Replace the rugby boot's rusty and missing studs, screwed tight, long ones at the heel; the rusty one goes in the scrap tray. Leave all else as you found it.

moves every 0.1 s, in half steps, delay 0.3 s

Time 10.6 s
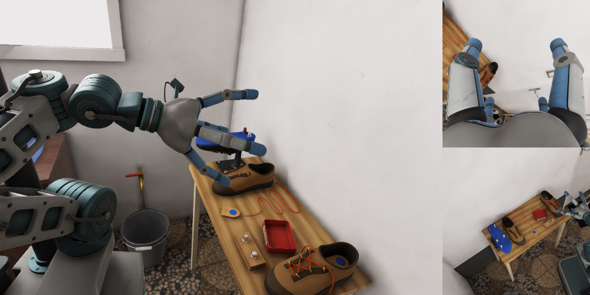C529 R510555362594529519527472408160t500407658i593500658m500593658r407500658e418555298

hold
R500494500
R500480500e500482500
R500464500e500464500
R500454498e500454500
R500454498e500456500
R500460500e500458500
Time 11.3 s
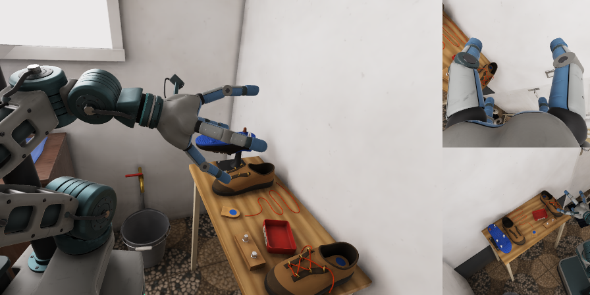C529 R510550362594529519527472408160t500407658i593500658m500593658r407500658e418551299

R500474500e500468498
hold
hold
hold
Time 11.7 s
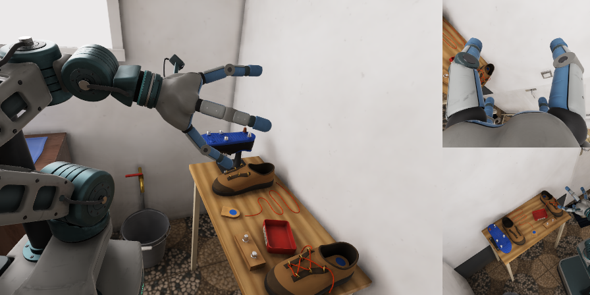C529 R510542362594529519527472408160t500407658i593500658m500593658r407500658e418542299

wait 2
B500500501
B500500506
B500500514
B500500523
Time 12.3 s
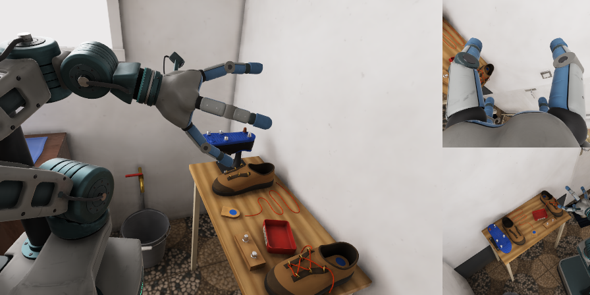C529 R510542362594529519527472408160t500407658i593500658m500593658r407500658e418542298

B500500530
B500500537
R500500502 B500500544
B500500551
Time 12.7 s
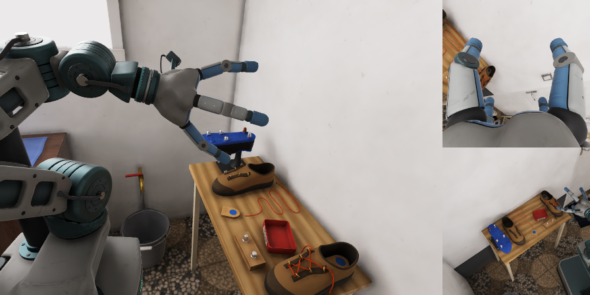C529 R507542367593529523532472409160t500407658i593500658m500593658r407500658e419542298

B500500556
B500500561
B500500566
R498498500 B500500571
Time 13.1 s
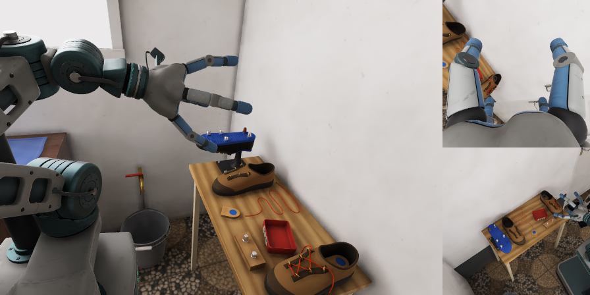C529 R498542379589529537544472415160t500407658i593500658m500593658r407500658e420542298

B500500575
B500500577
B500500579
B500500580
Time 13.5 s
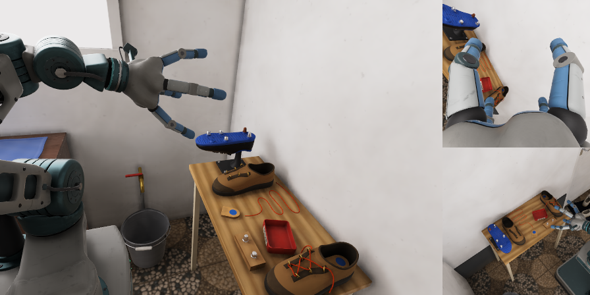C529 R481542394579529554561472426160t500407658i593500658m500593658r407500658e422542299

B500500581
B500500581
B500500579
B500500577
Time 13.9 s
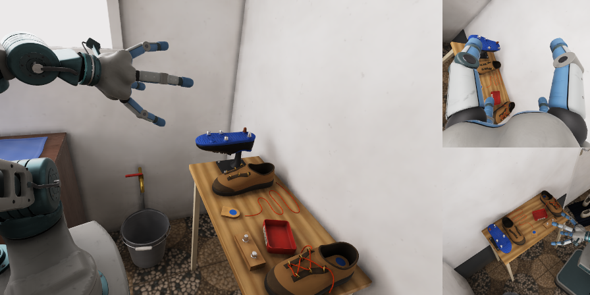C529 R458542406563529572577472443160t500407658i593500658m500593658r407500658e425542299

B500500574
B500500571
B500500567
B500500562
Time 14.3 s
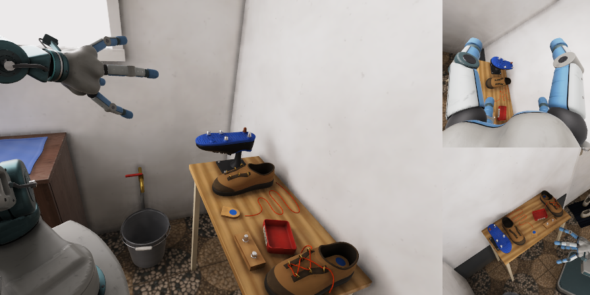C529 R433542412544529585589472464160t500407658i593500658m500593658r407500658e427542300

R502500500 B500500555
B500500549
B500500543
B500500536
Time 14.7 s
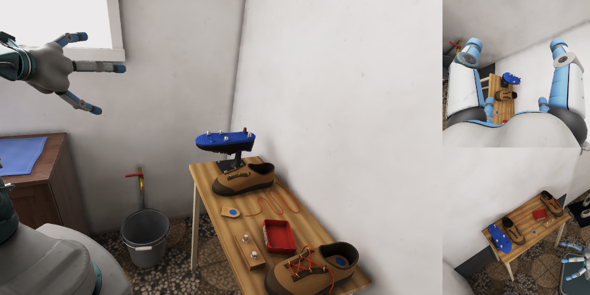C529 R412542412526529592594472482160t500407658i593500658m500593658r407500658e428542302

B500500528
B500500521
B500500513
R502500500 B500500506
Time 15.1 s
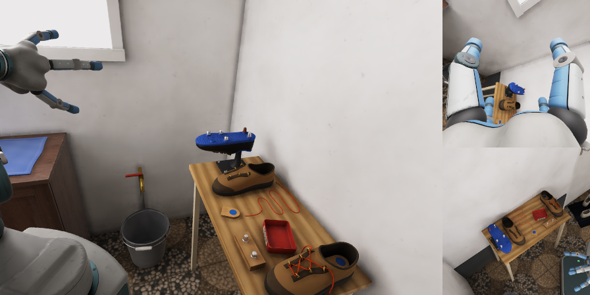C529 R399542410514529595596472495160t500407658i593500658m500593658r407500658e429542303

B506500499
B517500496
R502502506 B529500492
B540500490
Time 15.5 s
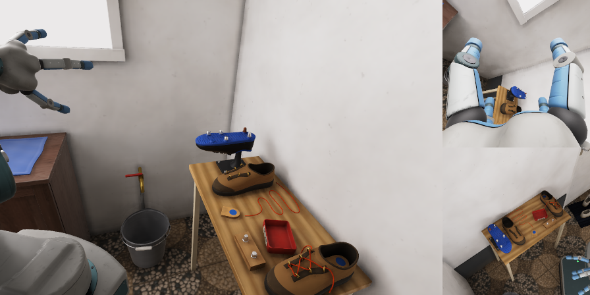C529 R396542410510529595596472498160t500407658i593500658m500593658r407500658e429542304

B549499488
B555499486
B560499486
B562499487
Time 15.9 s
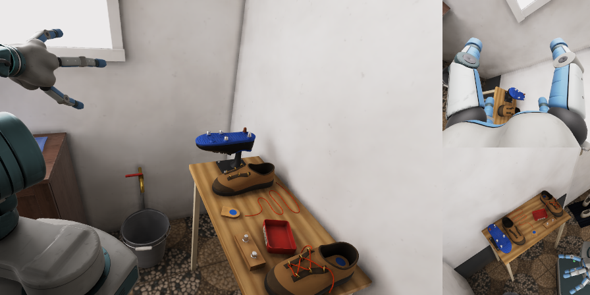C529 R403542424513529595596472496160t500407658i593500658m500593658r407500658e435542320

B560499487
B556499488
B549499489
B540500491
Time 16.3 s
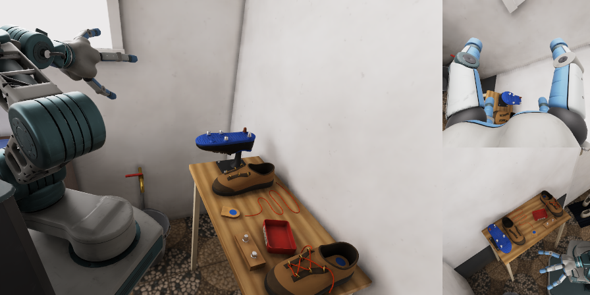C529 R418542451517529594596472491160t500407658i593500658m500593658r407500658e445542344

B530500495
B518500496
hold
hold
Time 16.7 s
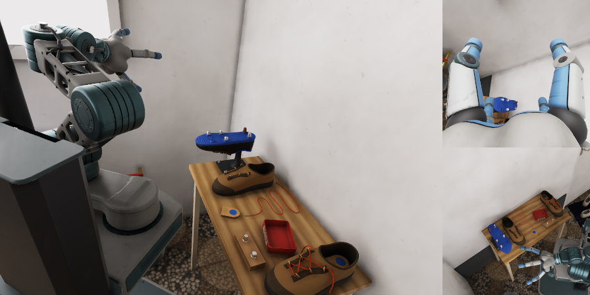C529 R429542470520529594595472489160t500407658i593500658m500593658r407500658e452542361

hold
hold
hold
hold
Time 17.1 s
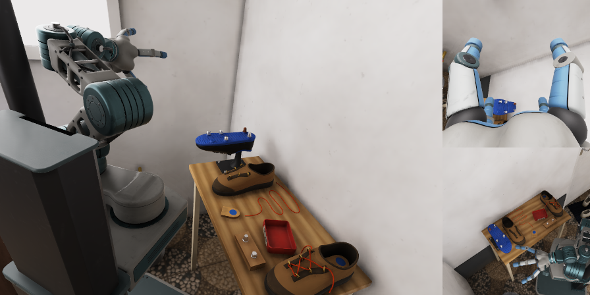C529 R431542472520529594595472488160t500407658i593500658m500593658r407500658e453542362

R500502500t500508500i492500500m500492500r508500500
R500504500t500512500i488500500m500488500r512500500
Rt500511500i489500500m500489500r511500500
Rt500511499i490500499m500490499r510500499
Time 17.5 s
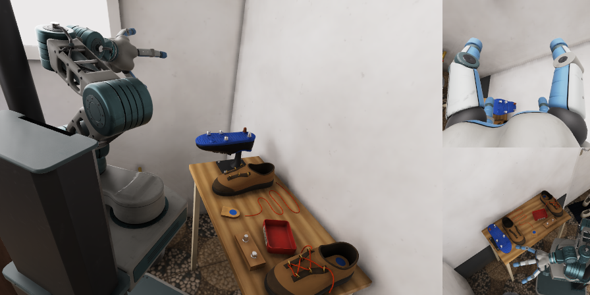C529 R431542472520529594595472488160t500407658i593500658m500593658r407500658e453542362

Rt500511500i489500500m500489500r511500500
Rt500511500i489500500m500489500r511500500
Rt500512500i489500500m500489500r511500500
Rt500511500i489500500m500489500r511500500
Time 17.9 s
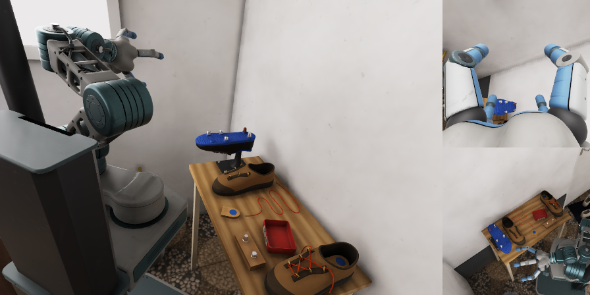C529 R431542472520529594595472488136t500423658i578500658m500578658r422500658e453542362

Rt500511500i489500500m500489500r511500500
Rt500512500i489500500m500489500r511500500
Rt500512500i489500500m500489500r511500500
R500500502t500512500i488500500m500488500r512500500
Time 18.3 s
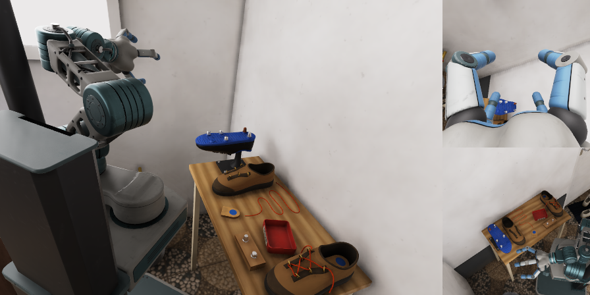C529 R431542472520529594595472488108t500438658i565500658m500565658r435500658e453542362

R501498508498502502500t500512500i488500500m500488500r512500500
R499498514494504504500t500512500i488500500m500488500r512500500e482484505
R498498522493506509500t500513500i487500500m500487500r513500500e473476508
R498498530491508511500t500513500i487500500m500487500r513500500e465468515
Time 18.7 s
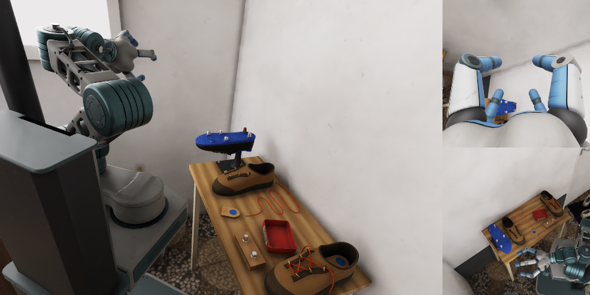C529 R431542472521529593595472488080t500453658i552500658m500552658r448500658e452541363

R501500540487510513500t500511500i487500500m500487500r513500500e458462523
R504502550485512515500t500506500i488500500m500488500r512500500e450460532
R506506558483516517500t500505499i493500498m500493498r507500498e445456544
R515512567481518519500t500514494i479500491m500479491r521500491e444454558
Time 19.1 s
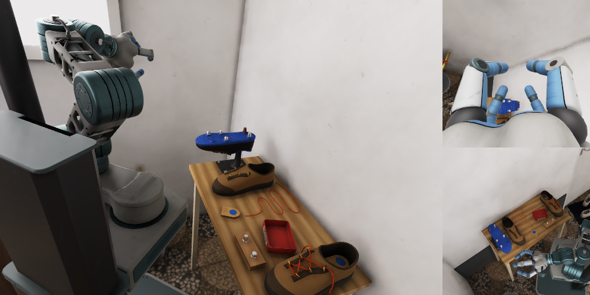C529 R431542478523536590596477484048t500469658i536500658m500536658r464500658e445535366

R526518576480520522500t500505498i493500497m500493497r507500497e448456574
R539524585478524524500t500507497i487500495m500487495r513500495e455458590
R553532590478528526500t500492503i508500504m500508504r492500504e464462605
R571540591476530528500e477468616
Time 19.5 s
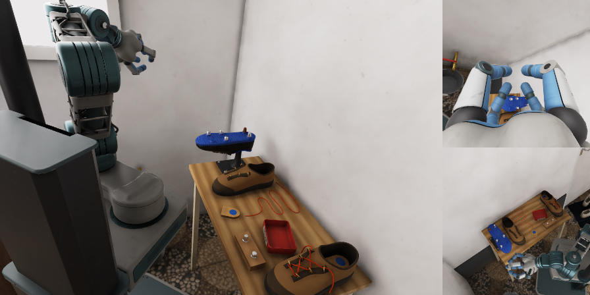C529 R433544491528552581596488474019t500481655i520500654m500520654r480500654e433525378

R591550587476532530500e495478625
R609556582476534530500i504500502m500504502r496500502e516486631
R626562571476536530500e536494634
R641568555476538532500e558502630
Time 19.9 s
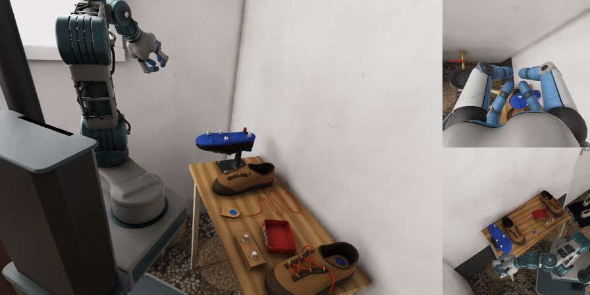C529 R446553509532571563589499455029t500475657i523500656m500523656r477500656e427518404

R651572539476538532500e577510620
R656574520478538530500e593518609
R657574502478538528500e603526592
R653572486480536526500e610530576
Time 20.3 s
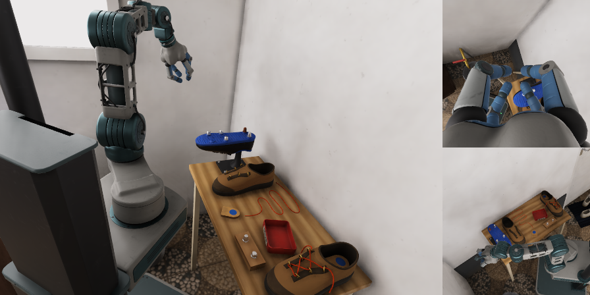C529 R473567523528588539573507432032t500474657i526500657m500526657r474500657e438518432

R646570473482532525500e611534558
R633566460484530523500e606536542
R617558453485528519500
R599550452487524517500
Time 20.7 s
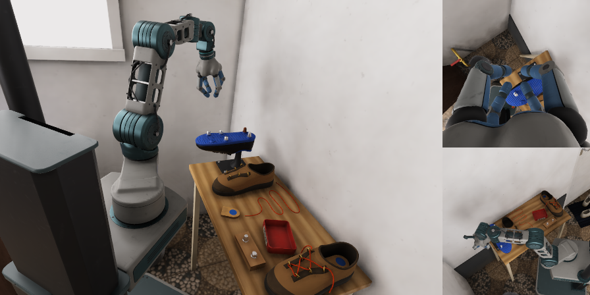C529 R505583522517597517550506413032t500474657i526500657m500526657r474500657e461524450

R581542456491520515500
R563534461493516511500
R544524469494512506500
R525514482496506504500
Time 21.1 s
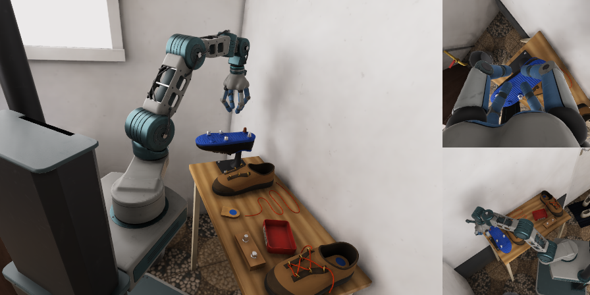C529 R529596512505600504531502405032t500474657i526500657m500526657r474500657e480531455

R511506491
hold
hold
hold
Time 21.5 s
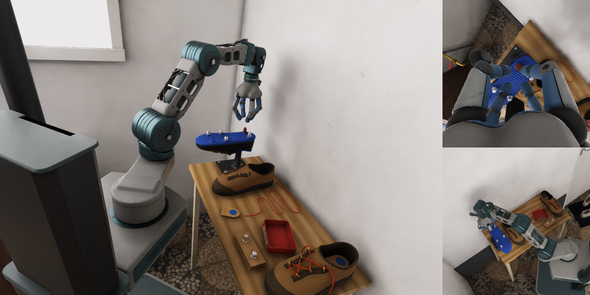C529 R537600506500600500524500403032t500474657i526500657m500526657r474500657e487533455

hold
R502514500i499500500m500499500r501500500
R504530498t500508497i487500495m500487495r513500495
R504544498t500503500i497500500m500497500r503500500e498512506
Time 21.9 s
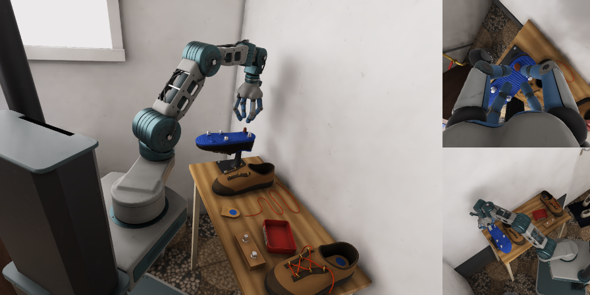C529 R537600506500600500524500403032t500474657i526500657m500526657r474500657e487533455

R504546498t500509496i485500493m500485493r515500493
R500540498t500499502i503500502m500503502r497500502
R500530498t500506497i490500495m500490495r510500495
R500520500t500495502i506500503m500506503r494500503
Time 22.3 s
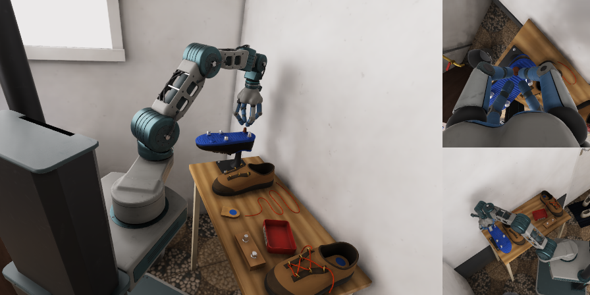C529 R538608506500600500524500403019t500480656i518500655m500518655r482500655e487535456

R500510502t500497502i506500503m500506503r494500503
R500504500i509500504m500509504r491500504
Rt500499501i505500502m500505502r495500502
Ri502500501m500502501r498500501
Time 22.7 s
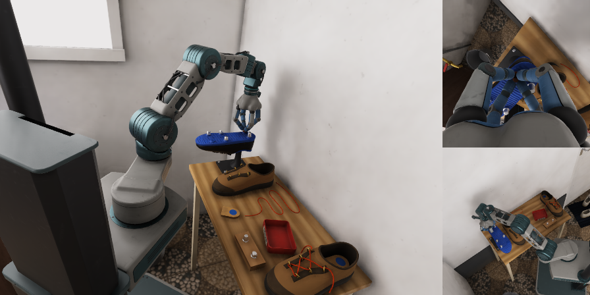C529 R538613506500600500524500403020t500479656i518500655m500518655r482500656e487536456

hold
Rt500505500i495500500m500495500r505500500
hold
Rt500505500i495500500m500495500r505500500
R500500500500498500500t500505500i495500500m500495500r505500500
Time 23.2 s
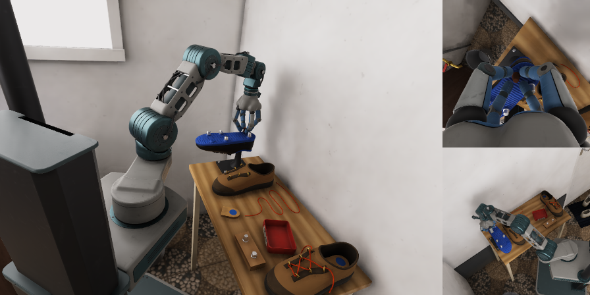C529 R538613506500600500524500403025t500478657i523500658m500522658r477500658e487536456

R500500500500494500500t500505500i495500500m500495500r505500500
R500500500500482500500t500500499i495500500m500495500r505500500
R500500500500464500500t500502499i498500499m500498499r502500499
R500502500500434500500t500511494i485500491m500485491r515500491
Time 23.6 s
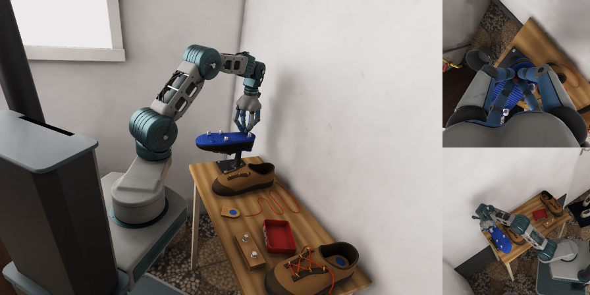C529 R538613506500600500525500403012t500484658i516500658m500516658r484500658e487536456

R500502500500406500500t500520489i473500482m500473482r527500482
R500500500500392500500t500524485i466500475m500466475r535500475
R500500500500388500500r534500475
R500498500500388500500
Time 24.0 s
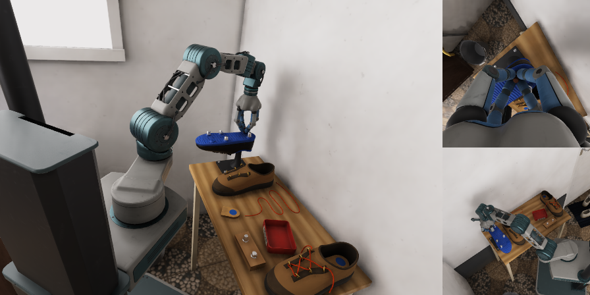C529 R538613506500600500558500419009t500486657i514500657m500514657r486500657e487535456

R500498500500388500500
R500498500500390500500
R502498500500390500500
R502498500500390500500e504500500
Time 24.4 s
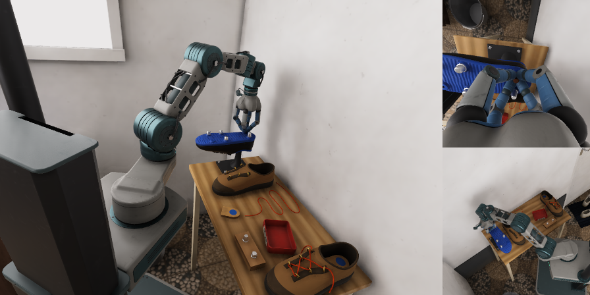C529 R538613506500600500599500487007t500487656i513500657m500513657r487500657e488533455

R502498500500388500500
R500498500500388500500
R500498500498390500500
R500498500498390500500
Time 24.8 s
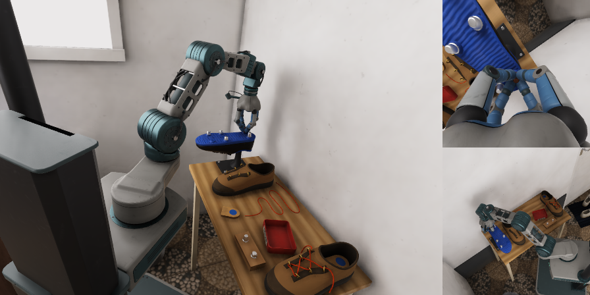C529 R538613506500600500577500564007t500487656i513500657m500513657r487500657e489533454

R500498500500390500500
R502498498500388500500
R502498500500388500500
R502498500500390500500
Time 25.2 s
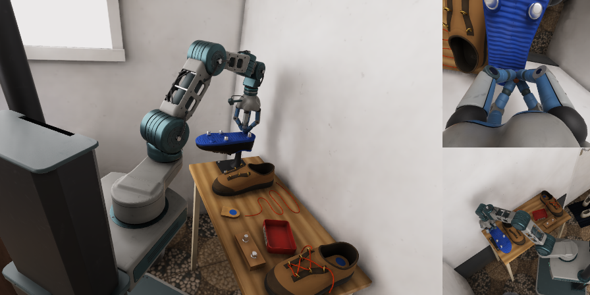C529 R538613506500600500506500600007t500487656i513500657m500513657r487500657e491532453

R500498500500390500500
R500498500500390500500
R502498500500390500500
R502498500500390500500e506498496
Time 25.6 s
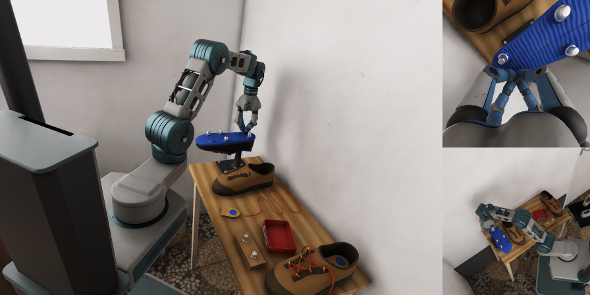C529 R538613506500600500431500572007t500487656i513500657m500513657r487500657e493531451

R502498500500388500500
R502498500500388500500
R502498500500396500500
R502498500500436500500
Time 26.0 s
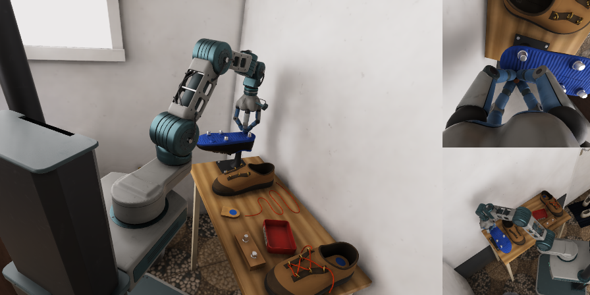C529 R538613506500600500400500499007t500487656i513500657m500513657r487500657e495530450

hold
R500498500502496500500
hold
hold
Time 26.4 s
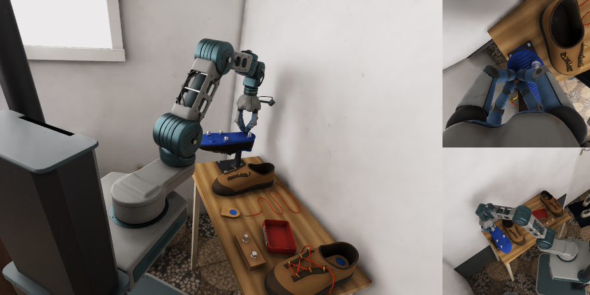C529 R538613506500600499418500443007t500487656i513500657m500513657r487500657e497530449

R500498500500502500500t500517491i474500483m500474483r526500483
R500498500500504500500t500506497i491500495m500491495r509500495
R500498500500518500500t500499500i501500500m500501500r499500500
R500500500500536500500t500497500i503500500m500503500r497500500
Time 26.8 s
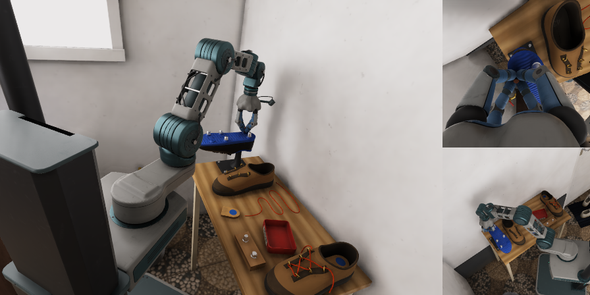C529 R538613506500600500418500442007t500487656i513500657m500513657r487500657e497530449

R500500500500566500500t500495500i505500500m500505500r495500500
R500500500498592500500t500494500i505500500m500506500r494500500
R500500500498606500500t500496500
R500500500500610500500m500502500r498500500
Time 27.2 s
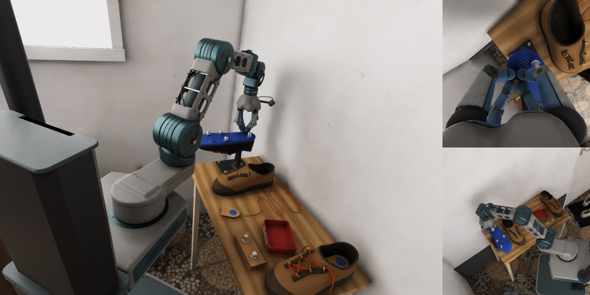C529 R538613506500600500409500459013t500484657i516500657m500516657r484500657e496530449

R500500498500610500500
R500500500500608500500
R500500500500608500500e487506511
R500500500500608500500
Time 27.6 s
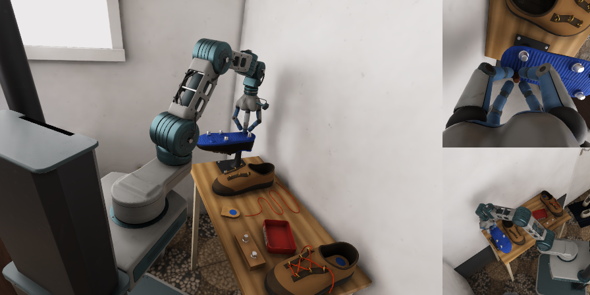C529 R538613506500600500406500535022t500479657i520500657m500521657r479500657e494530451

R498500500500610500500
R500500500500610500500
R502500500500608500500
R500500500500608500500
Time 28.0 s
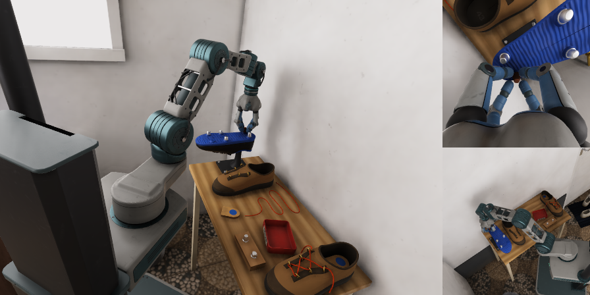C529 R538613506500600500461500592022t500479657i520500657m500521657r479500657e492531453

R500500498500610500500
R500500500500610500500
R500500500500608500500
R500500500500608500500
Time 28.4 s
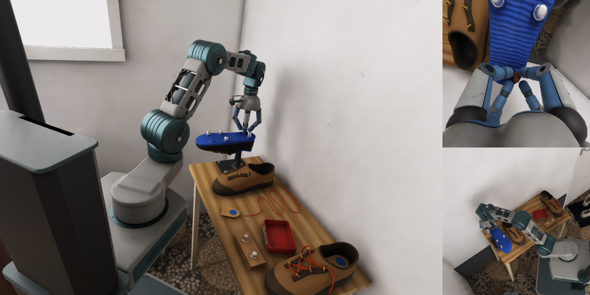C529 R538613506500600500539500592022t500479657i520500657m500521657r479500657e490532453

R500500500500608500500
R500500500500608500500
R500500500500610500500
R500498500500610500500
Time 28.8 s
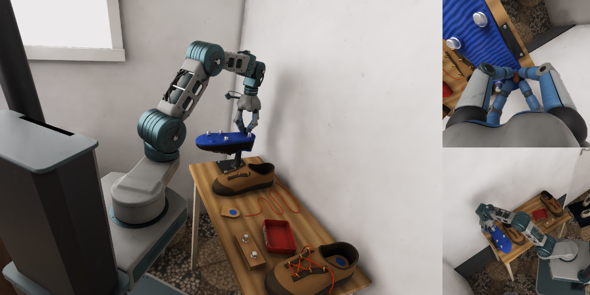C529 R538613506500600500594500535022t500479657i520500657m500521657r479500657e489533454

R500500500500608500500
R500500500500608500500e490510505
R500500500500610500500
R500500500500610500500
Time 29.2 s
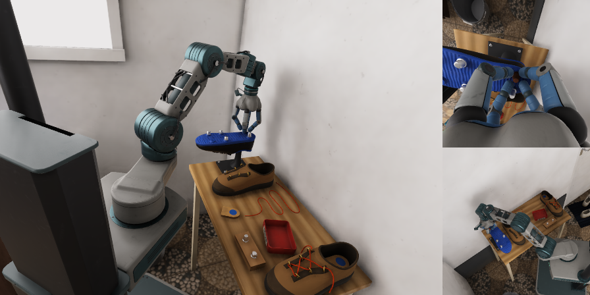C529 R538613506500600500590500456022t500479657i520500657m500521657r479500657e488534455

R500500500500608500500
R500500500500608498500
R498500500500608498500
R500500500500602500500
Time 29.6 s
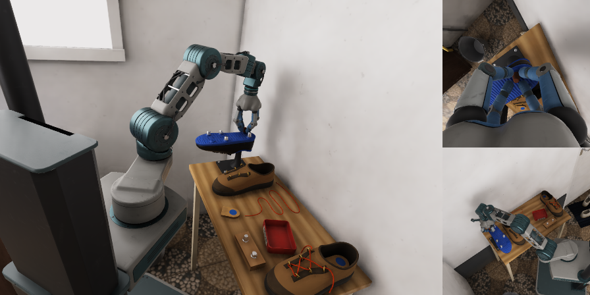C529 R538613506499600500530500405022t500479657i520500657m500521657r479500657e487536456

R502500500500564500500
R502500500500524500500
hold
hold
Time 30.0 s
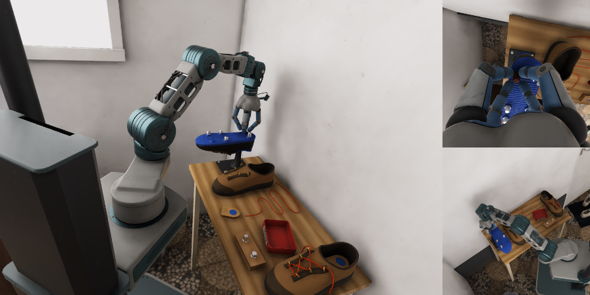C529 R538613506500600500455500411022t500479657i520500657m500521657r479500657e486537456

Rt500504500i495500500m500495500r505500500
hold
R500500500500496500500i495500500m500495500r505500500
R500500500500494500500t500504500i495500500m500495500r505500500
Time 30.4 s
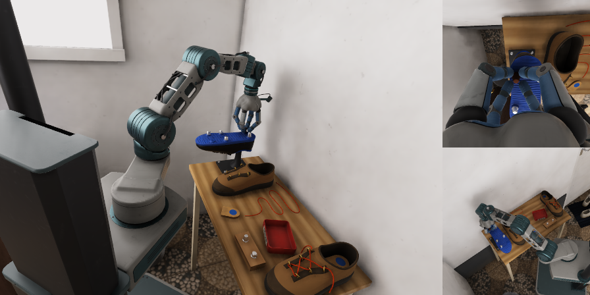C529 R538613506500600500454500411021t500480657i520500657m500520657r480500657e486537456

R500500500500482500500i495500500m500495500r505500500
R500500500500464500500t500504501i499500500m500500499r500500499
R500500500500434500500t500503498i492500496m500492496r508500496
R500500500500406500500t500512492i478500487m500478487r522500487
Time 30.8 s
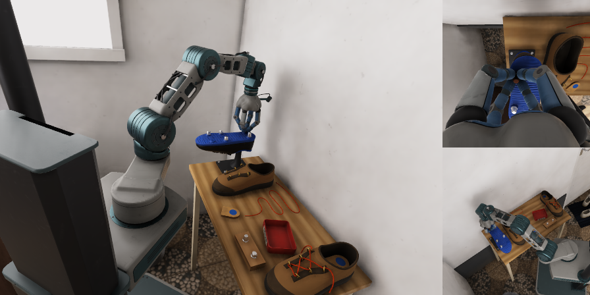C529 R538613506500600500460500409011t500485657i515500658m500515658r485500658e486537456

R500500498500394500500t500520486i467500476m500467477r533500477e500500500
R500500500500392500500t500521486i465500474m500466475r535500475
R500498500500392500500
R500498500500390500500i466500475
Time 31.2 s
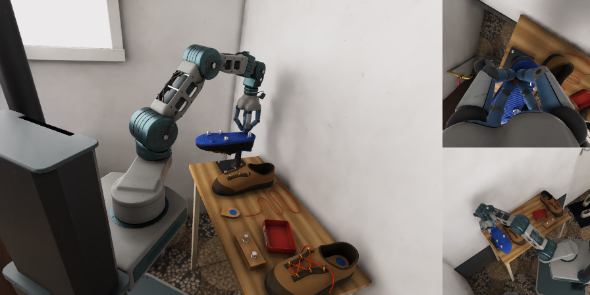C529 R538613506500600500520500402008t500487656i513500657m500513657r486500657e487536456

R500498498500390500500
R500498498500390502500
R500498498500392502500
R500498498500392500500
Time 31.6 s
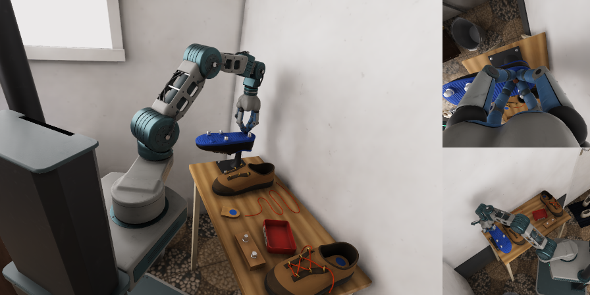C529 R538613506501600500585499447007t500487656i513500657m500513657r486500657e487535456

R500498498500392500500
R500498498500390502500
R500498498500390502500
R500498498500392500500
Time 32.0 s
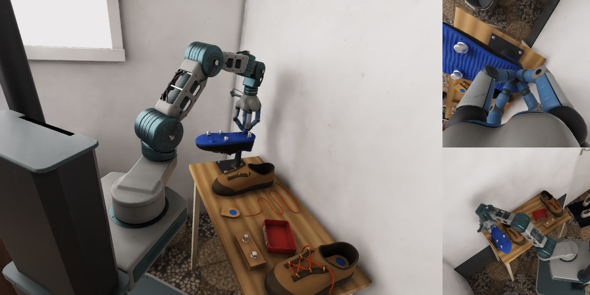C529 R538613506501600500597499524007t500487656i513500657m500513657r486500657e489533455

R500498500500392500500
R502498500500390500500
R502498500500390500500e504500500
R502498500500392500500
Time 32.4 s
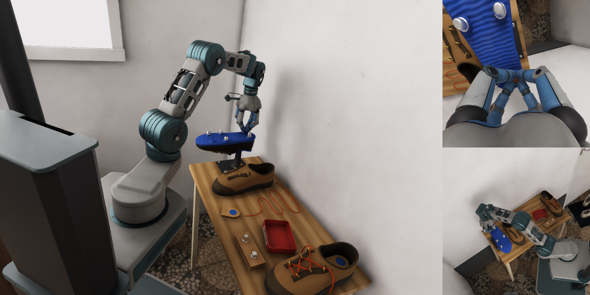C529 R538613506500600500541500591007t500487656i513500657m500513657r486500657e490532453

R502498500500392500500
R502498500500390500500
R500498500500392500500
R500498500500392500500
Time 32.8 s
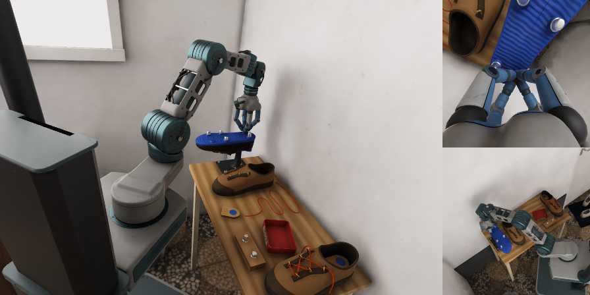C529 R538613506500600500462499592007t500487656i513500657m500513657r487500657e492531453

R502498500500390500500
R502498500500390498500
R500498500500392498500
R500498500500392500500
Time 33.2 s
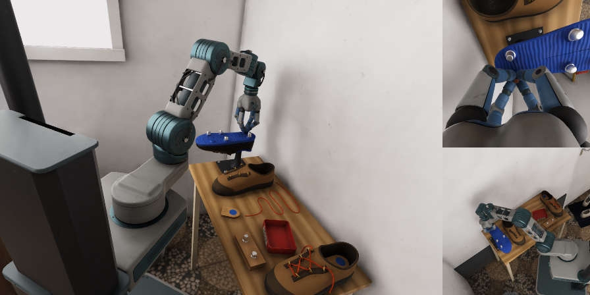C529 R538613506499600500411499546007t500487656i513500657m500513657r486500657e494531451

R500498500500390500500
R500498500500398500500
R500498500500436500500
hold
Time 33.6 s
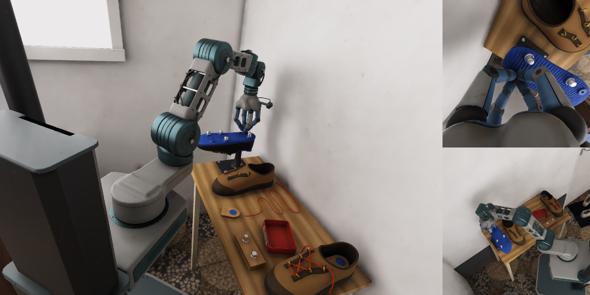C529 R538613506500600500406500467007t500487656i513500657m500513657r486500657e496530450

R500498500502496500500
Rt500519488i466500474
hold
hold
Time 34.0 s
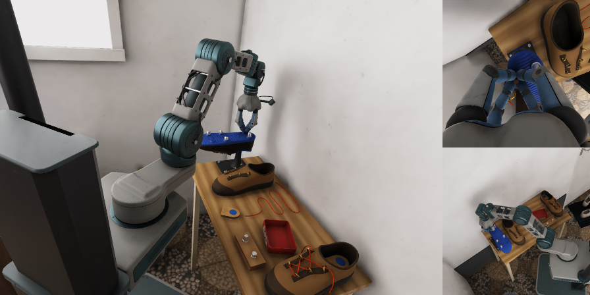C529 R538613506500600500419500442007t500487656i513500657m500513657r486500657e497530449

hold
hold
R500496500
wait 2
Rt500510494i481500488m500482489r519500489
R500496500500504500500t500499500i499500500m500499500r499500500
R500496500500516500500t500498500i502500500m500502500r498500500
R500498500500534500500t500496500i504500500m500504500r496500500
R500498502500566500500m500503499e487502509
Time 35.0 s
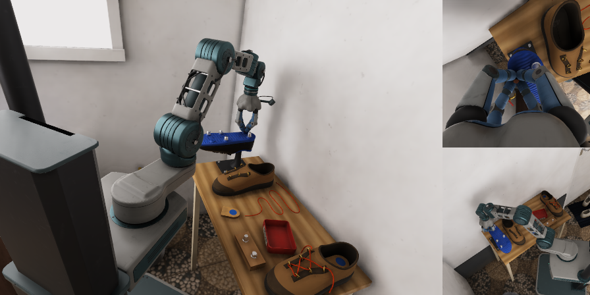C529 R538613506500600500418500442008t500486656i513500657m500514657r486500657e497530449

R500500500500594500500t500498500
R498502500498606500500i504500500m500503500r498500500
R500502498498610500500t500498501r498500500
R500500500500610500500r498500500
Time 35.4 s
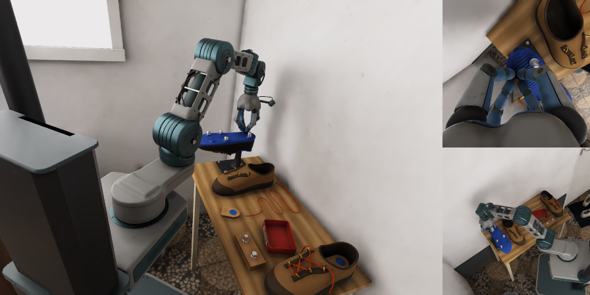C529 R538612506500600501403500475016t500482656i517500657m500517657r482500657e495530450

R498498500500608500500t500498501m500501500
R500500500500608500500i501500500m500501500r499500500
R502500500500610500500
R500500500500610500500t500499500
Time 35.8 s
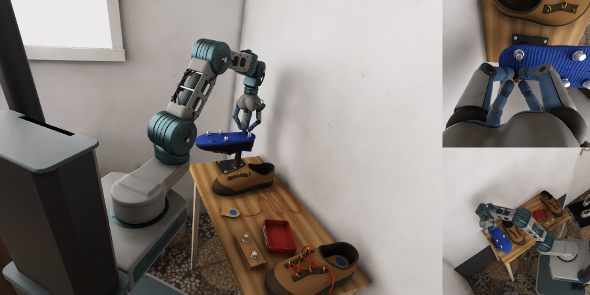C529 R538612506500600500415500552020t500481657i520500657m500520657r480500657e493531452

R500500500498608500500
R500500500498608500500
R500500500500608500500
R500500500500608500500
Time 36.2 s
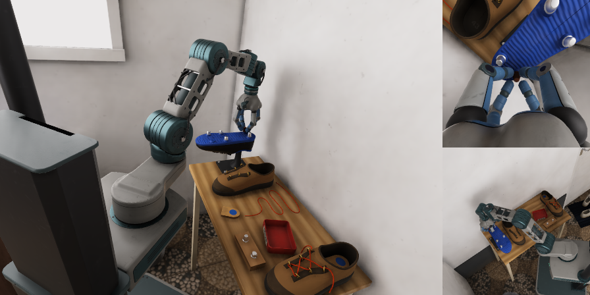C529 R538612506500600500479500598022t500480657i521500657m500521657r479500657e491531453

R500500500500610500500
R500500500500610500500
R500500500500608500500
R500500498500608500500e488510507
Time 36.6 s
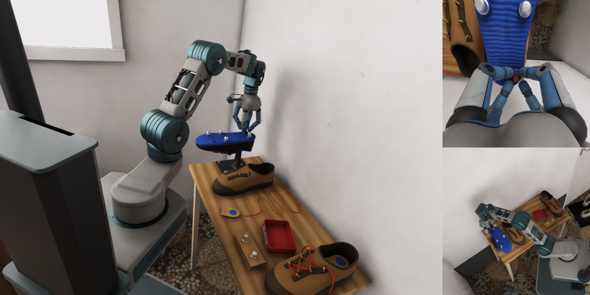C529 R538612506500600500564500577022t500479657i521500657m500521657r479500657e490532454

R500500500500608500500
R498500500500610498500
R500500500500610498500
R500500500500608500500
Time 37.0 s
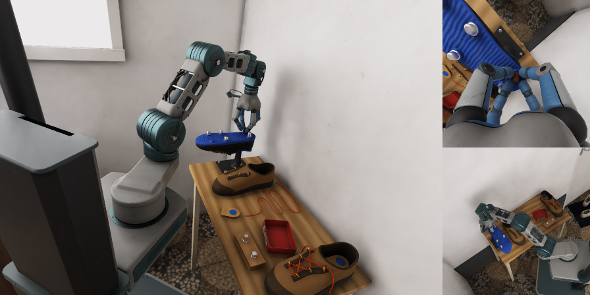C529 R538612506500600500600500507022t500479657i521500657m500521657r479500657e488534455

R500498500500608500500
R502500500500610500500
R500500500500610500500
R500500500500608500500
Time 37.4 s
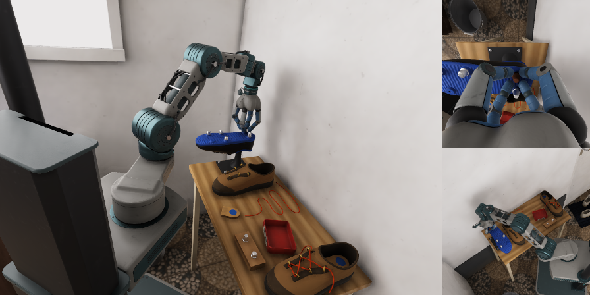C529 R538612506500600500580500440022t500479657i521500657m500521657r479500657e487535456

R500500500500608500500
R500500500500608500500
R500500500500602498500
R500500500500564498500
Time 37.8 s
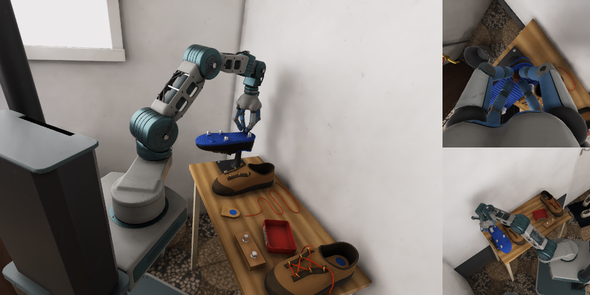C529 R538612506500600500512500401022t500479657i521500657m500521657r479500657e487536456

R500500500500524500500
hold
hold
hold
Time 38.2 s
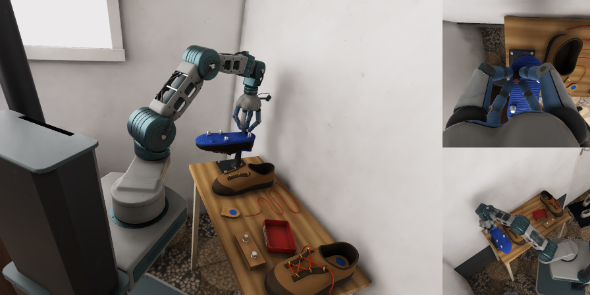C529 R538612506500600500455500411022t500479657i521500657m500521657r479500657e486537456

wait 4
R500502500t500504500i495500500m500496500r505500500
R500502500500498500500
Rt500504500i495500500m500496500r505500500
R500500500500494500500t500504500i495500500m500496500r505500500
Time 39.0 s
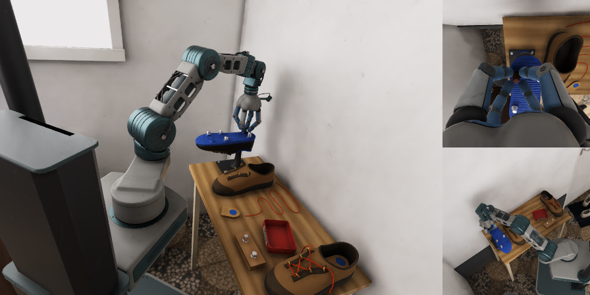C529 R538612506500600500455500411022t500479657i521500657m500521657r480500657e486537456

R500500500500482500500t500504500i495500500m500496500r505500500
R500500500500464500500t500504500i499500500m500496500r500500499
R500500500500434500500t500504498i492500496m500493497r508500496e498502500
R500500500500408500500t500512493i478500487m500480488r522500487
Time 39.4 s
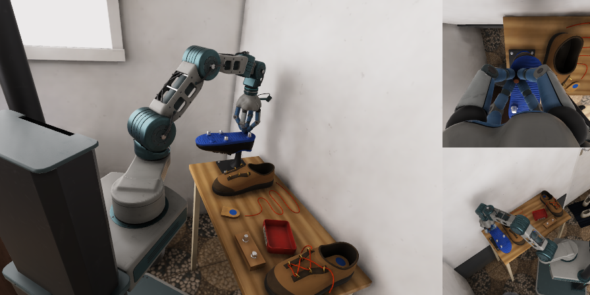C529 R538613506500600500461500408012t500485657i515500658m500516658r485500658e486537456

R500500500500394500500t500520486i467500476m500469477r533500477
R500500500500390500500t500522485i465500474m500467475r535500475
R500498500500392500500t500521486r534500475
R500498500500392500500m500468476
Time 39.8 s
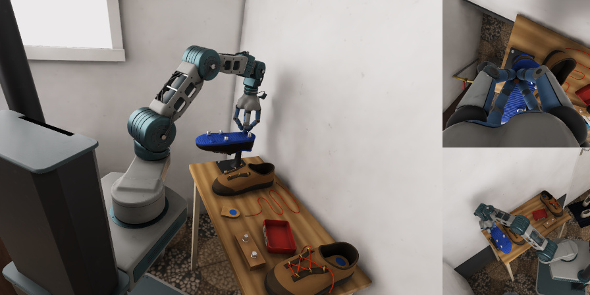C529 R538613506500600500511500401008t500487657i514500657m500514657r486500657e487536456

R500498500500390502500
R500498500500390502500
R500498500500392500500
R500498500500392500500
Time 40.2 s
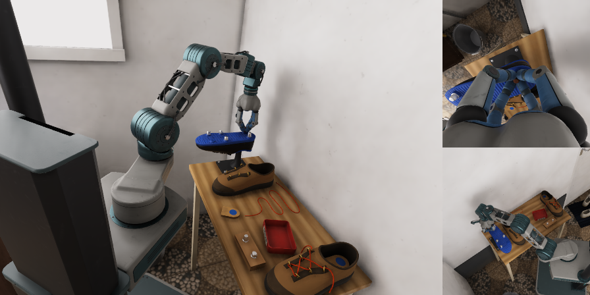C529 R538613506500600500579500439007t500487656i513500657m500513657r487500657e488535456

R500498500500392502500e504498498
R500498500500390502500
R500498500500390500500
R500498500500392500500
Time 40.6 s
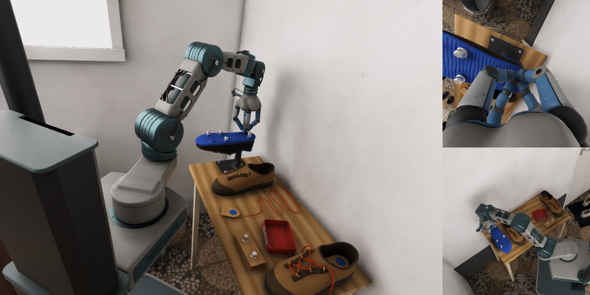C529 R538613506500600500599500515007t500487656i513500657m500513656r487500657e489533455

R500498500500392500500
R500498500500392500500
R500498500500392502500
R500498500500390502500
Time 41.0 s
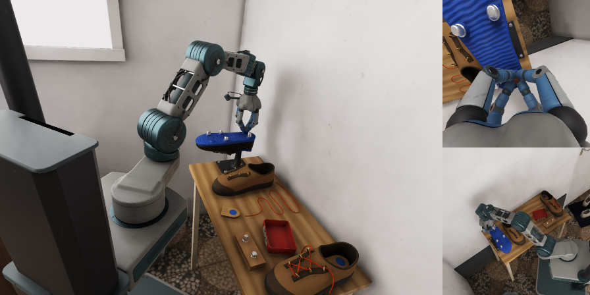C529 R538613506500600500558500582007t500487656i513500657m500513656r487500657e490532454

R500498500500390500500
R500498500500392500500
R500498500500392500500e504500498
R500498500500392500500
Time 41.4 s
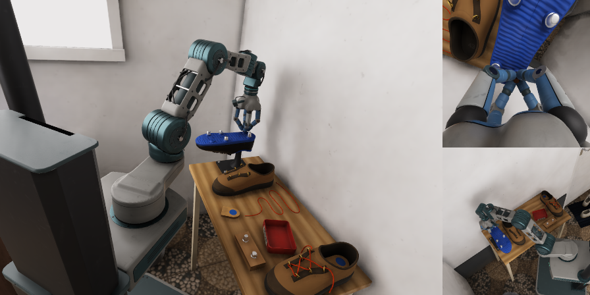C529 R538613506500600500481500598007t500487656i513500657m500513656r487500657e492531452

R500498500500392500500
R500498500500390500500
R500498500500390500500
R500498500500392500500
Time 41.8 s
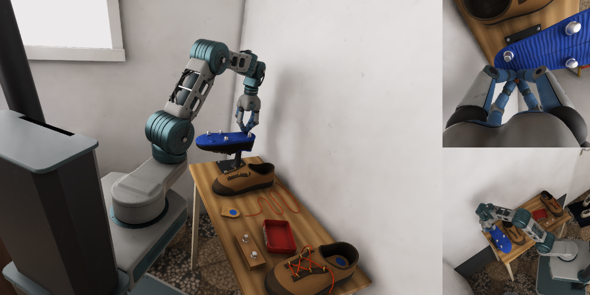C529 R538613506500600500416500555007t500487656i513500657m500513656r487500657e494531451

R500498500500392500500
R500498500502398500500
R500498500502436500500
R500498500500476500500
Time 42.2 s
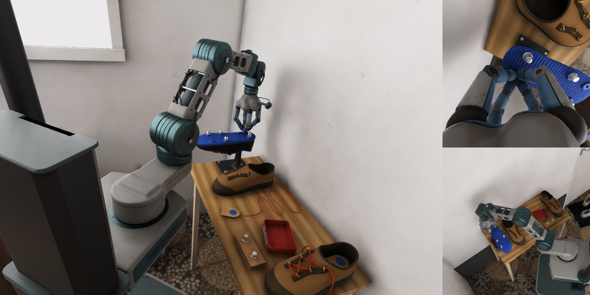C529 R538613506500600500403500477007t500487656i513500657m500513657r487500657e496530450

Rt500520488
hold
hold
hold
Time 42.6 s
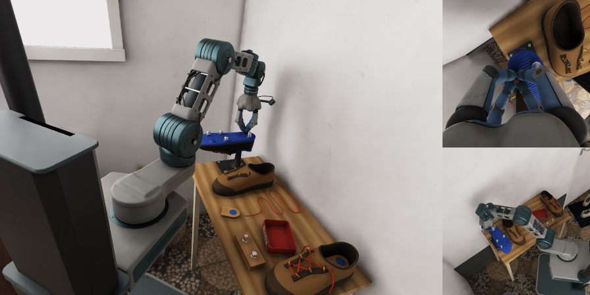C529 R538613506500600500419500442007t500487656i513500657m500513657r487500657e497530449

hold
R500496500
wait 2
Rt500510494i481500489m500482489r518500489
R500496500500504500500t500499500i499500500m500499500r499500500
R500496500500516500500t500498500i502500500m500502500r498500500
R500498500500534500500t500496500i504500500m500504500r496500500
R500500500500566500500i504500499m500504499r497500499
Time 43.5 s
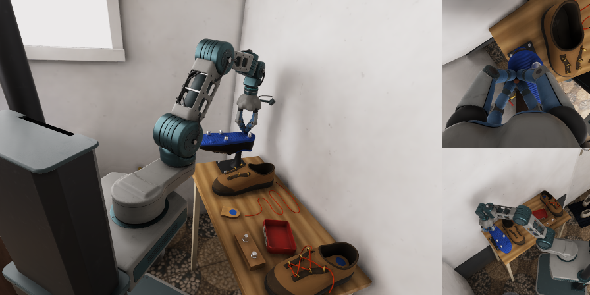C529 R538612506500600500418500443009t500486656i514500658m500514657r486500657e497530449

R500500498500594500500
R500500500500606500500t500498500i503500500m500502500r497500500
R500500500500610500500t500498501m500502501e483504511
R500500500498610500500t500498501i502500500r498500501
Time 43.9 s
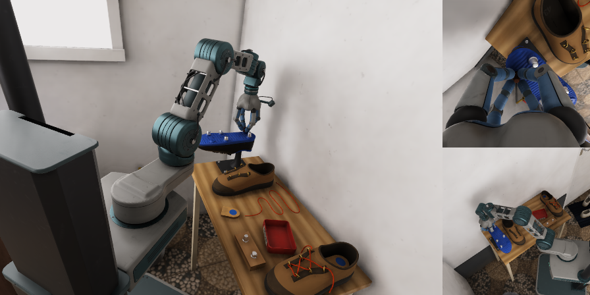C529 R538612506500600500401500484017t500482656i518500657m500519657r482500657e496530450

R498500500498608500500t500498501
R500500500500608500500
R500500500500610500500r499500500
R498500500500610500500
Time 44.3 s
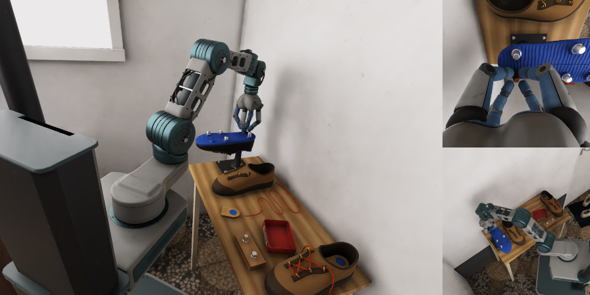C529 R538612506500600500421500561021t500480657i521500657m500520657r480500657e493531452

R500500500500608500500
R502500500498608500500
R500500500498610500500
R498500500500610500500
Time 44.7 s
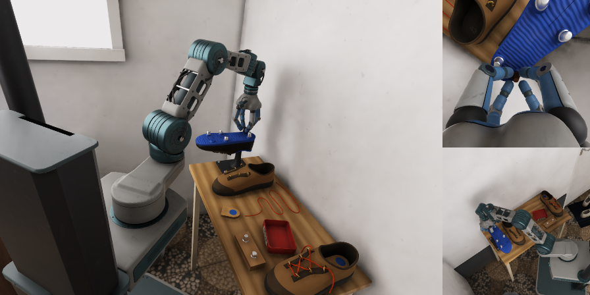C529 R538612506500600501489499599022t500479657i521500657m500520657r479500657e491531453

R500498498500608498500
R502500500500608500500
R500502500500610500500
R500500500500610500500
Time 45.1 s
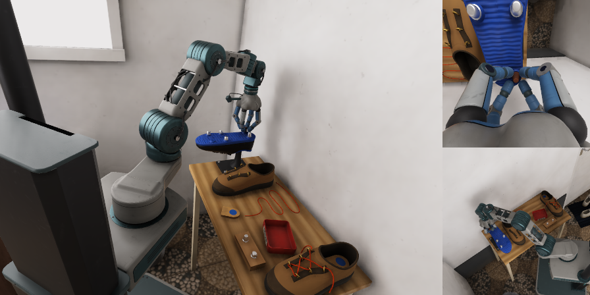C529 R538612506500600500572500570022t500479657i521500657m500520657r479500657e490532454

R500498500500608500500
R500500500500608500500
R502500500500610500500
R500500500500610498500e488510507
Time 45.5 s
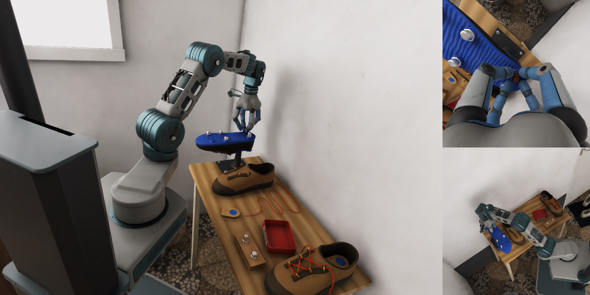C529 R538612506500600500600500506022t500479657i521500657m500520657r479500657e489534455

R500500500500608498500
R498500500500608500500
R500500498500608500500
R502500500500610500500
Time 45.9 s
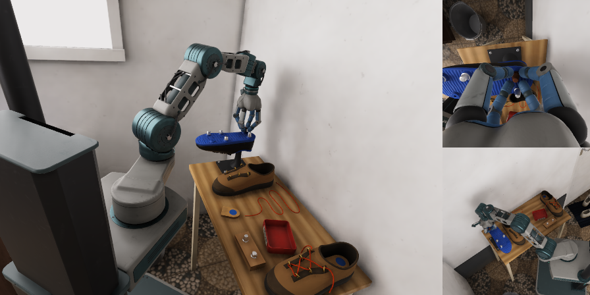C529 R538612506500600500573500432022t500479657i521500657m500520657r479500657e487535456

R498500502500610500500
R500500500500608500500
R500498498500600498500
R500500500500564498500
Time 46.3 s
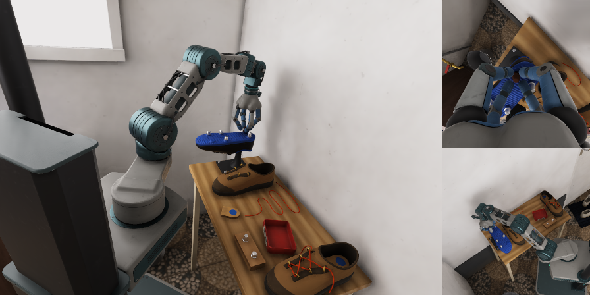C529 R538612506500600500501500400022t500479657i521500657m500520657r479500657e487537456

R500500500500524500500
hold
hold
hold
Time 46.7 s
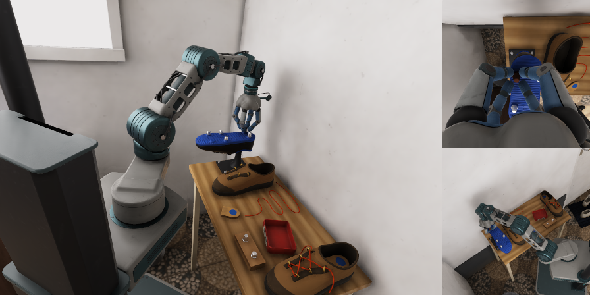C529 R538612506500600500454500411022t500479657i521500657m500520657r479500657e486537456

hold
R500502500
hold
hold
hold
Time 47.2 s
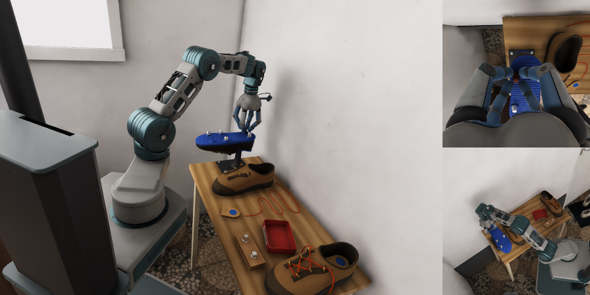C529 R538612506500600500454500411022t500479657i521500657m500520657r479500657e486537456

Rt500505500i496500500m500495500r505500500
hold
R500500500500498500500t500505500i496500500m500495500r505500500
R500500500500494500500t500505500i496500500m500495500r505500500
R500500500500482500500t500505500i496500500m500495500r505500500
R500500500500464500500t500500499i496500501m500500499r501500500
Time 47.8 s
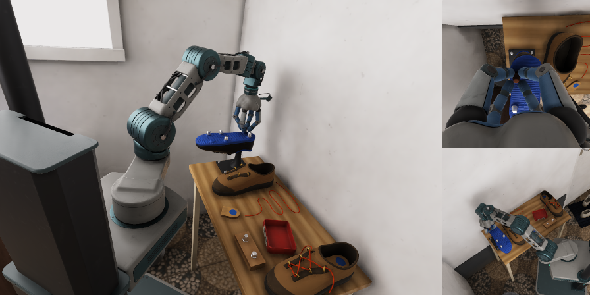C529 R538612506500600500455500411014t500484658i518500657m500517658r483500657e486537456

R500502500500434500500t500503498i499500499m500496498r503500498
R500502500500408500500t500512494i486500492m500483491r516500491
R500500500500394500500t500520489i474500482m500471482r528500482e500500500
R500500500500390500500t500525484i466500475m500463473r535500474
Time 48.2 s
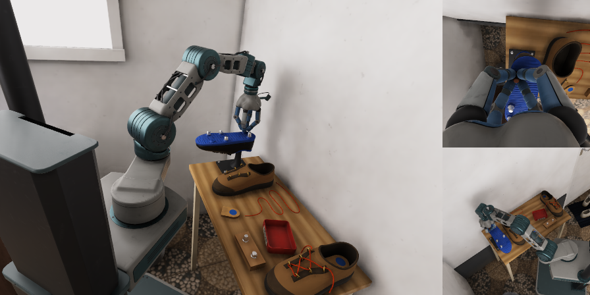C529 R538612506500600500474500404012t500485658i515500658m500516658r485500658e486536456

R500500500500392500500i467500476m500464474
R500498500500392500500r534500475
R500498500500390502500
R500498500500390502500
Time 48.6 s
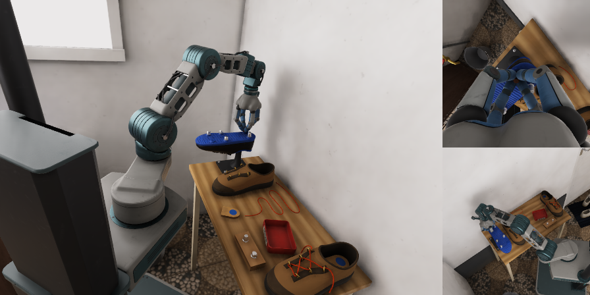C529 R538612506500600500549500413007t500487657i513500656m500514657r487500657e487536456

R500498500500392500500
R500498500500392500500
R500498500500390500500
R500498500500390502500
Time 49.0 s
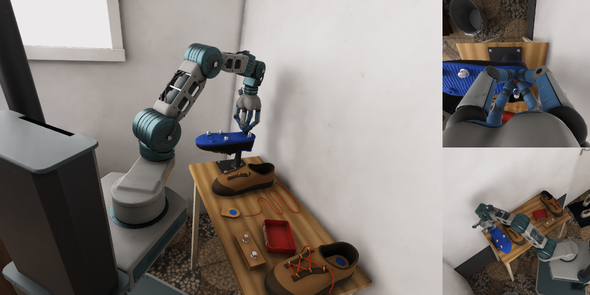C529 R538612506500600500597500475007t500487657i513500656m500513657r487500657e488534455

R500498500500392502500e504498498
R500498500500392502500
R500498500500392500500
R500498500500392500500
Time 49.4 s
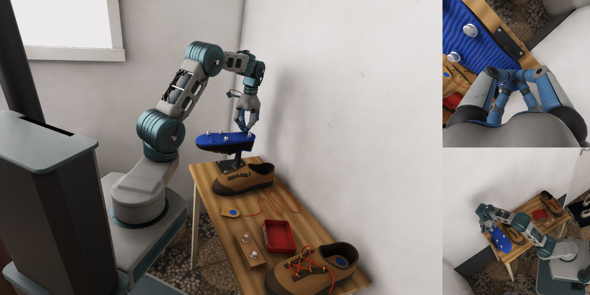C529 R538612506500600500585500552007t500487657i513500656m500513657r487500657e489533454

R500498500500392500500
R500498500500390500500
R500498500500390500500
R500498500500392500500
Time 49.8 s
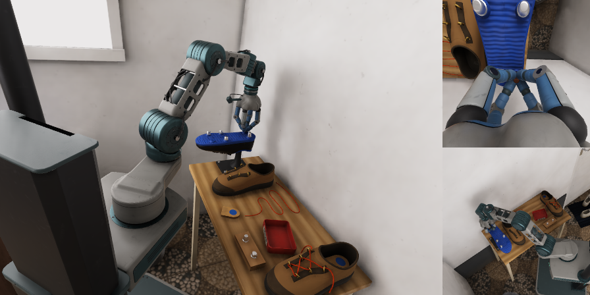C529 R538612506500600500522500598007t500487657i513500656m500513657r487500657e491532453

R500498500500392500500
R500498500500392500500
R500498500500390500500e506500498
R500498500500390500500
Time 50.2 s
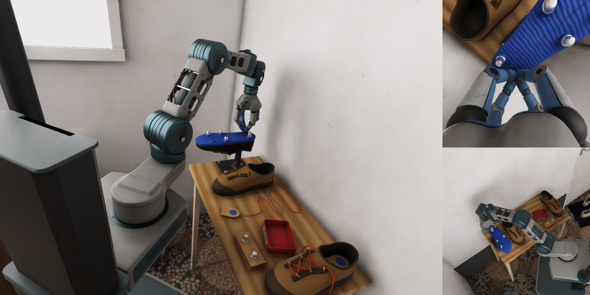C529 R538612506500600500445500583007t500487657i513500656m500513657r487500657e492531452

R500498500500392500500
R500498500500392500500
R500498500500392500500
R500498500500398500500
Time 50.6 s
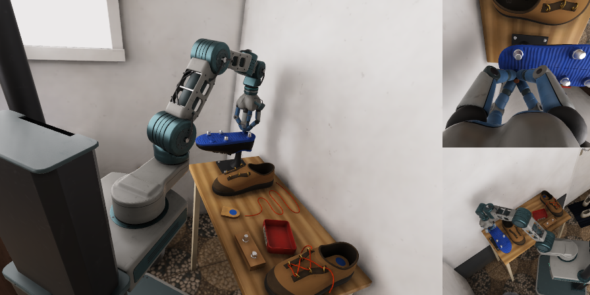C529 R538612506500600500402500517007t500487657i513500656m500513657r487500657e494530451

R500498500500436500500
R500498500500476500500
Rt500521487i470500479m499467477r531500478
Rt500517491i477500485m499473483r525500484
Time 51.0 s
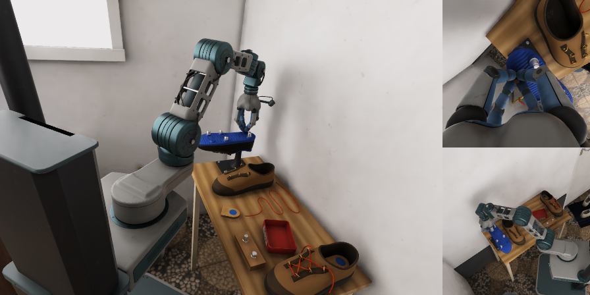C529 R538612506500600500416500446007t500487657i513500656m500513657r487500657e496530449

hold
Rm499473483
Rm499473483
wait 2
Rt500509495i488500493m500486492r513500493
R500498500500504500500t500500499i501500500m500499500r501500500
R500498500500516500500t500498500i502500500m500502500r498500500
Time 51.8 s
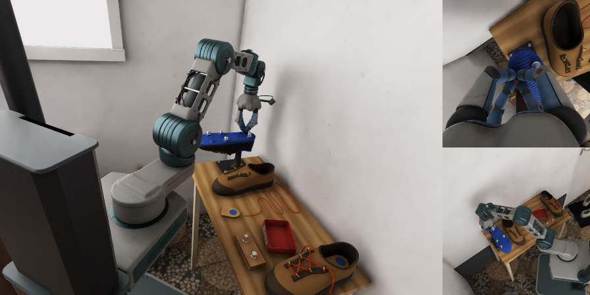C529 R538612506500600500418500442008t500487657i514500657m500514658r487500657e496530449

R500498500500534500500t500496500i504500500m500504500r496500500
R500498500500566500500t500494500i506500500m500506499r494500499
R500500500500594500500t500494500r494500499
R500500500500606500500t500497500i503500500r497500500
R500500500500610500500m500501500
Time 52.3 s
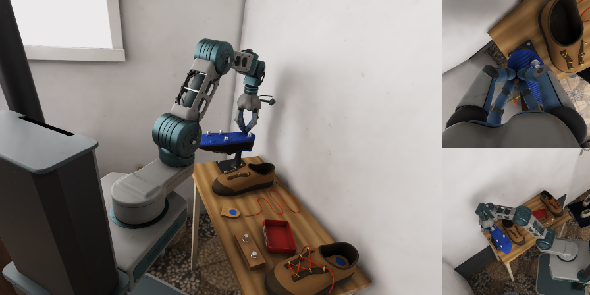C529 R538612506500600500409500459015t500483657i517500657m500517658r483500657e496530450

R500500498498610500500
R500500500498608500500e485506513
R500500500500608500500
R498500500500610500500
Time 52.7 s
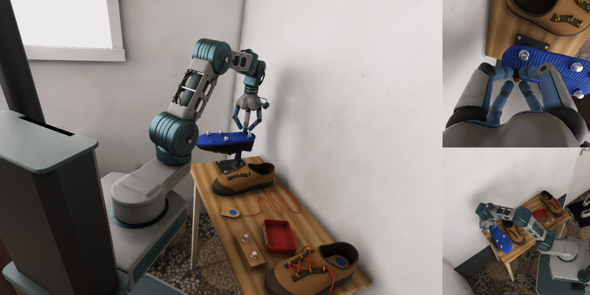C529 R538612506500600500406500535023t500479657i521500657m500521657r479500657e494531451

R500500500500610500500
R502500500500608500500
R500500500500608500500
R500500500498610500500
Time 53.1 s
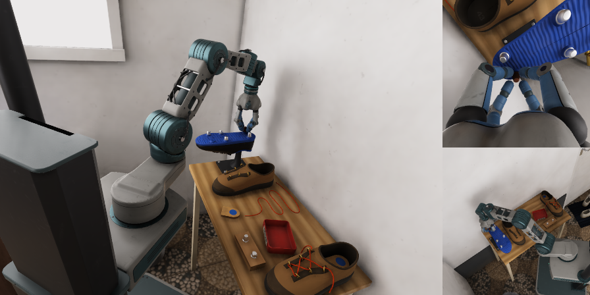C529 R538612506500600500461500592023t500479657i521500657m500521657r479500657e491531453

R500500500498610500500
R500500500500608500500
R500500498500608500500
R500500500500608500500
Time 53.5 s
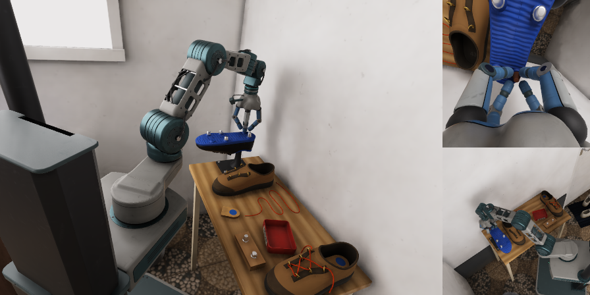C529 R538612506500600500540500592023t500479657i521500657m500521657r479500657e490533454

R500500502500610500500
R500500500500610498500
R500500500500608498500
R500500500500608500500
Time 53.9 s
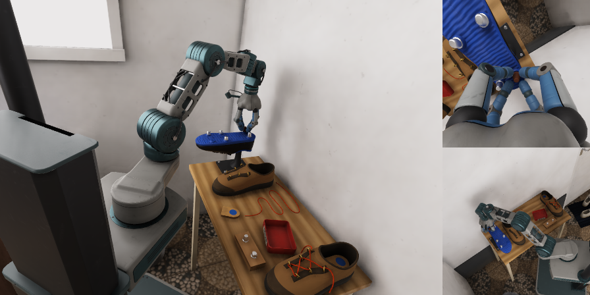C529 R538612506500600500594500535023t500479657i521500657m500521657r479500657e489533455

R500500500500610500500e492510505
R500500498500610500500
R498498500500608500500
R500500500500608500500
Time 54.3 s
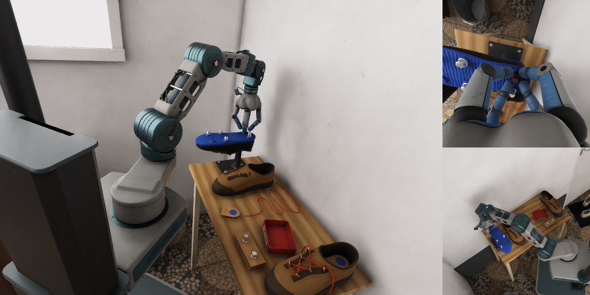C529 R538612506500600500590500456023t500479657i521500657m500521657r479500657e488535456

R502500500500610498500
R500500500500610498500
R500500500500608500500
R500500500500600500500
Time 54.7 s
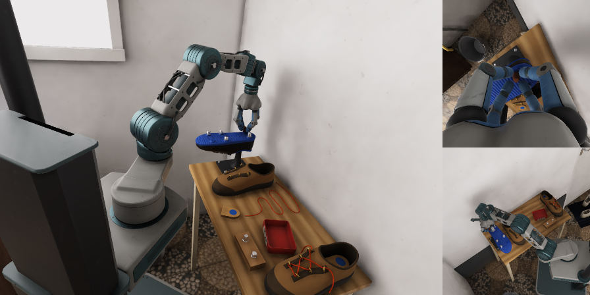C529 R538612506500600500531500405023t500479657i521500657m500521657r479500657e487536456

R500500500500564500500
R498500500500524500500
hold
hold
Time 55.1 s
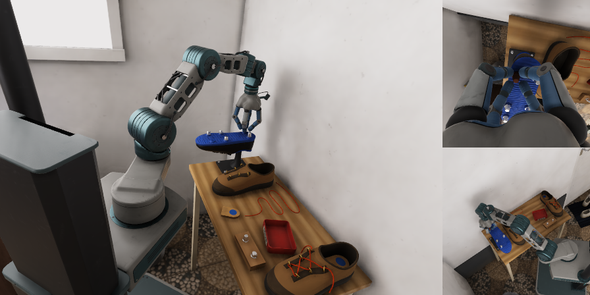C529 R538612506500600500458500409023t500479657i521500657m500521657r479500657e486537456

hold
hold
hold
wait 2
R500502500t500505500i496500500m500495500r504500500
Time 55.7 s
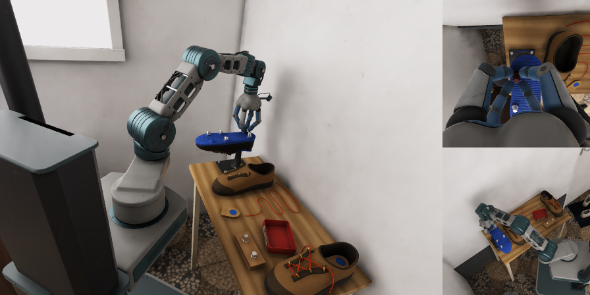C529 R538612506500600500454500411023t500479657i521500657m500521657r479500657e486537456

hold
R500502500500498500500t500505500m500495500r505500500
R500500500500494500500t500505500i496500500m500495500r505500500
R500500500500482500500t500505500m500495500r505500500
R500500500500464500500t500499500i496500501m500500499r505500500
R500500500500436500500t500505497i495500497m500492496r507500496e498502500
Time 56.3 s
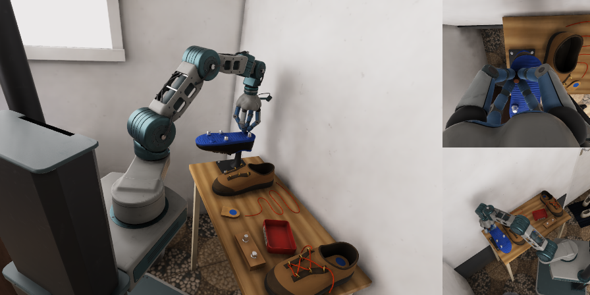C529 R538612506500600500457500410011t500485658i516500657m500516658r485500658e486537456

R502500500500410500500t500515492i481500489m500479488r520500488
R500500500500398500500t500523486i470500478m500467478r531500477
R502500500500396500500t500524485i467500476m500465475r534500475
R502498500500396500500
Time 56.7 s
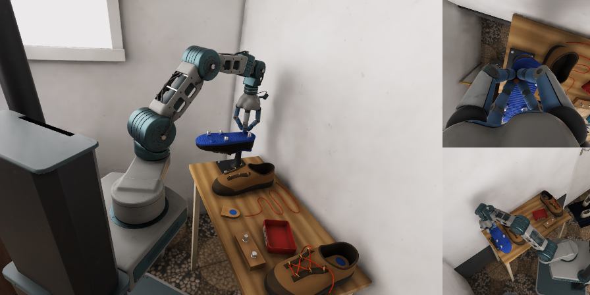C529 R538612506500600500499500400009t500487657i515500657m500514657r486500657e486537456

R502498500500396500500
R502498500500396500500
R502498500502396502500
R502498500500396502500
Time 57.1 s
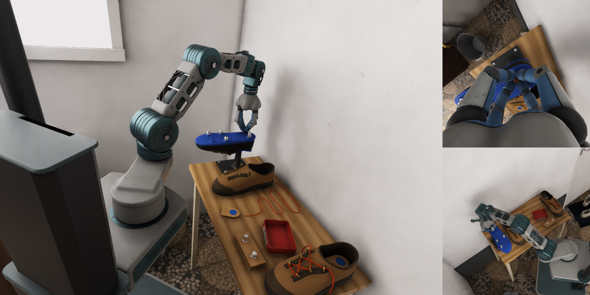C529 R537612506500600500575499434007t500487657i514500656m500514657r487500657e487535456

R502498500500396500500e502498500
R502498500500396500500
R500498500502396500500
R502498502500394500500
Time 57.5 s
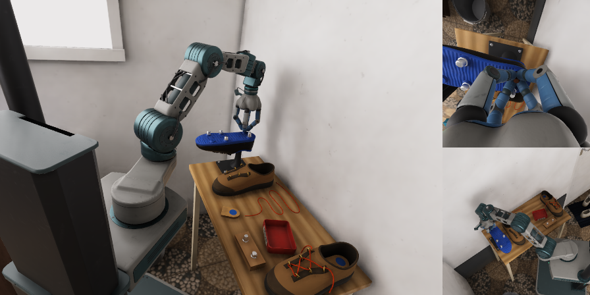C529 R538612506500600500600500496007t500487657i514500656m500514657r487500657e488534455

R500498502500396500500
R500498502500396500500
R500498502500396502500
R500498502500396500500
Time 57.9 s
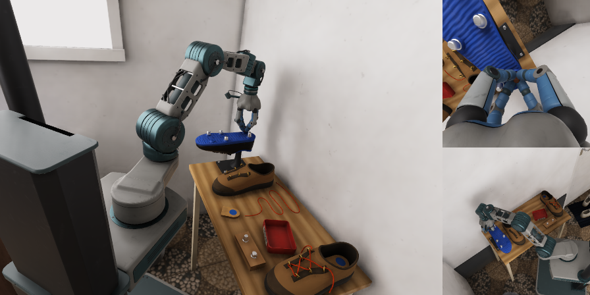C529 R538612506500600500575500567007t500487657i514500656m500514657r487500657e489533454

R500498500500396500500
R500498500500394500500e504498500
R500498500500394500500
R500500500500396500500
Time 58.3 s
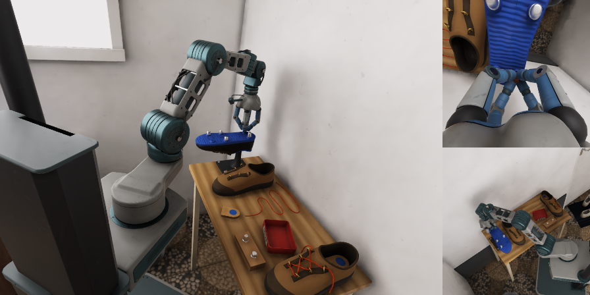C529 R538612506500600500507500600007t500487657i514500656m500514657r487500657e491532453

R500500500500404500500
R500496500500440500500
R498492500500478500500
hold
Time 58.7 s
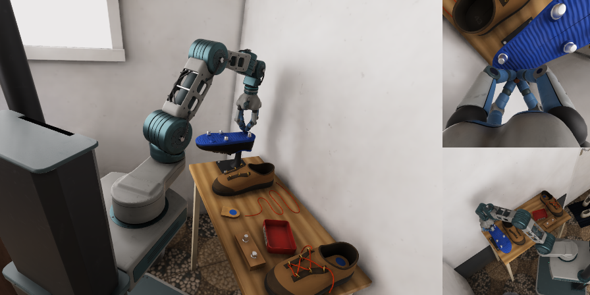C529 R538612506500600500432500574007t500487657i514500656m500514657r487500657e492531452

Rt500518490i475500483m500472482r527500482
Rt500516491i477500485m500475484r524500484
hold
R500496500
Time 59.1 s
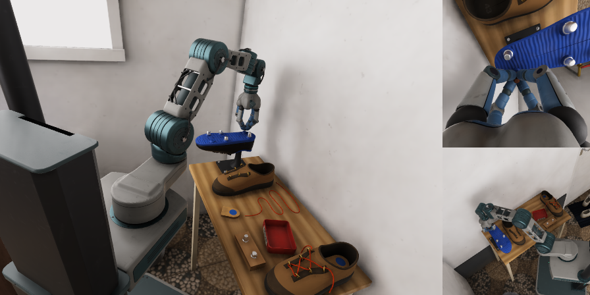C529 R538611506500600500429500571008t500487657i514500656m500514657r487500657e492531452

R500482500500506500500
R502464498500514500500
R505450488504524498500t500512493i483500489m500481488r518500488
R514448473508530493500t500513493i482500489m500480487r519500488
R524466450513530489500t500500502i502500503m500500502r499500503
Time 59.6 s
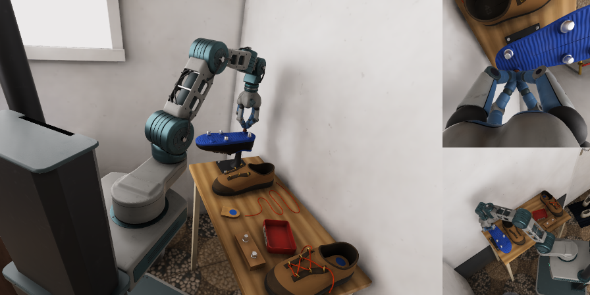C529 R538607506500600500433500574000t500491655i510500654m500510655r491500655e492530451

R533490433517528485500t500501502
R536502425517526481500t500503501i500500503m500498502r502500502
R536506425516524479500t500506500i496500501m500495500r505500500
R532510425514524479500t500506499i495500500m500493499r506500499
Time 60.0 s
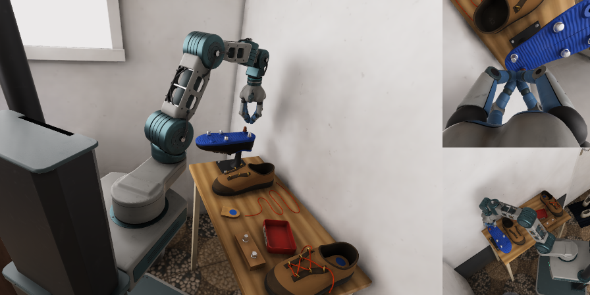C529 R543600497509599509450497587005t500488658i512500657m500512658r489500658e486523441

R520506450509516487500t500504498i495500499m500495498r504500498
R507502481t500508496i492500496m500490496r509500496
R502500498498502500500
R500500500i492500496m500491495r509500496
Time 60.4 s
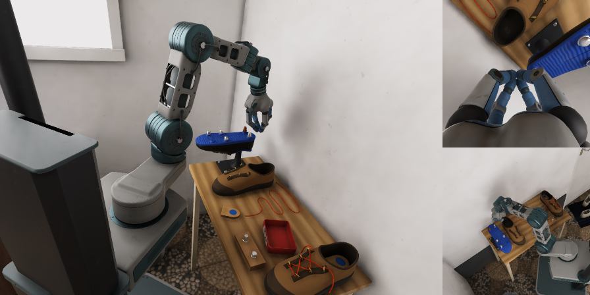C529 R550602482524596517464493593003t500489660i512500659m500511660r489500659e479519431

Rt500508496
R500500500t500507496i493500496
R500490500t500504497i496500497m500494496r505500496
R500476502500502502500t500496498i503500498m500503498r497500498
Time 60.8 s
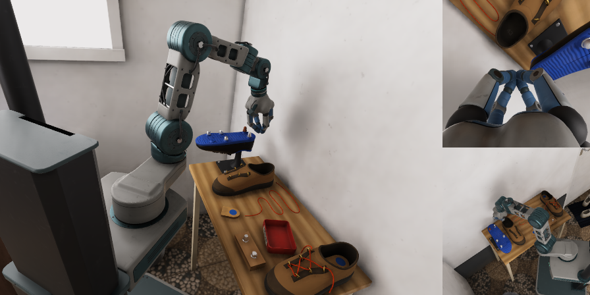C529 R550602482524596516465493593002t500490659i511500659m500511659r489500659e479519431

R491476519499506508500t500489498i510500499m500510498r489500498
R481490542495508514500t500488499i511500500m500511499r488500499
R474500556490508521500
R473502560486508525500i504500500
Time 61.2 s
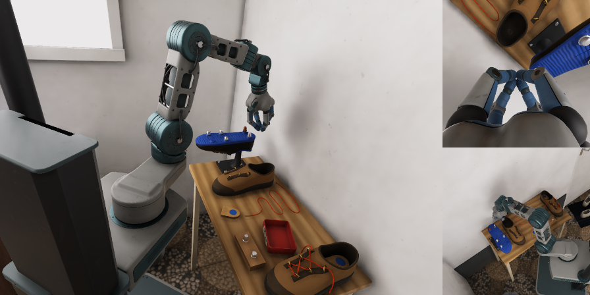C529 R549598483522596515467493594010t500485658i514500657m500514658r486500658e479519431

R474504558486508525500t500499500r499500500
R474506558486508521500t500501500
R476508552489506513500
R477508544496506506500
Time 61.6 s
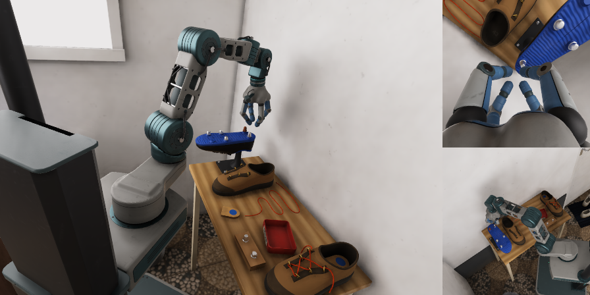C529 R543598495506600505474497596027t500477657i522500658m500522657r477500657e488524442

R484508529500504502500
R491508517
R497508508
R498504504
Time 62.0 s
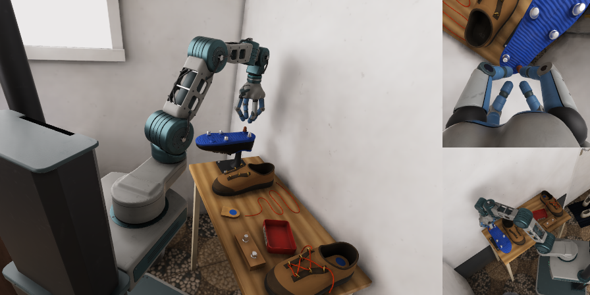C529 R538600505500600500478500598026t500478657i522500657m500523657r477500657e491529450

hold
hold
R500512500
R500526500
R500538500
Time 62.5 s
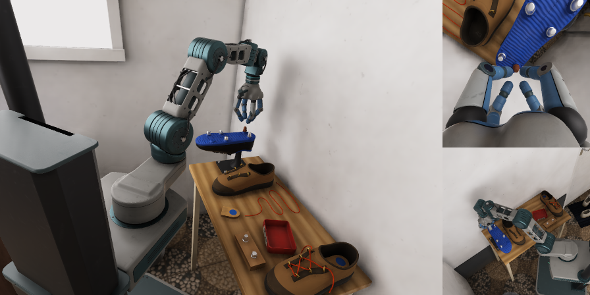C529 R538601506500600500478500598026t500478657i522500657m500523657r477500657e491530451

R500540500
R500534500
R500526500
R500516500
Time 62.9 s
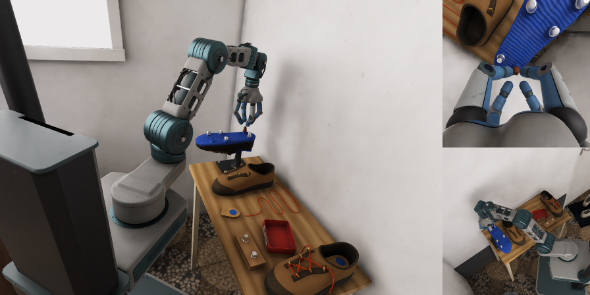C529 R538607506500600500478500598026t500478657i522500657m500523657r477500657e492531452

R500508500
hold
hold
R500500498
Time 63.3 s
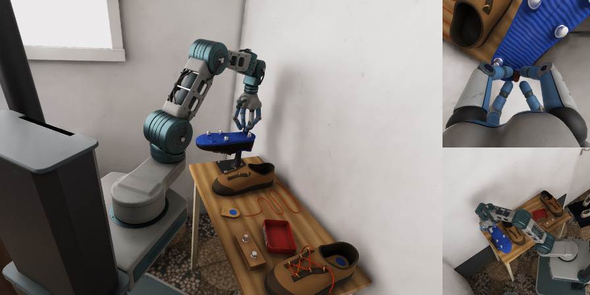C529 R538612506500600500478500598026t500478657i523500657m500523657r477500657e492531452

hold
R500500500
Rt500505500i495500500m500495500r505500500
R500502500
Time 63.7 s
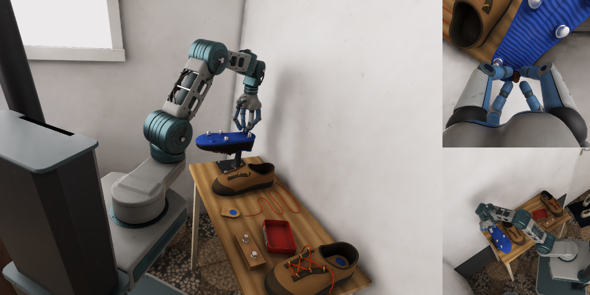C529 R538612506500600500478500598026t500478657i523500657m500523657r477500657e492531452

Rt500505500i495500500m500495500r505500500
R500502500500498500500t500505500i495500500m500495500r505500500
R500502500500494500500t500505500i495500500m500495500r505500500
R500500500500482500500t500501500i495500500m500495500r505500500
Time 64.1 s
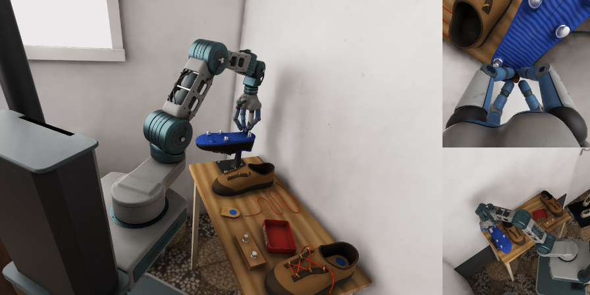C529 R538612506500600500478500598017t500483658i518500657m500518658r482500657e492531452

R500500500500464500500t500505498i494500497m500494497r506500497
R500502500500434500500t500514492i480500488m500480488r519500488
R500500500500412500500t500522486i469500478m500469478r531500478
R500496500500436500500t500524484i466500475m500466475r534500475
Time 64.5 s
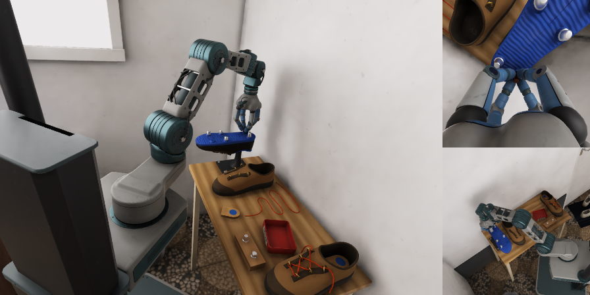C529 R538612506500600500464500593011t500485658i515500658m500515658r485500658e492531452

R500490500t500523485r533500476
R500486500
R500482500
R500482500
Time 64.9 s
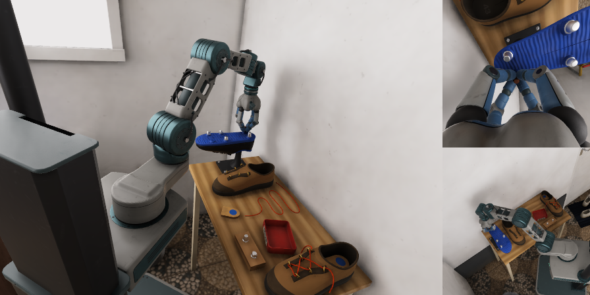C529 R538612506500600500429500571008t500487657i513500657m500514657r487500657e493531451

hold
hold
hold
hold
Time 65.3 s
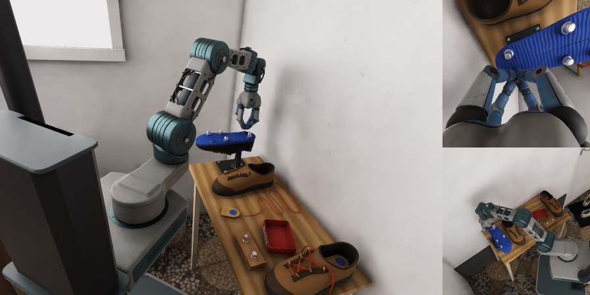C529 R538610506500600500429500571008t500487656i513500657m500514657r487500657e493530451

hold
R500484500500506500500
R500466498500514500500
R507452485504524498500
R516452471508530493500
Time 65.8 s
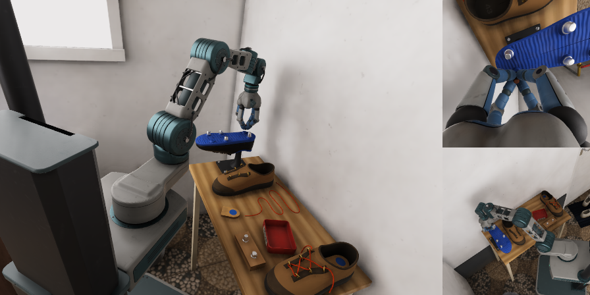C529 R538609506500600500430500572008t500487656i513500657m500514657r487500657e493530451

R526472448513530489500
R533494431517528485500
R536504425519526481500e455468439
R536506425518524479500
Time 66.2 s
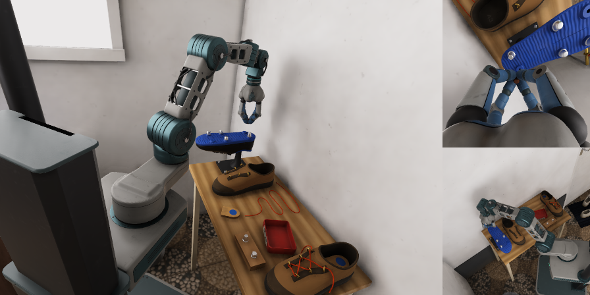C529 R541600500505600505445498584008t500487656i513500657m500514657r487500657e489525444

R532510423514526479500
R534512415513528481500
R535514407509530487500
R533516401504532494500
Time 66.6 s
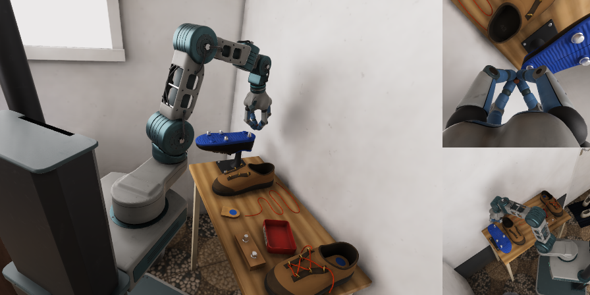C529 R549602484522596516462493592008t500487656i513500657m500514657r487500657e480519431

R530518399500534500500t500522486m500466474
R526520398500534502500
R522520396502534502500
R518520396502532502500
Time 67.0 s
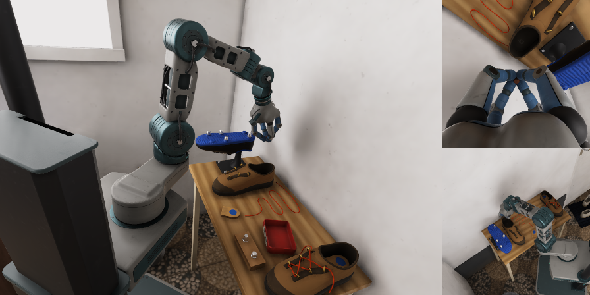C529 R557605464531594514484490598008t500487656i513500657m500514657r487500657e477517424

R516522394502532502500
R512524395504532502500
R510526395506532504500
R508526395506532504500
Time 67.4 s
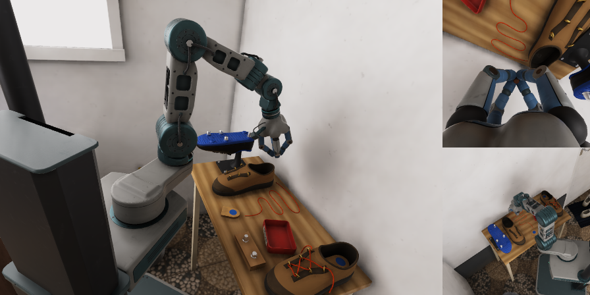C529 R561610441532594509508488599008t500487657i513500657m500514657r487500657e477517419

R506532395506534504500
R504536399506534502500
R503542404506532502500
R501546408506532502500
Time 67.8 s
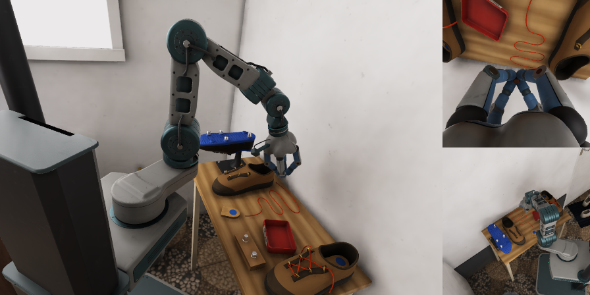C529 R563616418532595506532484593008t500487657i513500657m500514657r487500657e480517414

R500550422508532501500
R499552438508532501500e547508480
R499550458508528499500e543510485
R498544476506522500500t500521487i467500475e537512485
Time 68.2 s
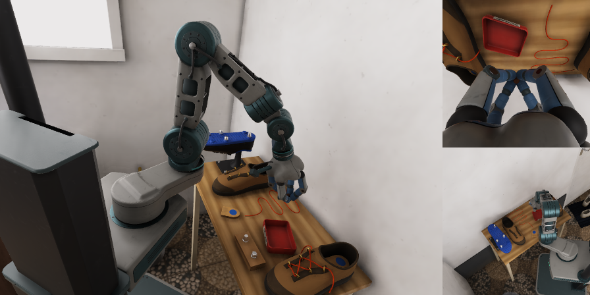C529 R563626399532595504553479582008t500487657i513500657m500514657r487500657e489517409

R499534486e527510490
R500524494500504500500e518510495
R498514500e510506497
Re504502500
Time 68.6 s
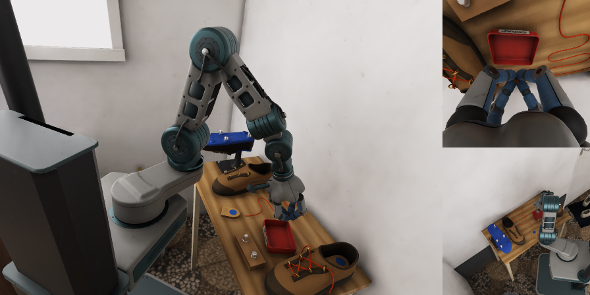C529 R563635392532595503566476571008t500487657i513500657m500514657r487500657e497520405

hold
R500500500
hold
hold
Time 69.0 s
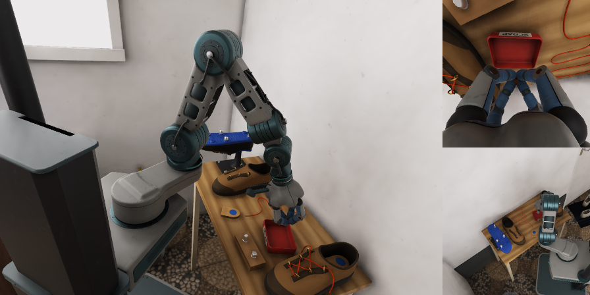C529 R563637392532595503566476571008t500487657i513500657m500514657r487500657e499520405

R498514500
R496530498
R494548498e531520488
R494556498e539528485
R496554498e537526485
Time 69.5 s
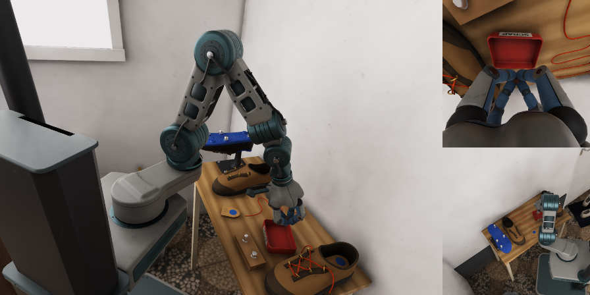C529 R563639392532595503566476571008t500487657i513500657m500514657r487500657e501521404

R498546498
R498534498
R498522500
R500510500
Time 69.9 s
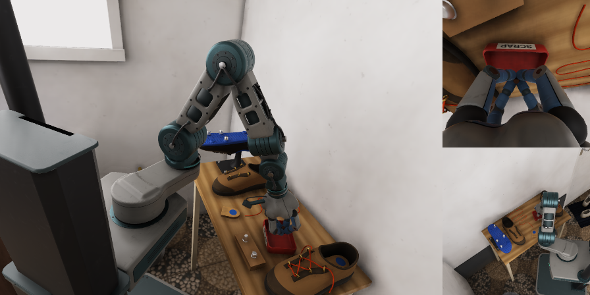C529 R562651392532595503566476571008t500487657i513500657m500514657r487500657e509527401

R500504500
hold
hold
Rt500516491i474500483m500473482r526500483
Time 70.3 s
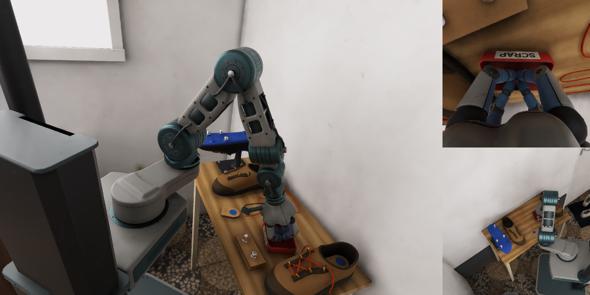C529 R562655392532595503566476571008t500487657i513500657m500514657r487500657e511528400

R500496500500498500500t500506497i491500495m500490495r509500495
R500484500498494500500t500499500i501500500m500501500r499500500
R498466500494490502500t500497500i503500500m500503500r497500500
R492446501490482507500t500495500i504500500m500505500r495500500
R484432499491476513500t500493500i507500500m500507500r493500500
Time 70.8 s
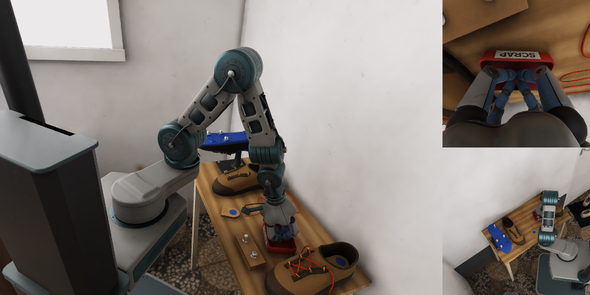C529 R562653391532595502564477573011t500485657i515500657m500516658r485500657e510527400

R467430492492474521500
R451436488494476527500i504500500m500503500r497500500
R435452485496476528500i501500500
R425470484498476528500
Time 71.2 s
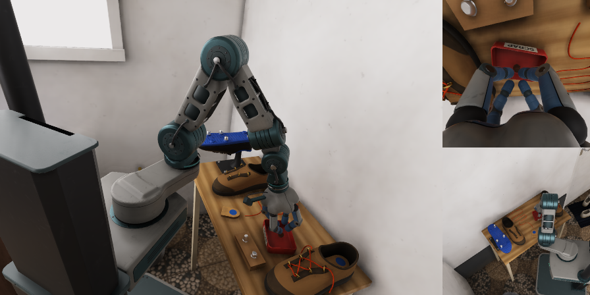C529 R558641391524597501554486583024t500479657i521500657m500521658r479500657e500521406

R423490484498474524500
R427504486499474518500
R441516488499478512500
R457522491498482506500e496506502
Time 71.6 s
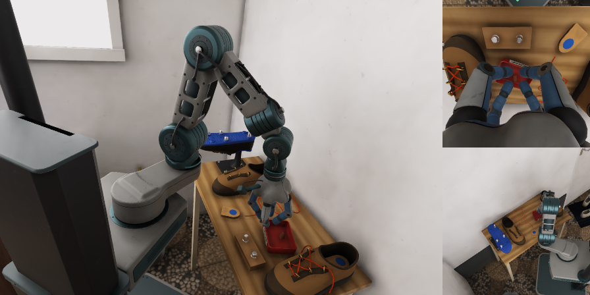C529 R542634388505600501539497592026t500478657i522500657m500522657r478500657e491518408

R476524496500488502500e500508502
R486520499e506508498
R496512498e504508500
R500506498e502504500
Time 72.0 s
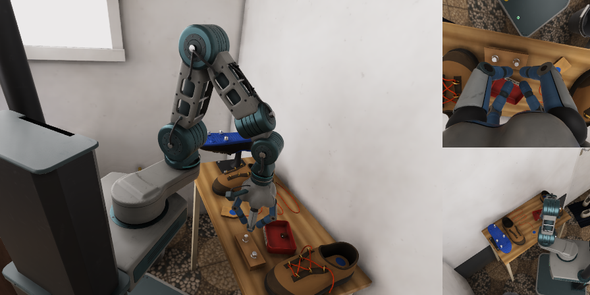C529 R532638386500600501526499596026t500478657i522500657m500522657r478500657e490519408

hold
hold
hold
hold
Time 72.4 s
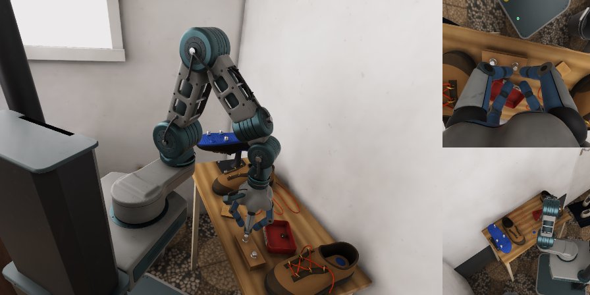C529 R532639386500600501526499597026t500478657i522500657m500522657r478500657e490520408

R500514498
R498528494e517514491
R498540494
R498544496
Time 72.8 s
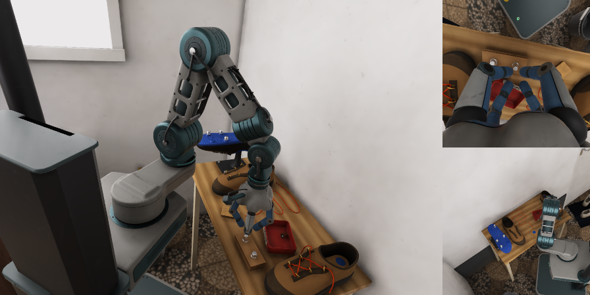C529 R532641385500600501526499596026t500478657i522500657m500522657r478500657e491520407

R500538498
R500528500
R498516500
R500508500
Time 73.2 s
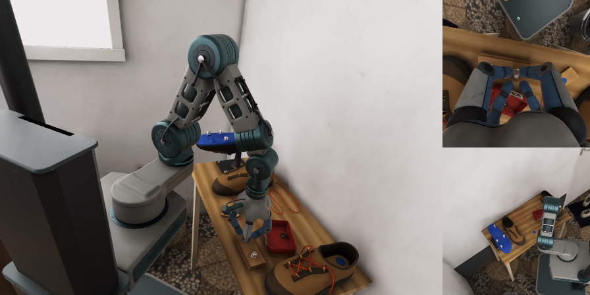C529 R532649385500600501526499597026t500478657i522500657m500522657r478500657e497524403

hold
R500502500
hold
R500500500
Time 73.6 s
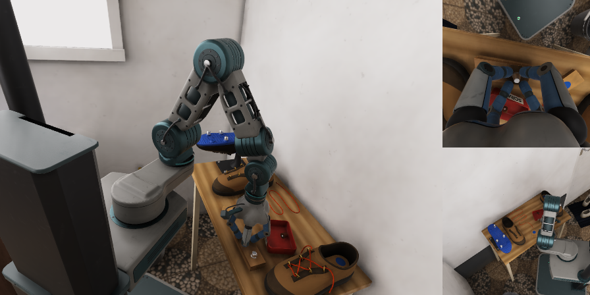C529 R531652385500600501526499596026t500478657i522500657m500522657r478500657e499525402

Rt500504500i495500500m500495500r504500500
hold
Rt500504500i495500500m500495500r504500500
Rt500504500i495500500m500495500r504500500
Rt500504500i495500500m500495500r504500500
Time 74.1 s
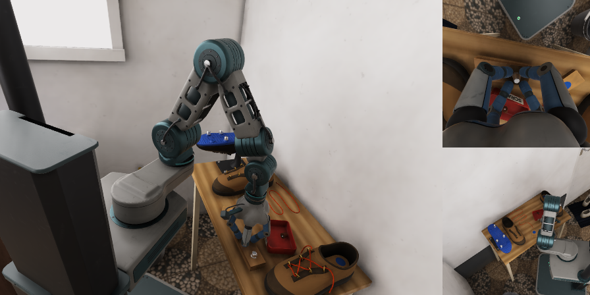C529 R531652385500600501526499596021t500480657i520500657m500520658r480500657e499525402

Rt500504500i495500500m500495500r504500500
Rt500504500i500500499m500500499r504500500
Rt500504498i492500496m500491496r507500497
R500498500t500513492i478500487m500477486r520500488
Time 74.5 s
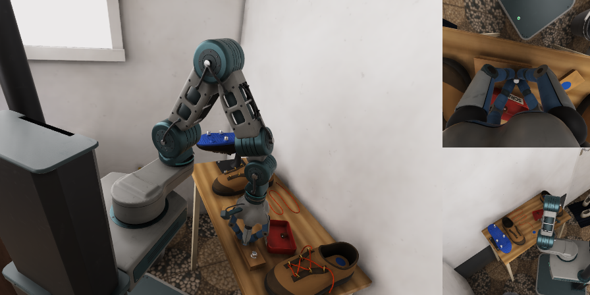C529 R531652385500600501526499597012t500484657i515500658m500515658r484500657e499525402

R500484500500494500500t500516490i473500483m500472483r525500484
R500464500498486500500
R498440502498480498500i475500484r523500485
R498422506496474494500t500516491i473500483m500473482r525500484
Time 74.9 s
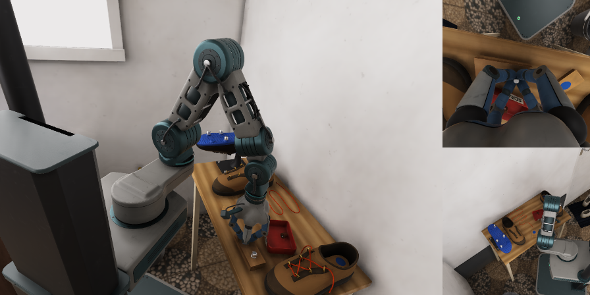C529 R531650385500600501525499597008t500486656i514500657m500514657r486500657e498524403

R501410518491472487500t500518489i470500480m500470479r528500481
R507406538489470481500t500520487i467500477m500467476r531500478
R511416563490470479500t500521486i466500475m500465474r532500476
R516432583492472481500
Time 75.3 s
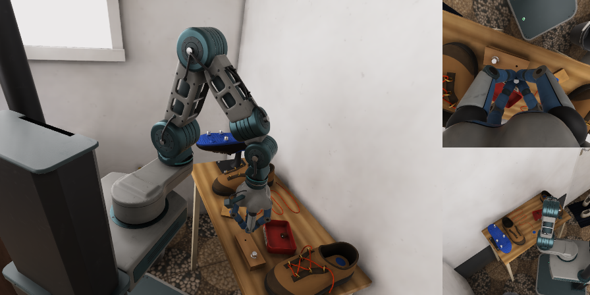C529 R532635386506600497507503600008t500487656i513500657m500513657r486500657e483518412

R521448597497472484500
R522458603499470490500t500518488i469500478m500468477r529500479
R522464605502470494500t500519488i468500477m500467476r531500478
R520468607504470498500t500518489i469500478m500468477r529500479
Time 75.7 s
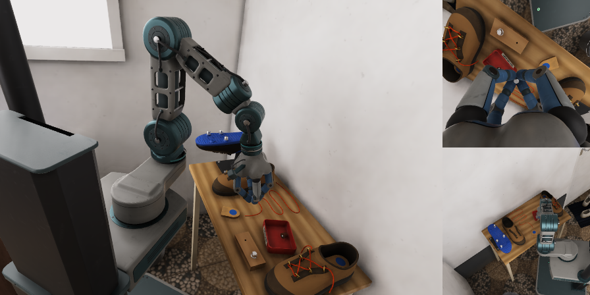C529 R535619402521598494487509599007t500487656i513500657m500513657r487500656e463517422

R518472609504470498500t500519488i468500477m500467476r531500478
R516476607504470496500t500520487i466500475m500466474r532500476
R514478607504470494500
R510478610504472494500t500518489i469500478m500468477r529500479
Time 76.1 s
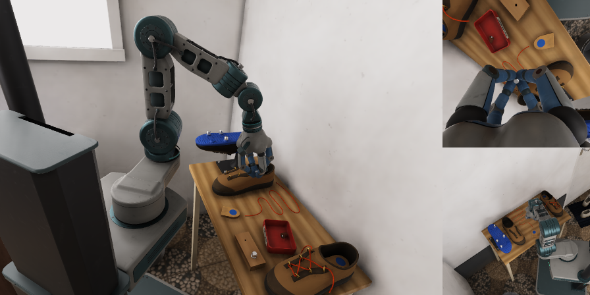C529 R540612425524597500466509594007t500487656i513500657m500513657r487500656e459517423

R506478610506472494500t500519489i468500477m500467477r531500478
R504480610506470494500t500518489i469500478m500468478r529500479
R502480610502470498500t500519488i468500476m500467476r531500477e518504525
R500482610498470504500t500520487i466500475m500466474r532500476e531508534
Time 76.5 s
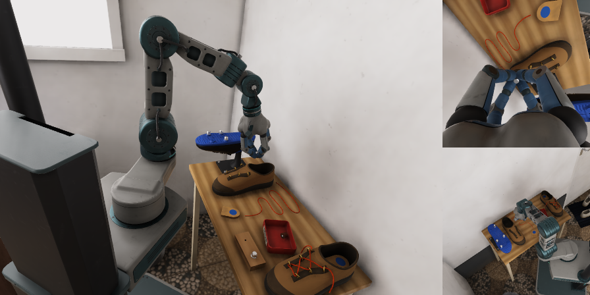C529 R542607449528596508447509584007t500487656i513500657m500513657r487500656e460517424

R498484606495472512500t500518489i469500478m500468478r529500479
R499486598490474521500t500515492i474501483m501473482r525501483
R497488594486476525500t500517490i471501480m501470479r528501480
R495490593484476523500t500519488i468501477m501467476r531501477
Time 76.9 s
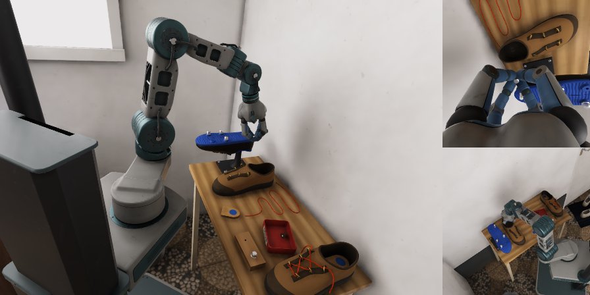C529 R541603473522597512430508571007t500487656i513500657m500513657r487500656e467519431

R493492587485474519500t500520487i466501475m501466474r532501475
R492496581489472515500r532501476
R493500569495474508500
R492504557498478504500t500520488m501466475
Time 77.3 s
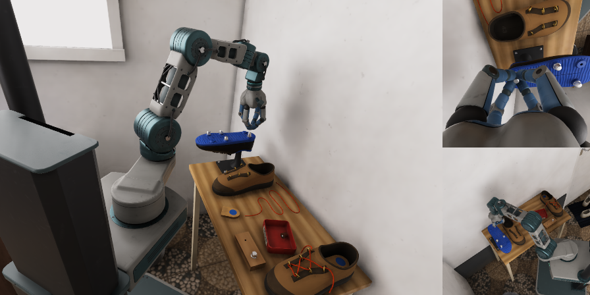C529 R540601492505600502417503556007t500487656i513500657m500513657r487500656e482525444

R495506538500488502500
R498508520t500515491i473501482m501472481r526501482
R501506510t500513493i475501485m501475484r523501485
Rm501475484r523501485
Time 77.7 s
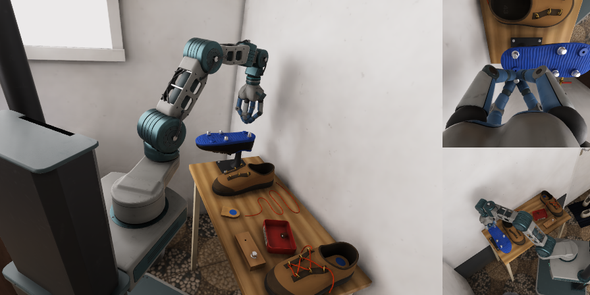C529 R538602505500600499409501542007t500487656i513500657m500513657r487500656e488531453

R500502502m501475484r523501485
hold
hold
hold
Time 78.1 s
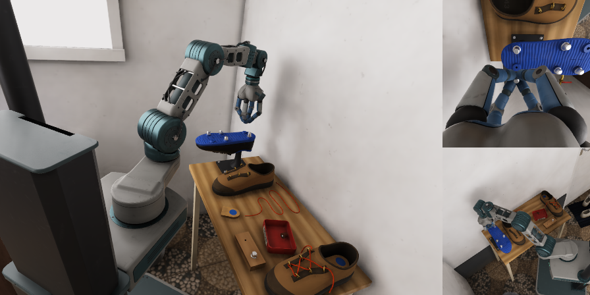C529 R538603506500600499410500543008t500486656i513500657m500513657r486500656e489532454

R500512498500498500500
R500528498
R500536498
R500536498
R500528498
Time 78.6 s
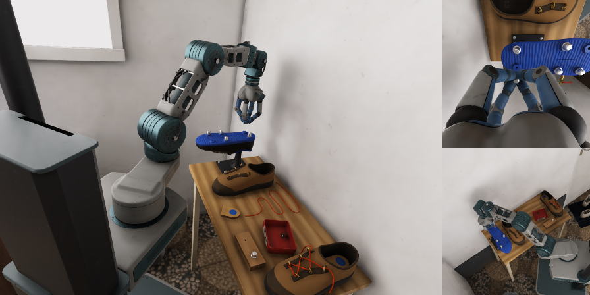C529 R538604506500600500409500542008t500486656i513500657m500513657r486500656e489532454

R500518500
R500512500
R500508500500502500500
R502504498500506498500
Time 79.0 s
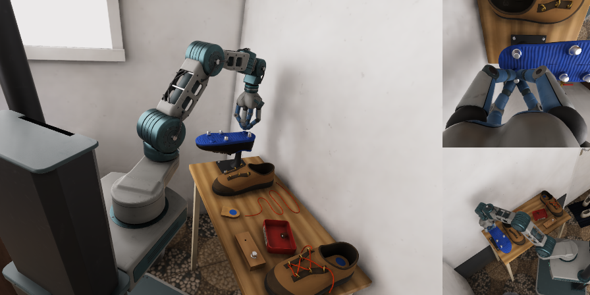C529 R538611506500600499409500542008t500486656i513500657m500513657r486500656e489533454

R502504498500518500500t500516491i472501481m501471481r527501482
R502504498500552500500t500518490i469501478m501468478r530501479
R500504500500588500500t500520488i466501475m501466475r533501476
R500504500500606500500i466501475m501466475r533501476e491512509
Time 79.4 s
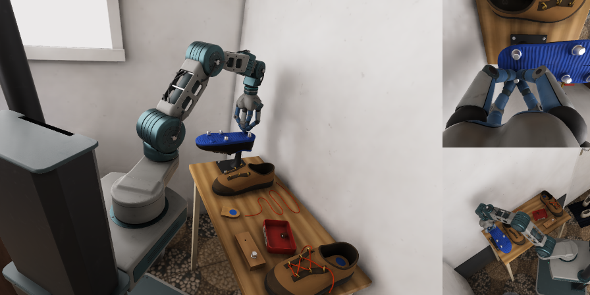C529 R538612506501600500411501545008t500486656i513500657m500513657r486500656e489533455

R502504498500610500500i466501475m501466475r533501476
R502504498498610500500i466501474m501466474r533501475
R502504498498610500500
R502504498500610500500
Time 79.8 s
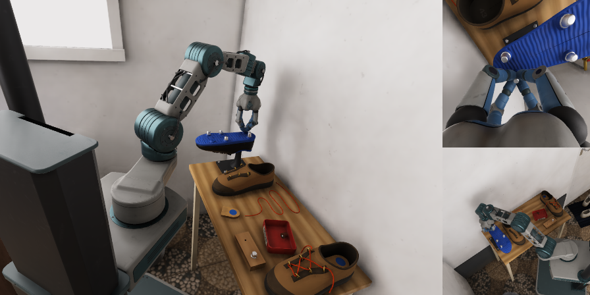C529 R538612506500600500463500593007t500487656i513500657m500513657r487500656e488535455

R502504498500612500500i466501475m501466475r533501476
R502504498500612500500
R500504498498610500500
R500504498498610500500
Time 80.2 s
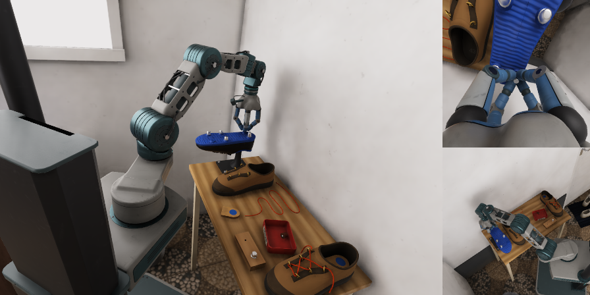C529 R538612506500600500532500595007t500487656i513500657m500513657r487500656e487536456

R502504498500610500500e496512504
R500504498500610500500
R500504498500610500500
R500504498500610502500
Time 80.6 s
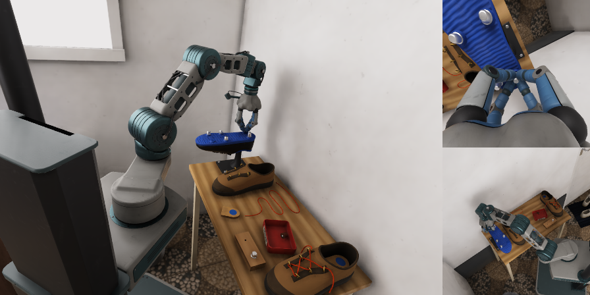C529 R538612506500600500591500542007t500487656i513500657m500513657r487500656e486537456

R500504498500610500500
R500504498498610500500
R500504498498610502500
R500504498500610502500t500519488i466501474m501466474r533501475
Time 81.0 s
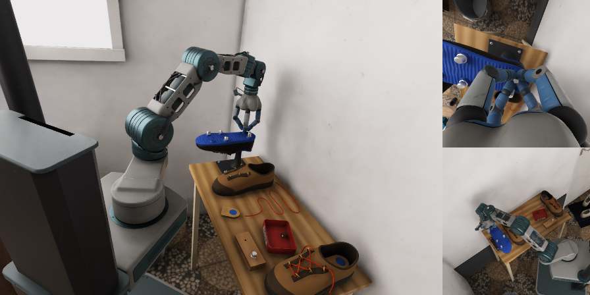C529 R538612506500600501593500464007t500487656i513500657m500513657r487500656e485538456

R500504498500610500500i466501474m501466474r533501475e494510502
R500504498500610500500i466501475m501466475r533501476
R500504498500610500500i466501475m501466475r533501476
R500504498500610500500i466501475m501466475r533501476
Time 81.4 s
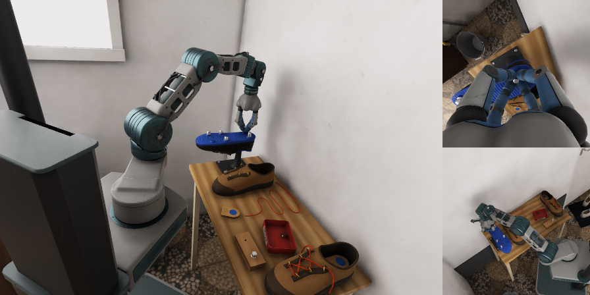C529 R538612506500600501539501408007t500487656i513500657m500513657r487500656e485539457

R500502500500602500500i466501475m501466475r533501475
R500498500500566502500i466501474m501466475r533501475
R500494500i466501474m501466475r533501475
R500494498500504500500t500517490i469501477m501469478r530501478
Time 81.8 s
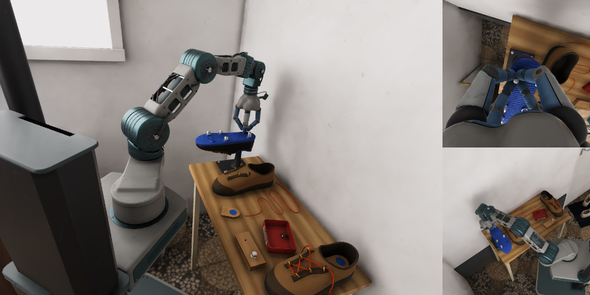C529 R538613506501600501454501411007t500487656i513500657m500513657r487500656e484540457

Rt500518490i467501476m501467476r532501477
Rt500519489i466501474m501466475r533501475
Ri466501475m501466475r533501475
Rt500515492i473501482m501473482r526501482
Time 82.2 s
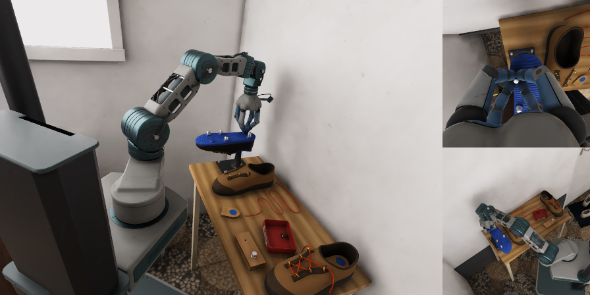C529 R538612506501600500444501417007t500487656i513500657m500513657r486500656e484540457

R500498500t500505498i490500495m500490495r509500495
R500500500500498500500t500499500i501500500m500501500r499500500
R500500500500484500500t500497500i503500500m500503500r497500500
R500502500500466500500t500496500i504500500m500504500r496500500
R500502500500434500500m500503499e498504500
R500500500500404500500i503500500m500503500
R500500500500392500500t500498500i503500500m500503500r498500500
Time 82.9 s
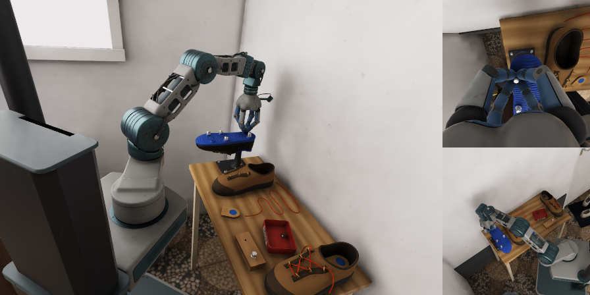C529 R538612506501600500451501413013t500484656i516500657m500516658r484500657e484540457

R502500498500390500500
R500500498500390500500t500498501i502500500r498500501
R498500500500388500500m500501500
R500500500500388500500
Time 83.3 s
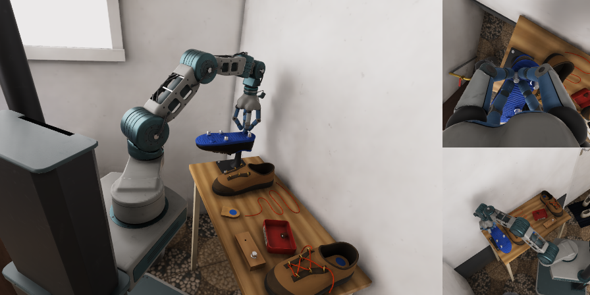C529 R538612506500600501518501402020t500481657i519500657m500520657r481500657e485539457

R502500500500390502500
R500500500500390502500e504504500
R500500500500390500500
R498500500500390500500
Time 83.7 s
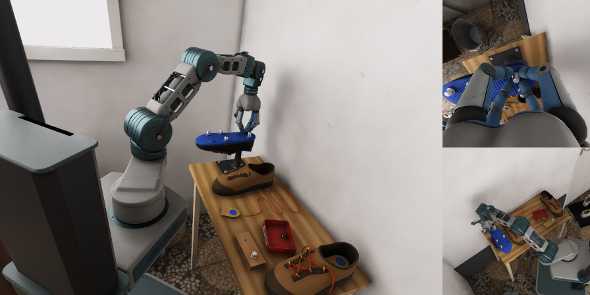C529 R538612506500600501584500446022t500479658i521500657m500521657r479500658e486538456

R500500500500390500500
R502500500500390500500
R500500500500390500500
R500500500500388500500
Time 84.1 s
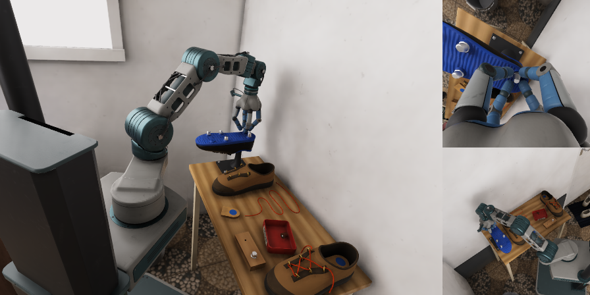C529 R538613506499600500597501525022t500479658i521500657m500521657r479500658e486537456

R500500500500388500500
R500500500500390500500
R500500500500390500500
R500500500500390500500e500498500
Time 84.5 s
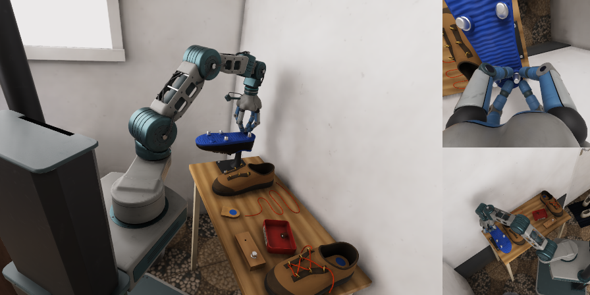C529 R538613506499600500548500588022t500479658i521500657m500521657r479500658e487536456

R500498500500390500500
R500498500500390500500
R500500500500390500500
R500500500500390500500
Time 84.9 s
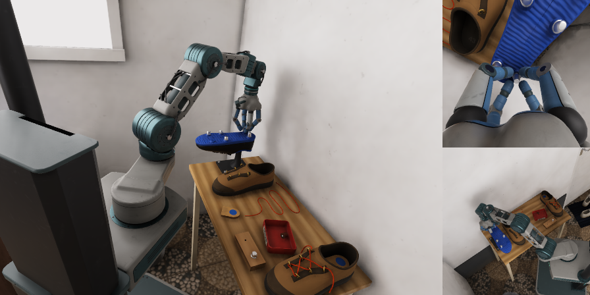C529 R538613506500600500468500595022t500479658i521500657m500521657r479500658e488535456

R500500500500388500500
R500500500500388500500
R500500500500390500500e502496496
R500500500500390500500
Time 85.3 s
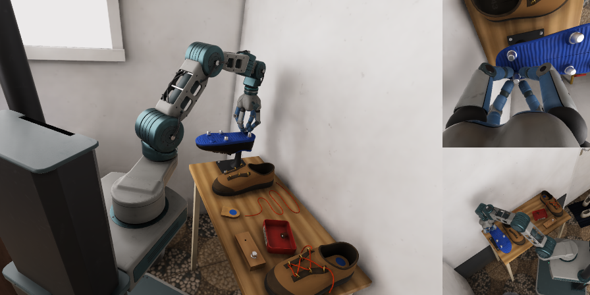C529 R538612506500600499409500542022t500479658i521500657m500521657r479500658e489533455

R498500500500396500500
R502500498502436500500
R500500500502476500500
R498498500500496500500
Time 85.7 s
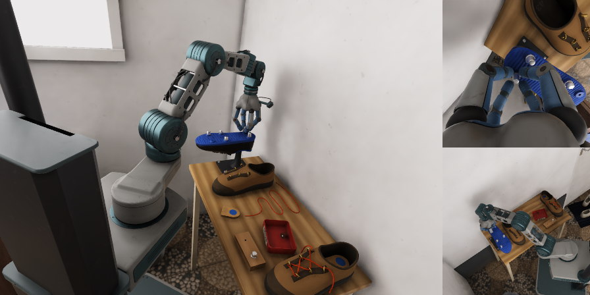C529 R538613506501600499407500462022t500479658i521500657m500521657r479500658e490532454

hold
R500500500
Rt500505500i495500500m500495500r505500500
hold
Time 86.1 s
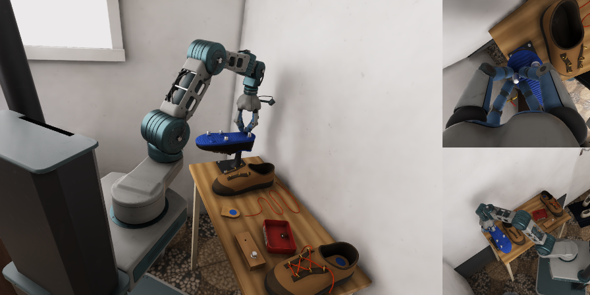C529 R538612506501600500416501445022t500479658i521500657m500521657r479500658e490532453

R500500500500502500500t500505500i495500500m500495500r506500500
Rt500505500i495500500m500495500r506500500
R500500500500506500500t500501500i495500500m500495500r501500500
R500500500500518500500t500502499i499500499m500499499r503500498
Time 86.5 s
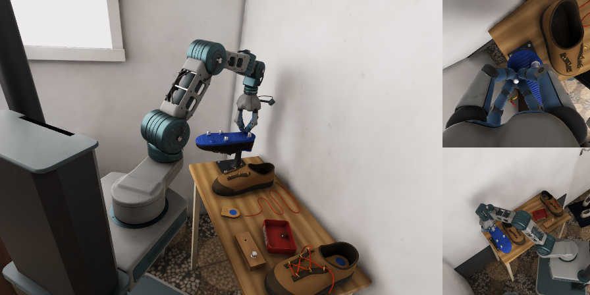C529 R538612506501600500416501446014t500484658i516500657m500516657r483500658e490532453

R500502500500536500500t500510494i486500492m500486492r516500491
R500502500500566500500t500518489i476500484m500476484r527500483
R500500500500594500500t500519489i473500483m500473483r529500482
R500498500500608500500t500520488i471500480m500471480r531500479e491510509
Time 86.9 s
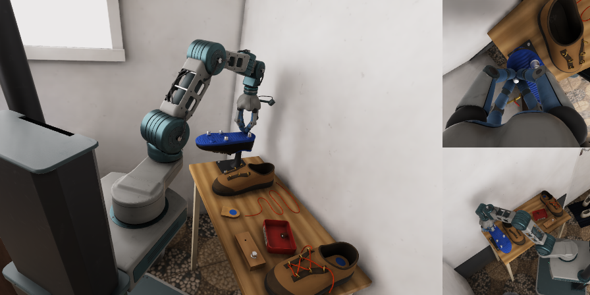C529 R538613506501600500409501458010t500485657i514500657m500515657r485500658e490532453

R500498500500610500500t500522486i468500477m500468477r533500476
R500498500500610500500t500523486i467500476m500467476r535500475
R500498500500610500500
R500498500500612500500
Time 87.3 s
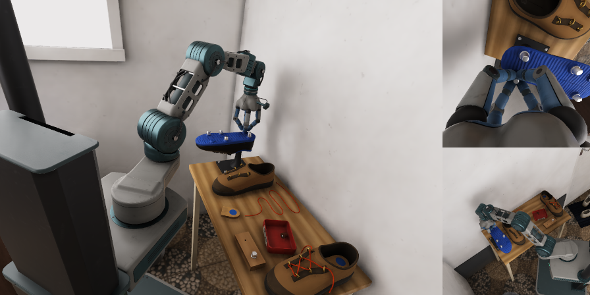C529 R538613506500600500405500531008t500487657i513500657m500513657r486500657e489533455

R500498500500612500500
R500498500500610500500
R500500500500610500500
R502500500500610500500e494512506
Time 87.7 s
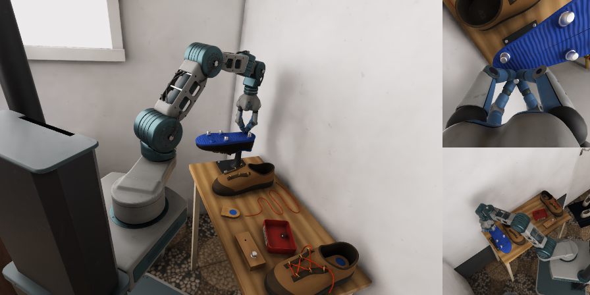C529 R538613506500600500457500591008t500487657i513500657m500513657r486500657e488534455

R502498498500610500500
R500500498500610500500
R500500500500610500500
R500500500500610500500
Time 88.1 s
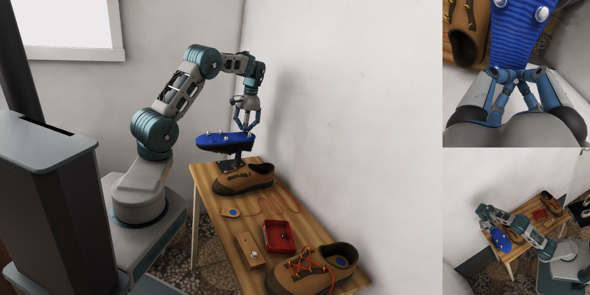C529 R538613506500600500537500593008t500487657i513500657m500513657r487500657e487536456

R500500498500612500500
R500500498500612500500
R500500498500610500500
R500500498500610500500
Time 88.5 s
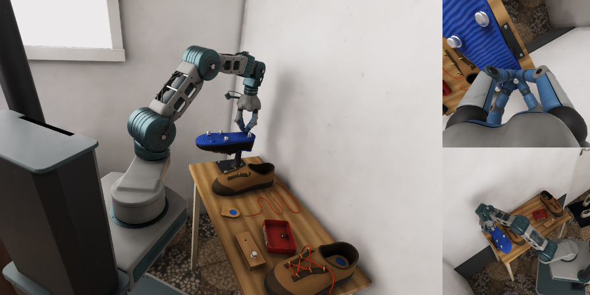C529 R538613506500600500593500537007t500487657i513500657m500513657r487500657e486537456

R500500498500610500500e494510502
R500500498500610500500
R500500498500610500500
R500500498500610500500
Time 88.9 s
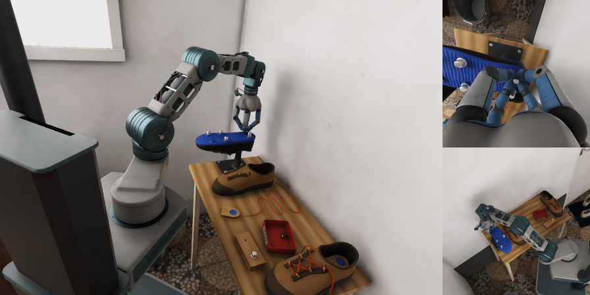C529 R538613506500600500591500458007t500487657i513500657m500513657r487500657e485538457

R500500498500610500500
R500500498500610500500
R500500498500610500500
R500500498500612500500
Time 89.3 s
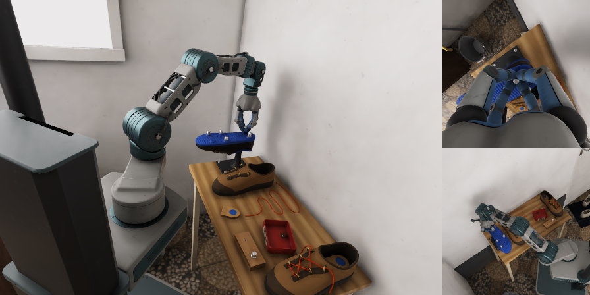C529 R538613506500600500531500405007t500487657i513500657m500513657r487500657e485539457

R500500500500604498500e494510506
R500500500500564498500
R500500498500524500500
Rt500520488i469500478m500469478r531500478
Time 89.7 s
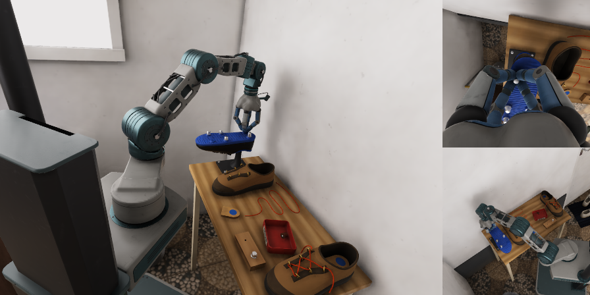C529 R538613506500600500453501411007t500487657i513500657m500513657r486500657e484540457

Rt500515491i476500484m500476484r525500484
Rt500513493i480500488m500480488r521500488
R500500500t500505498i493500497m500493497r507500497
R500500500500496500500t500499500i501500500m500501500r499500500
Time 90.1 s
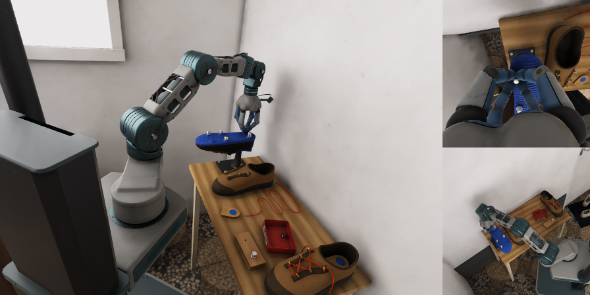C529 R538613506500600500444501417008t500486657i513500657m500514657r486500657e484541457

R500500500500484500500t500497500i503500500m500503500r497500500
R500500500500464500500t500496499i505500499m500505499r496500499
R500500500500432500500
R500500500500406500500t500498500m500502500r497500500
R500500500500392500500t500498501i502500501m500502501
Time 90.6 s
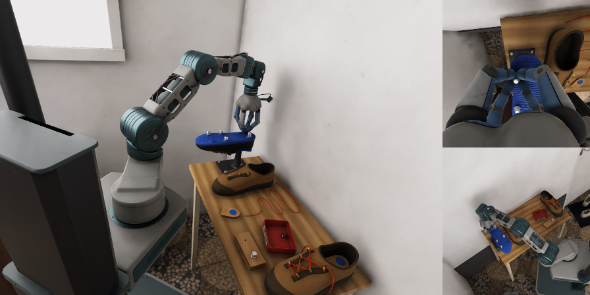C529 R538613506500600500456500410015t500483657i517500657m500517657r483500658e484541457

R500500500500390500500t500498501r498500500
R500500500500390500500e502500502
R500500500500388500500i501500500r499500500
R500500500500388500500t500499500m500501500
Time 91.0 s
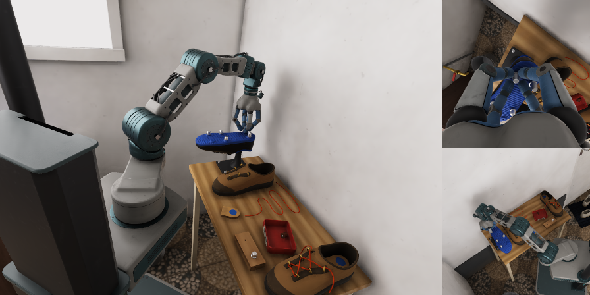C529 R538613506500600500538500407021t500480657i520500657m500520657r480500657e485539457

R502498500500390500500
R500500500500390502500
R500500500500390502500e504500498
R500500500500388500500
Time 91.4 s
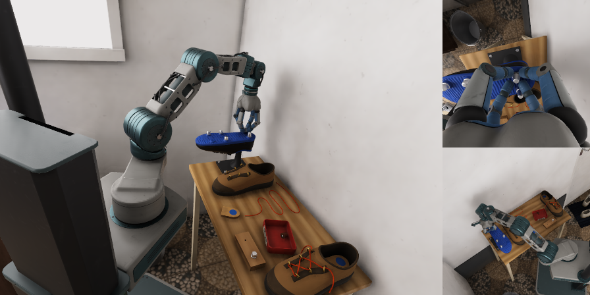C529 R538613506500600500590500456022t500479657i521500657m500521657r479500657e485538457

R500500500500388500500
R500500500500390500500
R500500500500390500500
R500500500500390500500
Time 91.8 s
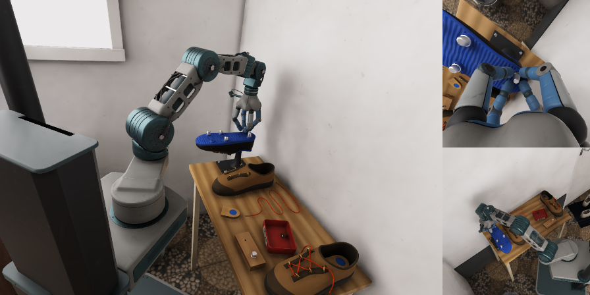C529 R538613506500600500593500536023t500479657i521500657m500521657r479500657e486537457

R500500500500390500500e502500502
R500500500500390500500
R498498500500388500500
R500498500500388500500
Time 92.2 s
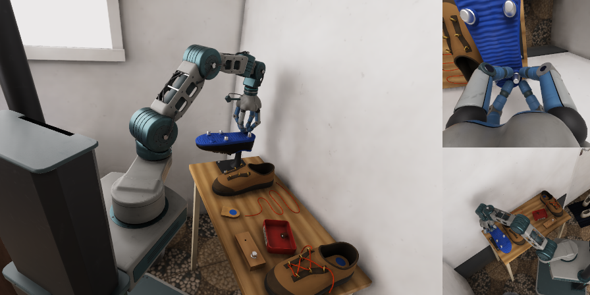C529 R538613506500600500538500592023t500479657i521500657m500521657r479500657e487536456

R502500498498390500500
R500500500500390500500
R500500500500390500500
R500500500500390500500
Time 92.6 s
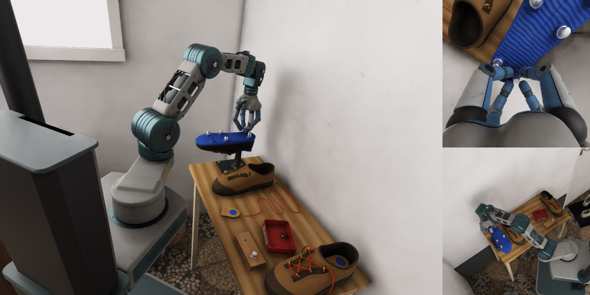C529 R538613506500600499458500591023t500479657i521500657m500521657r479500657e488535456

R500500500500390500500e502496498
R500500500500388500500
R498500500500388500500
R500500500500390500500
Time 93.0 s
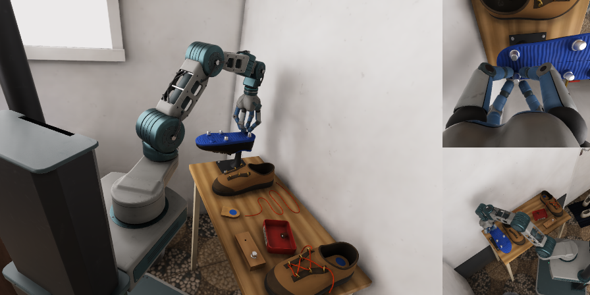C529 R538613506500600500405500532023t500479657i521500657m500521657r479500657e489533455

R502500500500398500500
R500498500500434500500
hold
hold
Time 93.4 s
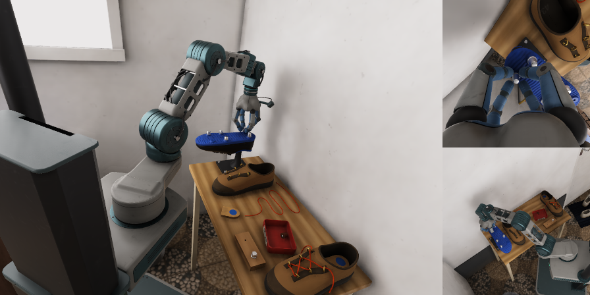C529 R538613506501600500411500454023t500479657i521500657m500521657r479500657e490532454

hold
Rt500505500i496500500m500495500r504500500
hold
R500500500500502500500t500505500i496500500m500495500r505500500
R500500500500506500500t500505500i496500500m500495500r505500500
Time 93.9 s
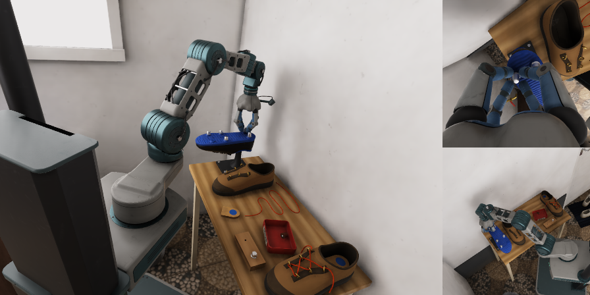C529 R538613506501600500417500445021t500480657i520500657m500520657r480500657e490532453

R500500500500518500500t500505500i496500500m500495500r505500500
R500500500500536500500t500499500i496500500m500500499r499500500
R500502500500566500500t500505497i494500497m500493496r507500496
R500502500500594500500t500515492i481500489m500479488r521500488e490508507
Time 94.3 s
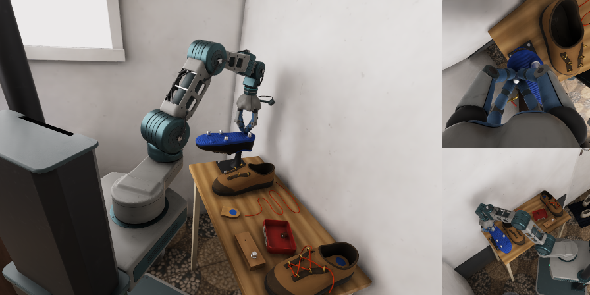C529 R538613506501600500414500450011t500485658i516500657m500515658r485500658e490532453

R500500500500608500500t500523487i470500480m500468479r532500479
R500500500500610500500t500524485i467500476m500465475r535500475
R500500500500610500500
R500500500500612500500
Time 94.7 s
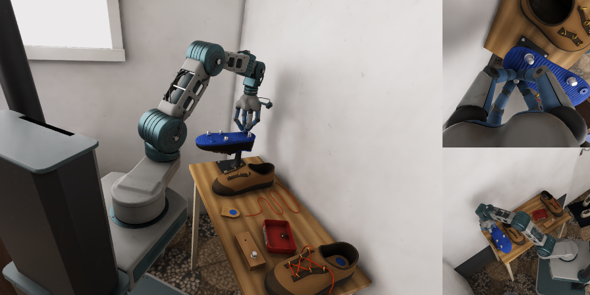C529 R538613506500600500402500520008t500487657i513500657m500514657r486500657e489533454

R500500500500612500500
R500500500500610500500
R500500500498610500500e492512507
R500500500498610500500
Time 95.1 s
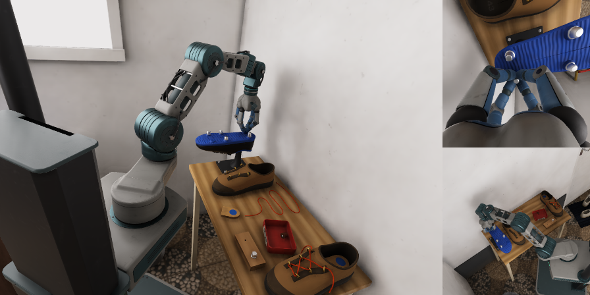C529 R538613506500600500439500579007t500487657i513500657m500513657r487500657e488534455

R500500500500610500500
R500500500500610500500
R500500500500612500500
R500500500500612500500
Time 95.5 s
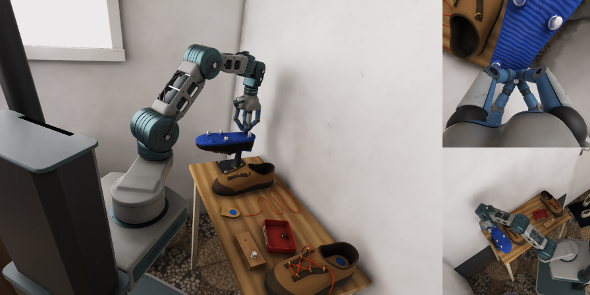C529 R538613506500600499516501599007t500487657i513500657m500513657r487500657e487536456

R500500500500610500500
R500500500500610500500e494510502
R500500500500610500500
R500500500500610500500
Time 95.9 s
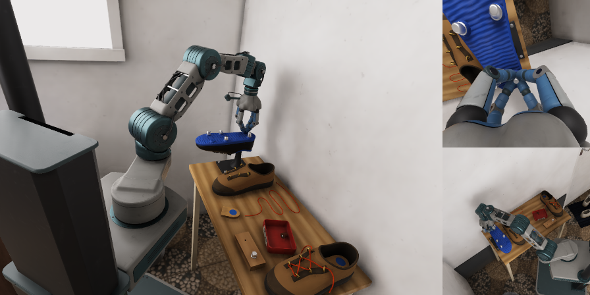C529 R538613506499600500583501555007t500487657i513500657m500513657r487500657e487537456

R500500500500610500500
R500500500500612500500
R500500500500612500500
R500500500500610500500
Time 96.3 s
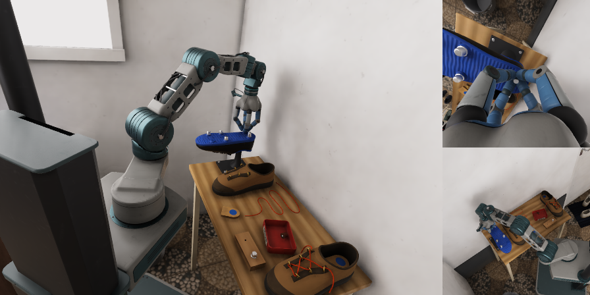C529 R538613506499600500597501477007t500487657i513500657m500513657r487500657e486538457

R500500500500610500500e494512502
R500500500500610500500
R500500500500610498500
R500500500500610498500
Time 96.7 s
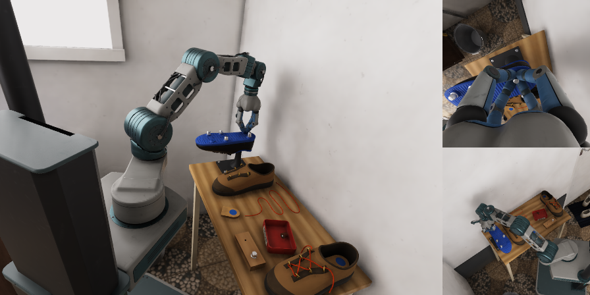C529 R538613506500600501550501413007t500487657i513500657m500513657r487500657e485539457

R500500500500610500500
R500500500500604500500
R500500500500566500500
R500500500500524500500
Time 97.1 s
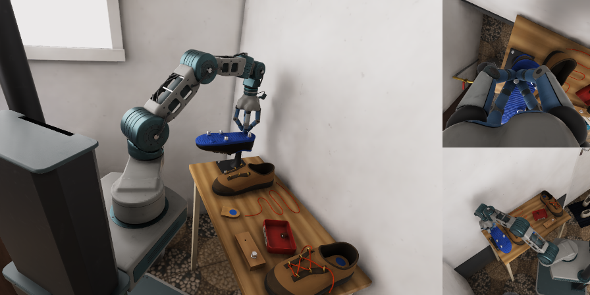C529 R538613506501600501471501404007t500487657i513500657m500513657r487500657e484540457

Rt500521487i470500478m499469479r531500479
Rt500516491i476500484m499476485r524500485
Rt500513493i482500489m499481489r519500489
Rt500504498i493500497m500493497r507500497
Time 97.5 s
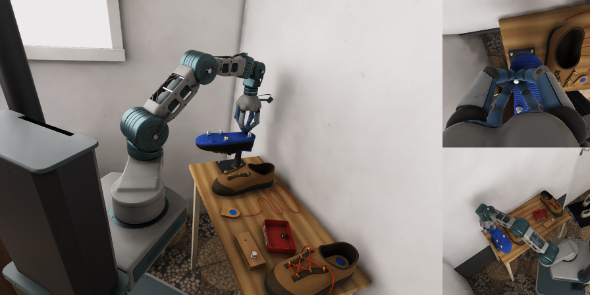C529 R538613506501600500445501417008t500487657i513500657m500514657r486500657e484541457

R500500500500496500500t500499500i501500500m500501500r499500500
R500502500500484500500t500497500i503500500m500503500r497500500
R500502500500466500500t500496499i505500499m500505499r495500499
R500502500500434500500t500494500i506500500m500506500r494500500
R500500500500406500500m500504500r496500500e500500500
R500500500500392500500i502500501
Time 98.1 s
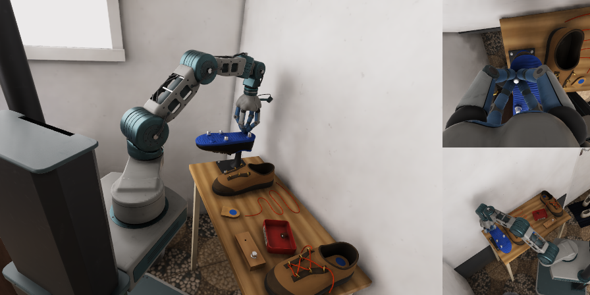C529 R538613506501600500452501412013t500484657i516500657m500516657r484500657e484540457

R500500500500390500500
R502500500500390500500
R502498500500388500500
R500498500500388500500
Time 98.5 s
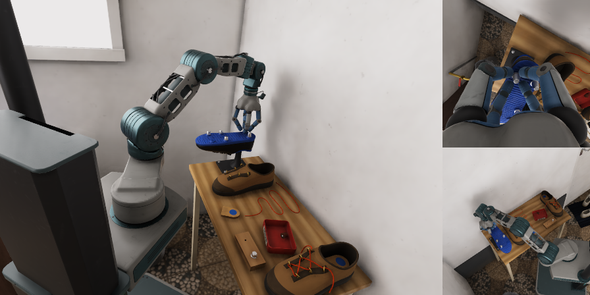C529 R537613506500600500519500402023t500479657i521500657m500521657r479500657e485540457

R498500500500390502500e504502500
R500500498500390502500
R500500498500390500500
R502500500500390500500
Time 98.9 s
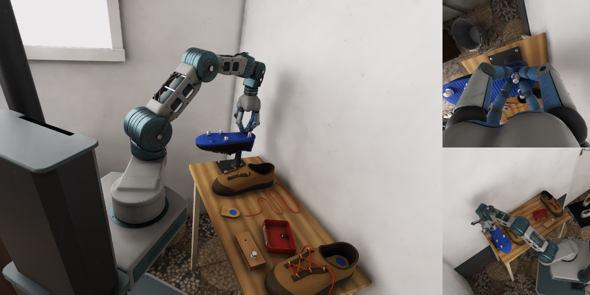C529 R538613506500600501585500447023t500478657i521500658m500521657r479500657e485539457

R500500500500388500500
R500500500500388500500
R498500500500390500500
R500500500500390500500e502500502
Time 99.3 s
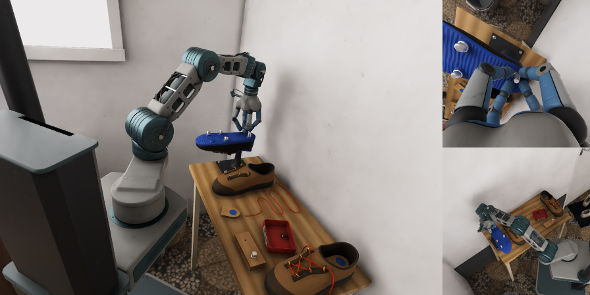C529 R538613506499600500597501525023t500478657i521500658m500521657r479500657e486537456

R500500500500390500500
R500500500500390500500
R500500500500390500500
R502500500500390500500
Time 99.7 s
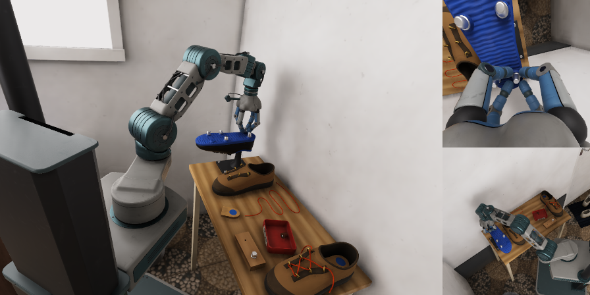C529 R538613506500600500547500588023t500478657i521500658m500521657r479500657e487537456

R498500500500388500500
R500498500500388500500
R500498500500390500500
R500500500500390500500e500498500
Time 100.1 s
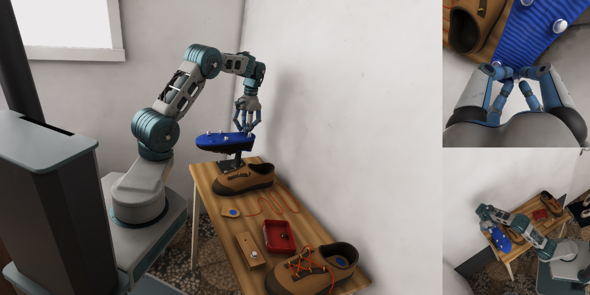C529 R538613506500600500468500595023t500478657i521500658m500521657r479500657e488535455

R500500500500390500500
R498500500500390500500
R500500498500390500500
R502500500500390500500
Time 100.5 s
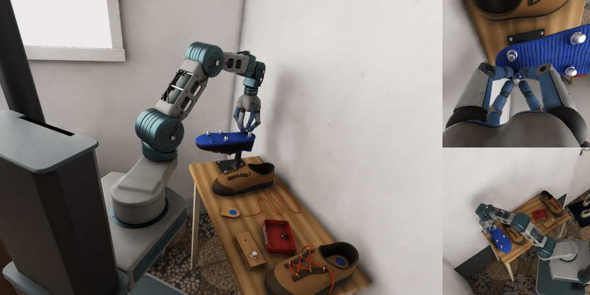C529 R538613506500600500409500541023t500478657i521500658m500521657r479500657e489534455

R500500500500396500500
R500500500500434500500
hold
hold
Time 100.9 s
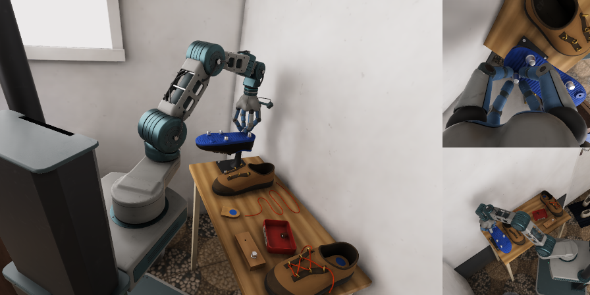C529 R538613506500600500407500462023t500478657i521500658m500521657r479500657e490532454

R500500500500500500500
hold
hold
R500498500t500505500i495500500m500496500r504500500
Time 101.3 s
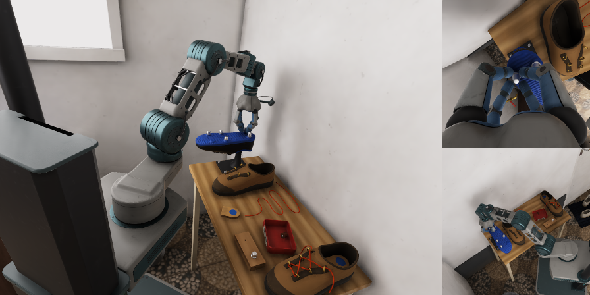C529 R538613506500600500417500444023t500478657i521500658m500521657r479500657e490532454

R500498500500502500500
Rt500505500i494500500m500496500r504500500
R500500500500506500500t500505500i494500500m500496500r504500500
R500500500500518500500t500505500i494500500m500496500r504500500
R500500500500536500500t500500499i500500499m500496500r504500500
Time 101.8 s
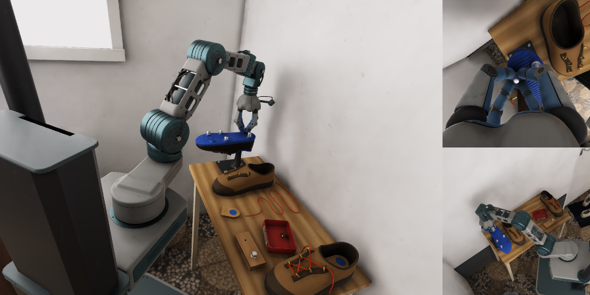C529 R538613506500600500416500446014t500484658i516500658m500517657r483500657e490532454

R500500500500566500500t500505497i491500495m500493497r507500497
R500502500500594500500t500515492i477500486m500480488r520500488
R500500500500608500500t500523487i466500477m500469478r531500478e488510507
R500500500500612500500t500523485i464500474m500467475r534500475
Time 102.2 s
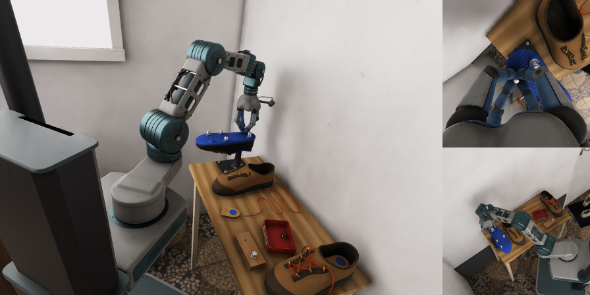C529 R538613506500600500404500471011t500485657i515500658m500515658r485500658e490532454

R500500500500612498500i465500474
R500500500500610500500m500468476
R500500500500610500500
R500500500500610500500t500522486
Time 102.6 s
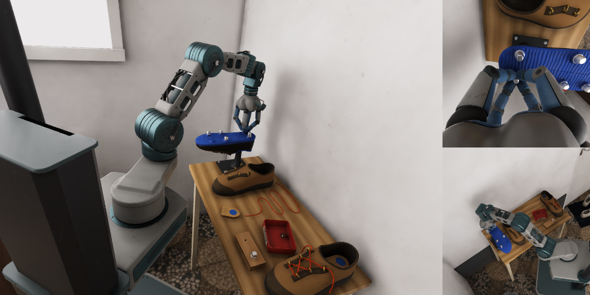C529 R538613506500600500413500549007t500487656i513500657m500513657r486500657e488534455

R500500500500610500500
R502500500500610500500
R502500500498610500500e494512506
R502500500500612500500
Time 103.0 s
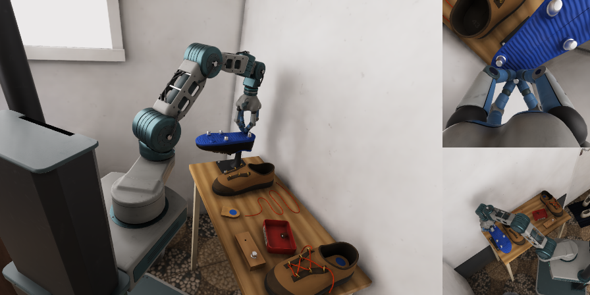C529 R538613506500600500476500597007t500487656i513500657m500513657r486500657e488535456

R500500500500612500500
R500500500500610500500
R500500500500610500500
R500500500500610500500
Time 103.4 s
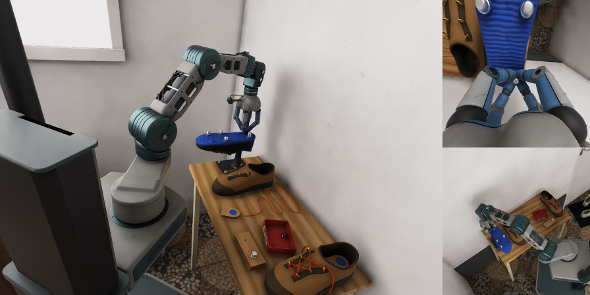C529 R538613506500600500555500584007t500487656i513500657m500513657r486500657e487537456

R500500498500610500500
R500500498500610500500e494510502
R500500498500612500500
R500500498500612500500
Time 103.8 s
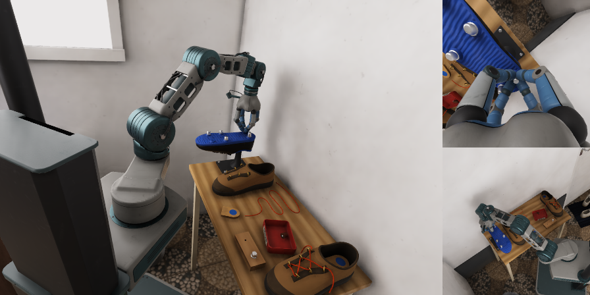C529 R538613506500600500598500518007t500487656i513500657m500513657r486500657e486537456

R500500498500610500500
R500500498500610500500
R500500498500610500500
R500500500500610500500
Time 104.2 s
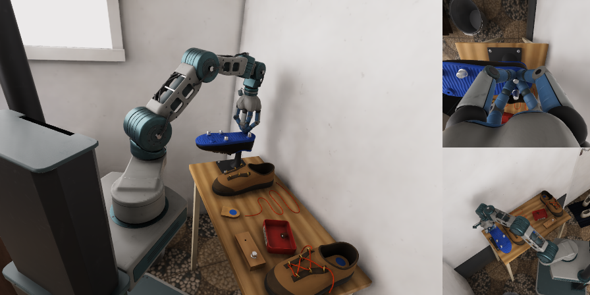C529 R538613506500600501580501440007t500487656i513500657m500513657r486500657e485539457

R500500500500612500500e496512504
R500500500500612500500
R500500500500610500500
R500500500500602500500
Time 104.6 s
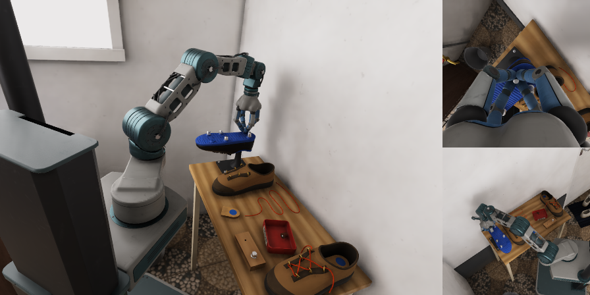C529 R538613506500600501500501400007t500487656i513500657m500513657r486500657e485540457

R500500500500566500500
hold
hold
Rt500517491i472500482m500474482r527500481
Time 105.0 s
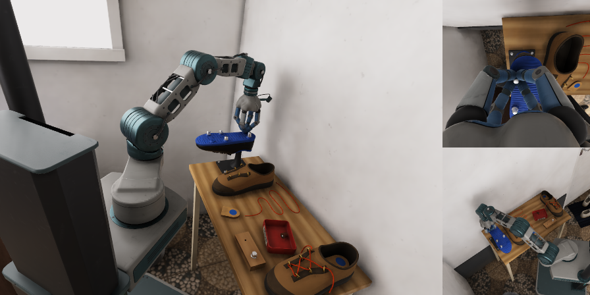C529 R538613506501600500445501416007t500487656i513500657m500513657r486500657e484541457

Rt500511494i481500489m500482489r519500488
Rt500504498i493500497m500494497r507500497
R500500500500496500500t500499500i501500500m500501500r499500500
R500500500500484500500t500497500i503500500m500503500r497500500
R500502500500466500500t500496499i505500499m500504499r495500499
R500502500500434500500t500495500i507500500m500505500r495500500
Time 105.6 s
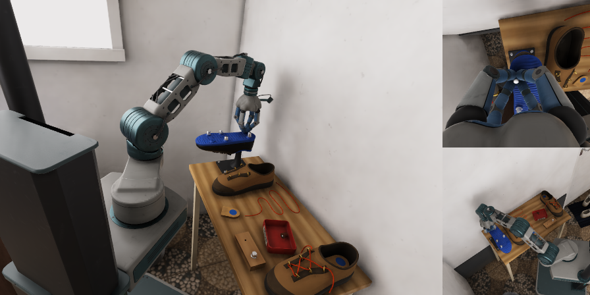C529 R538613506501600500445501417010t500486657i514500658m500515657r485500657e484541457

R500500500500406500500
R500500500500392500500i503500500e502500500
R500500500500388500500
R500500500500388500500
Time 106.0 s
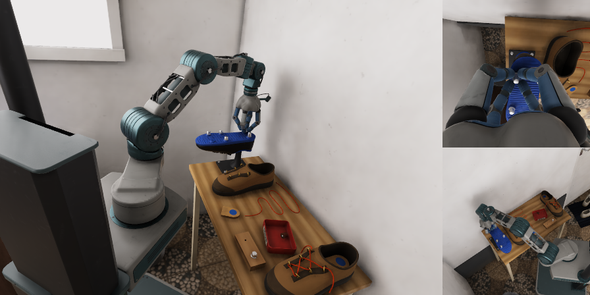C529 R538613506501600500478501402019t500481657i520500658m500519657r480500657e484540457

R502498500500390500500
R500498500500390502500
R498500500500390502500
R500502500500390500500e502500502
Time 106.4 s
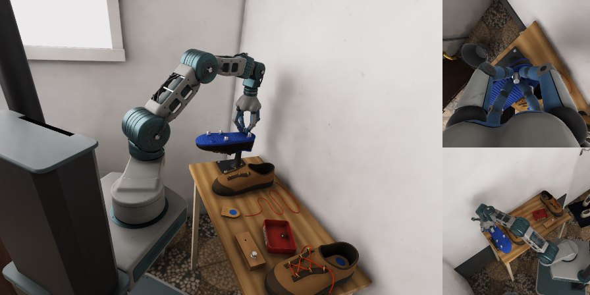C529 R538613506500600501556500417022t500480657i521500657m500521657r479500657e485539457

R502500498500390500500
R498500500500388500500
R500500500500390500500
R500500500500390500500
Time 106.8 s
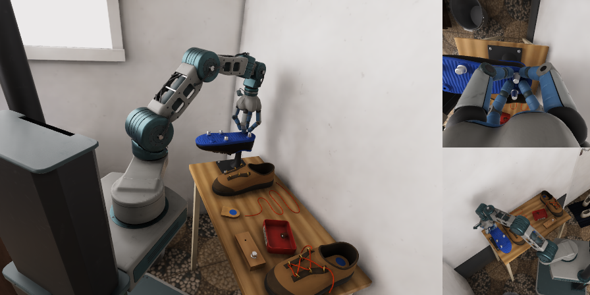C529 R538613506500600501599500484022t500480657i521500657m500521657r479500657e486538457

R500498500500390500500
R500500500500390500500e502500502
R502500500500388500500
R500500500500388500500
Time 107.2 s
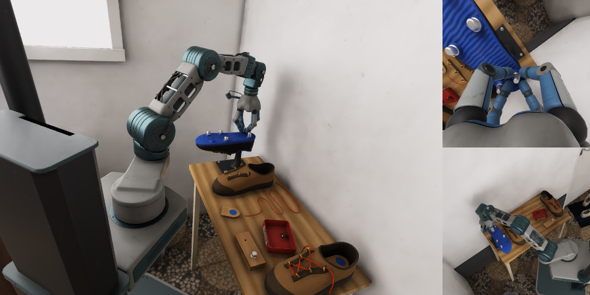C529 R537613506500600500579500562022t500480657i521500657m500521657r479500657e487537456

R500500500500390500500
R500500500500390500500
R498500500500390500500
R500500500500390500500
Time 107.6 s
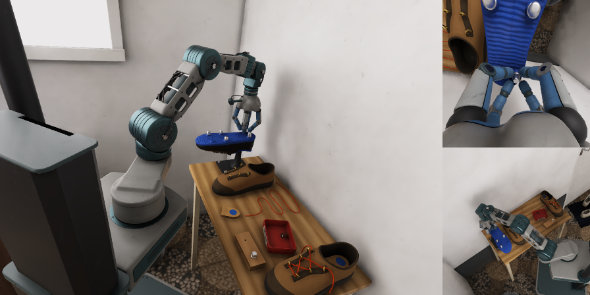C529 R538613506500600500508500600022t500480657i521500657m500521657r479500657e487536456

R502498500500390500500e500498500
R500500500500390500500
R498500500500390500500
R500500498500388500500
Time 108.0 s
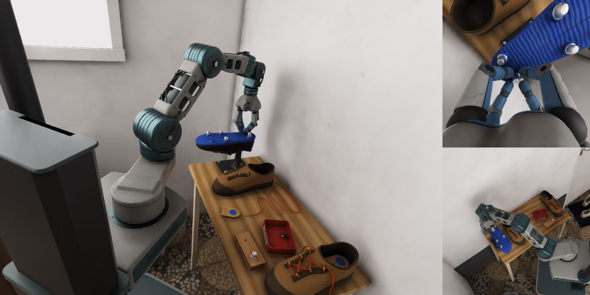C529 R538613506500600500433500574022t500480657i521500657m500521657r479500657e488534455

R502500498500388500500
R500500500500390500500
R500500500500398500500
R500500500500434500500
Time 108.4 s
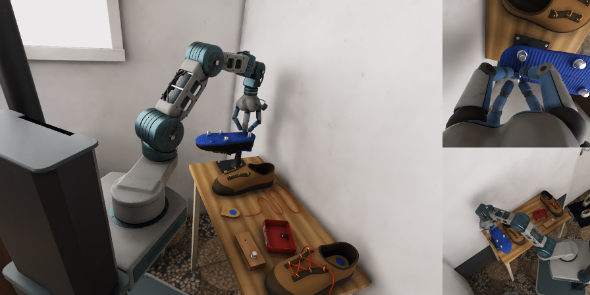C529 R538613506500600500400500501022t500480657i521500657m500521657r479500657e489533455

hold
hold
hold
Rt500504500i495500500m500496500r504500500
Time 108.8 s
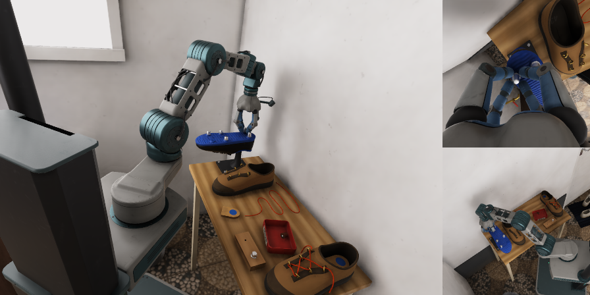C529 R538613506501600500417500445022t500480657i521500657m500521657r479500657e490532454

R500498500
R500498500500502500500t500504500i495500500m500496500r505500500
R500498500502506500500t500504500i495500500m500496500r505500500
R500500500500518500500t500504500i495500500m500496500r505500500
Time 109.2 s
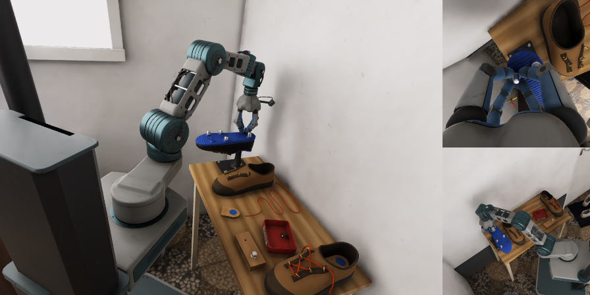C529 R538613506501600500416500445017t500482657i518500657m500518657r482500657e490532454

R500500500500536500500t500501500i497500500m500495500r501500500
R500500500500564500500t500508496i487500493m500488494r513500493
R500500500500590500500t500517490i474500483m500475484r526500483e490510507
R500502500500604500500t500523484i465500473m500466474r535500474
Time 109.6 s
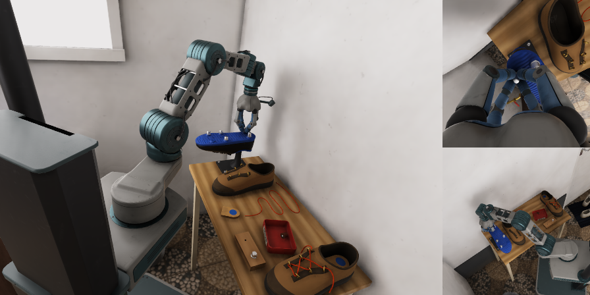C529 R538613506501600500409500458011t500485658i515500658m500516658r484500658e490532454

R500500500500606500500t500522485i467500475m500467475r534500475
R500500500500606500500t500521486
R500498500500606500500m500468476
R500498500498606500500r533500476
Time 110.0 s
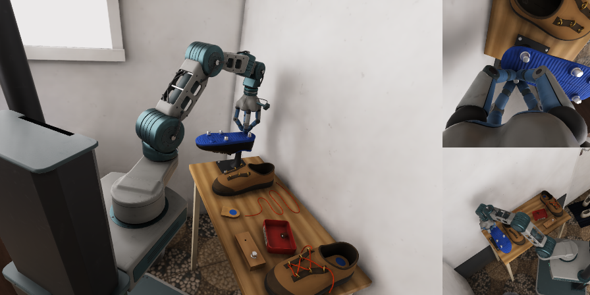C529 R538613506500600500404500527007t500487656i513500657m500513657r486500657e489534455

R500498500498606500500
R500498500500606500500
R500498500500606498500
R502498500500606500500e494514506
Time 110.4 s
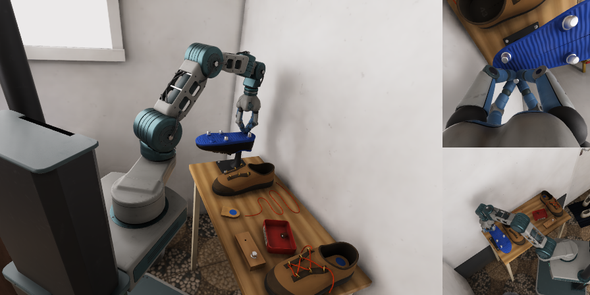C529 R538613506500600499460500592007t500487656i513500657m500513657r486500657e488535456

R502498500500606500500
R500498500500606500500
R502498500500606500500
R500498500500606500500
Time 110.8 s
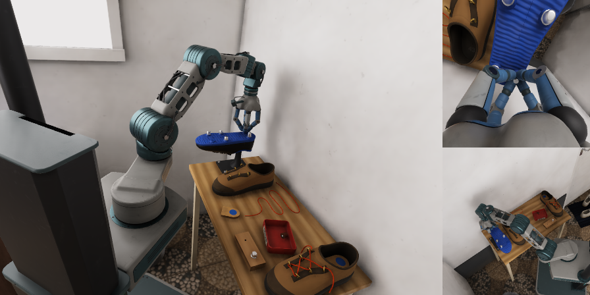C529 R538613506500600500527500596007t500487656i513500657m500513657r486500657e487537456

R500498500500606500500
R500498500500606500500t500519489i470500479m500471479r530500479
R500498498500606500500t500515491i475500483m500476483r526500483
R500500498500608500500t500518490i473500481m500473481r529500481
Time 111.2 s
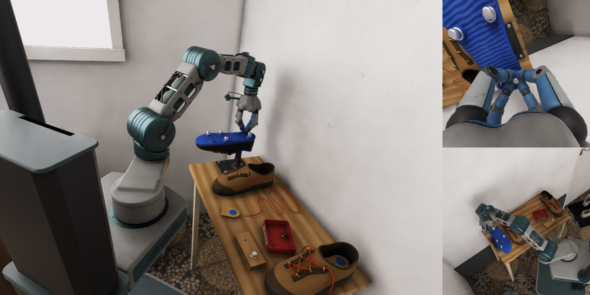C529 R538613506500600500587500549007t500487656i513500657m500513657r486500657e486537457

R500500498500608500500t500520488i470500478m500470478r532500477
R500500498500608500500t500521487i468500476m500468476r533500476e494510502
R500502498500608500500
R500502498500608500500
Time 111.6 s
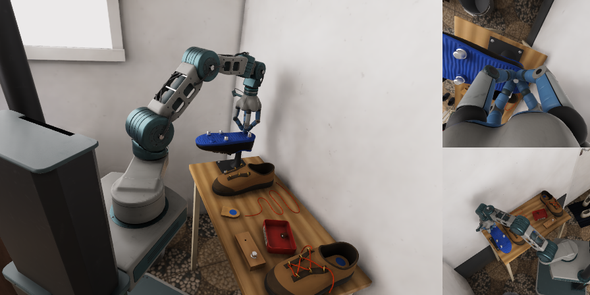C529 R538613506500600501597500474007t500487656i513500656m500513656r486500657e486538457

R500502500500602500500t500520487
R500502500500566500500
hold
R500504500500506500500i469499477m499470477r533499476
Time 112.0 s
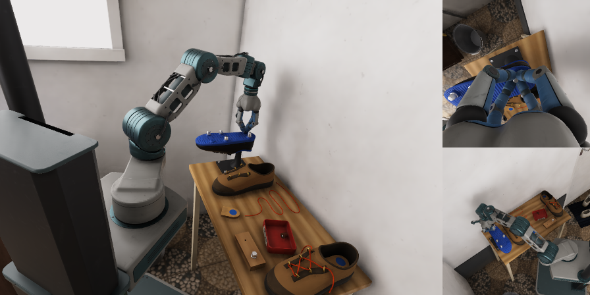C529 R538613506500600501552500415006t500487656i512500656m500512656r487500656e485539457

hold
hold
Rt500516491i476499484m499476485r526499483
R500500500500500500500t500505497i491500495m500492495r509500495
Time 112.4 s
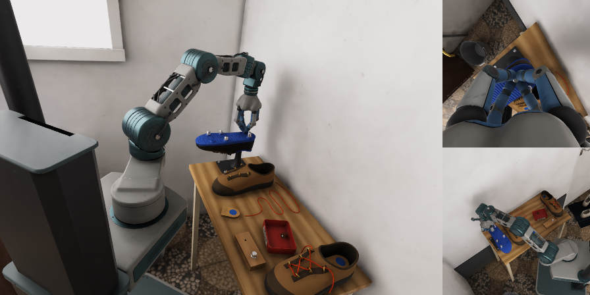C529 R538613506500600501542500409006t500487656i512500656m500512656r487500657e485539457

R500486500500496500500t500499500i501500500m500501500r499500500
R502468496500490500500t500497500i503500500m500503500r497500500
R506450477504482496500t500496500i505500500m500505500r495500500
R512448453505476492500t500494501i508500501m500507501r493500500
R517464431509476483500t500495501m500506501
R520484414510478477500i504500501m500504501
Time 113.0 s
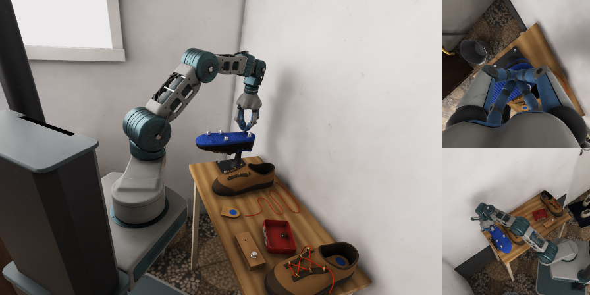C529 R538608505501600501547501412010t500485656i514500656m500514656r485500657e484537455

R519496408508478471500t500498501m500503501r498500501
R519502406506478469500
R517508402500478472500i501500500
R514510397492478477500
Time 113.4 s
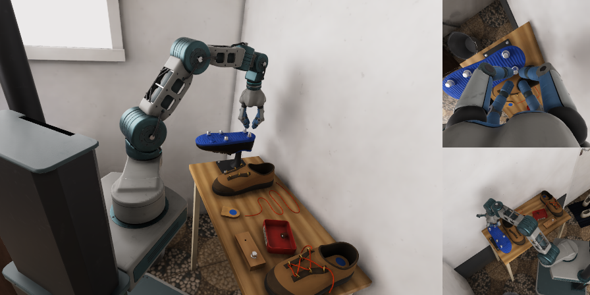C529 R542602490514599509562499422023t500479657i521500657m500521657r478500657e473527442

R512512393487478485500
R510514393483478493500e482496471
R506516391482478499500
R500518392480478502500
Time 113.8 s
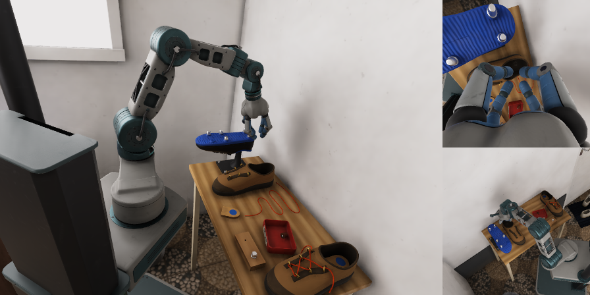C529 R546604469530595512573485433025t500478658i522500657m500522657r477500658e463522432

R498518392480478504500
R496518394482478503500
R492518394482476505500
R490518392482476505500
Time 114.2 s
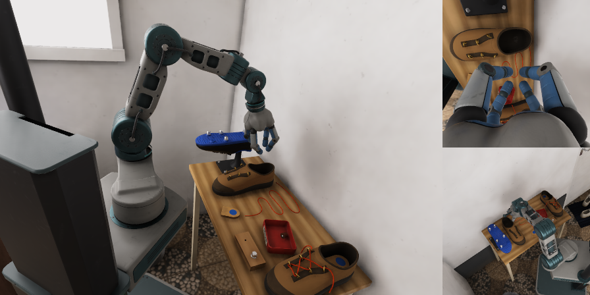C529 R547607445530595505583476449025t500478658i522500657m500522657r477500658e461521426

R488522393485476507500
R486524395486478507500
R484524395487476509500
R484526395487476511500e520508474
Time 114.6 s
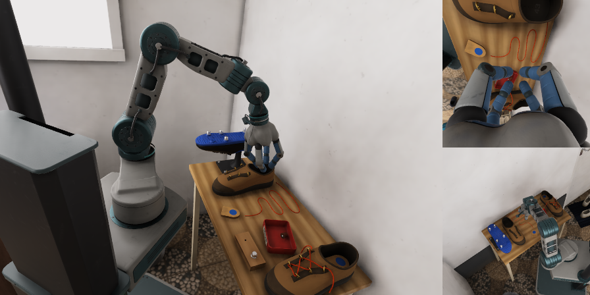C529 R545611422527596498591474468025t500478658i522500657m500522657r477500658e462520422

R484532397491476517500
R482536399498476520500
R485542403502474524500
R485546409504474524500
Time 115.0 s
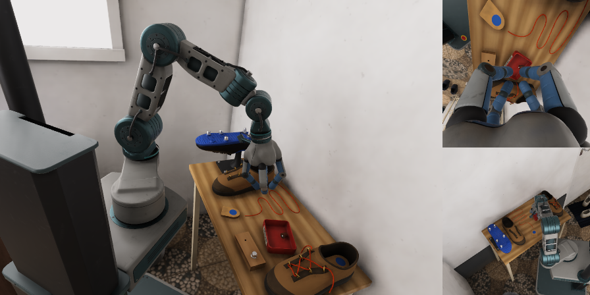C529 R542617399520598494597479487025t500478658i522500657m500522657r477500658e467522417

R486550421503474518500
R489554437503476512500
R491552457503478508500
R494546474500482504500
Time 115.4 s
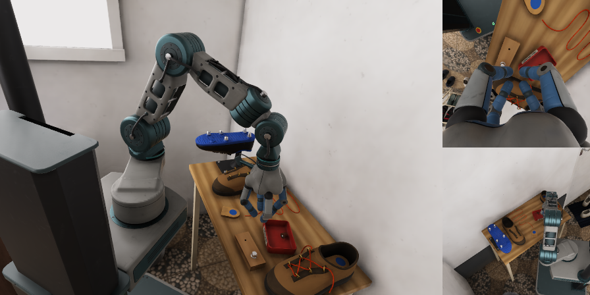C529 R538626379505600498600495505025t500478658i522500657m500522657r477500658e480526407

R497536488
R498524496
R500514498
R500506500
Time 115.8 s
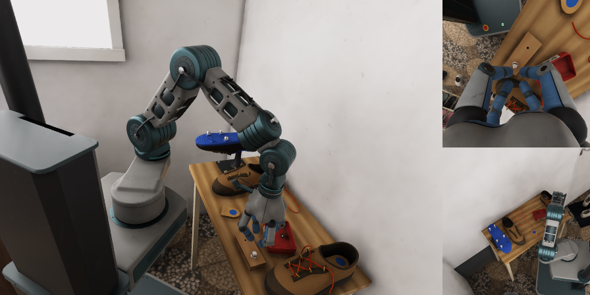C529 R536637371500600500598500520025t500478658i522500657m500522657r477500658e487531402

R500502500500498500500
hold
hold
R500514502
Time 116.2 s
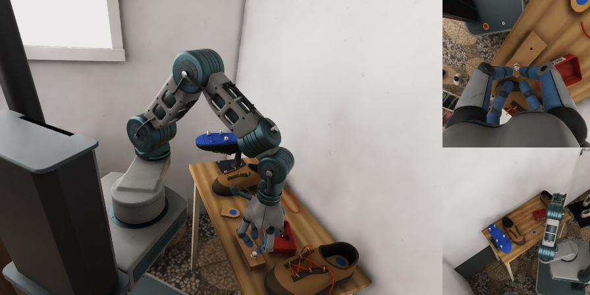C529 R536640370500600500598500520025t500478658i522500657m500522657r477500658e487531401

R498530502
R500544502
R500546502
R500540502
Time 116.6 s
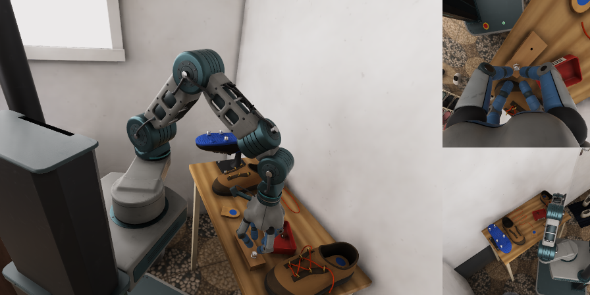C529 R536642371500600500598500521025t500478658i522500657m500522657r477500658e489532401

R500530500
R500518498
R500510500
hold
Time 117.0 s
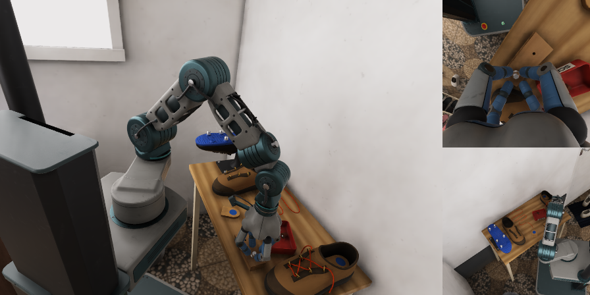C529 R536651371500600500598500521025t500478658i522500657m500522657r477500658e492536399

R500504500
hold
hold
R500506500t500505500i495500500m500495500r505500500
R500508500
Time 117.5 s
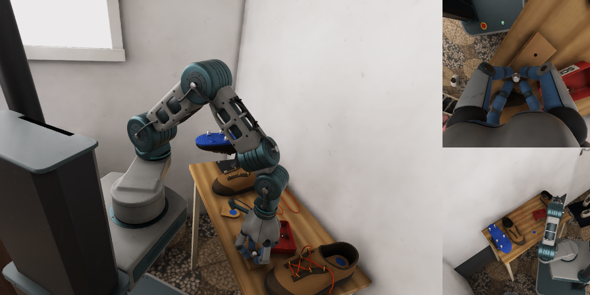C529 R536652371500600499598500521025t500478658i522500657m500522657r478500658e493536399

Rt500506500i495500500m500495500r505500500
Rt500506500i495500500m500495500r505500500
Rt500506500i495500500m500495500r505500500
Rt500506500i495500500m500501500r505500500
Rt500507499i500500499r500500499
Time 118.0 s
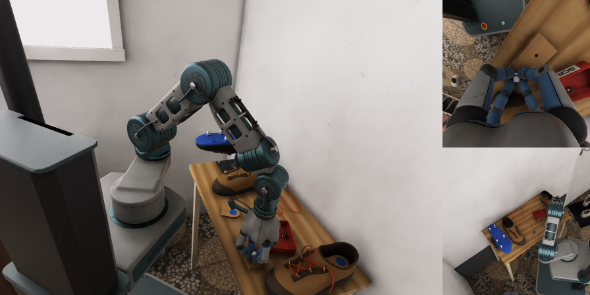C529 R536652371499600499598501521015t500483658i517500657m500517658r483500658e493536398

R502506502t500510494i486500492m500485492r514500492
R504490502500494498500t500518488i473500482m500470482r528500482e500486504
R504468502500486498500t500523484i464500474m500461473r536500474e493472511
R500442500500476496500e475464516
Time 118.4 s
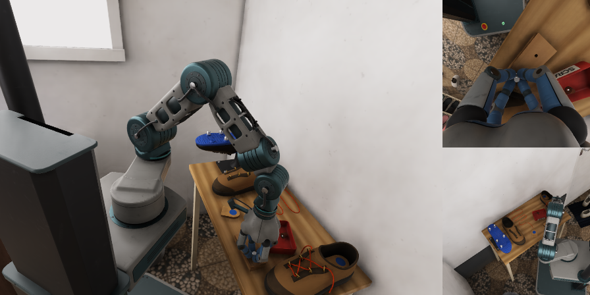C529 R536652371499600499598501521011t500487658i515500657m500517658r485500658e493536399

R498426502498470494500t500521486
R499416512493468490500i466501475m500464475r535501475
R502414524491468487500i466501475
R503422544489470483500
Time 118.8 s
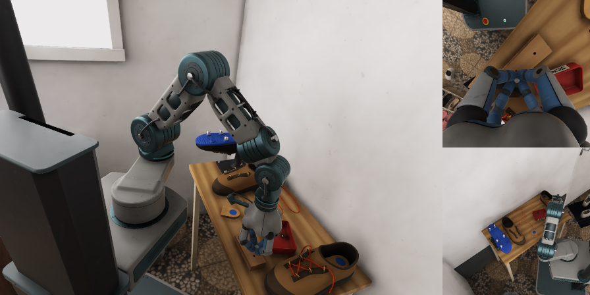C529 R536641371503600498593498536008t500488656i514500657m500516657r486500657e488530402

R507434562489470483500
R510446577491470485500t500519488i468501478m500466477r532501478
R511454589495468486500t500514492i475502484m500472483r525502484
R509462596497468492500i475502484m500471482r526502484
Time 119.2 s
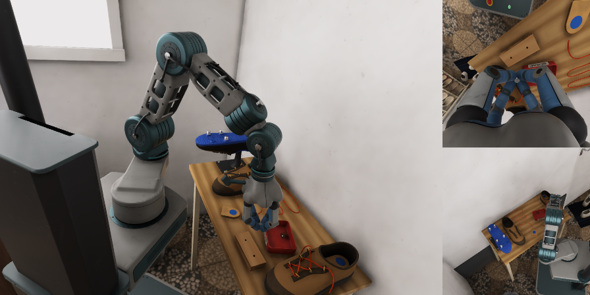C529 R537625380516598492582491557008t500488656i514500657m500516657r486500657e472522412

R508466600500468498500i475502484r526502484
R506470602500466500500i475502484r526502484
R502472602500466500500t500515491i473502483m500470481r527502482
R494474603500466500500t500517490i471502481m500468479r529502481
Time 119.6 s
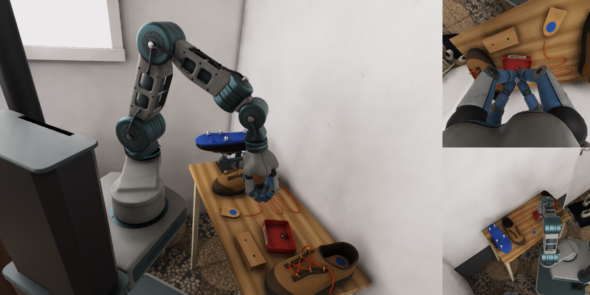C529 R539616400524597494565489575009t500488656i514500657m500516657r486500657e462519418

R488476603500466500500i471502481r529502481
R482478602500466498500i470502479m500467477r531502479
R476480600500466498500i470503480r531503479
R465480597500466498500i470503480r531503479
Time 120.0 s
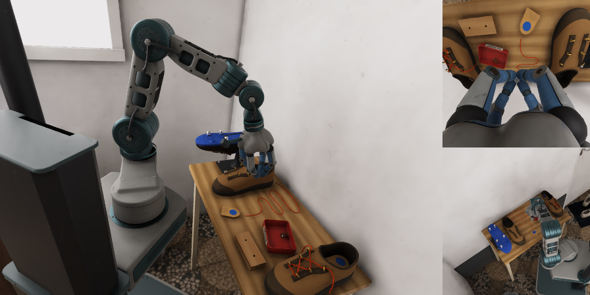C529 R538610422524597500544489589009t500488656i514500657m500516657r486500657e456519422

R459480595500466500500i470503480r531503479
R453482590498468504500i470503480r531503479
R448484586497468510500i470503480m500466477r531503479
R448486580495468516500t500518489i468503478m500465475r532503477
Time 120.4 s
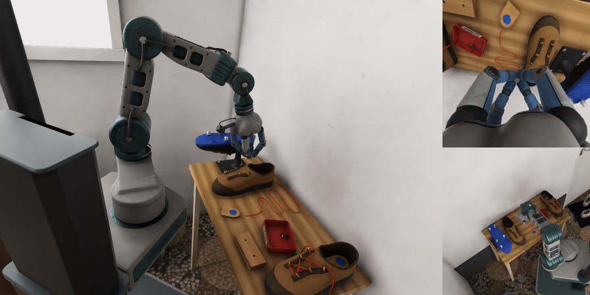C529 R531606443525597505521489597009t500488656i514500657m500516657r486500657e449518424

R447488572494470521500t500519488i467503477m500463474r534503476
R447490568492472523500t500520487i466503475m500462472r535503474
R445492564492472521500i466503475r535503474
R446494560493468517500i466503475m500463473r535503474
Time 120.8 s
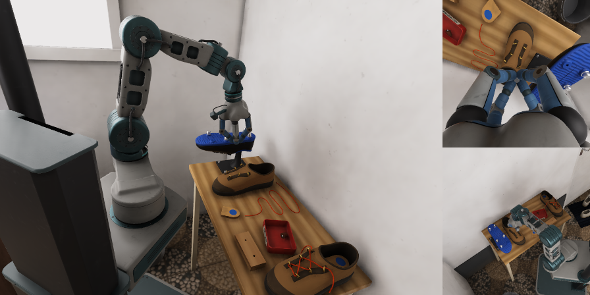C529 R519602460514599506499495600009t500488656i514500657m500516657r486500657e448518426

R448496554495468512500t500520488i466503475r535503474
R455500544496472506500i466504475r535504474
R463504535498478502500t500517490i468504478m500466476r532504477
R474508522500486502500t500513493i475504484m500472482r526504483
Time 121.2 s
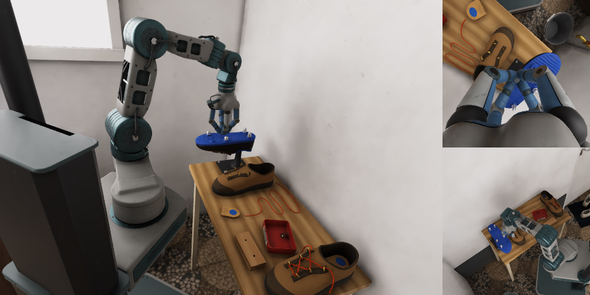C529 R507601473501600501477499597009t500488656i514500657m500516657r486500657e450519431

R487510513i475504484m500470481r526504483
R494508506t500513493i474504484m500470480r526504483
Ri474504484r526504483
Ri474504484r526504483
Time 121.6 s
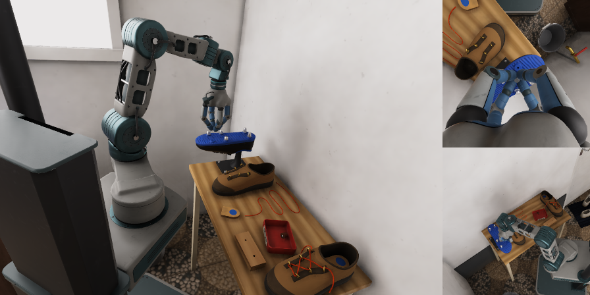C529 R501602479500600500466500594009t500488657i514500657m500516657r486500657e449520433

Ri474504484r526504483
Rt500513493i474504484m500469480r526504483
R500500500i474505484r526505483
R500502500i474505484r526505483
R500514500i474505483r526505483
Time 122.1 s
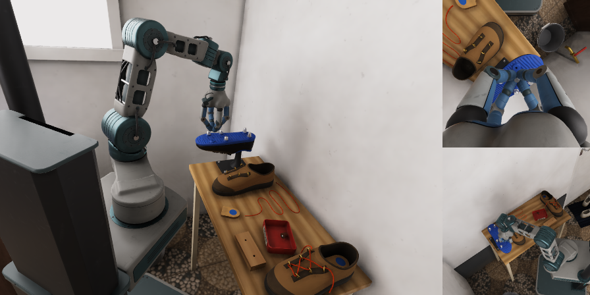C529 R501603479500600500466499594009t500488657i514500657m500516657r486500657e449520433

R500528500i474505483r526505483
R500538500t500512493i474505483m500469479r526505483
R500538500i474505483r526505483
R500528500i474505483r526505483
R500520500i474505483r526505483
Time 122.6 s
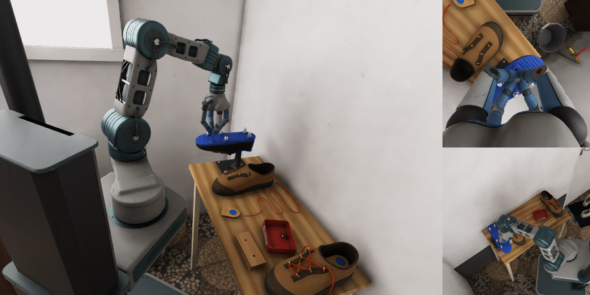C529 R501608479499600500466499594009t500487657i514500657m500516657r486500657e450520434

R500512500t500512494i474505484r526505483
R500508500i474505484r526505483
R500504502500504498500t500515492i471505480m500466476r529505480
R500504502500518500500t500517490i468505477m500463473r532505477
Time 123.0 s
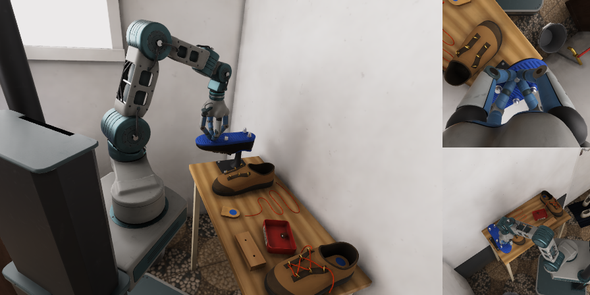C529 R501613479499600500466499594009t500487657i514500657m500515657r486500657e451521435

R500504502500554500500t500519488i465504474m500461469r535504474
R500504502500590500500i465504474m500462471r535504474
R500504502500608500500t500519489i465505475m500463473r535505475
R500504502500612500500i465505474r535505474
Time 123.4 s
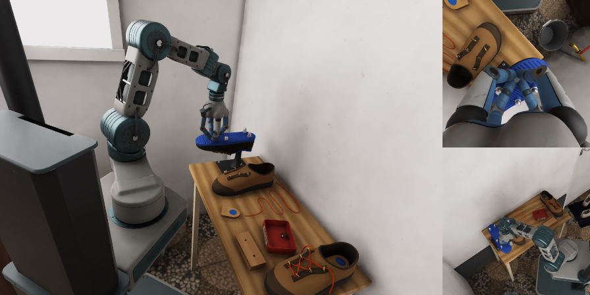C529 R501613479500600501484499599009t500487657i514500657m500515657r486500657e451521435

R500504502500612500500i465505474m500463472r535505474e496508502
R502504502500612500500i465505474r535505474
R502504502500612500500i465505474r535505474
R502504502500612502500i465505474r535505474
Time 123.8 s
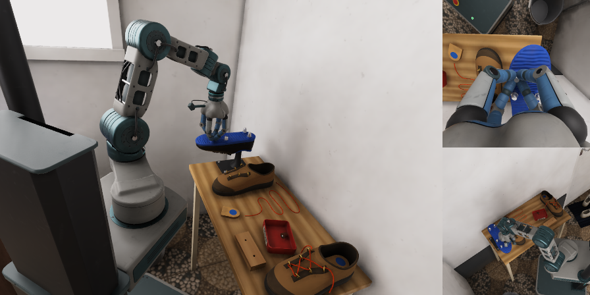C529 R501613479501600501559499581009t500487657i514500657m500515657r486500657e450521434

R502504500500614500500i465505474r535505474
R502504500500614500500i465505474r535505474
R502504500500612500500i465505474r535505474
R502504500500612500500i465505474r535505474
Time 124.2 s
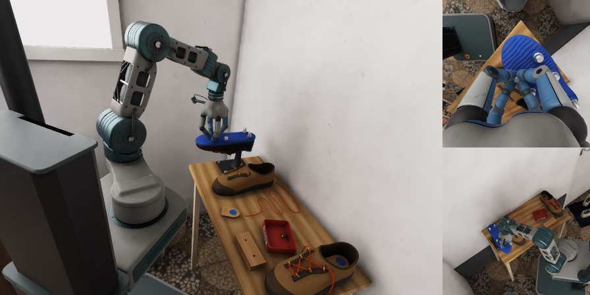C529 R501613479501600500599499512009t500487657i514500657m500515657r486500657e450522435

R502504500500614500500i465505474r535505474
R502504498500612500500i465505474r535505474
R502504498500612500500t500518490i465505474r535505474
R502504498500614500500i465505474r535505474
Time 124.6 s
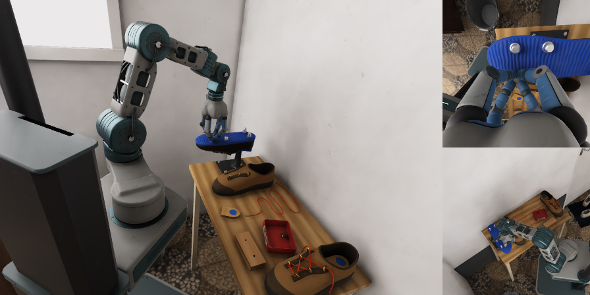C529 R501613479501600500569499428009t500487657i514500657m500515657r486500657e450522435

R502504498500614500500i465505474r535505474e498508500
R502504498500612500500i465505474r535505474
R500504498500612500500i465505474r535505474
R500504498500606500500i465505474r535505474
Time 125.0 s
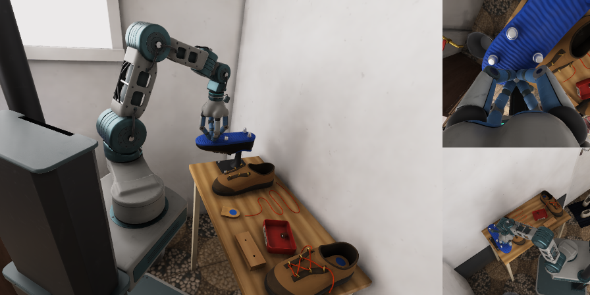C529 R501613479500600500504500400009t500487657i514500657m500515657r486500657e450522435

R500500498500568500500i465505474r535505474
R500496498i465505474r535505474
Ri465505474r535505474
R500496498i465505474r535505474
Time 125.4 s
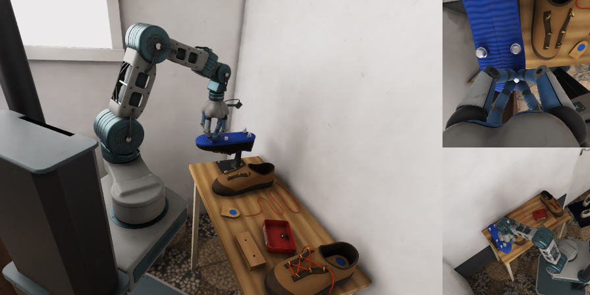C529 R501613479500600500440500420009t500487657i514500657m500515657r486500657e450523435

Ri465505474r535505474
Ri465505474r535505474
Rt500514493i472503482m500471480r527503482
R500500498t500505498i490502495m500489495r510502495
R498504498500498500500t500499500i501500500m500501500r499500500
R498504500498484500500t500497500i503500500m500503500r497500500
R498506500498466502500t500495500i505500500m500505500r495500500
R500504500500434502500t500494500i505500500m500506500r495500500
R500502498500404500500t500495500i505500500m500503500
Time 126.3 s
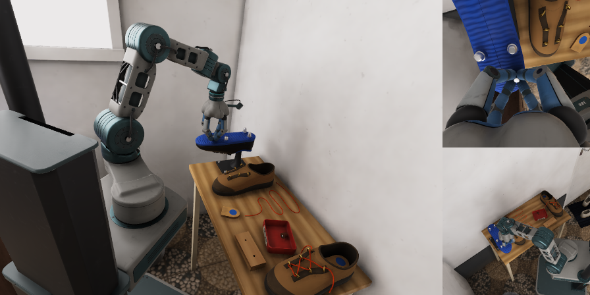C529 R501613479500600500440500420012t500485658i516500657m500517658r484500658e450523435

R500500498500392500500i502500500
R500498502500390500500t500499500
R502498502502388500500e496504498
R500500500502388500500
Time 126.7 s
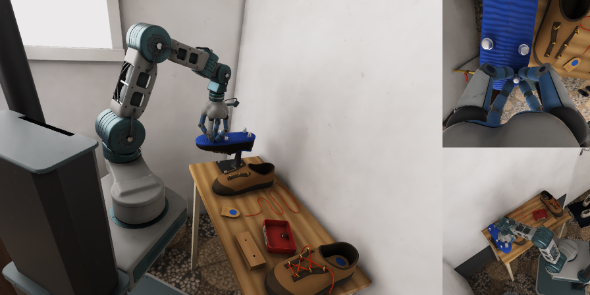C529 R501614479500600499491499400023t500479657i521500657m500522657r479500657e450522435

R498500498500388500500
R502502500500390500500
R502500500500390500500
R500498500500390500500
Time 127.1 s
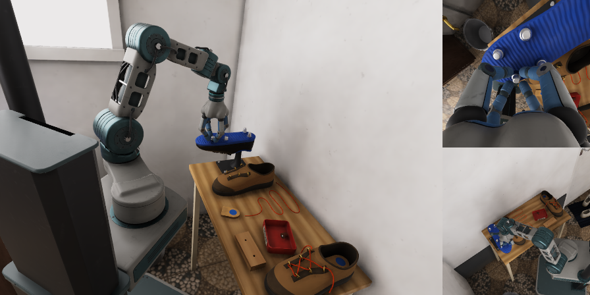C529 R501614479501600500574500433024t500479657i521500657m500522657r479500658e450523435

R500500500500388500500
R500502500500388500500
R500500500500390500500
R500498500498390500500
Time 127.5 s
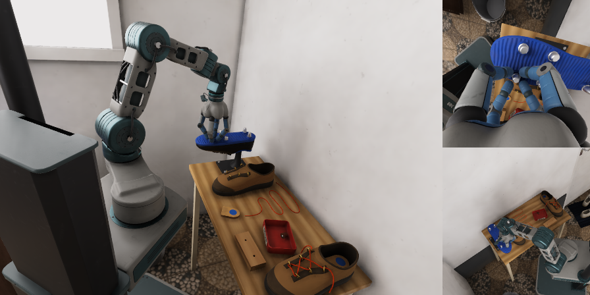C529 R501614479501600501600499509024t500479657i521500657m500522657r479500658e450522435

R500500500498390500500
R502500500500390500500e500504500
R500500500500388500500
R498500500500388500500
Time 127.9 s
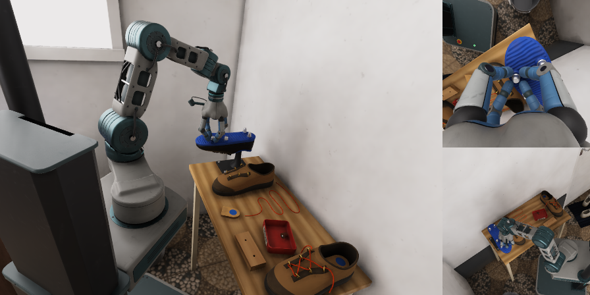C529 R501614479500600500569499572024t500479657i521500657m500522657r479500658e451521435

R500500500500390500500
R502500500500390500500
R500500500500388500500
R500500500500388500500
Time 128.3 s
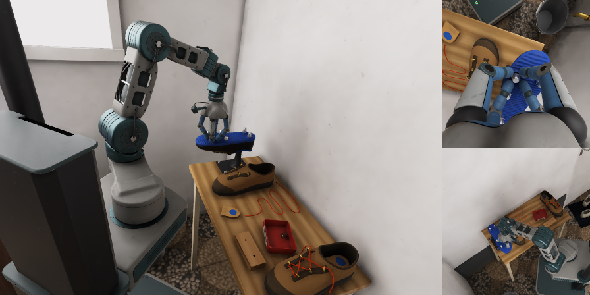C529 R501614479500600501495499600024t500479657i521500657m500522657r479500658e451521435

R500500500500390500500
R500500500500390500500e498502502
R500500500500390500500
R498500500500388500500
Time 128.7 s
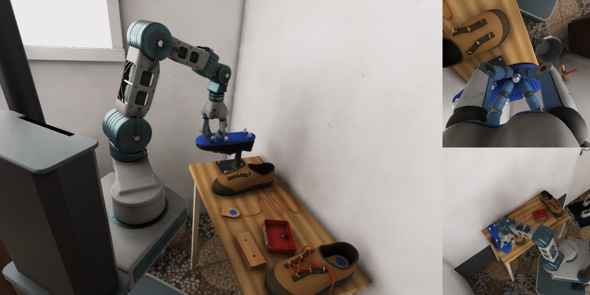C529 R501614479500600501423499564024t500479657i521500657m500522657r479500658e452521435

R500500500500388500500
R502500500500396500500
R500498500500436500500
R500500498500476500500
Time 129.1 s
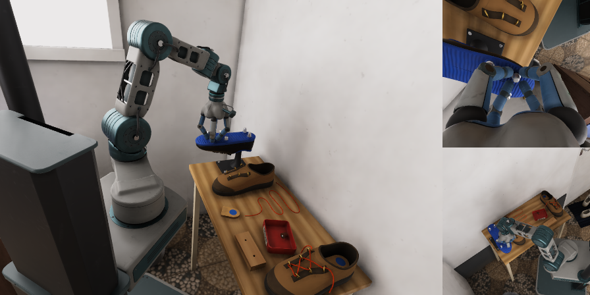C529 R501614479499600500401499487024t500479657i521500657m500522657r479500658e452521435

hold
R500500500
Rt500505500i495500500m500495500r505500500
hold
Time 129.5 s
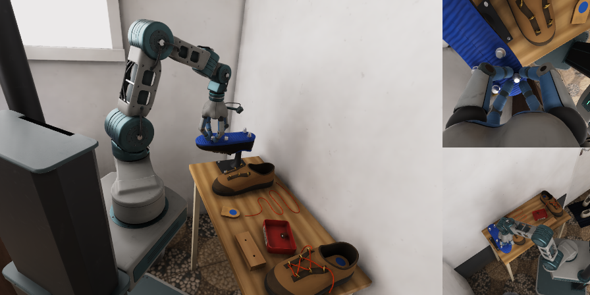C529 R501614479499600500414499449024t500479657i521500657m500522657r479500658e452520435

R500500500500502500500t500505500i495500500m500495500r505500500
R500500500500504500500t500505500i495500500m500495500r505500500
R500500500500506500500t500505500i499500500m500495500r505500500
R500500500500518500500t500501499i498500499m500498499r502500499
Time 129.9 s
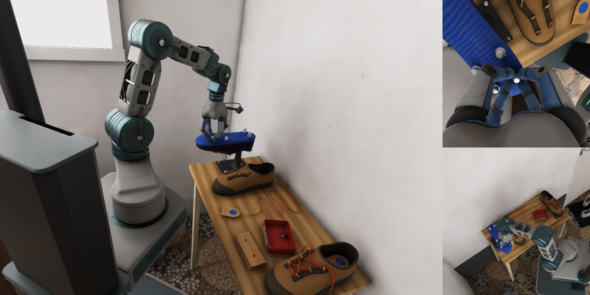C529 R501614479499600500413499450015t500483658i517500658m500517657r483500658e452520435

R500500500500536500500t500510494i484500491m500485491r515500491
R500500500500566500500t500518488i472500482m500473482r526500482
R500500500500594500500t500518489i472500482m500473482r527500482
R500498500500608500500t500519488i470500480m500471480r529500480
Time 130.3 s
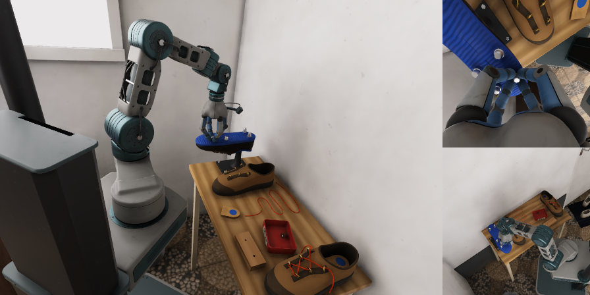C529 R501614479499600500407499463011t500485657i516500658m500515658r485500658e452520435

R500498498500610500500t500521487i467500477m500468477r531500478
R500498500500610500500t500522486i466500476m500467476r533500476
R500498500498612500500e492506501
R500498500498612500500
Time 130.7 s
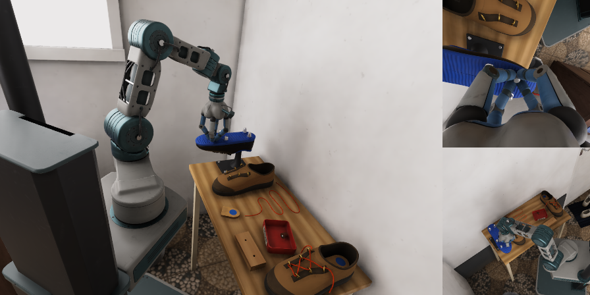C529 R501614479499600500407499536009t500486656i515500657m500514657r487500657e452520435

R498498500500610500500
R498498500500610500500
R498498500500610500500
R498498500500610500500
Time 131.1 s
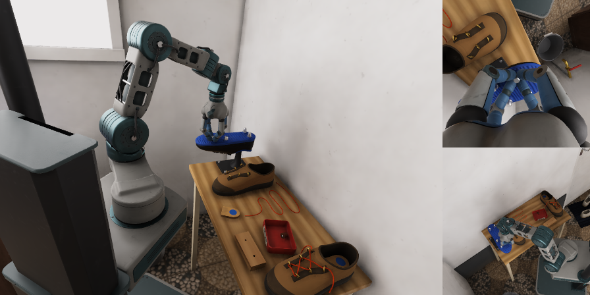C529 R501614479499600500463499593009t500486656i515500657m500514657r487500657e451521435

R498498500500610500500
R500498502500612500500
R500498502500612500500
R500498502500610500500
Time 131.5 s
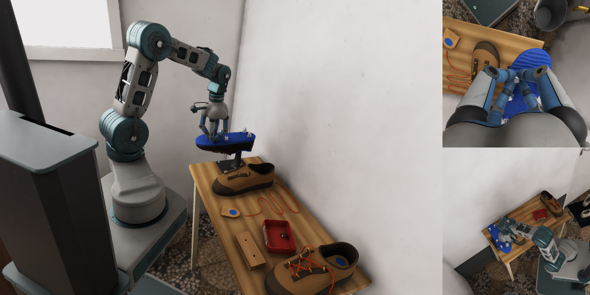C529 R501614479500600501542499591009t500486656i515500657m500514657r487500657e451521435

R500498502500610500500
R500498502500610500500
R500498502500610500500e496506500
R500498502500612500500
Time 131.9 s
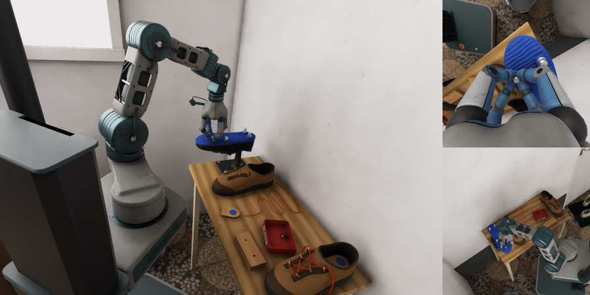C529 R501614479500600500595500531009t500486656i515500657m500514657r487500657e451521435

R500498502500612498500
R500498502500610500500
R500498502502610500500
R502498502500610500500
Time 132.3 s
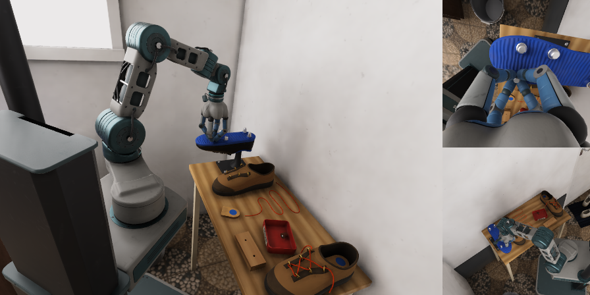C529 R501614479500600499587499451009t500486656i515500657m500514657r487500657e450522435

R502498502500610498500
R502498500500612498500
R502498500500612500500
R502498500500610500500
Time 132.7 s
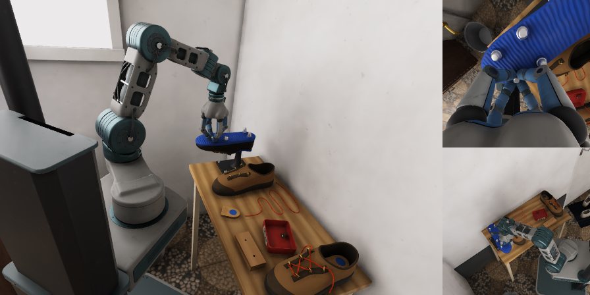C529 R501614479500600499525499403009t500486656i515500657m500514657r487500657e450522435

R500498500500604500500
R500498500500566498500e494504498
R500498500500524500500
hold
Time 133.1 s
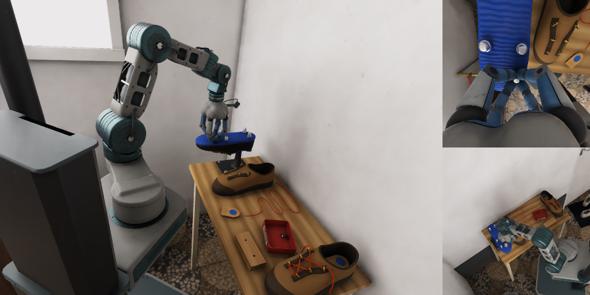C529 R501614479500600499447499415009t500486656i515500657m500514657r487500657e451522436

hold
hold
Rt500521487i466500475m501466475
hold
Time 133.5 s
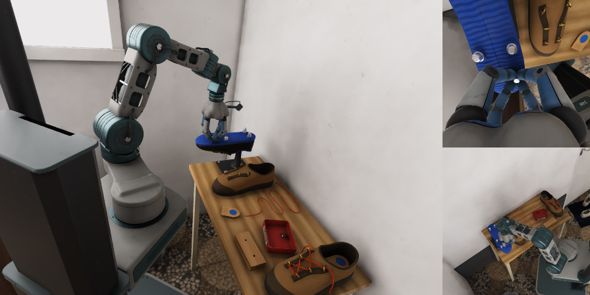C529 R501614479499600499438499421009t500486656i515500657m500514657r487500657e450523436

R502496498
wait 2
Rt500511494i482500489m501482489r518500489
R500496500500498500500t500501500i501500500m500501500r501500500
R500496500500484500500t500498500i502500500m500502500r498500500
R500498498500464500500t500496500i504500500m500504500r496500500
R500500498500434500500r497500499
R500500500500406500500
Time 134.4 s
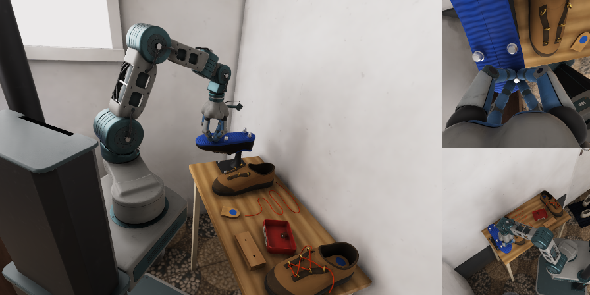C529 R501614479499600499442499418013t500485657i517500657m500517657r485500658e450523435

R500500500500392500500t500499500r498500500
R500500500500388500500t500498500i501500500m500501500r498500500
R500500500502388500500i501500500m500502500r498500500
R500500500500390500500e496502498
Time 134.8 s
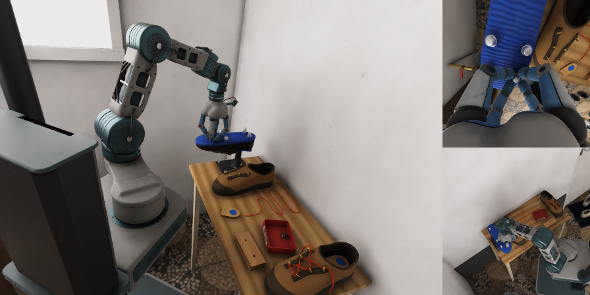C529 R501614479500600499501499400018t500481657i519500657m500519657r482500657e450522435

R500500500500390500500i501500500
R500500500500388502500
R502500500500388502500
R500500500500390500500
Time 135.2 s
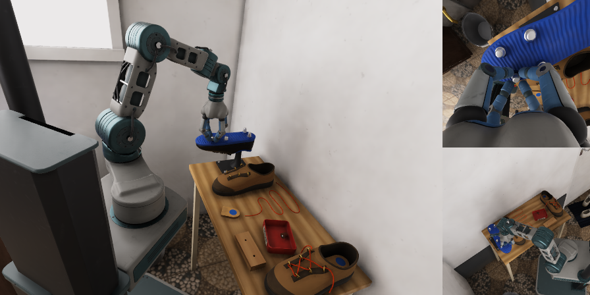C529 R501614479501600500574499433022t500480657i520500657m500521657r480500657e450522435

R500500500500390500500
R500500500500388500500
R500500500500388500500e498504500
R500498498500390500500
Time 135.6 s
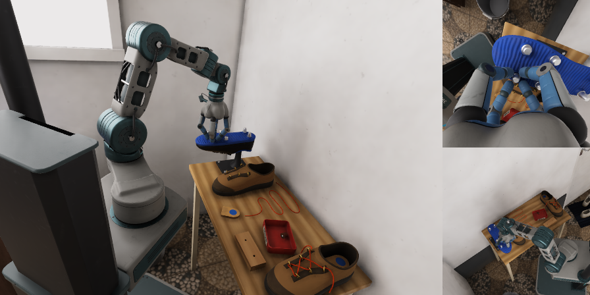C529 R501614479501600500600499508022t500480657i521500657m500521657r480500657e450522435

R498500498500390500500
R502500500500390500500
R502500500500390500500
R500500500500388500500
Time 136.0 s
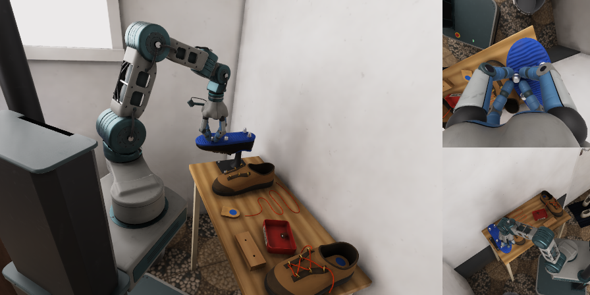C529 R501614479500600501562499579022t500480657i521500657m500521657r480500657e450522435

R500500500500388500500
R500500502500390500500
R500500500500390500500
R500500500500388500500e498504502
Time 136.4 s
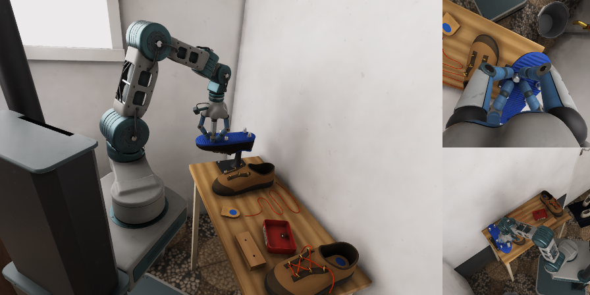C529 R501614479500600501484499599022t500480657i521500657m500521657r480500657e451521435

R500500500500388500500
R498500500500390500500
R502500500500390498500
R502500500500390500500
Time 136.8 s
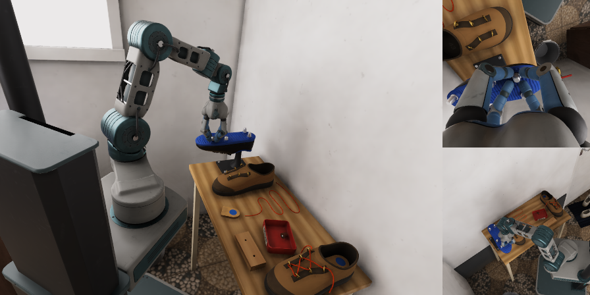C529 R501614479499600500417499555022t500480657i521500657m500521657r480500657e451521435

R498500500500388500500
R500500500500396500500
R500498500500434500500
hold
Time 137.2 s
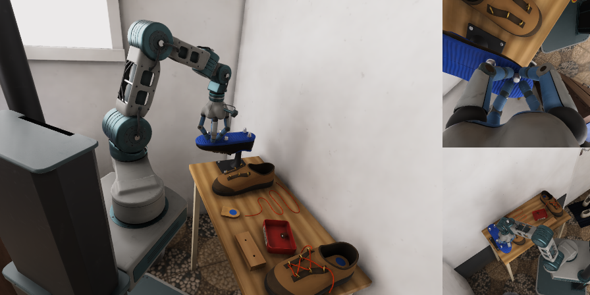C529 R501614479499600500403499477022t500480657i521500657m500521657r480500657e452521435

hold
hold
hold
hold
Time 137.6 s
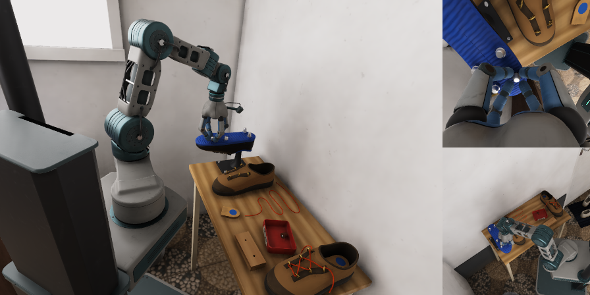C529 R501614479500600499413499450022t500480657i521500657m500521657r480500657e452520435

R500502500
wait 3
Rt500504500i496500500m500496500r504500500
hold
R500500500500502500500i496500500m500496500
R500500500500506500500t500504500i496500500m500496500r504500500
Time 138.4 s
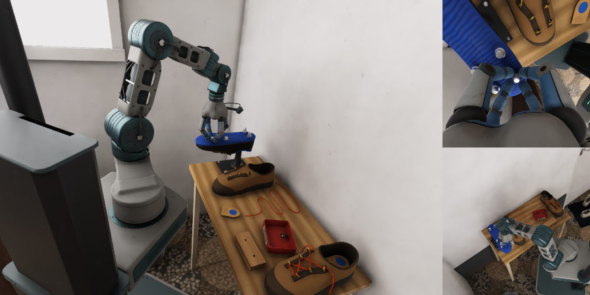C529 R501614479500600499413499450022t500480657i521500657m500521657r480500657e452520435

R500500500500518500500i496500500m500496500
R500500500500536500500t500499500i501500500m500500501r501500500
R500500498500566500500t500508496i487500493m500487493r512500494
R500502498500594500500t500517490i474500483m500474483r525500484
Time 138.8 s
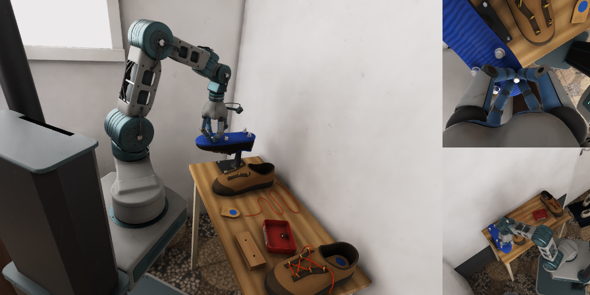C529 R501614479500600499412499453013t500484657i517500658m500517658r484500657e452520435

R500500500500608500500t500523485i465500475m500466475r533500476
R500500500500610500500i467500476
R500498500500610500500i468500477e494506500
R500498500500612500500t500521487
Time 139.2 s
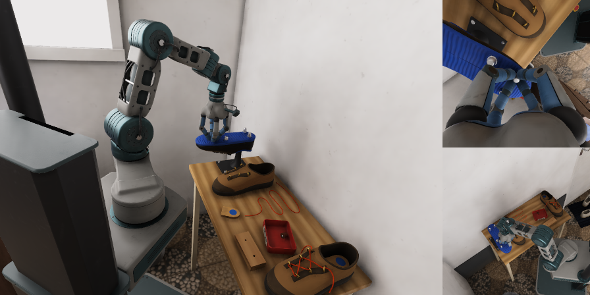C529 R501614479499600500400499506009t500486656i514500656m500514657r486500656e452520435

R500498500500612500500
R500498500500610500500
R500498500500610500500
R500498500498610500500
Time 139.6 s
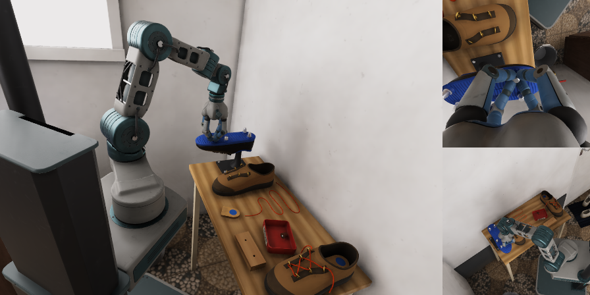C529 R501614479500600501437499577009t500486656i514500656m500514656r486500656e451521435

R500498500498610500500
R500498500500612500500
R500498500500612500500
R500498500500610500500
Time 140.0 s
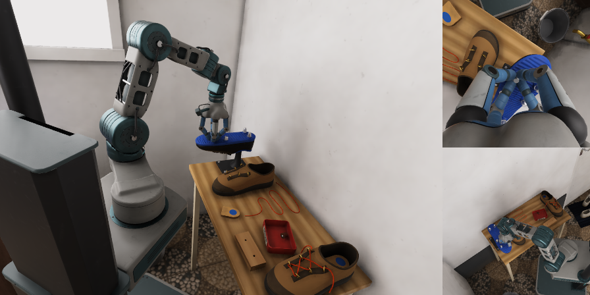C529 R501614479500600500513500599009t500486656i514500656m500514656r486500656e451521435

R500498500500610500500
R500498500500610500500e494506498
R500498500500610500500
R500498500500612498500
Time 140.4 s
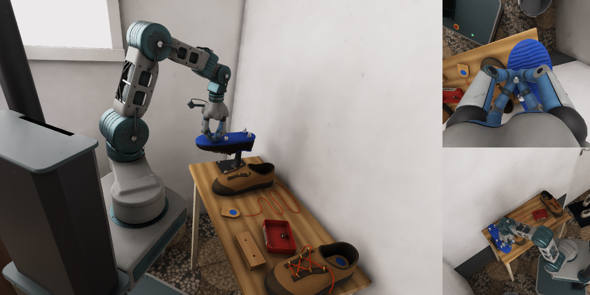C529 R501614479500600500587500550009t500486656i514500656m500514656r486500656e451521435

R500498500500612500500
R500498500500610500500
R500498500500610500500
R500498500500610500500
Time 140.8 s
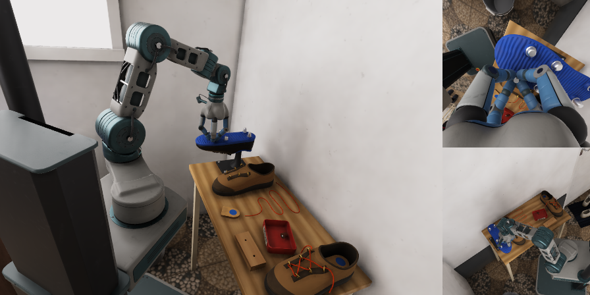C529 R501614479501600500598499480009t500486656i514500656m500514656r486500656e450522435

R500498500500610500500
R500498500500612500500
R500498500500612498500
R500500500500610498500
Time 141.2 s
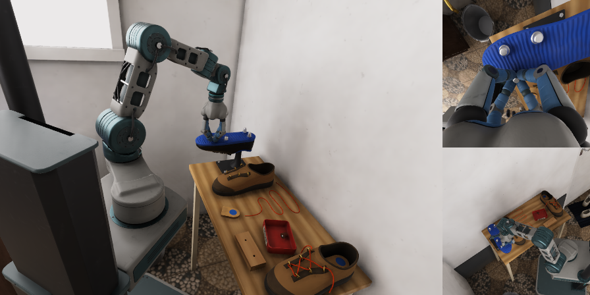C529 R501614479500600499544500410009t500486656i514500656m500514656r486500656e450522435

R500500500500610500500
R502498500500604500500e498508500
R502498500500566500500
hold
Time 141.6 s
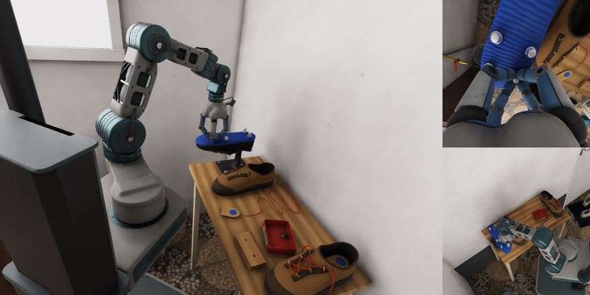C529 R501614479500600499474499403009t500486656i514500656m500514656r486500656e451522435

R500500500500504500500
hold
hold
Rt500516491i475500484m500475483r525500484
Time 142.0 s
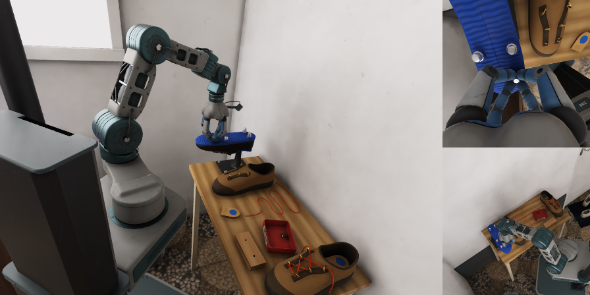C529 R501614479500600499439499421009t500486656i514500656m500514656r486500656e450523435

R500498500500496500500t500505497i491500495m500491495r509500495
R500498500500484500500t500499500i501500500m500501500r499500500
R500500500500464500500t500497500i503500500m500503500r497500500
R500500500500432500500t500497500i503500500m500503500r497500500
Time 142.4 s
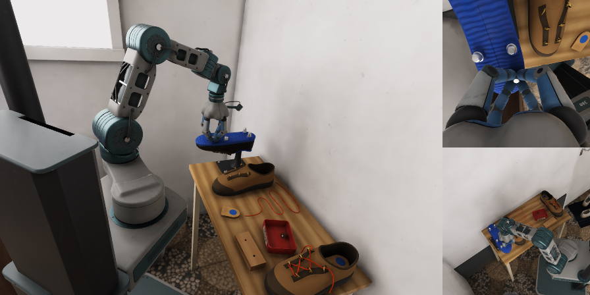C529 R501614479500600499439499421010t500486656i515500656m500514657r486500656e450523435

R500500500500406500500
R500500500500392500500
R500500500500388500500t500499500i501500500m500502500r498500500
R502500500500388502500t500498500i502500500m500502500
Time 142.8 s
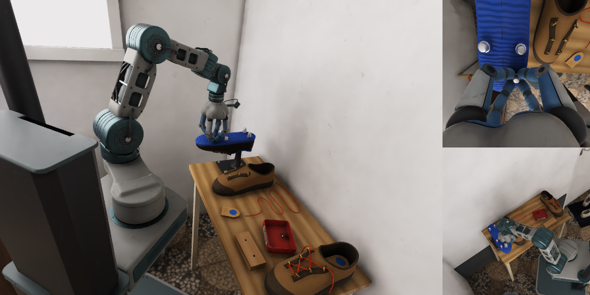C529 R501614479500600499481499402017t500482656i518500657m500518657r483500657e450523435

R500500500500390502500t500498501i502500501r498500501
R500500500500390500500m500502501r498500501
R500500498500388500500t500499501e496502498
R500500500500388500500
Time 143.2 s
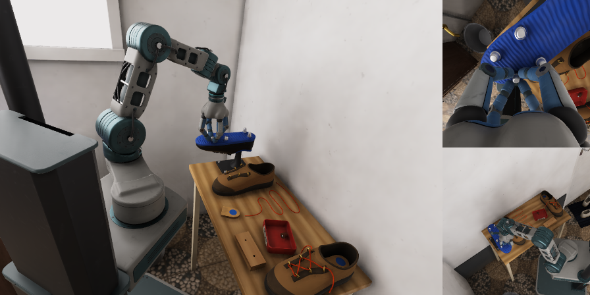C529 R501614479500600499559499419020t500480657i520500657m500520657r481500657e450522435

R500500500500390500500
R500500500500390500500
R500500500500390502500
R500500500500390502500
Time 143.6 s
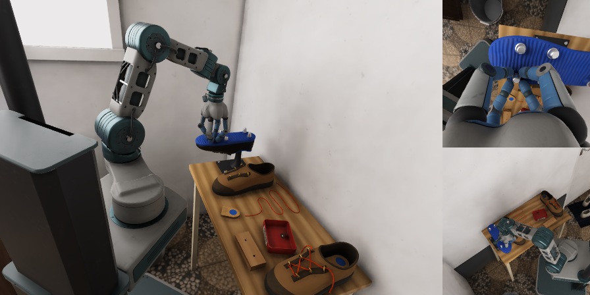C529 R501614479501600500599499488023t500479658i521500658m500521658r480500657e450522435

R500500500500388500500
R500500500500388500500
R500498500500390500500e498504500
R502500500500390500500
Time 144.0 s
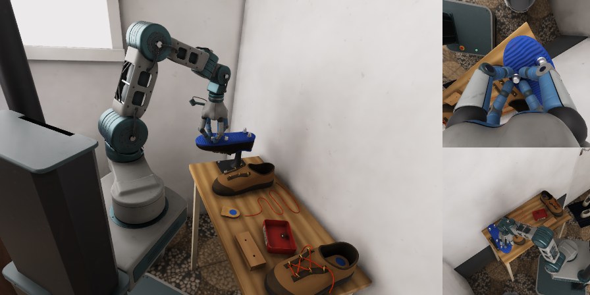C529 R501614479500600501569499572023t500479658i521500658m500521658r480500657e451521435

R500500500500388500500
R500500500500388500500
R500500500500390500500
R500500500500390500500
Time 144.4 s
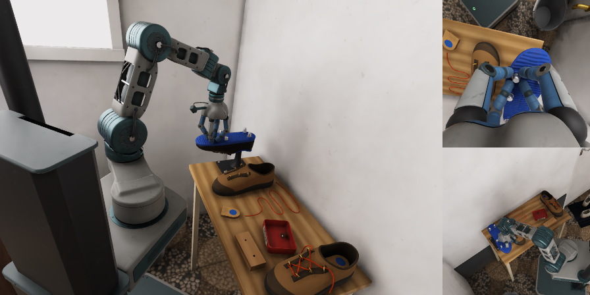C529 R501614479500600501504499600023t500479658i521500658m500521658r480500657e451522435

R500500500500390500500
R500500500500388500500
R500500500500388500500
R500500500500390500500e498502502
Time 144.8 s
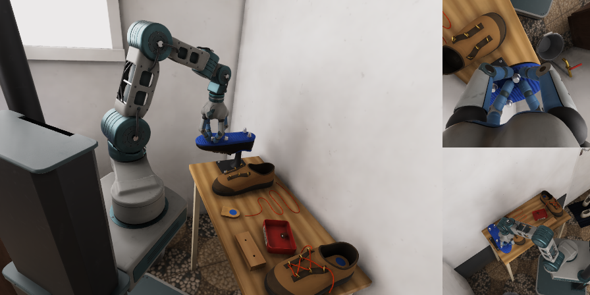C529 R501614479499600500430499571023t500479658i521500658m500521658r480500657e452521435

R502500500500390500500
R500498498500390500500
R500500498500396500500
R500500500502434500500
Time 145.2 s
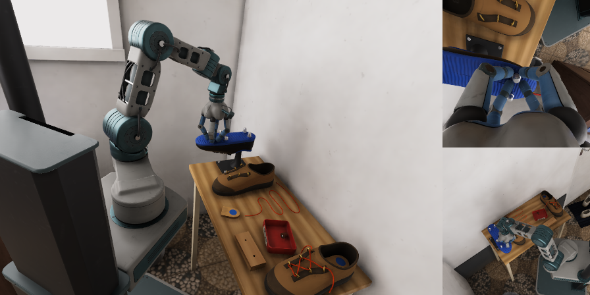C529 R501614479499600500400499497023t500479658i521500658m500521658r480500657e452521435

R500500500502476500500
hold
hold
Rt500505500i495500500m500494500r505500500
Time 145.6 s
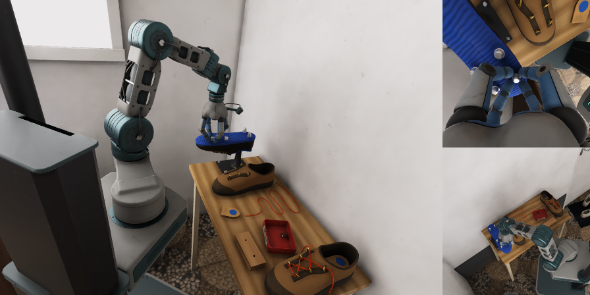C529 R501614479499600500414500449023t500479658i521500658m500521658r480500657e452520435

R500498500
R500498500500502500500t500505500i494500500m500494500r505500500
R500500500500506500500t500505500i494500500m500494500r505500500
R500500500500520500500t500501499i498500499m500497499r502500499
R500500500500536500500t500509495i486500492m500484491r515500492
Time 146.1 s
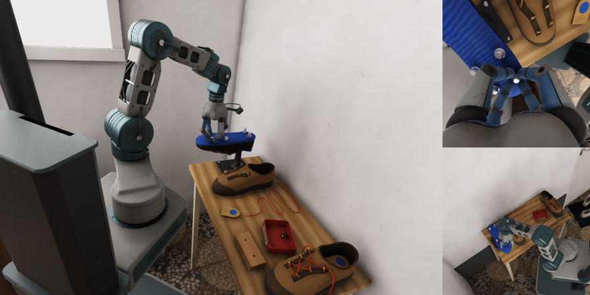C529 R501614479499600500413500450014t500484658i516500658m500516658r483500658e452520435

R500502500500566500500t500518489i473500482m500472481r527500482
R500500500500594500500t500524484i465500474m500464473r535500474
R500498500498608500500t500523485i466500475m500465474r534500475
R500498500498610500500t500522486r533500476
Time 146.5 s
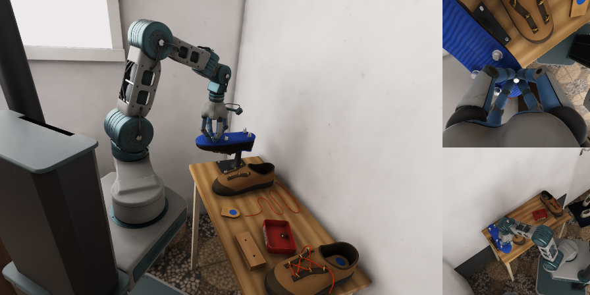C529 R501614479499600500405499469010t500485657i515500657m500514658r485500657e452520435

R500498500500612500500e494506500
R500498500500612500500
R500498500500610498500
R500498500500610500500
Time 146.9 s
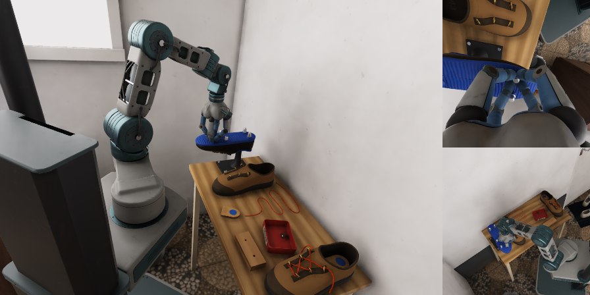C529 R501614479499600500411499545009t500486656i514500657m500514657r486500657e451521435

R500498500500610500500
R500498500500610500500
R500498500500612500500
R500498500500612500500
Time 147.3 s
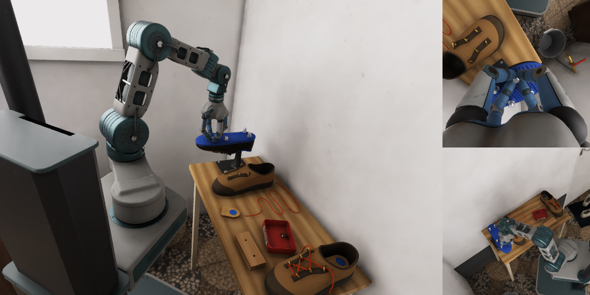C529 R501614479500600501482499598009t500486656i514500657m500514657r486500657e451521435

R500498500500610500500
R500498500500610500500
R500498500500610500500
R500498500500612500500e498510504
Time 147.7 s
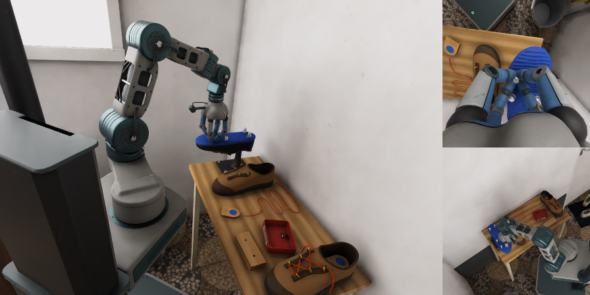C529 R501614479500600501551499586009t500486656i514500657m500514657r486500657e451521435

R500498500500612500500
R500498500500610500500
R500498500500610502500
R500498500500610500500
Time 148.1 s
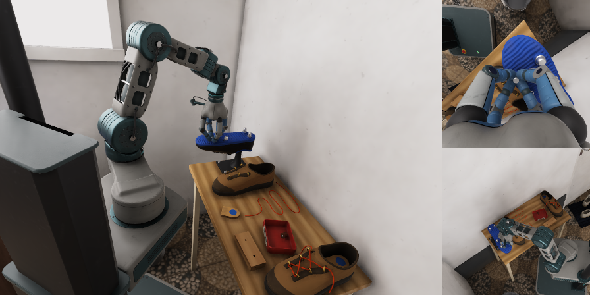C529 R501614479501600500598499521009t500486656i514500657m500514657r486500657e450523435

R500498500500610500500
R500498500500610500500
R500498500500612500500
R500498500500612498500
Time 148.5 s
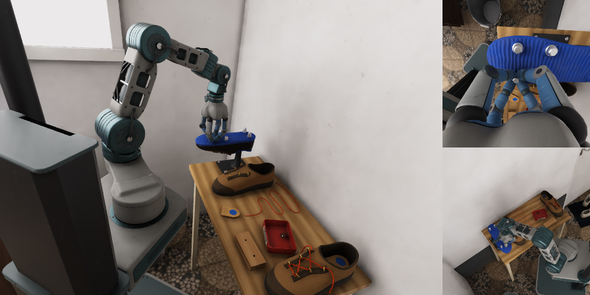C529 R501615479500600499582499443009t500486656i514500657m500514657r486500657e450523436

R500498500500610498500
R500498500500610500500
R500498500502610500500
R500498500500604500500
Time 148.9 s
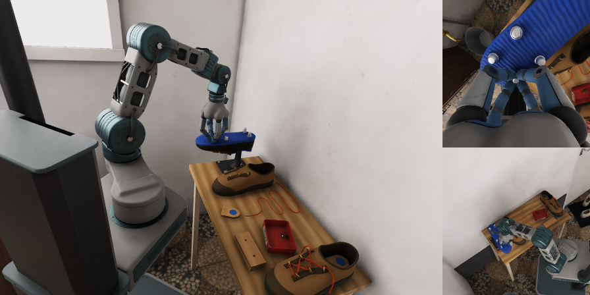C529 R501615479500600499504499400009t500486656i514500657m500514657r486500657e450523436

R500498500500566500500
R500498500500524500500
hold
hold
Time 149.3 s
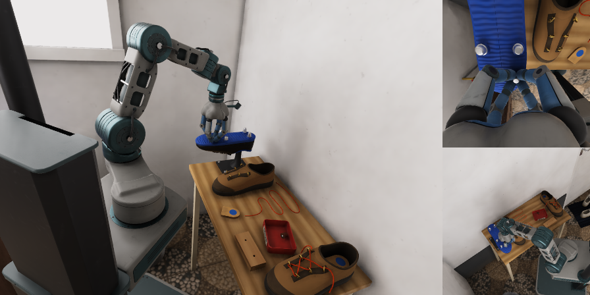C529 R501615479499600499442499418009t500486656i514500657m500514657r486500657e451523436

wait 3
R500496500
hold
hold
Rt500511494i482500489m500481488r518500489
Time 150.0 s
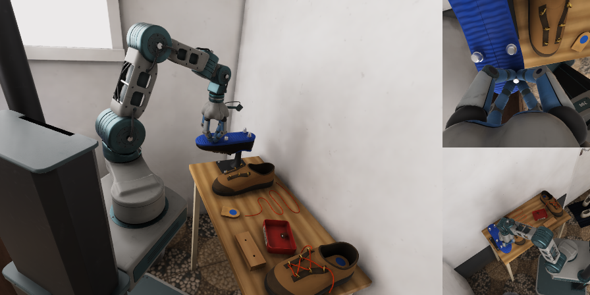C529 R501615479499600499439499421009t500486656i514500657m500514657r486500657e451523436

R500496500500498500500t500499500i501500500m500499500r501500500
R500496500500484500500t500498500i502500500m500502500r498500500e494508498
R500498500500464500500t500496500i504500500m500504500r496500500
R500500500500434500500m500503499r497500499
R500502500500406500500
R500500500500392500500i502500500m500503500r498500500
R498498498500388500500t500499500i502500500
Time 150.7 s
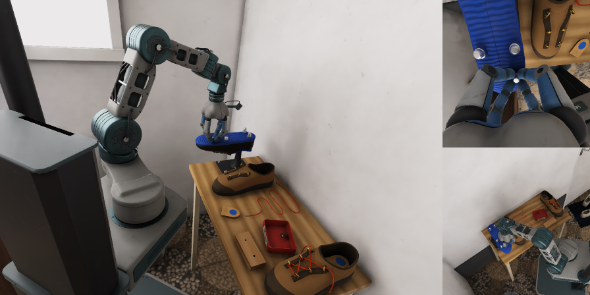C529 R501614479500600499455499411016t500482657i518500657m500517658r482500657e450523436

R502500500500388500500r498500501
R502500500500390500500t500498501
R500500500500390502500i501500500
R500500500500390502500
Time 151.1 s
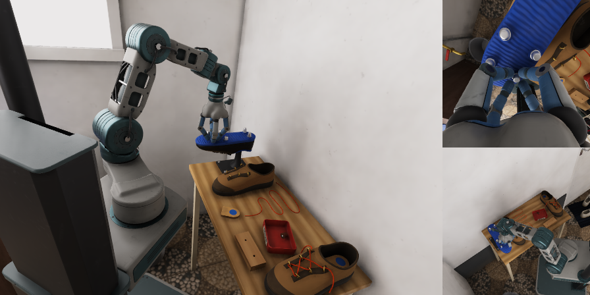C529 R501614479501600499532499405021t500481657i520500657m500520658r480500657e450523435

R500500500500388500500
R500500500500388500500
R500500498500390500500e498502498
R500500500500390502500
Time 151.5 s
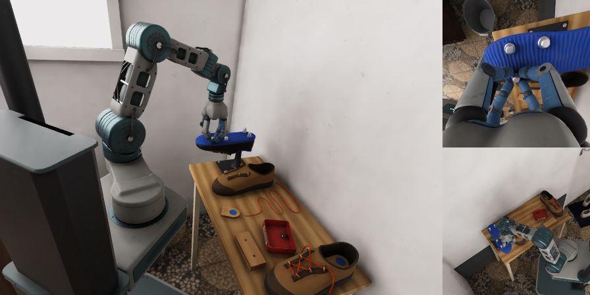C529 R501614479500600500591499458023t500479658i521500657m500521658r479500658e450522435

R498500500500388502500
R502500500500388500500
R502500500500390500500
R500500500500390500500
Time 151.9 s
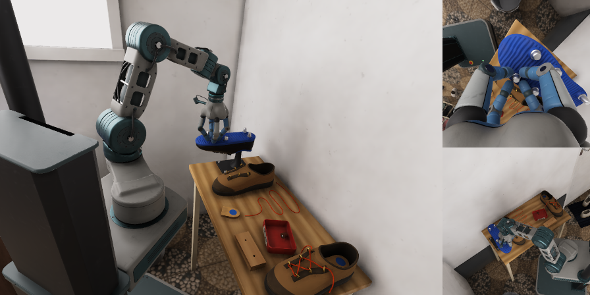C529 R501614479500600500592500539023t500479658i521500657m500521658r479500658e450522435

R500500500500390500500
R500500500500388500500e498502500
R500500500500388500500
R498500500500390500500
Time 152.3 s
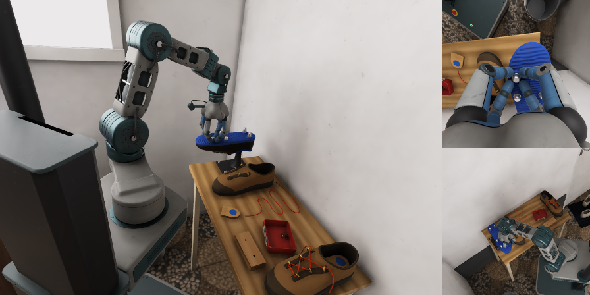C529 R501614479500600501535499594023t500479658i521500657m500521658r479500658e451521435

R500500500500390500500
R500500500500390500500
R500500500500390500500
R500498500500388500500
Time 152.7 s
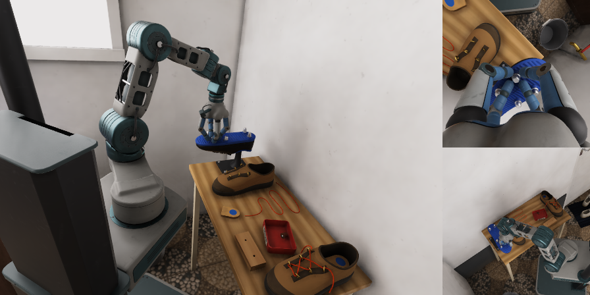C529 R501614479499600501455499589023t500479658i521500657m500521658r479500658e451521435

R502498500500388500500e498502500
R500500500500388500500
R498500500500390500500
R502500500500398500500
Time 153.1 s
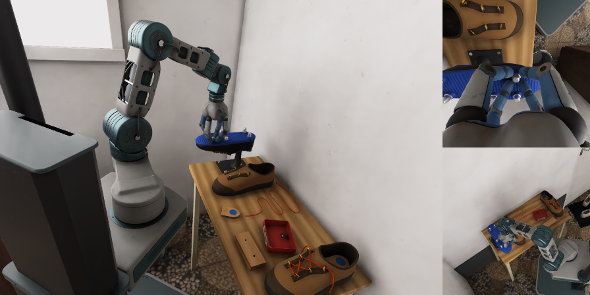C529 R501614479499600500404499527023t500479658i521500657m500521658r479500658e452521435

R502500500500434500500
hold
hold
hold
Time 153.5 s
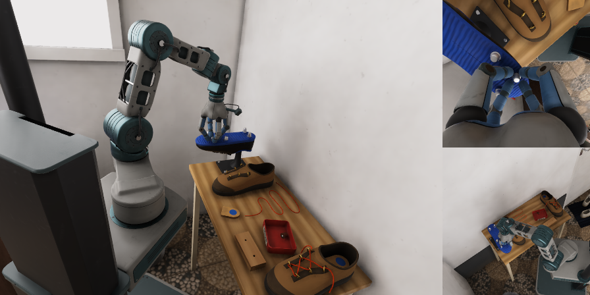C529 R501614479500600499411499454023t500479658i521500657m500521658r479500658e452521435

hold
hold
R500502500
hold
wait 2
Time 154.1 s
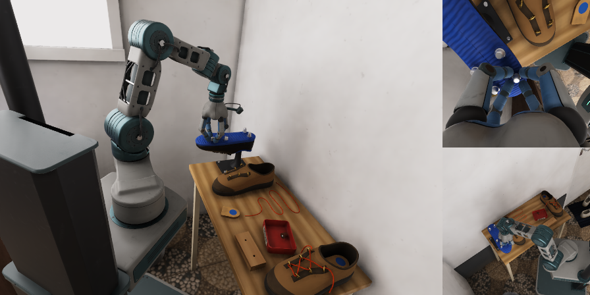C529 R501614479500600499413499450023t500479658i521500657m500521658r479500658e452521435

Rt500505500i495500500m500494500r505500500
R500498500
R500498500500502500500t500506500i495500500m500494500r505500500
R500500500500506500500t500506500i495500500m500494500r506500500
R500500500500518500500t500501500i498500500m500499499r506500500
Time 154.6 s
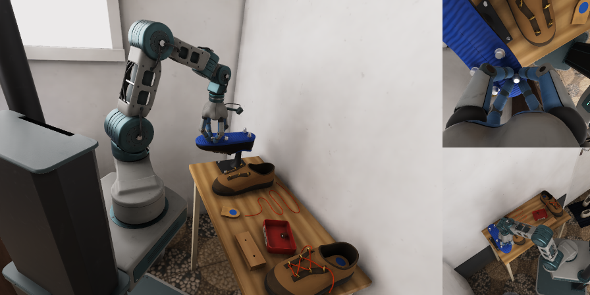C529 R501614479500600499413499450015t500483658i518500657m500517658r482500658e452521435

R500500500500536500500t500506497i492500496m500490495r508500496
R500502498500568500500t500515491i479500487m500476486r521500487
R500502498500596500500t500523485i467500477m500466476r532500476
R500500500500608500500t500524484i466500475m500464473r534500474
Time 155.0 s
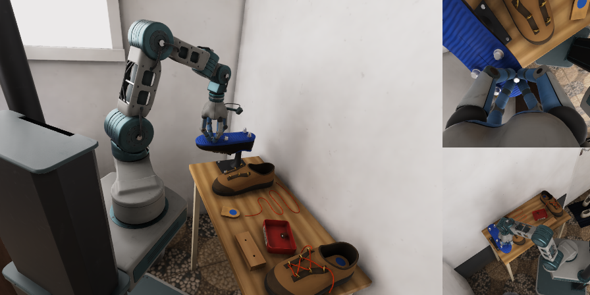C529 R501614479500600499407499463012t500485658i516500658m500516658r485500659e452521435

R500500500500610500500t500523485m500465474
R500498500500612500500
R500498500500612500500
R500498500500612500500e492506501
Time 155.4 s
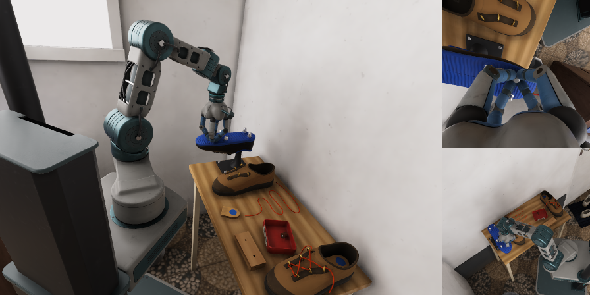C529 R501615479499600500407499536009t500486657i514500657m500514657r486500657e452521435

R500498500500612500500
R500498500500612500500
R500500500498612500500
R500498500498612500500
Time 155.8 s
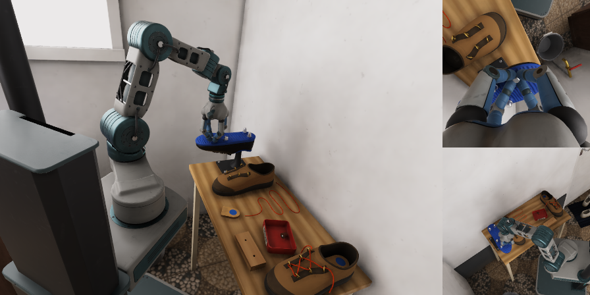C529 R501615479500600501464499593009t500486657i514500657m500514657r486500657e451522435

R500498500500612500500
R500500500500612500500
R500498500500612500500
R500498500500610500500
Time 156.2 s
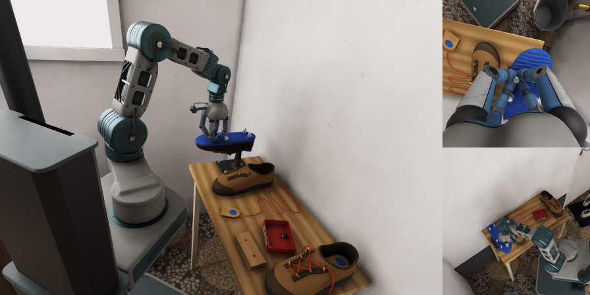C529 R501615479500600500544500590009t500486657i514500657m500514657r486500657e451522435

R500500500500610500500
R500500500500612500500
R500498500500612500500e496508500
R500500500500612500500
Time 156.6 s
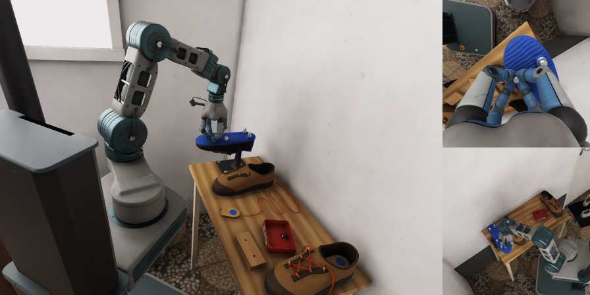C529 R501615479500600500596499529009t500486657i514500657m500514657r486500657e451522435

R500500500500614500500
R502500500500614500500
R502500500500614500500
R502500500500614500500
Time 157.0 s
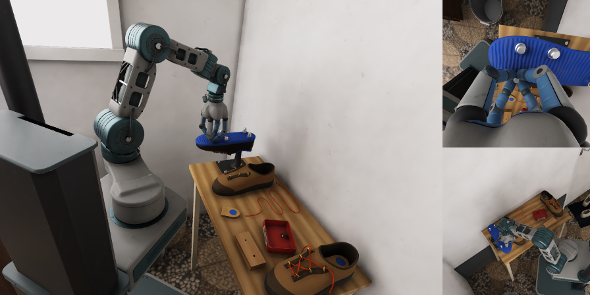C529 R501615479500600500586500449009t500487656i514500657m500515658r487500657e450523435

R502500500500614500500t500521487m500464473
R502500498500616500500
R502500498500608500500
R502500498500568500500
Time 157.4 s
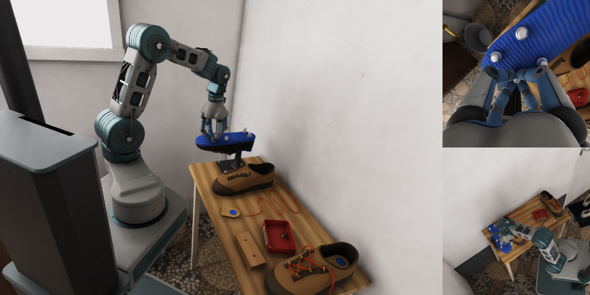C529 R501615479500600499522499402009t500487656i514500657m500515658r487500657e450523436

R502500496500528500500
hold
hold
Rt500516491i473501483m501471481r526501483
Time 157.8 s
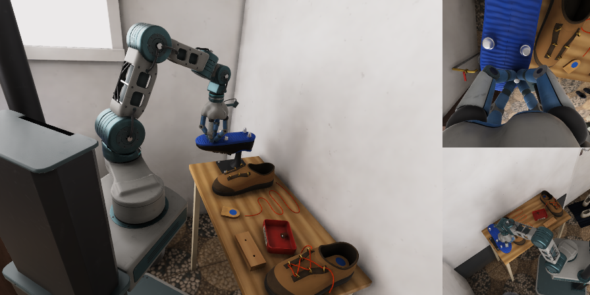C529 R501615479500600500472500404009t500487656i514500657m500515658r487500657e451523436

R500498498500500500500t500505497i490500495m500489495r509500495
R500490498500492498500t500499500i501500500m500501500r499500500
R500480500502482496500t500497500i503500500m500503500r497500500
R500468500506474494500t500496499i505500499m500505499r496500499
R498464498507470491500t500483500i517500500m500518499r483500500
R496466496507468489500t500473501i527500500m500527499r473500500
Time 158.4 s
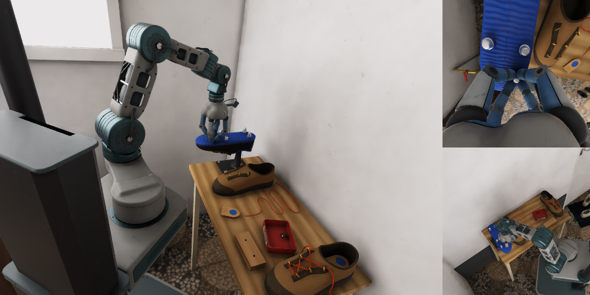C529 R501614479501600500475500403013t500485657i516500657m500516658r484500657e449522435

R496464496509470485500t500465501i535500501m500534500r465500501
R496462496509472483500t500463501i538500500m500536500r462500500
R496462494509472481500t500463500i539500500m500538500r461500500
R497464492507472481500t500463499i539500499m500539499r461500499
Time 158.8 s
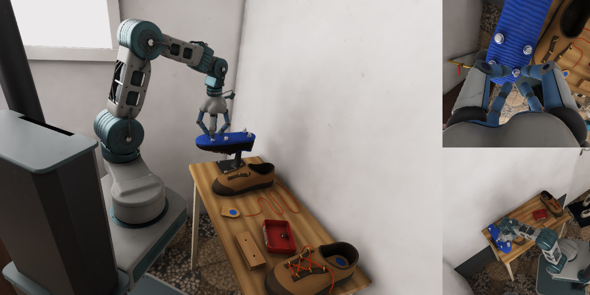C529 R501606479507600506497506400055t500463657i536500657m500537658r465500657e443519429

R495466492505472482500t500478500i528500499m500528499r472500499
R495468492501472484500t500486499m500517499r483500499
R495470492497470486500
R497468490493472490500m500502500
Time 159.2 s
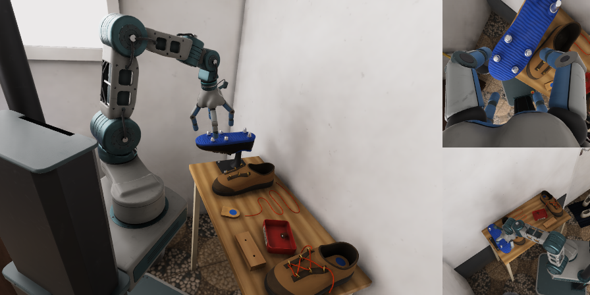C529 R500598478519597515519511403149t500414658i583500659m500583658r418500658e434517422

R495468490493474492500
R495474492496484496500
R496482494
R498490496498500500500
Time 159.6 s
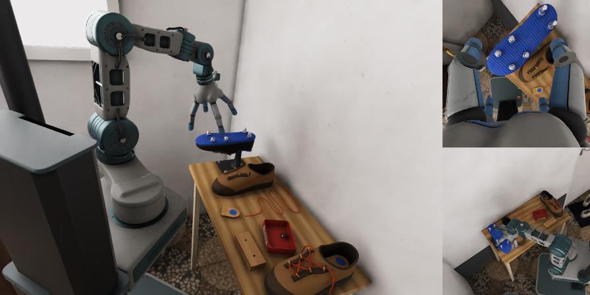C529 R499591476524596517541506409160t500406657i593500657m500594658r406500658e430517418

R500496498
R500498500
hold
hold
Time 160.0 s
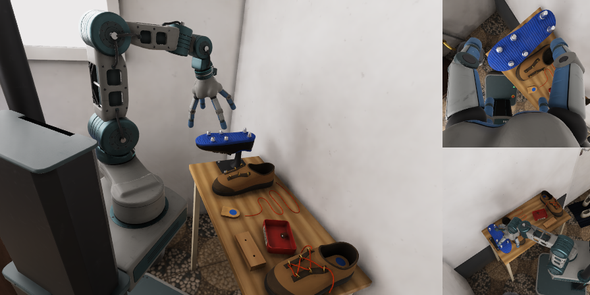C529 R499588475525595517545504411160t500406657i593500657m500594658r406500658e429517417

hold
hold
hold
hold
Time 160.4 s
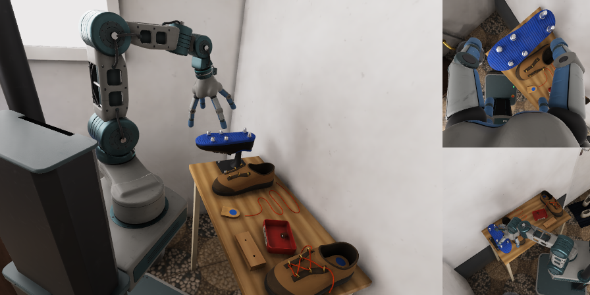C529 R499588475524596517545504411160t500406657i593500657m500594658r406500658e429517417

hold
hold
hold
hold
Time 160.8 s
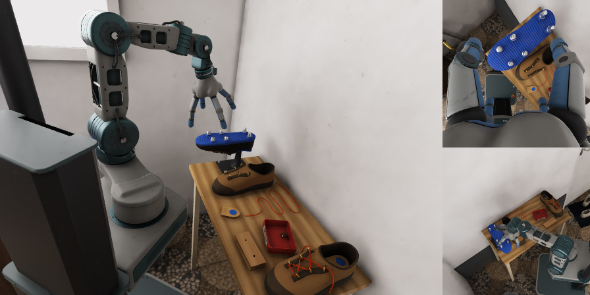C529 R499588475524596517545504411160t500406657i593500657m500594658r406500658e429517417

done
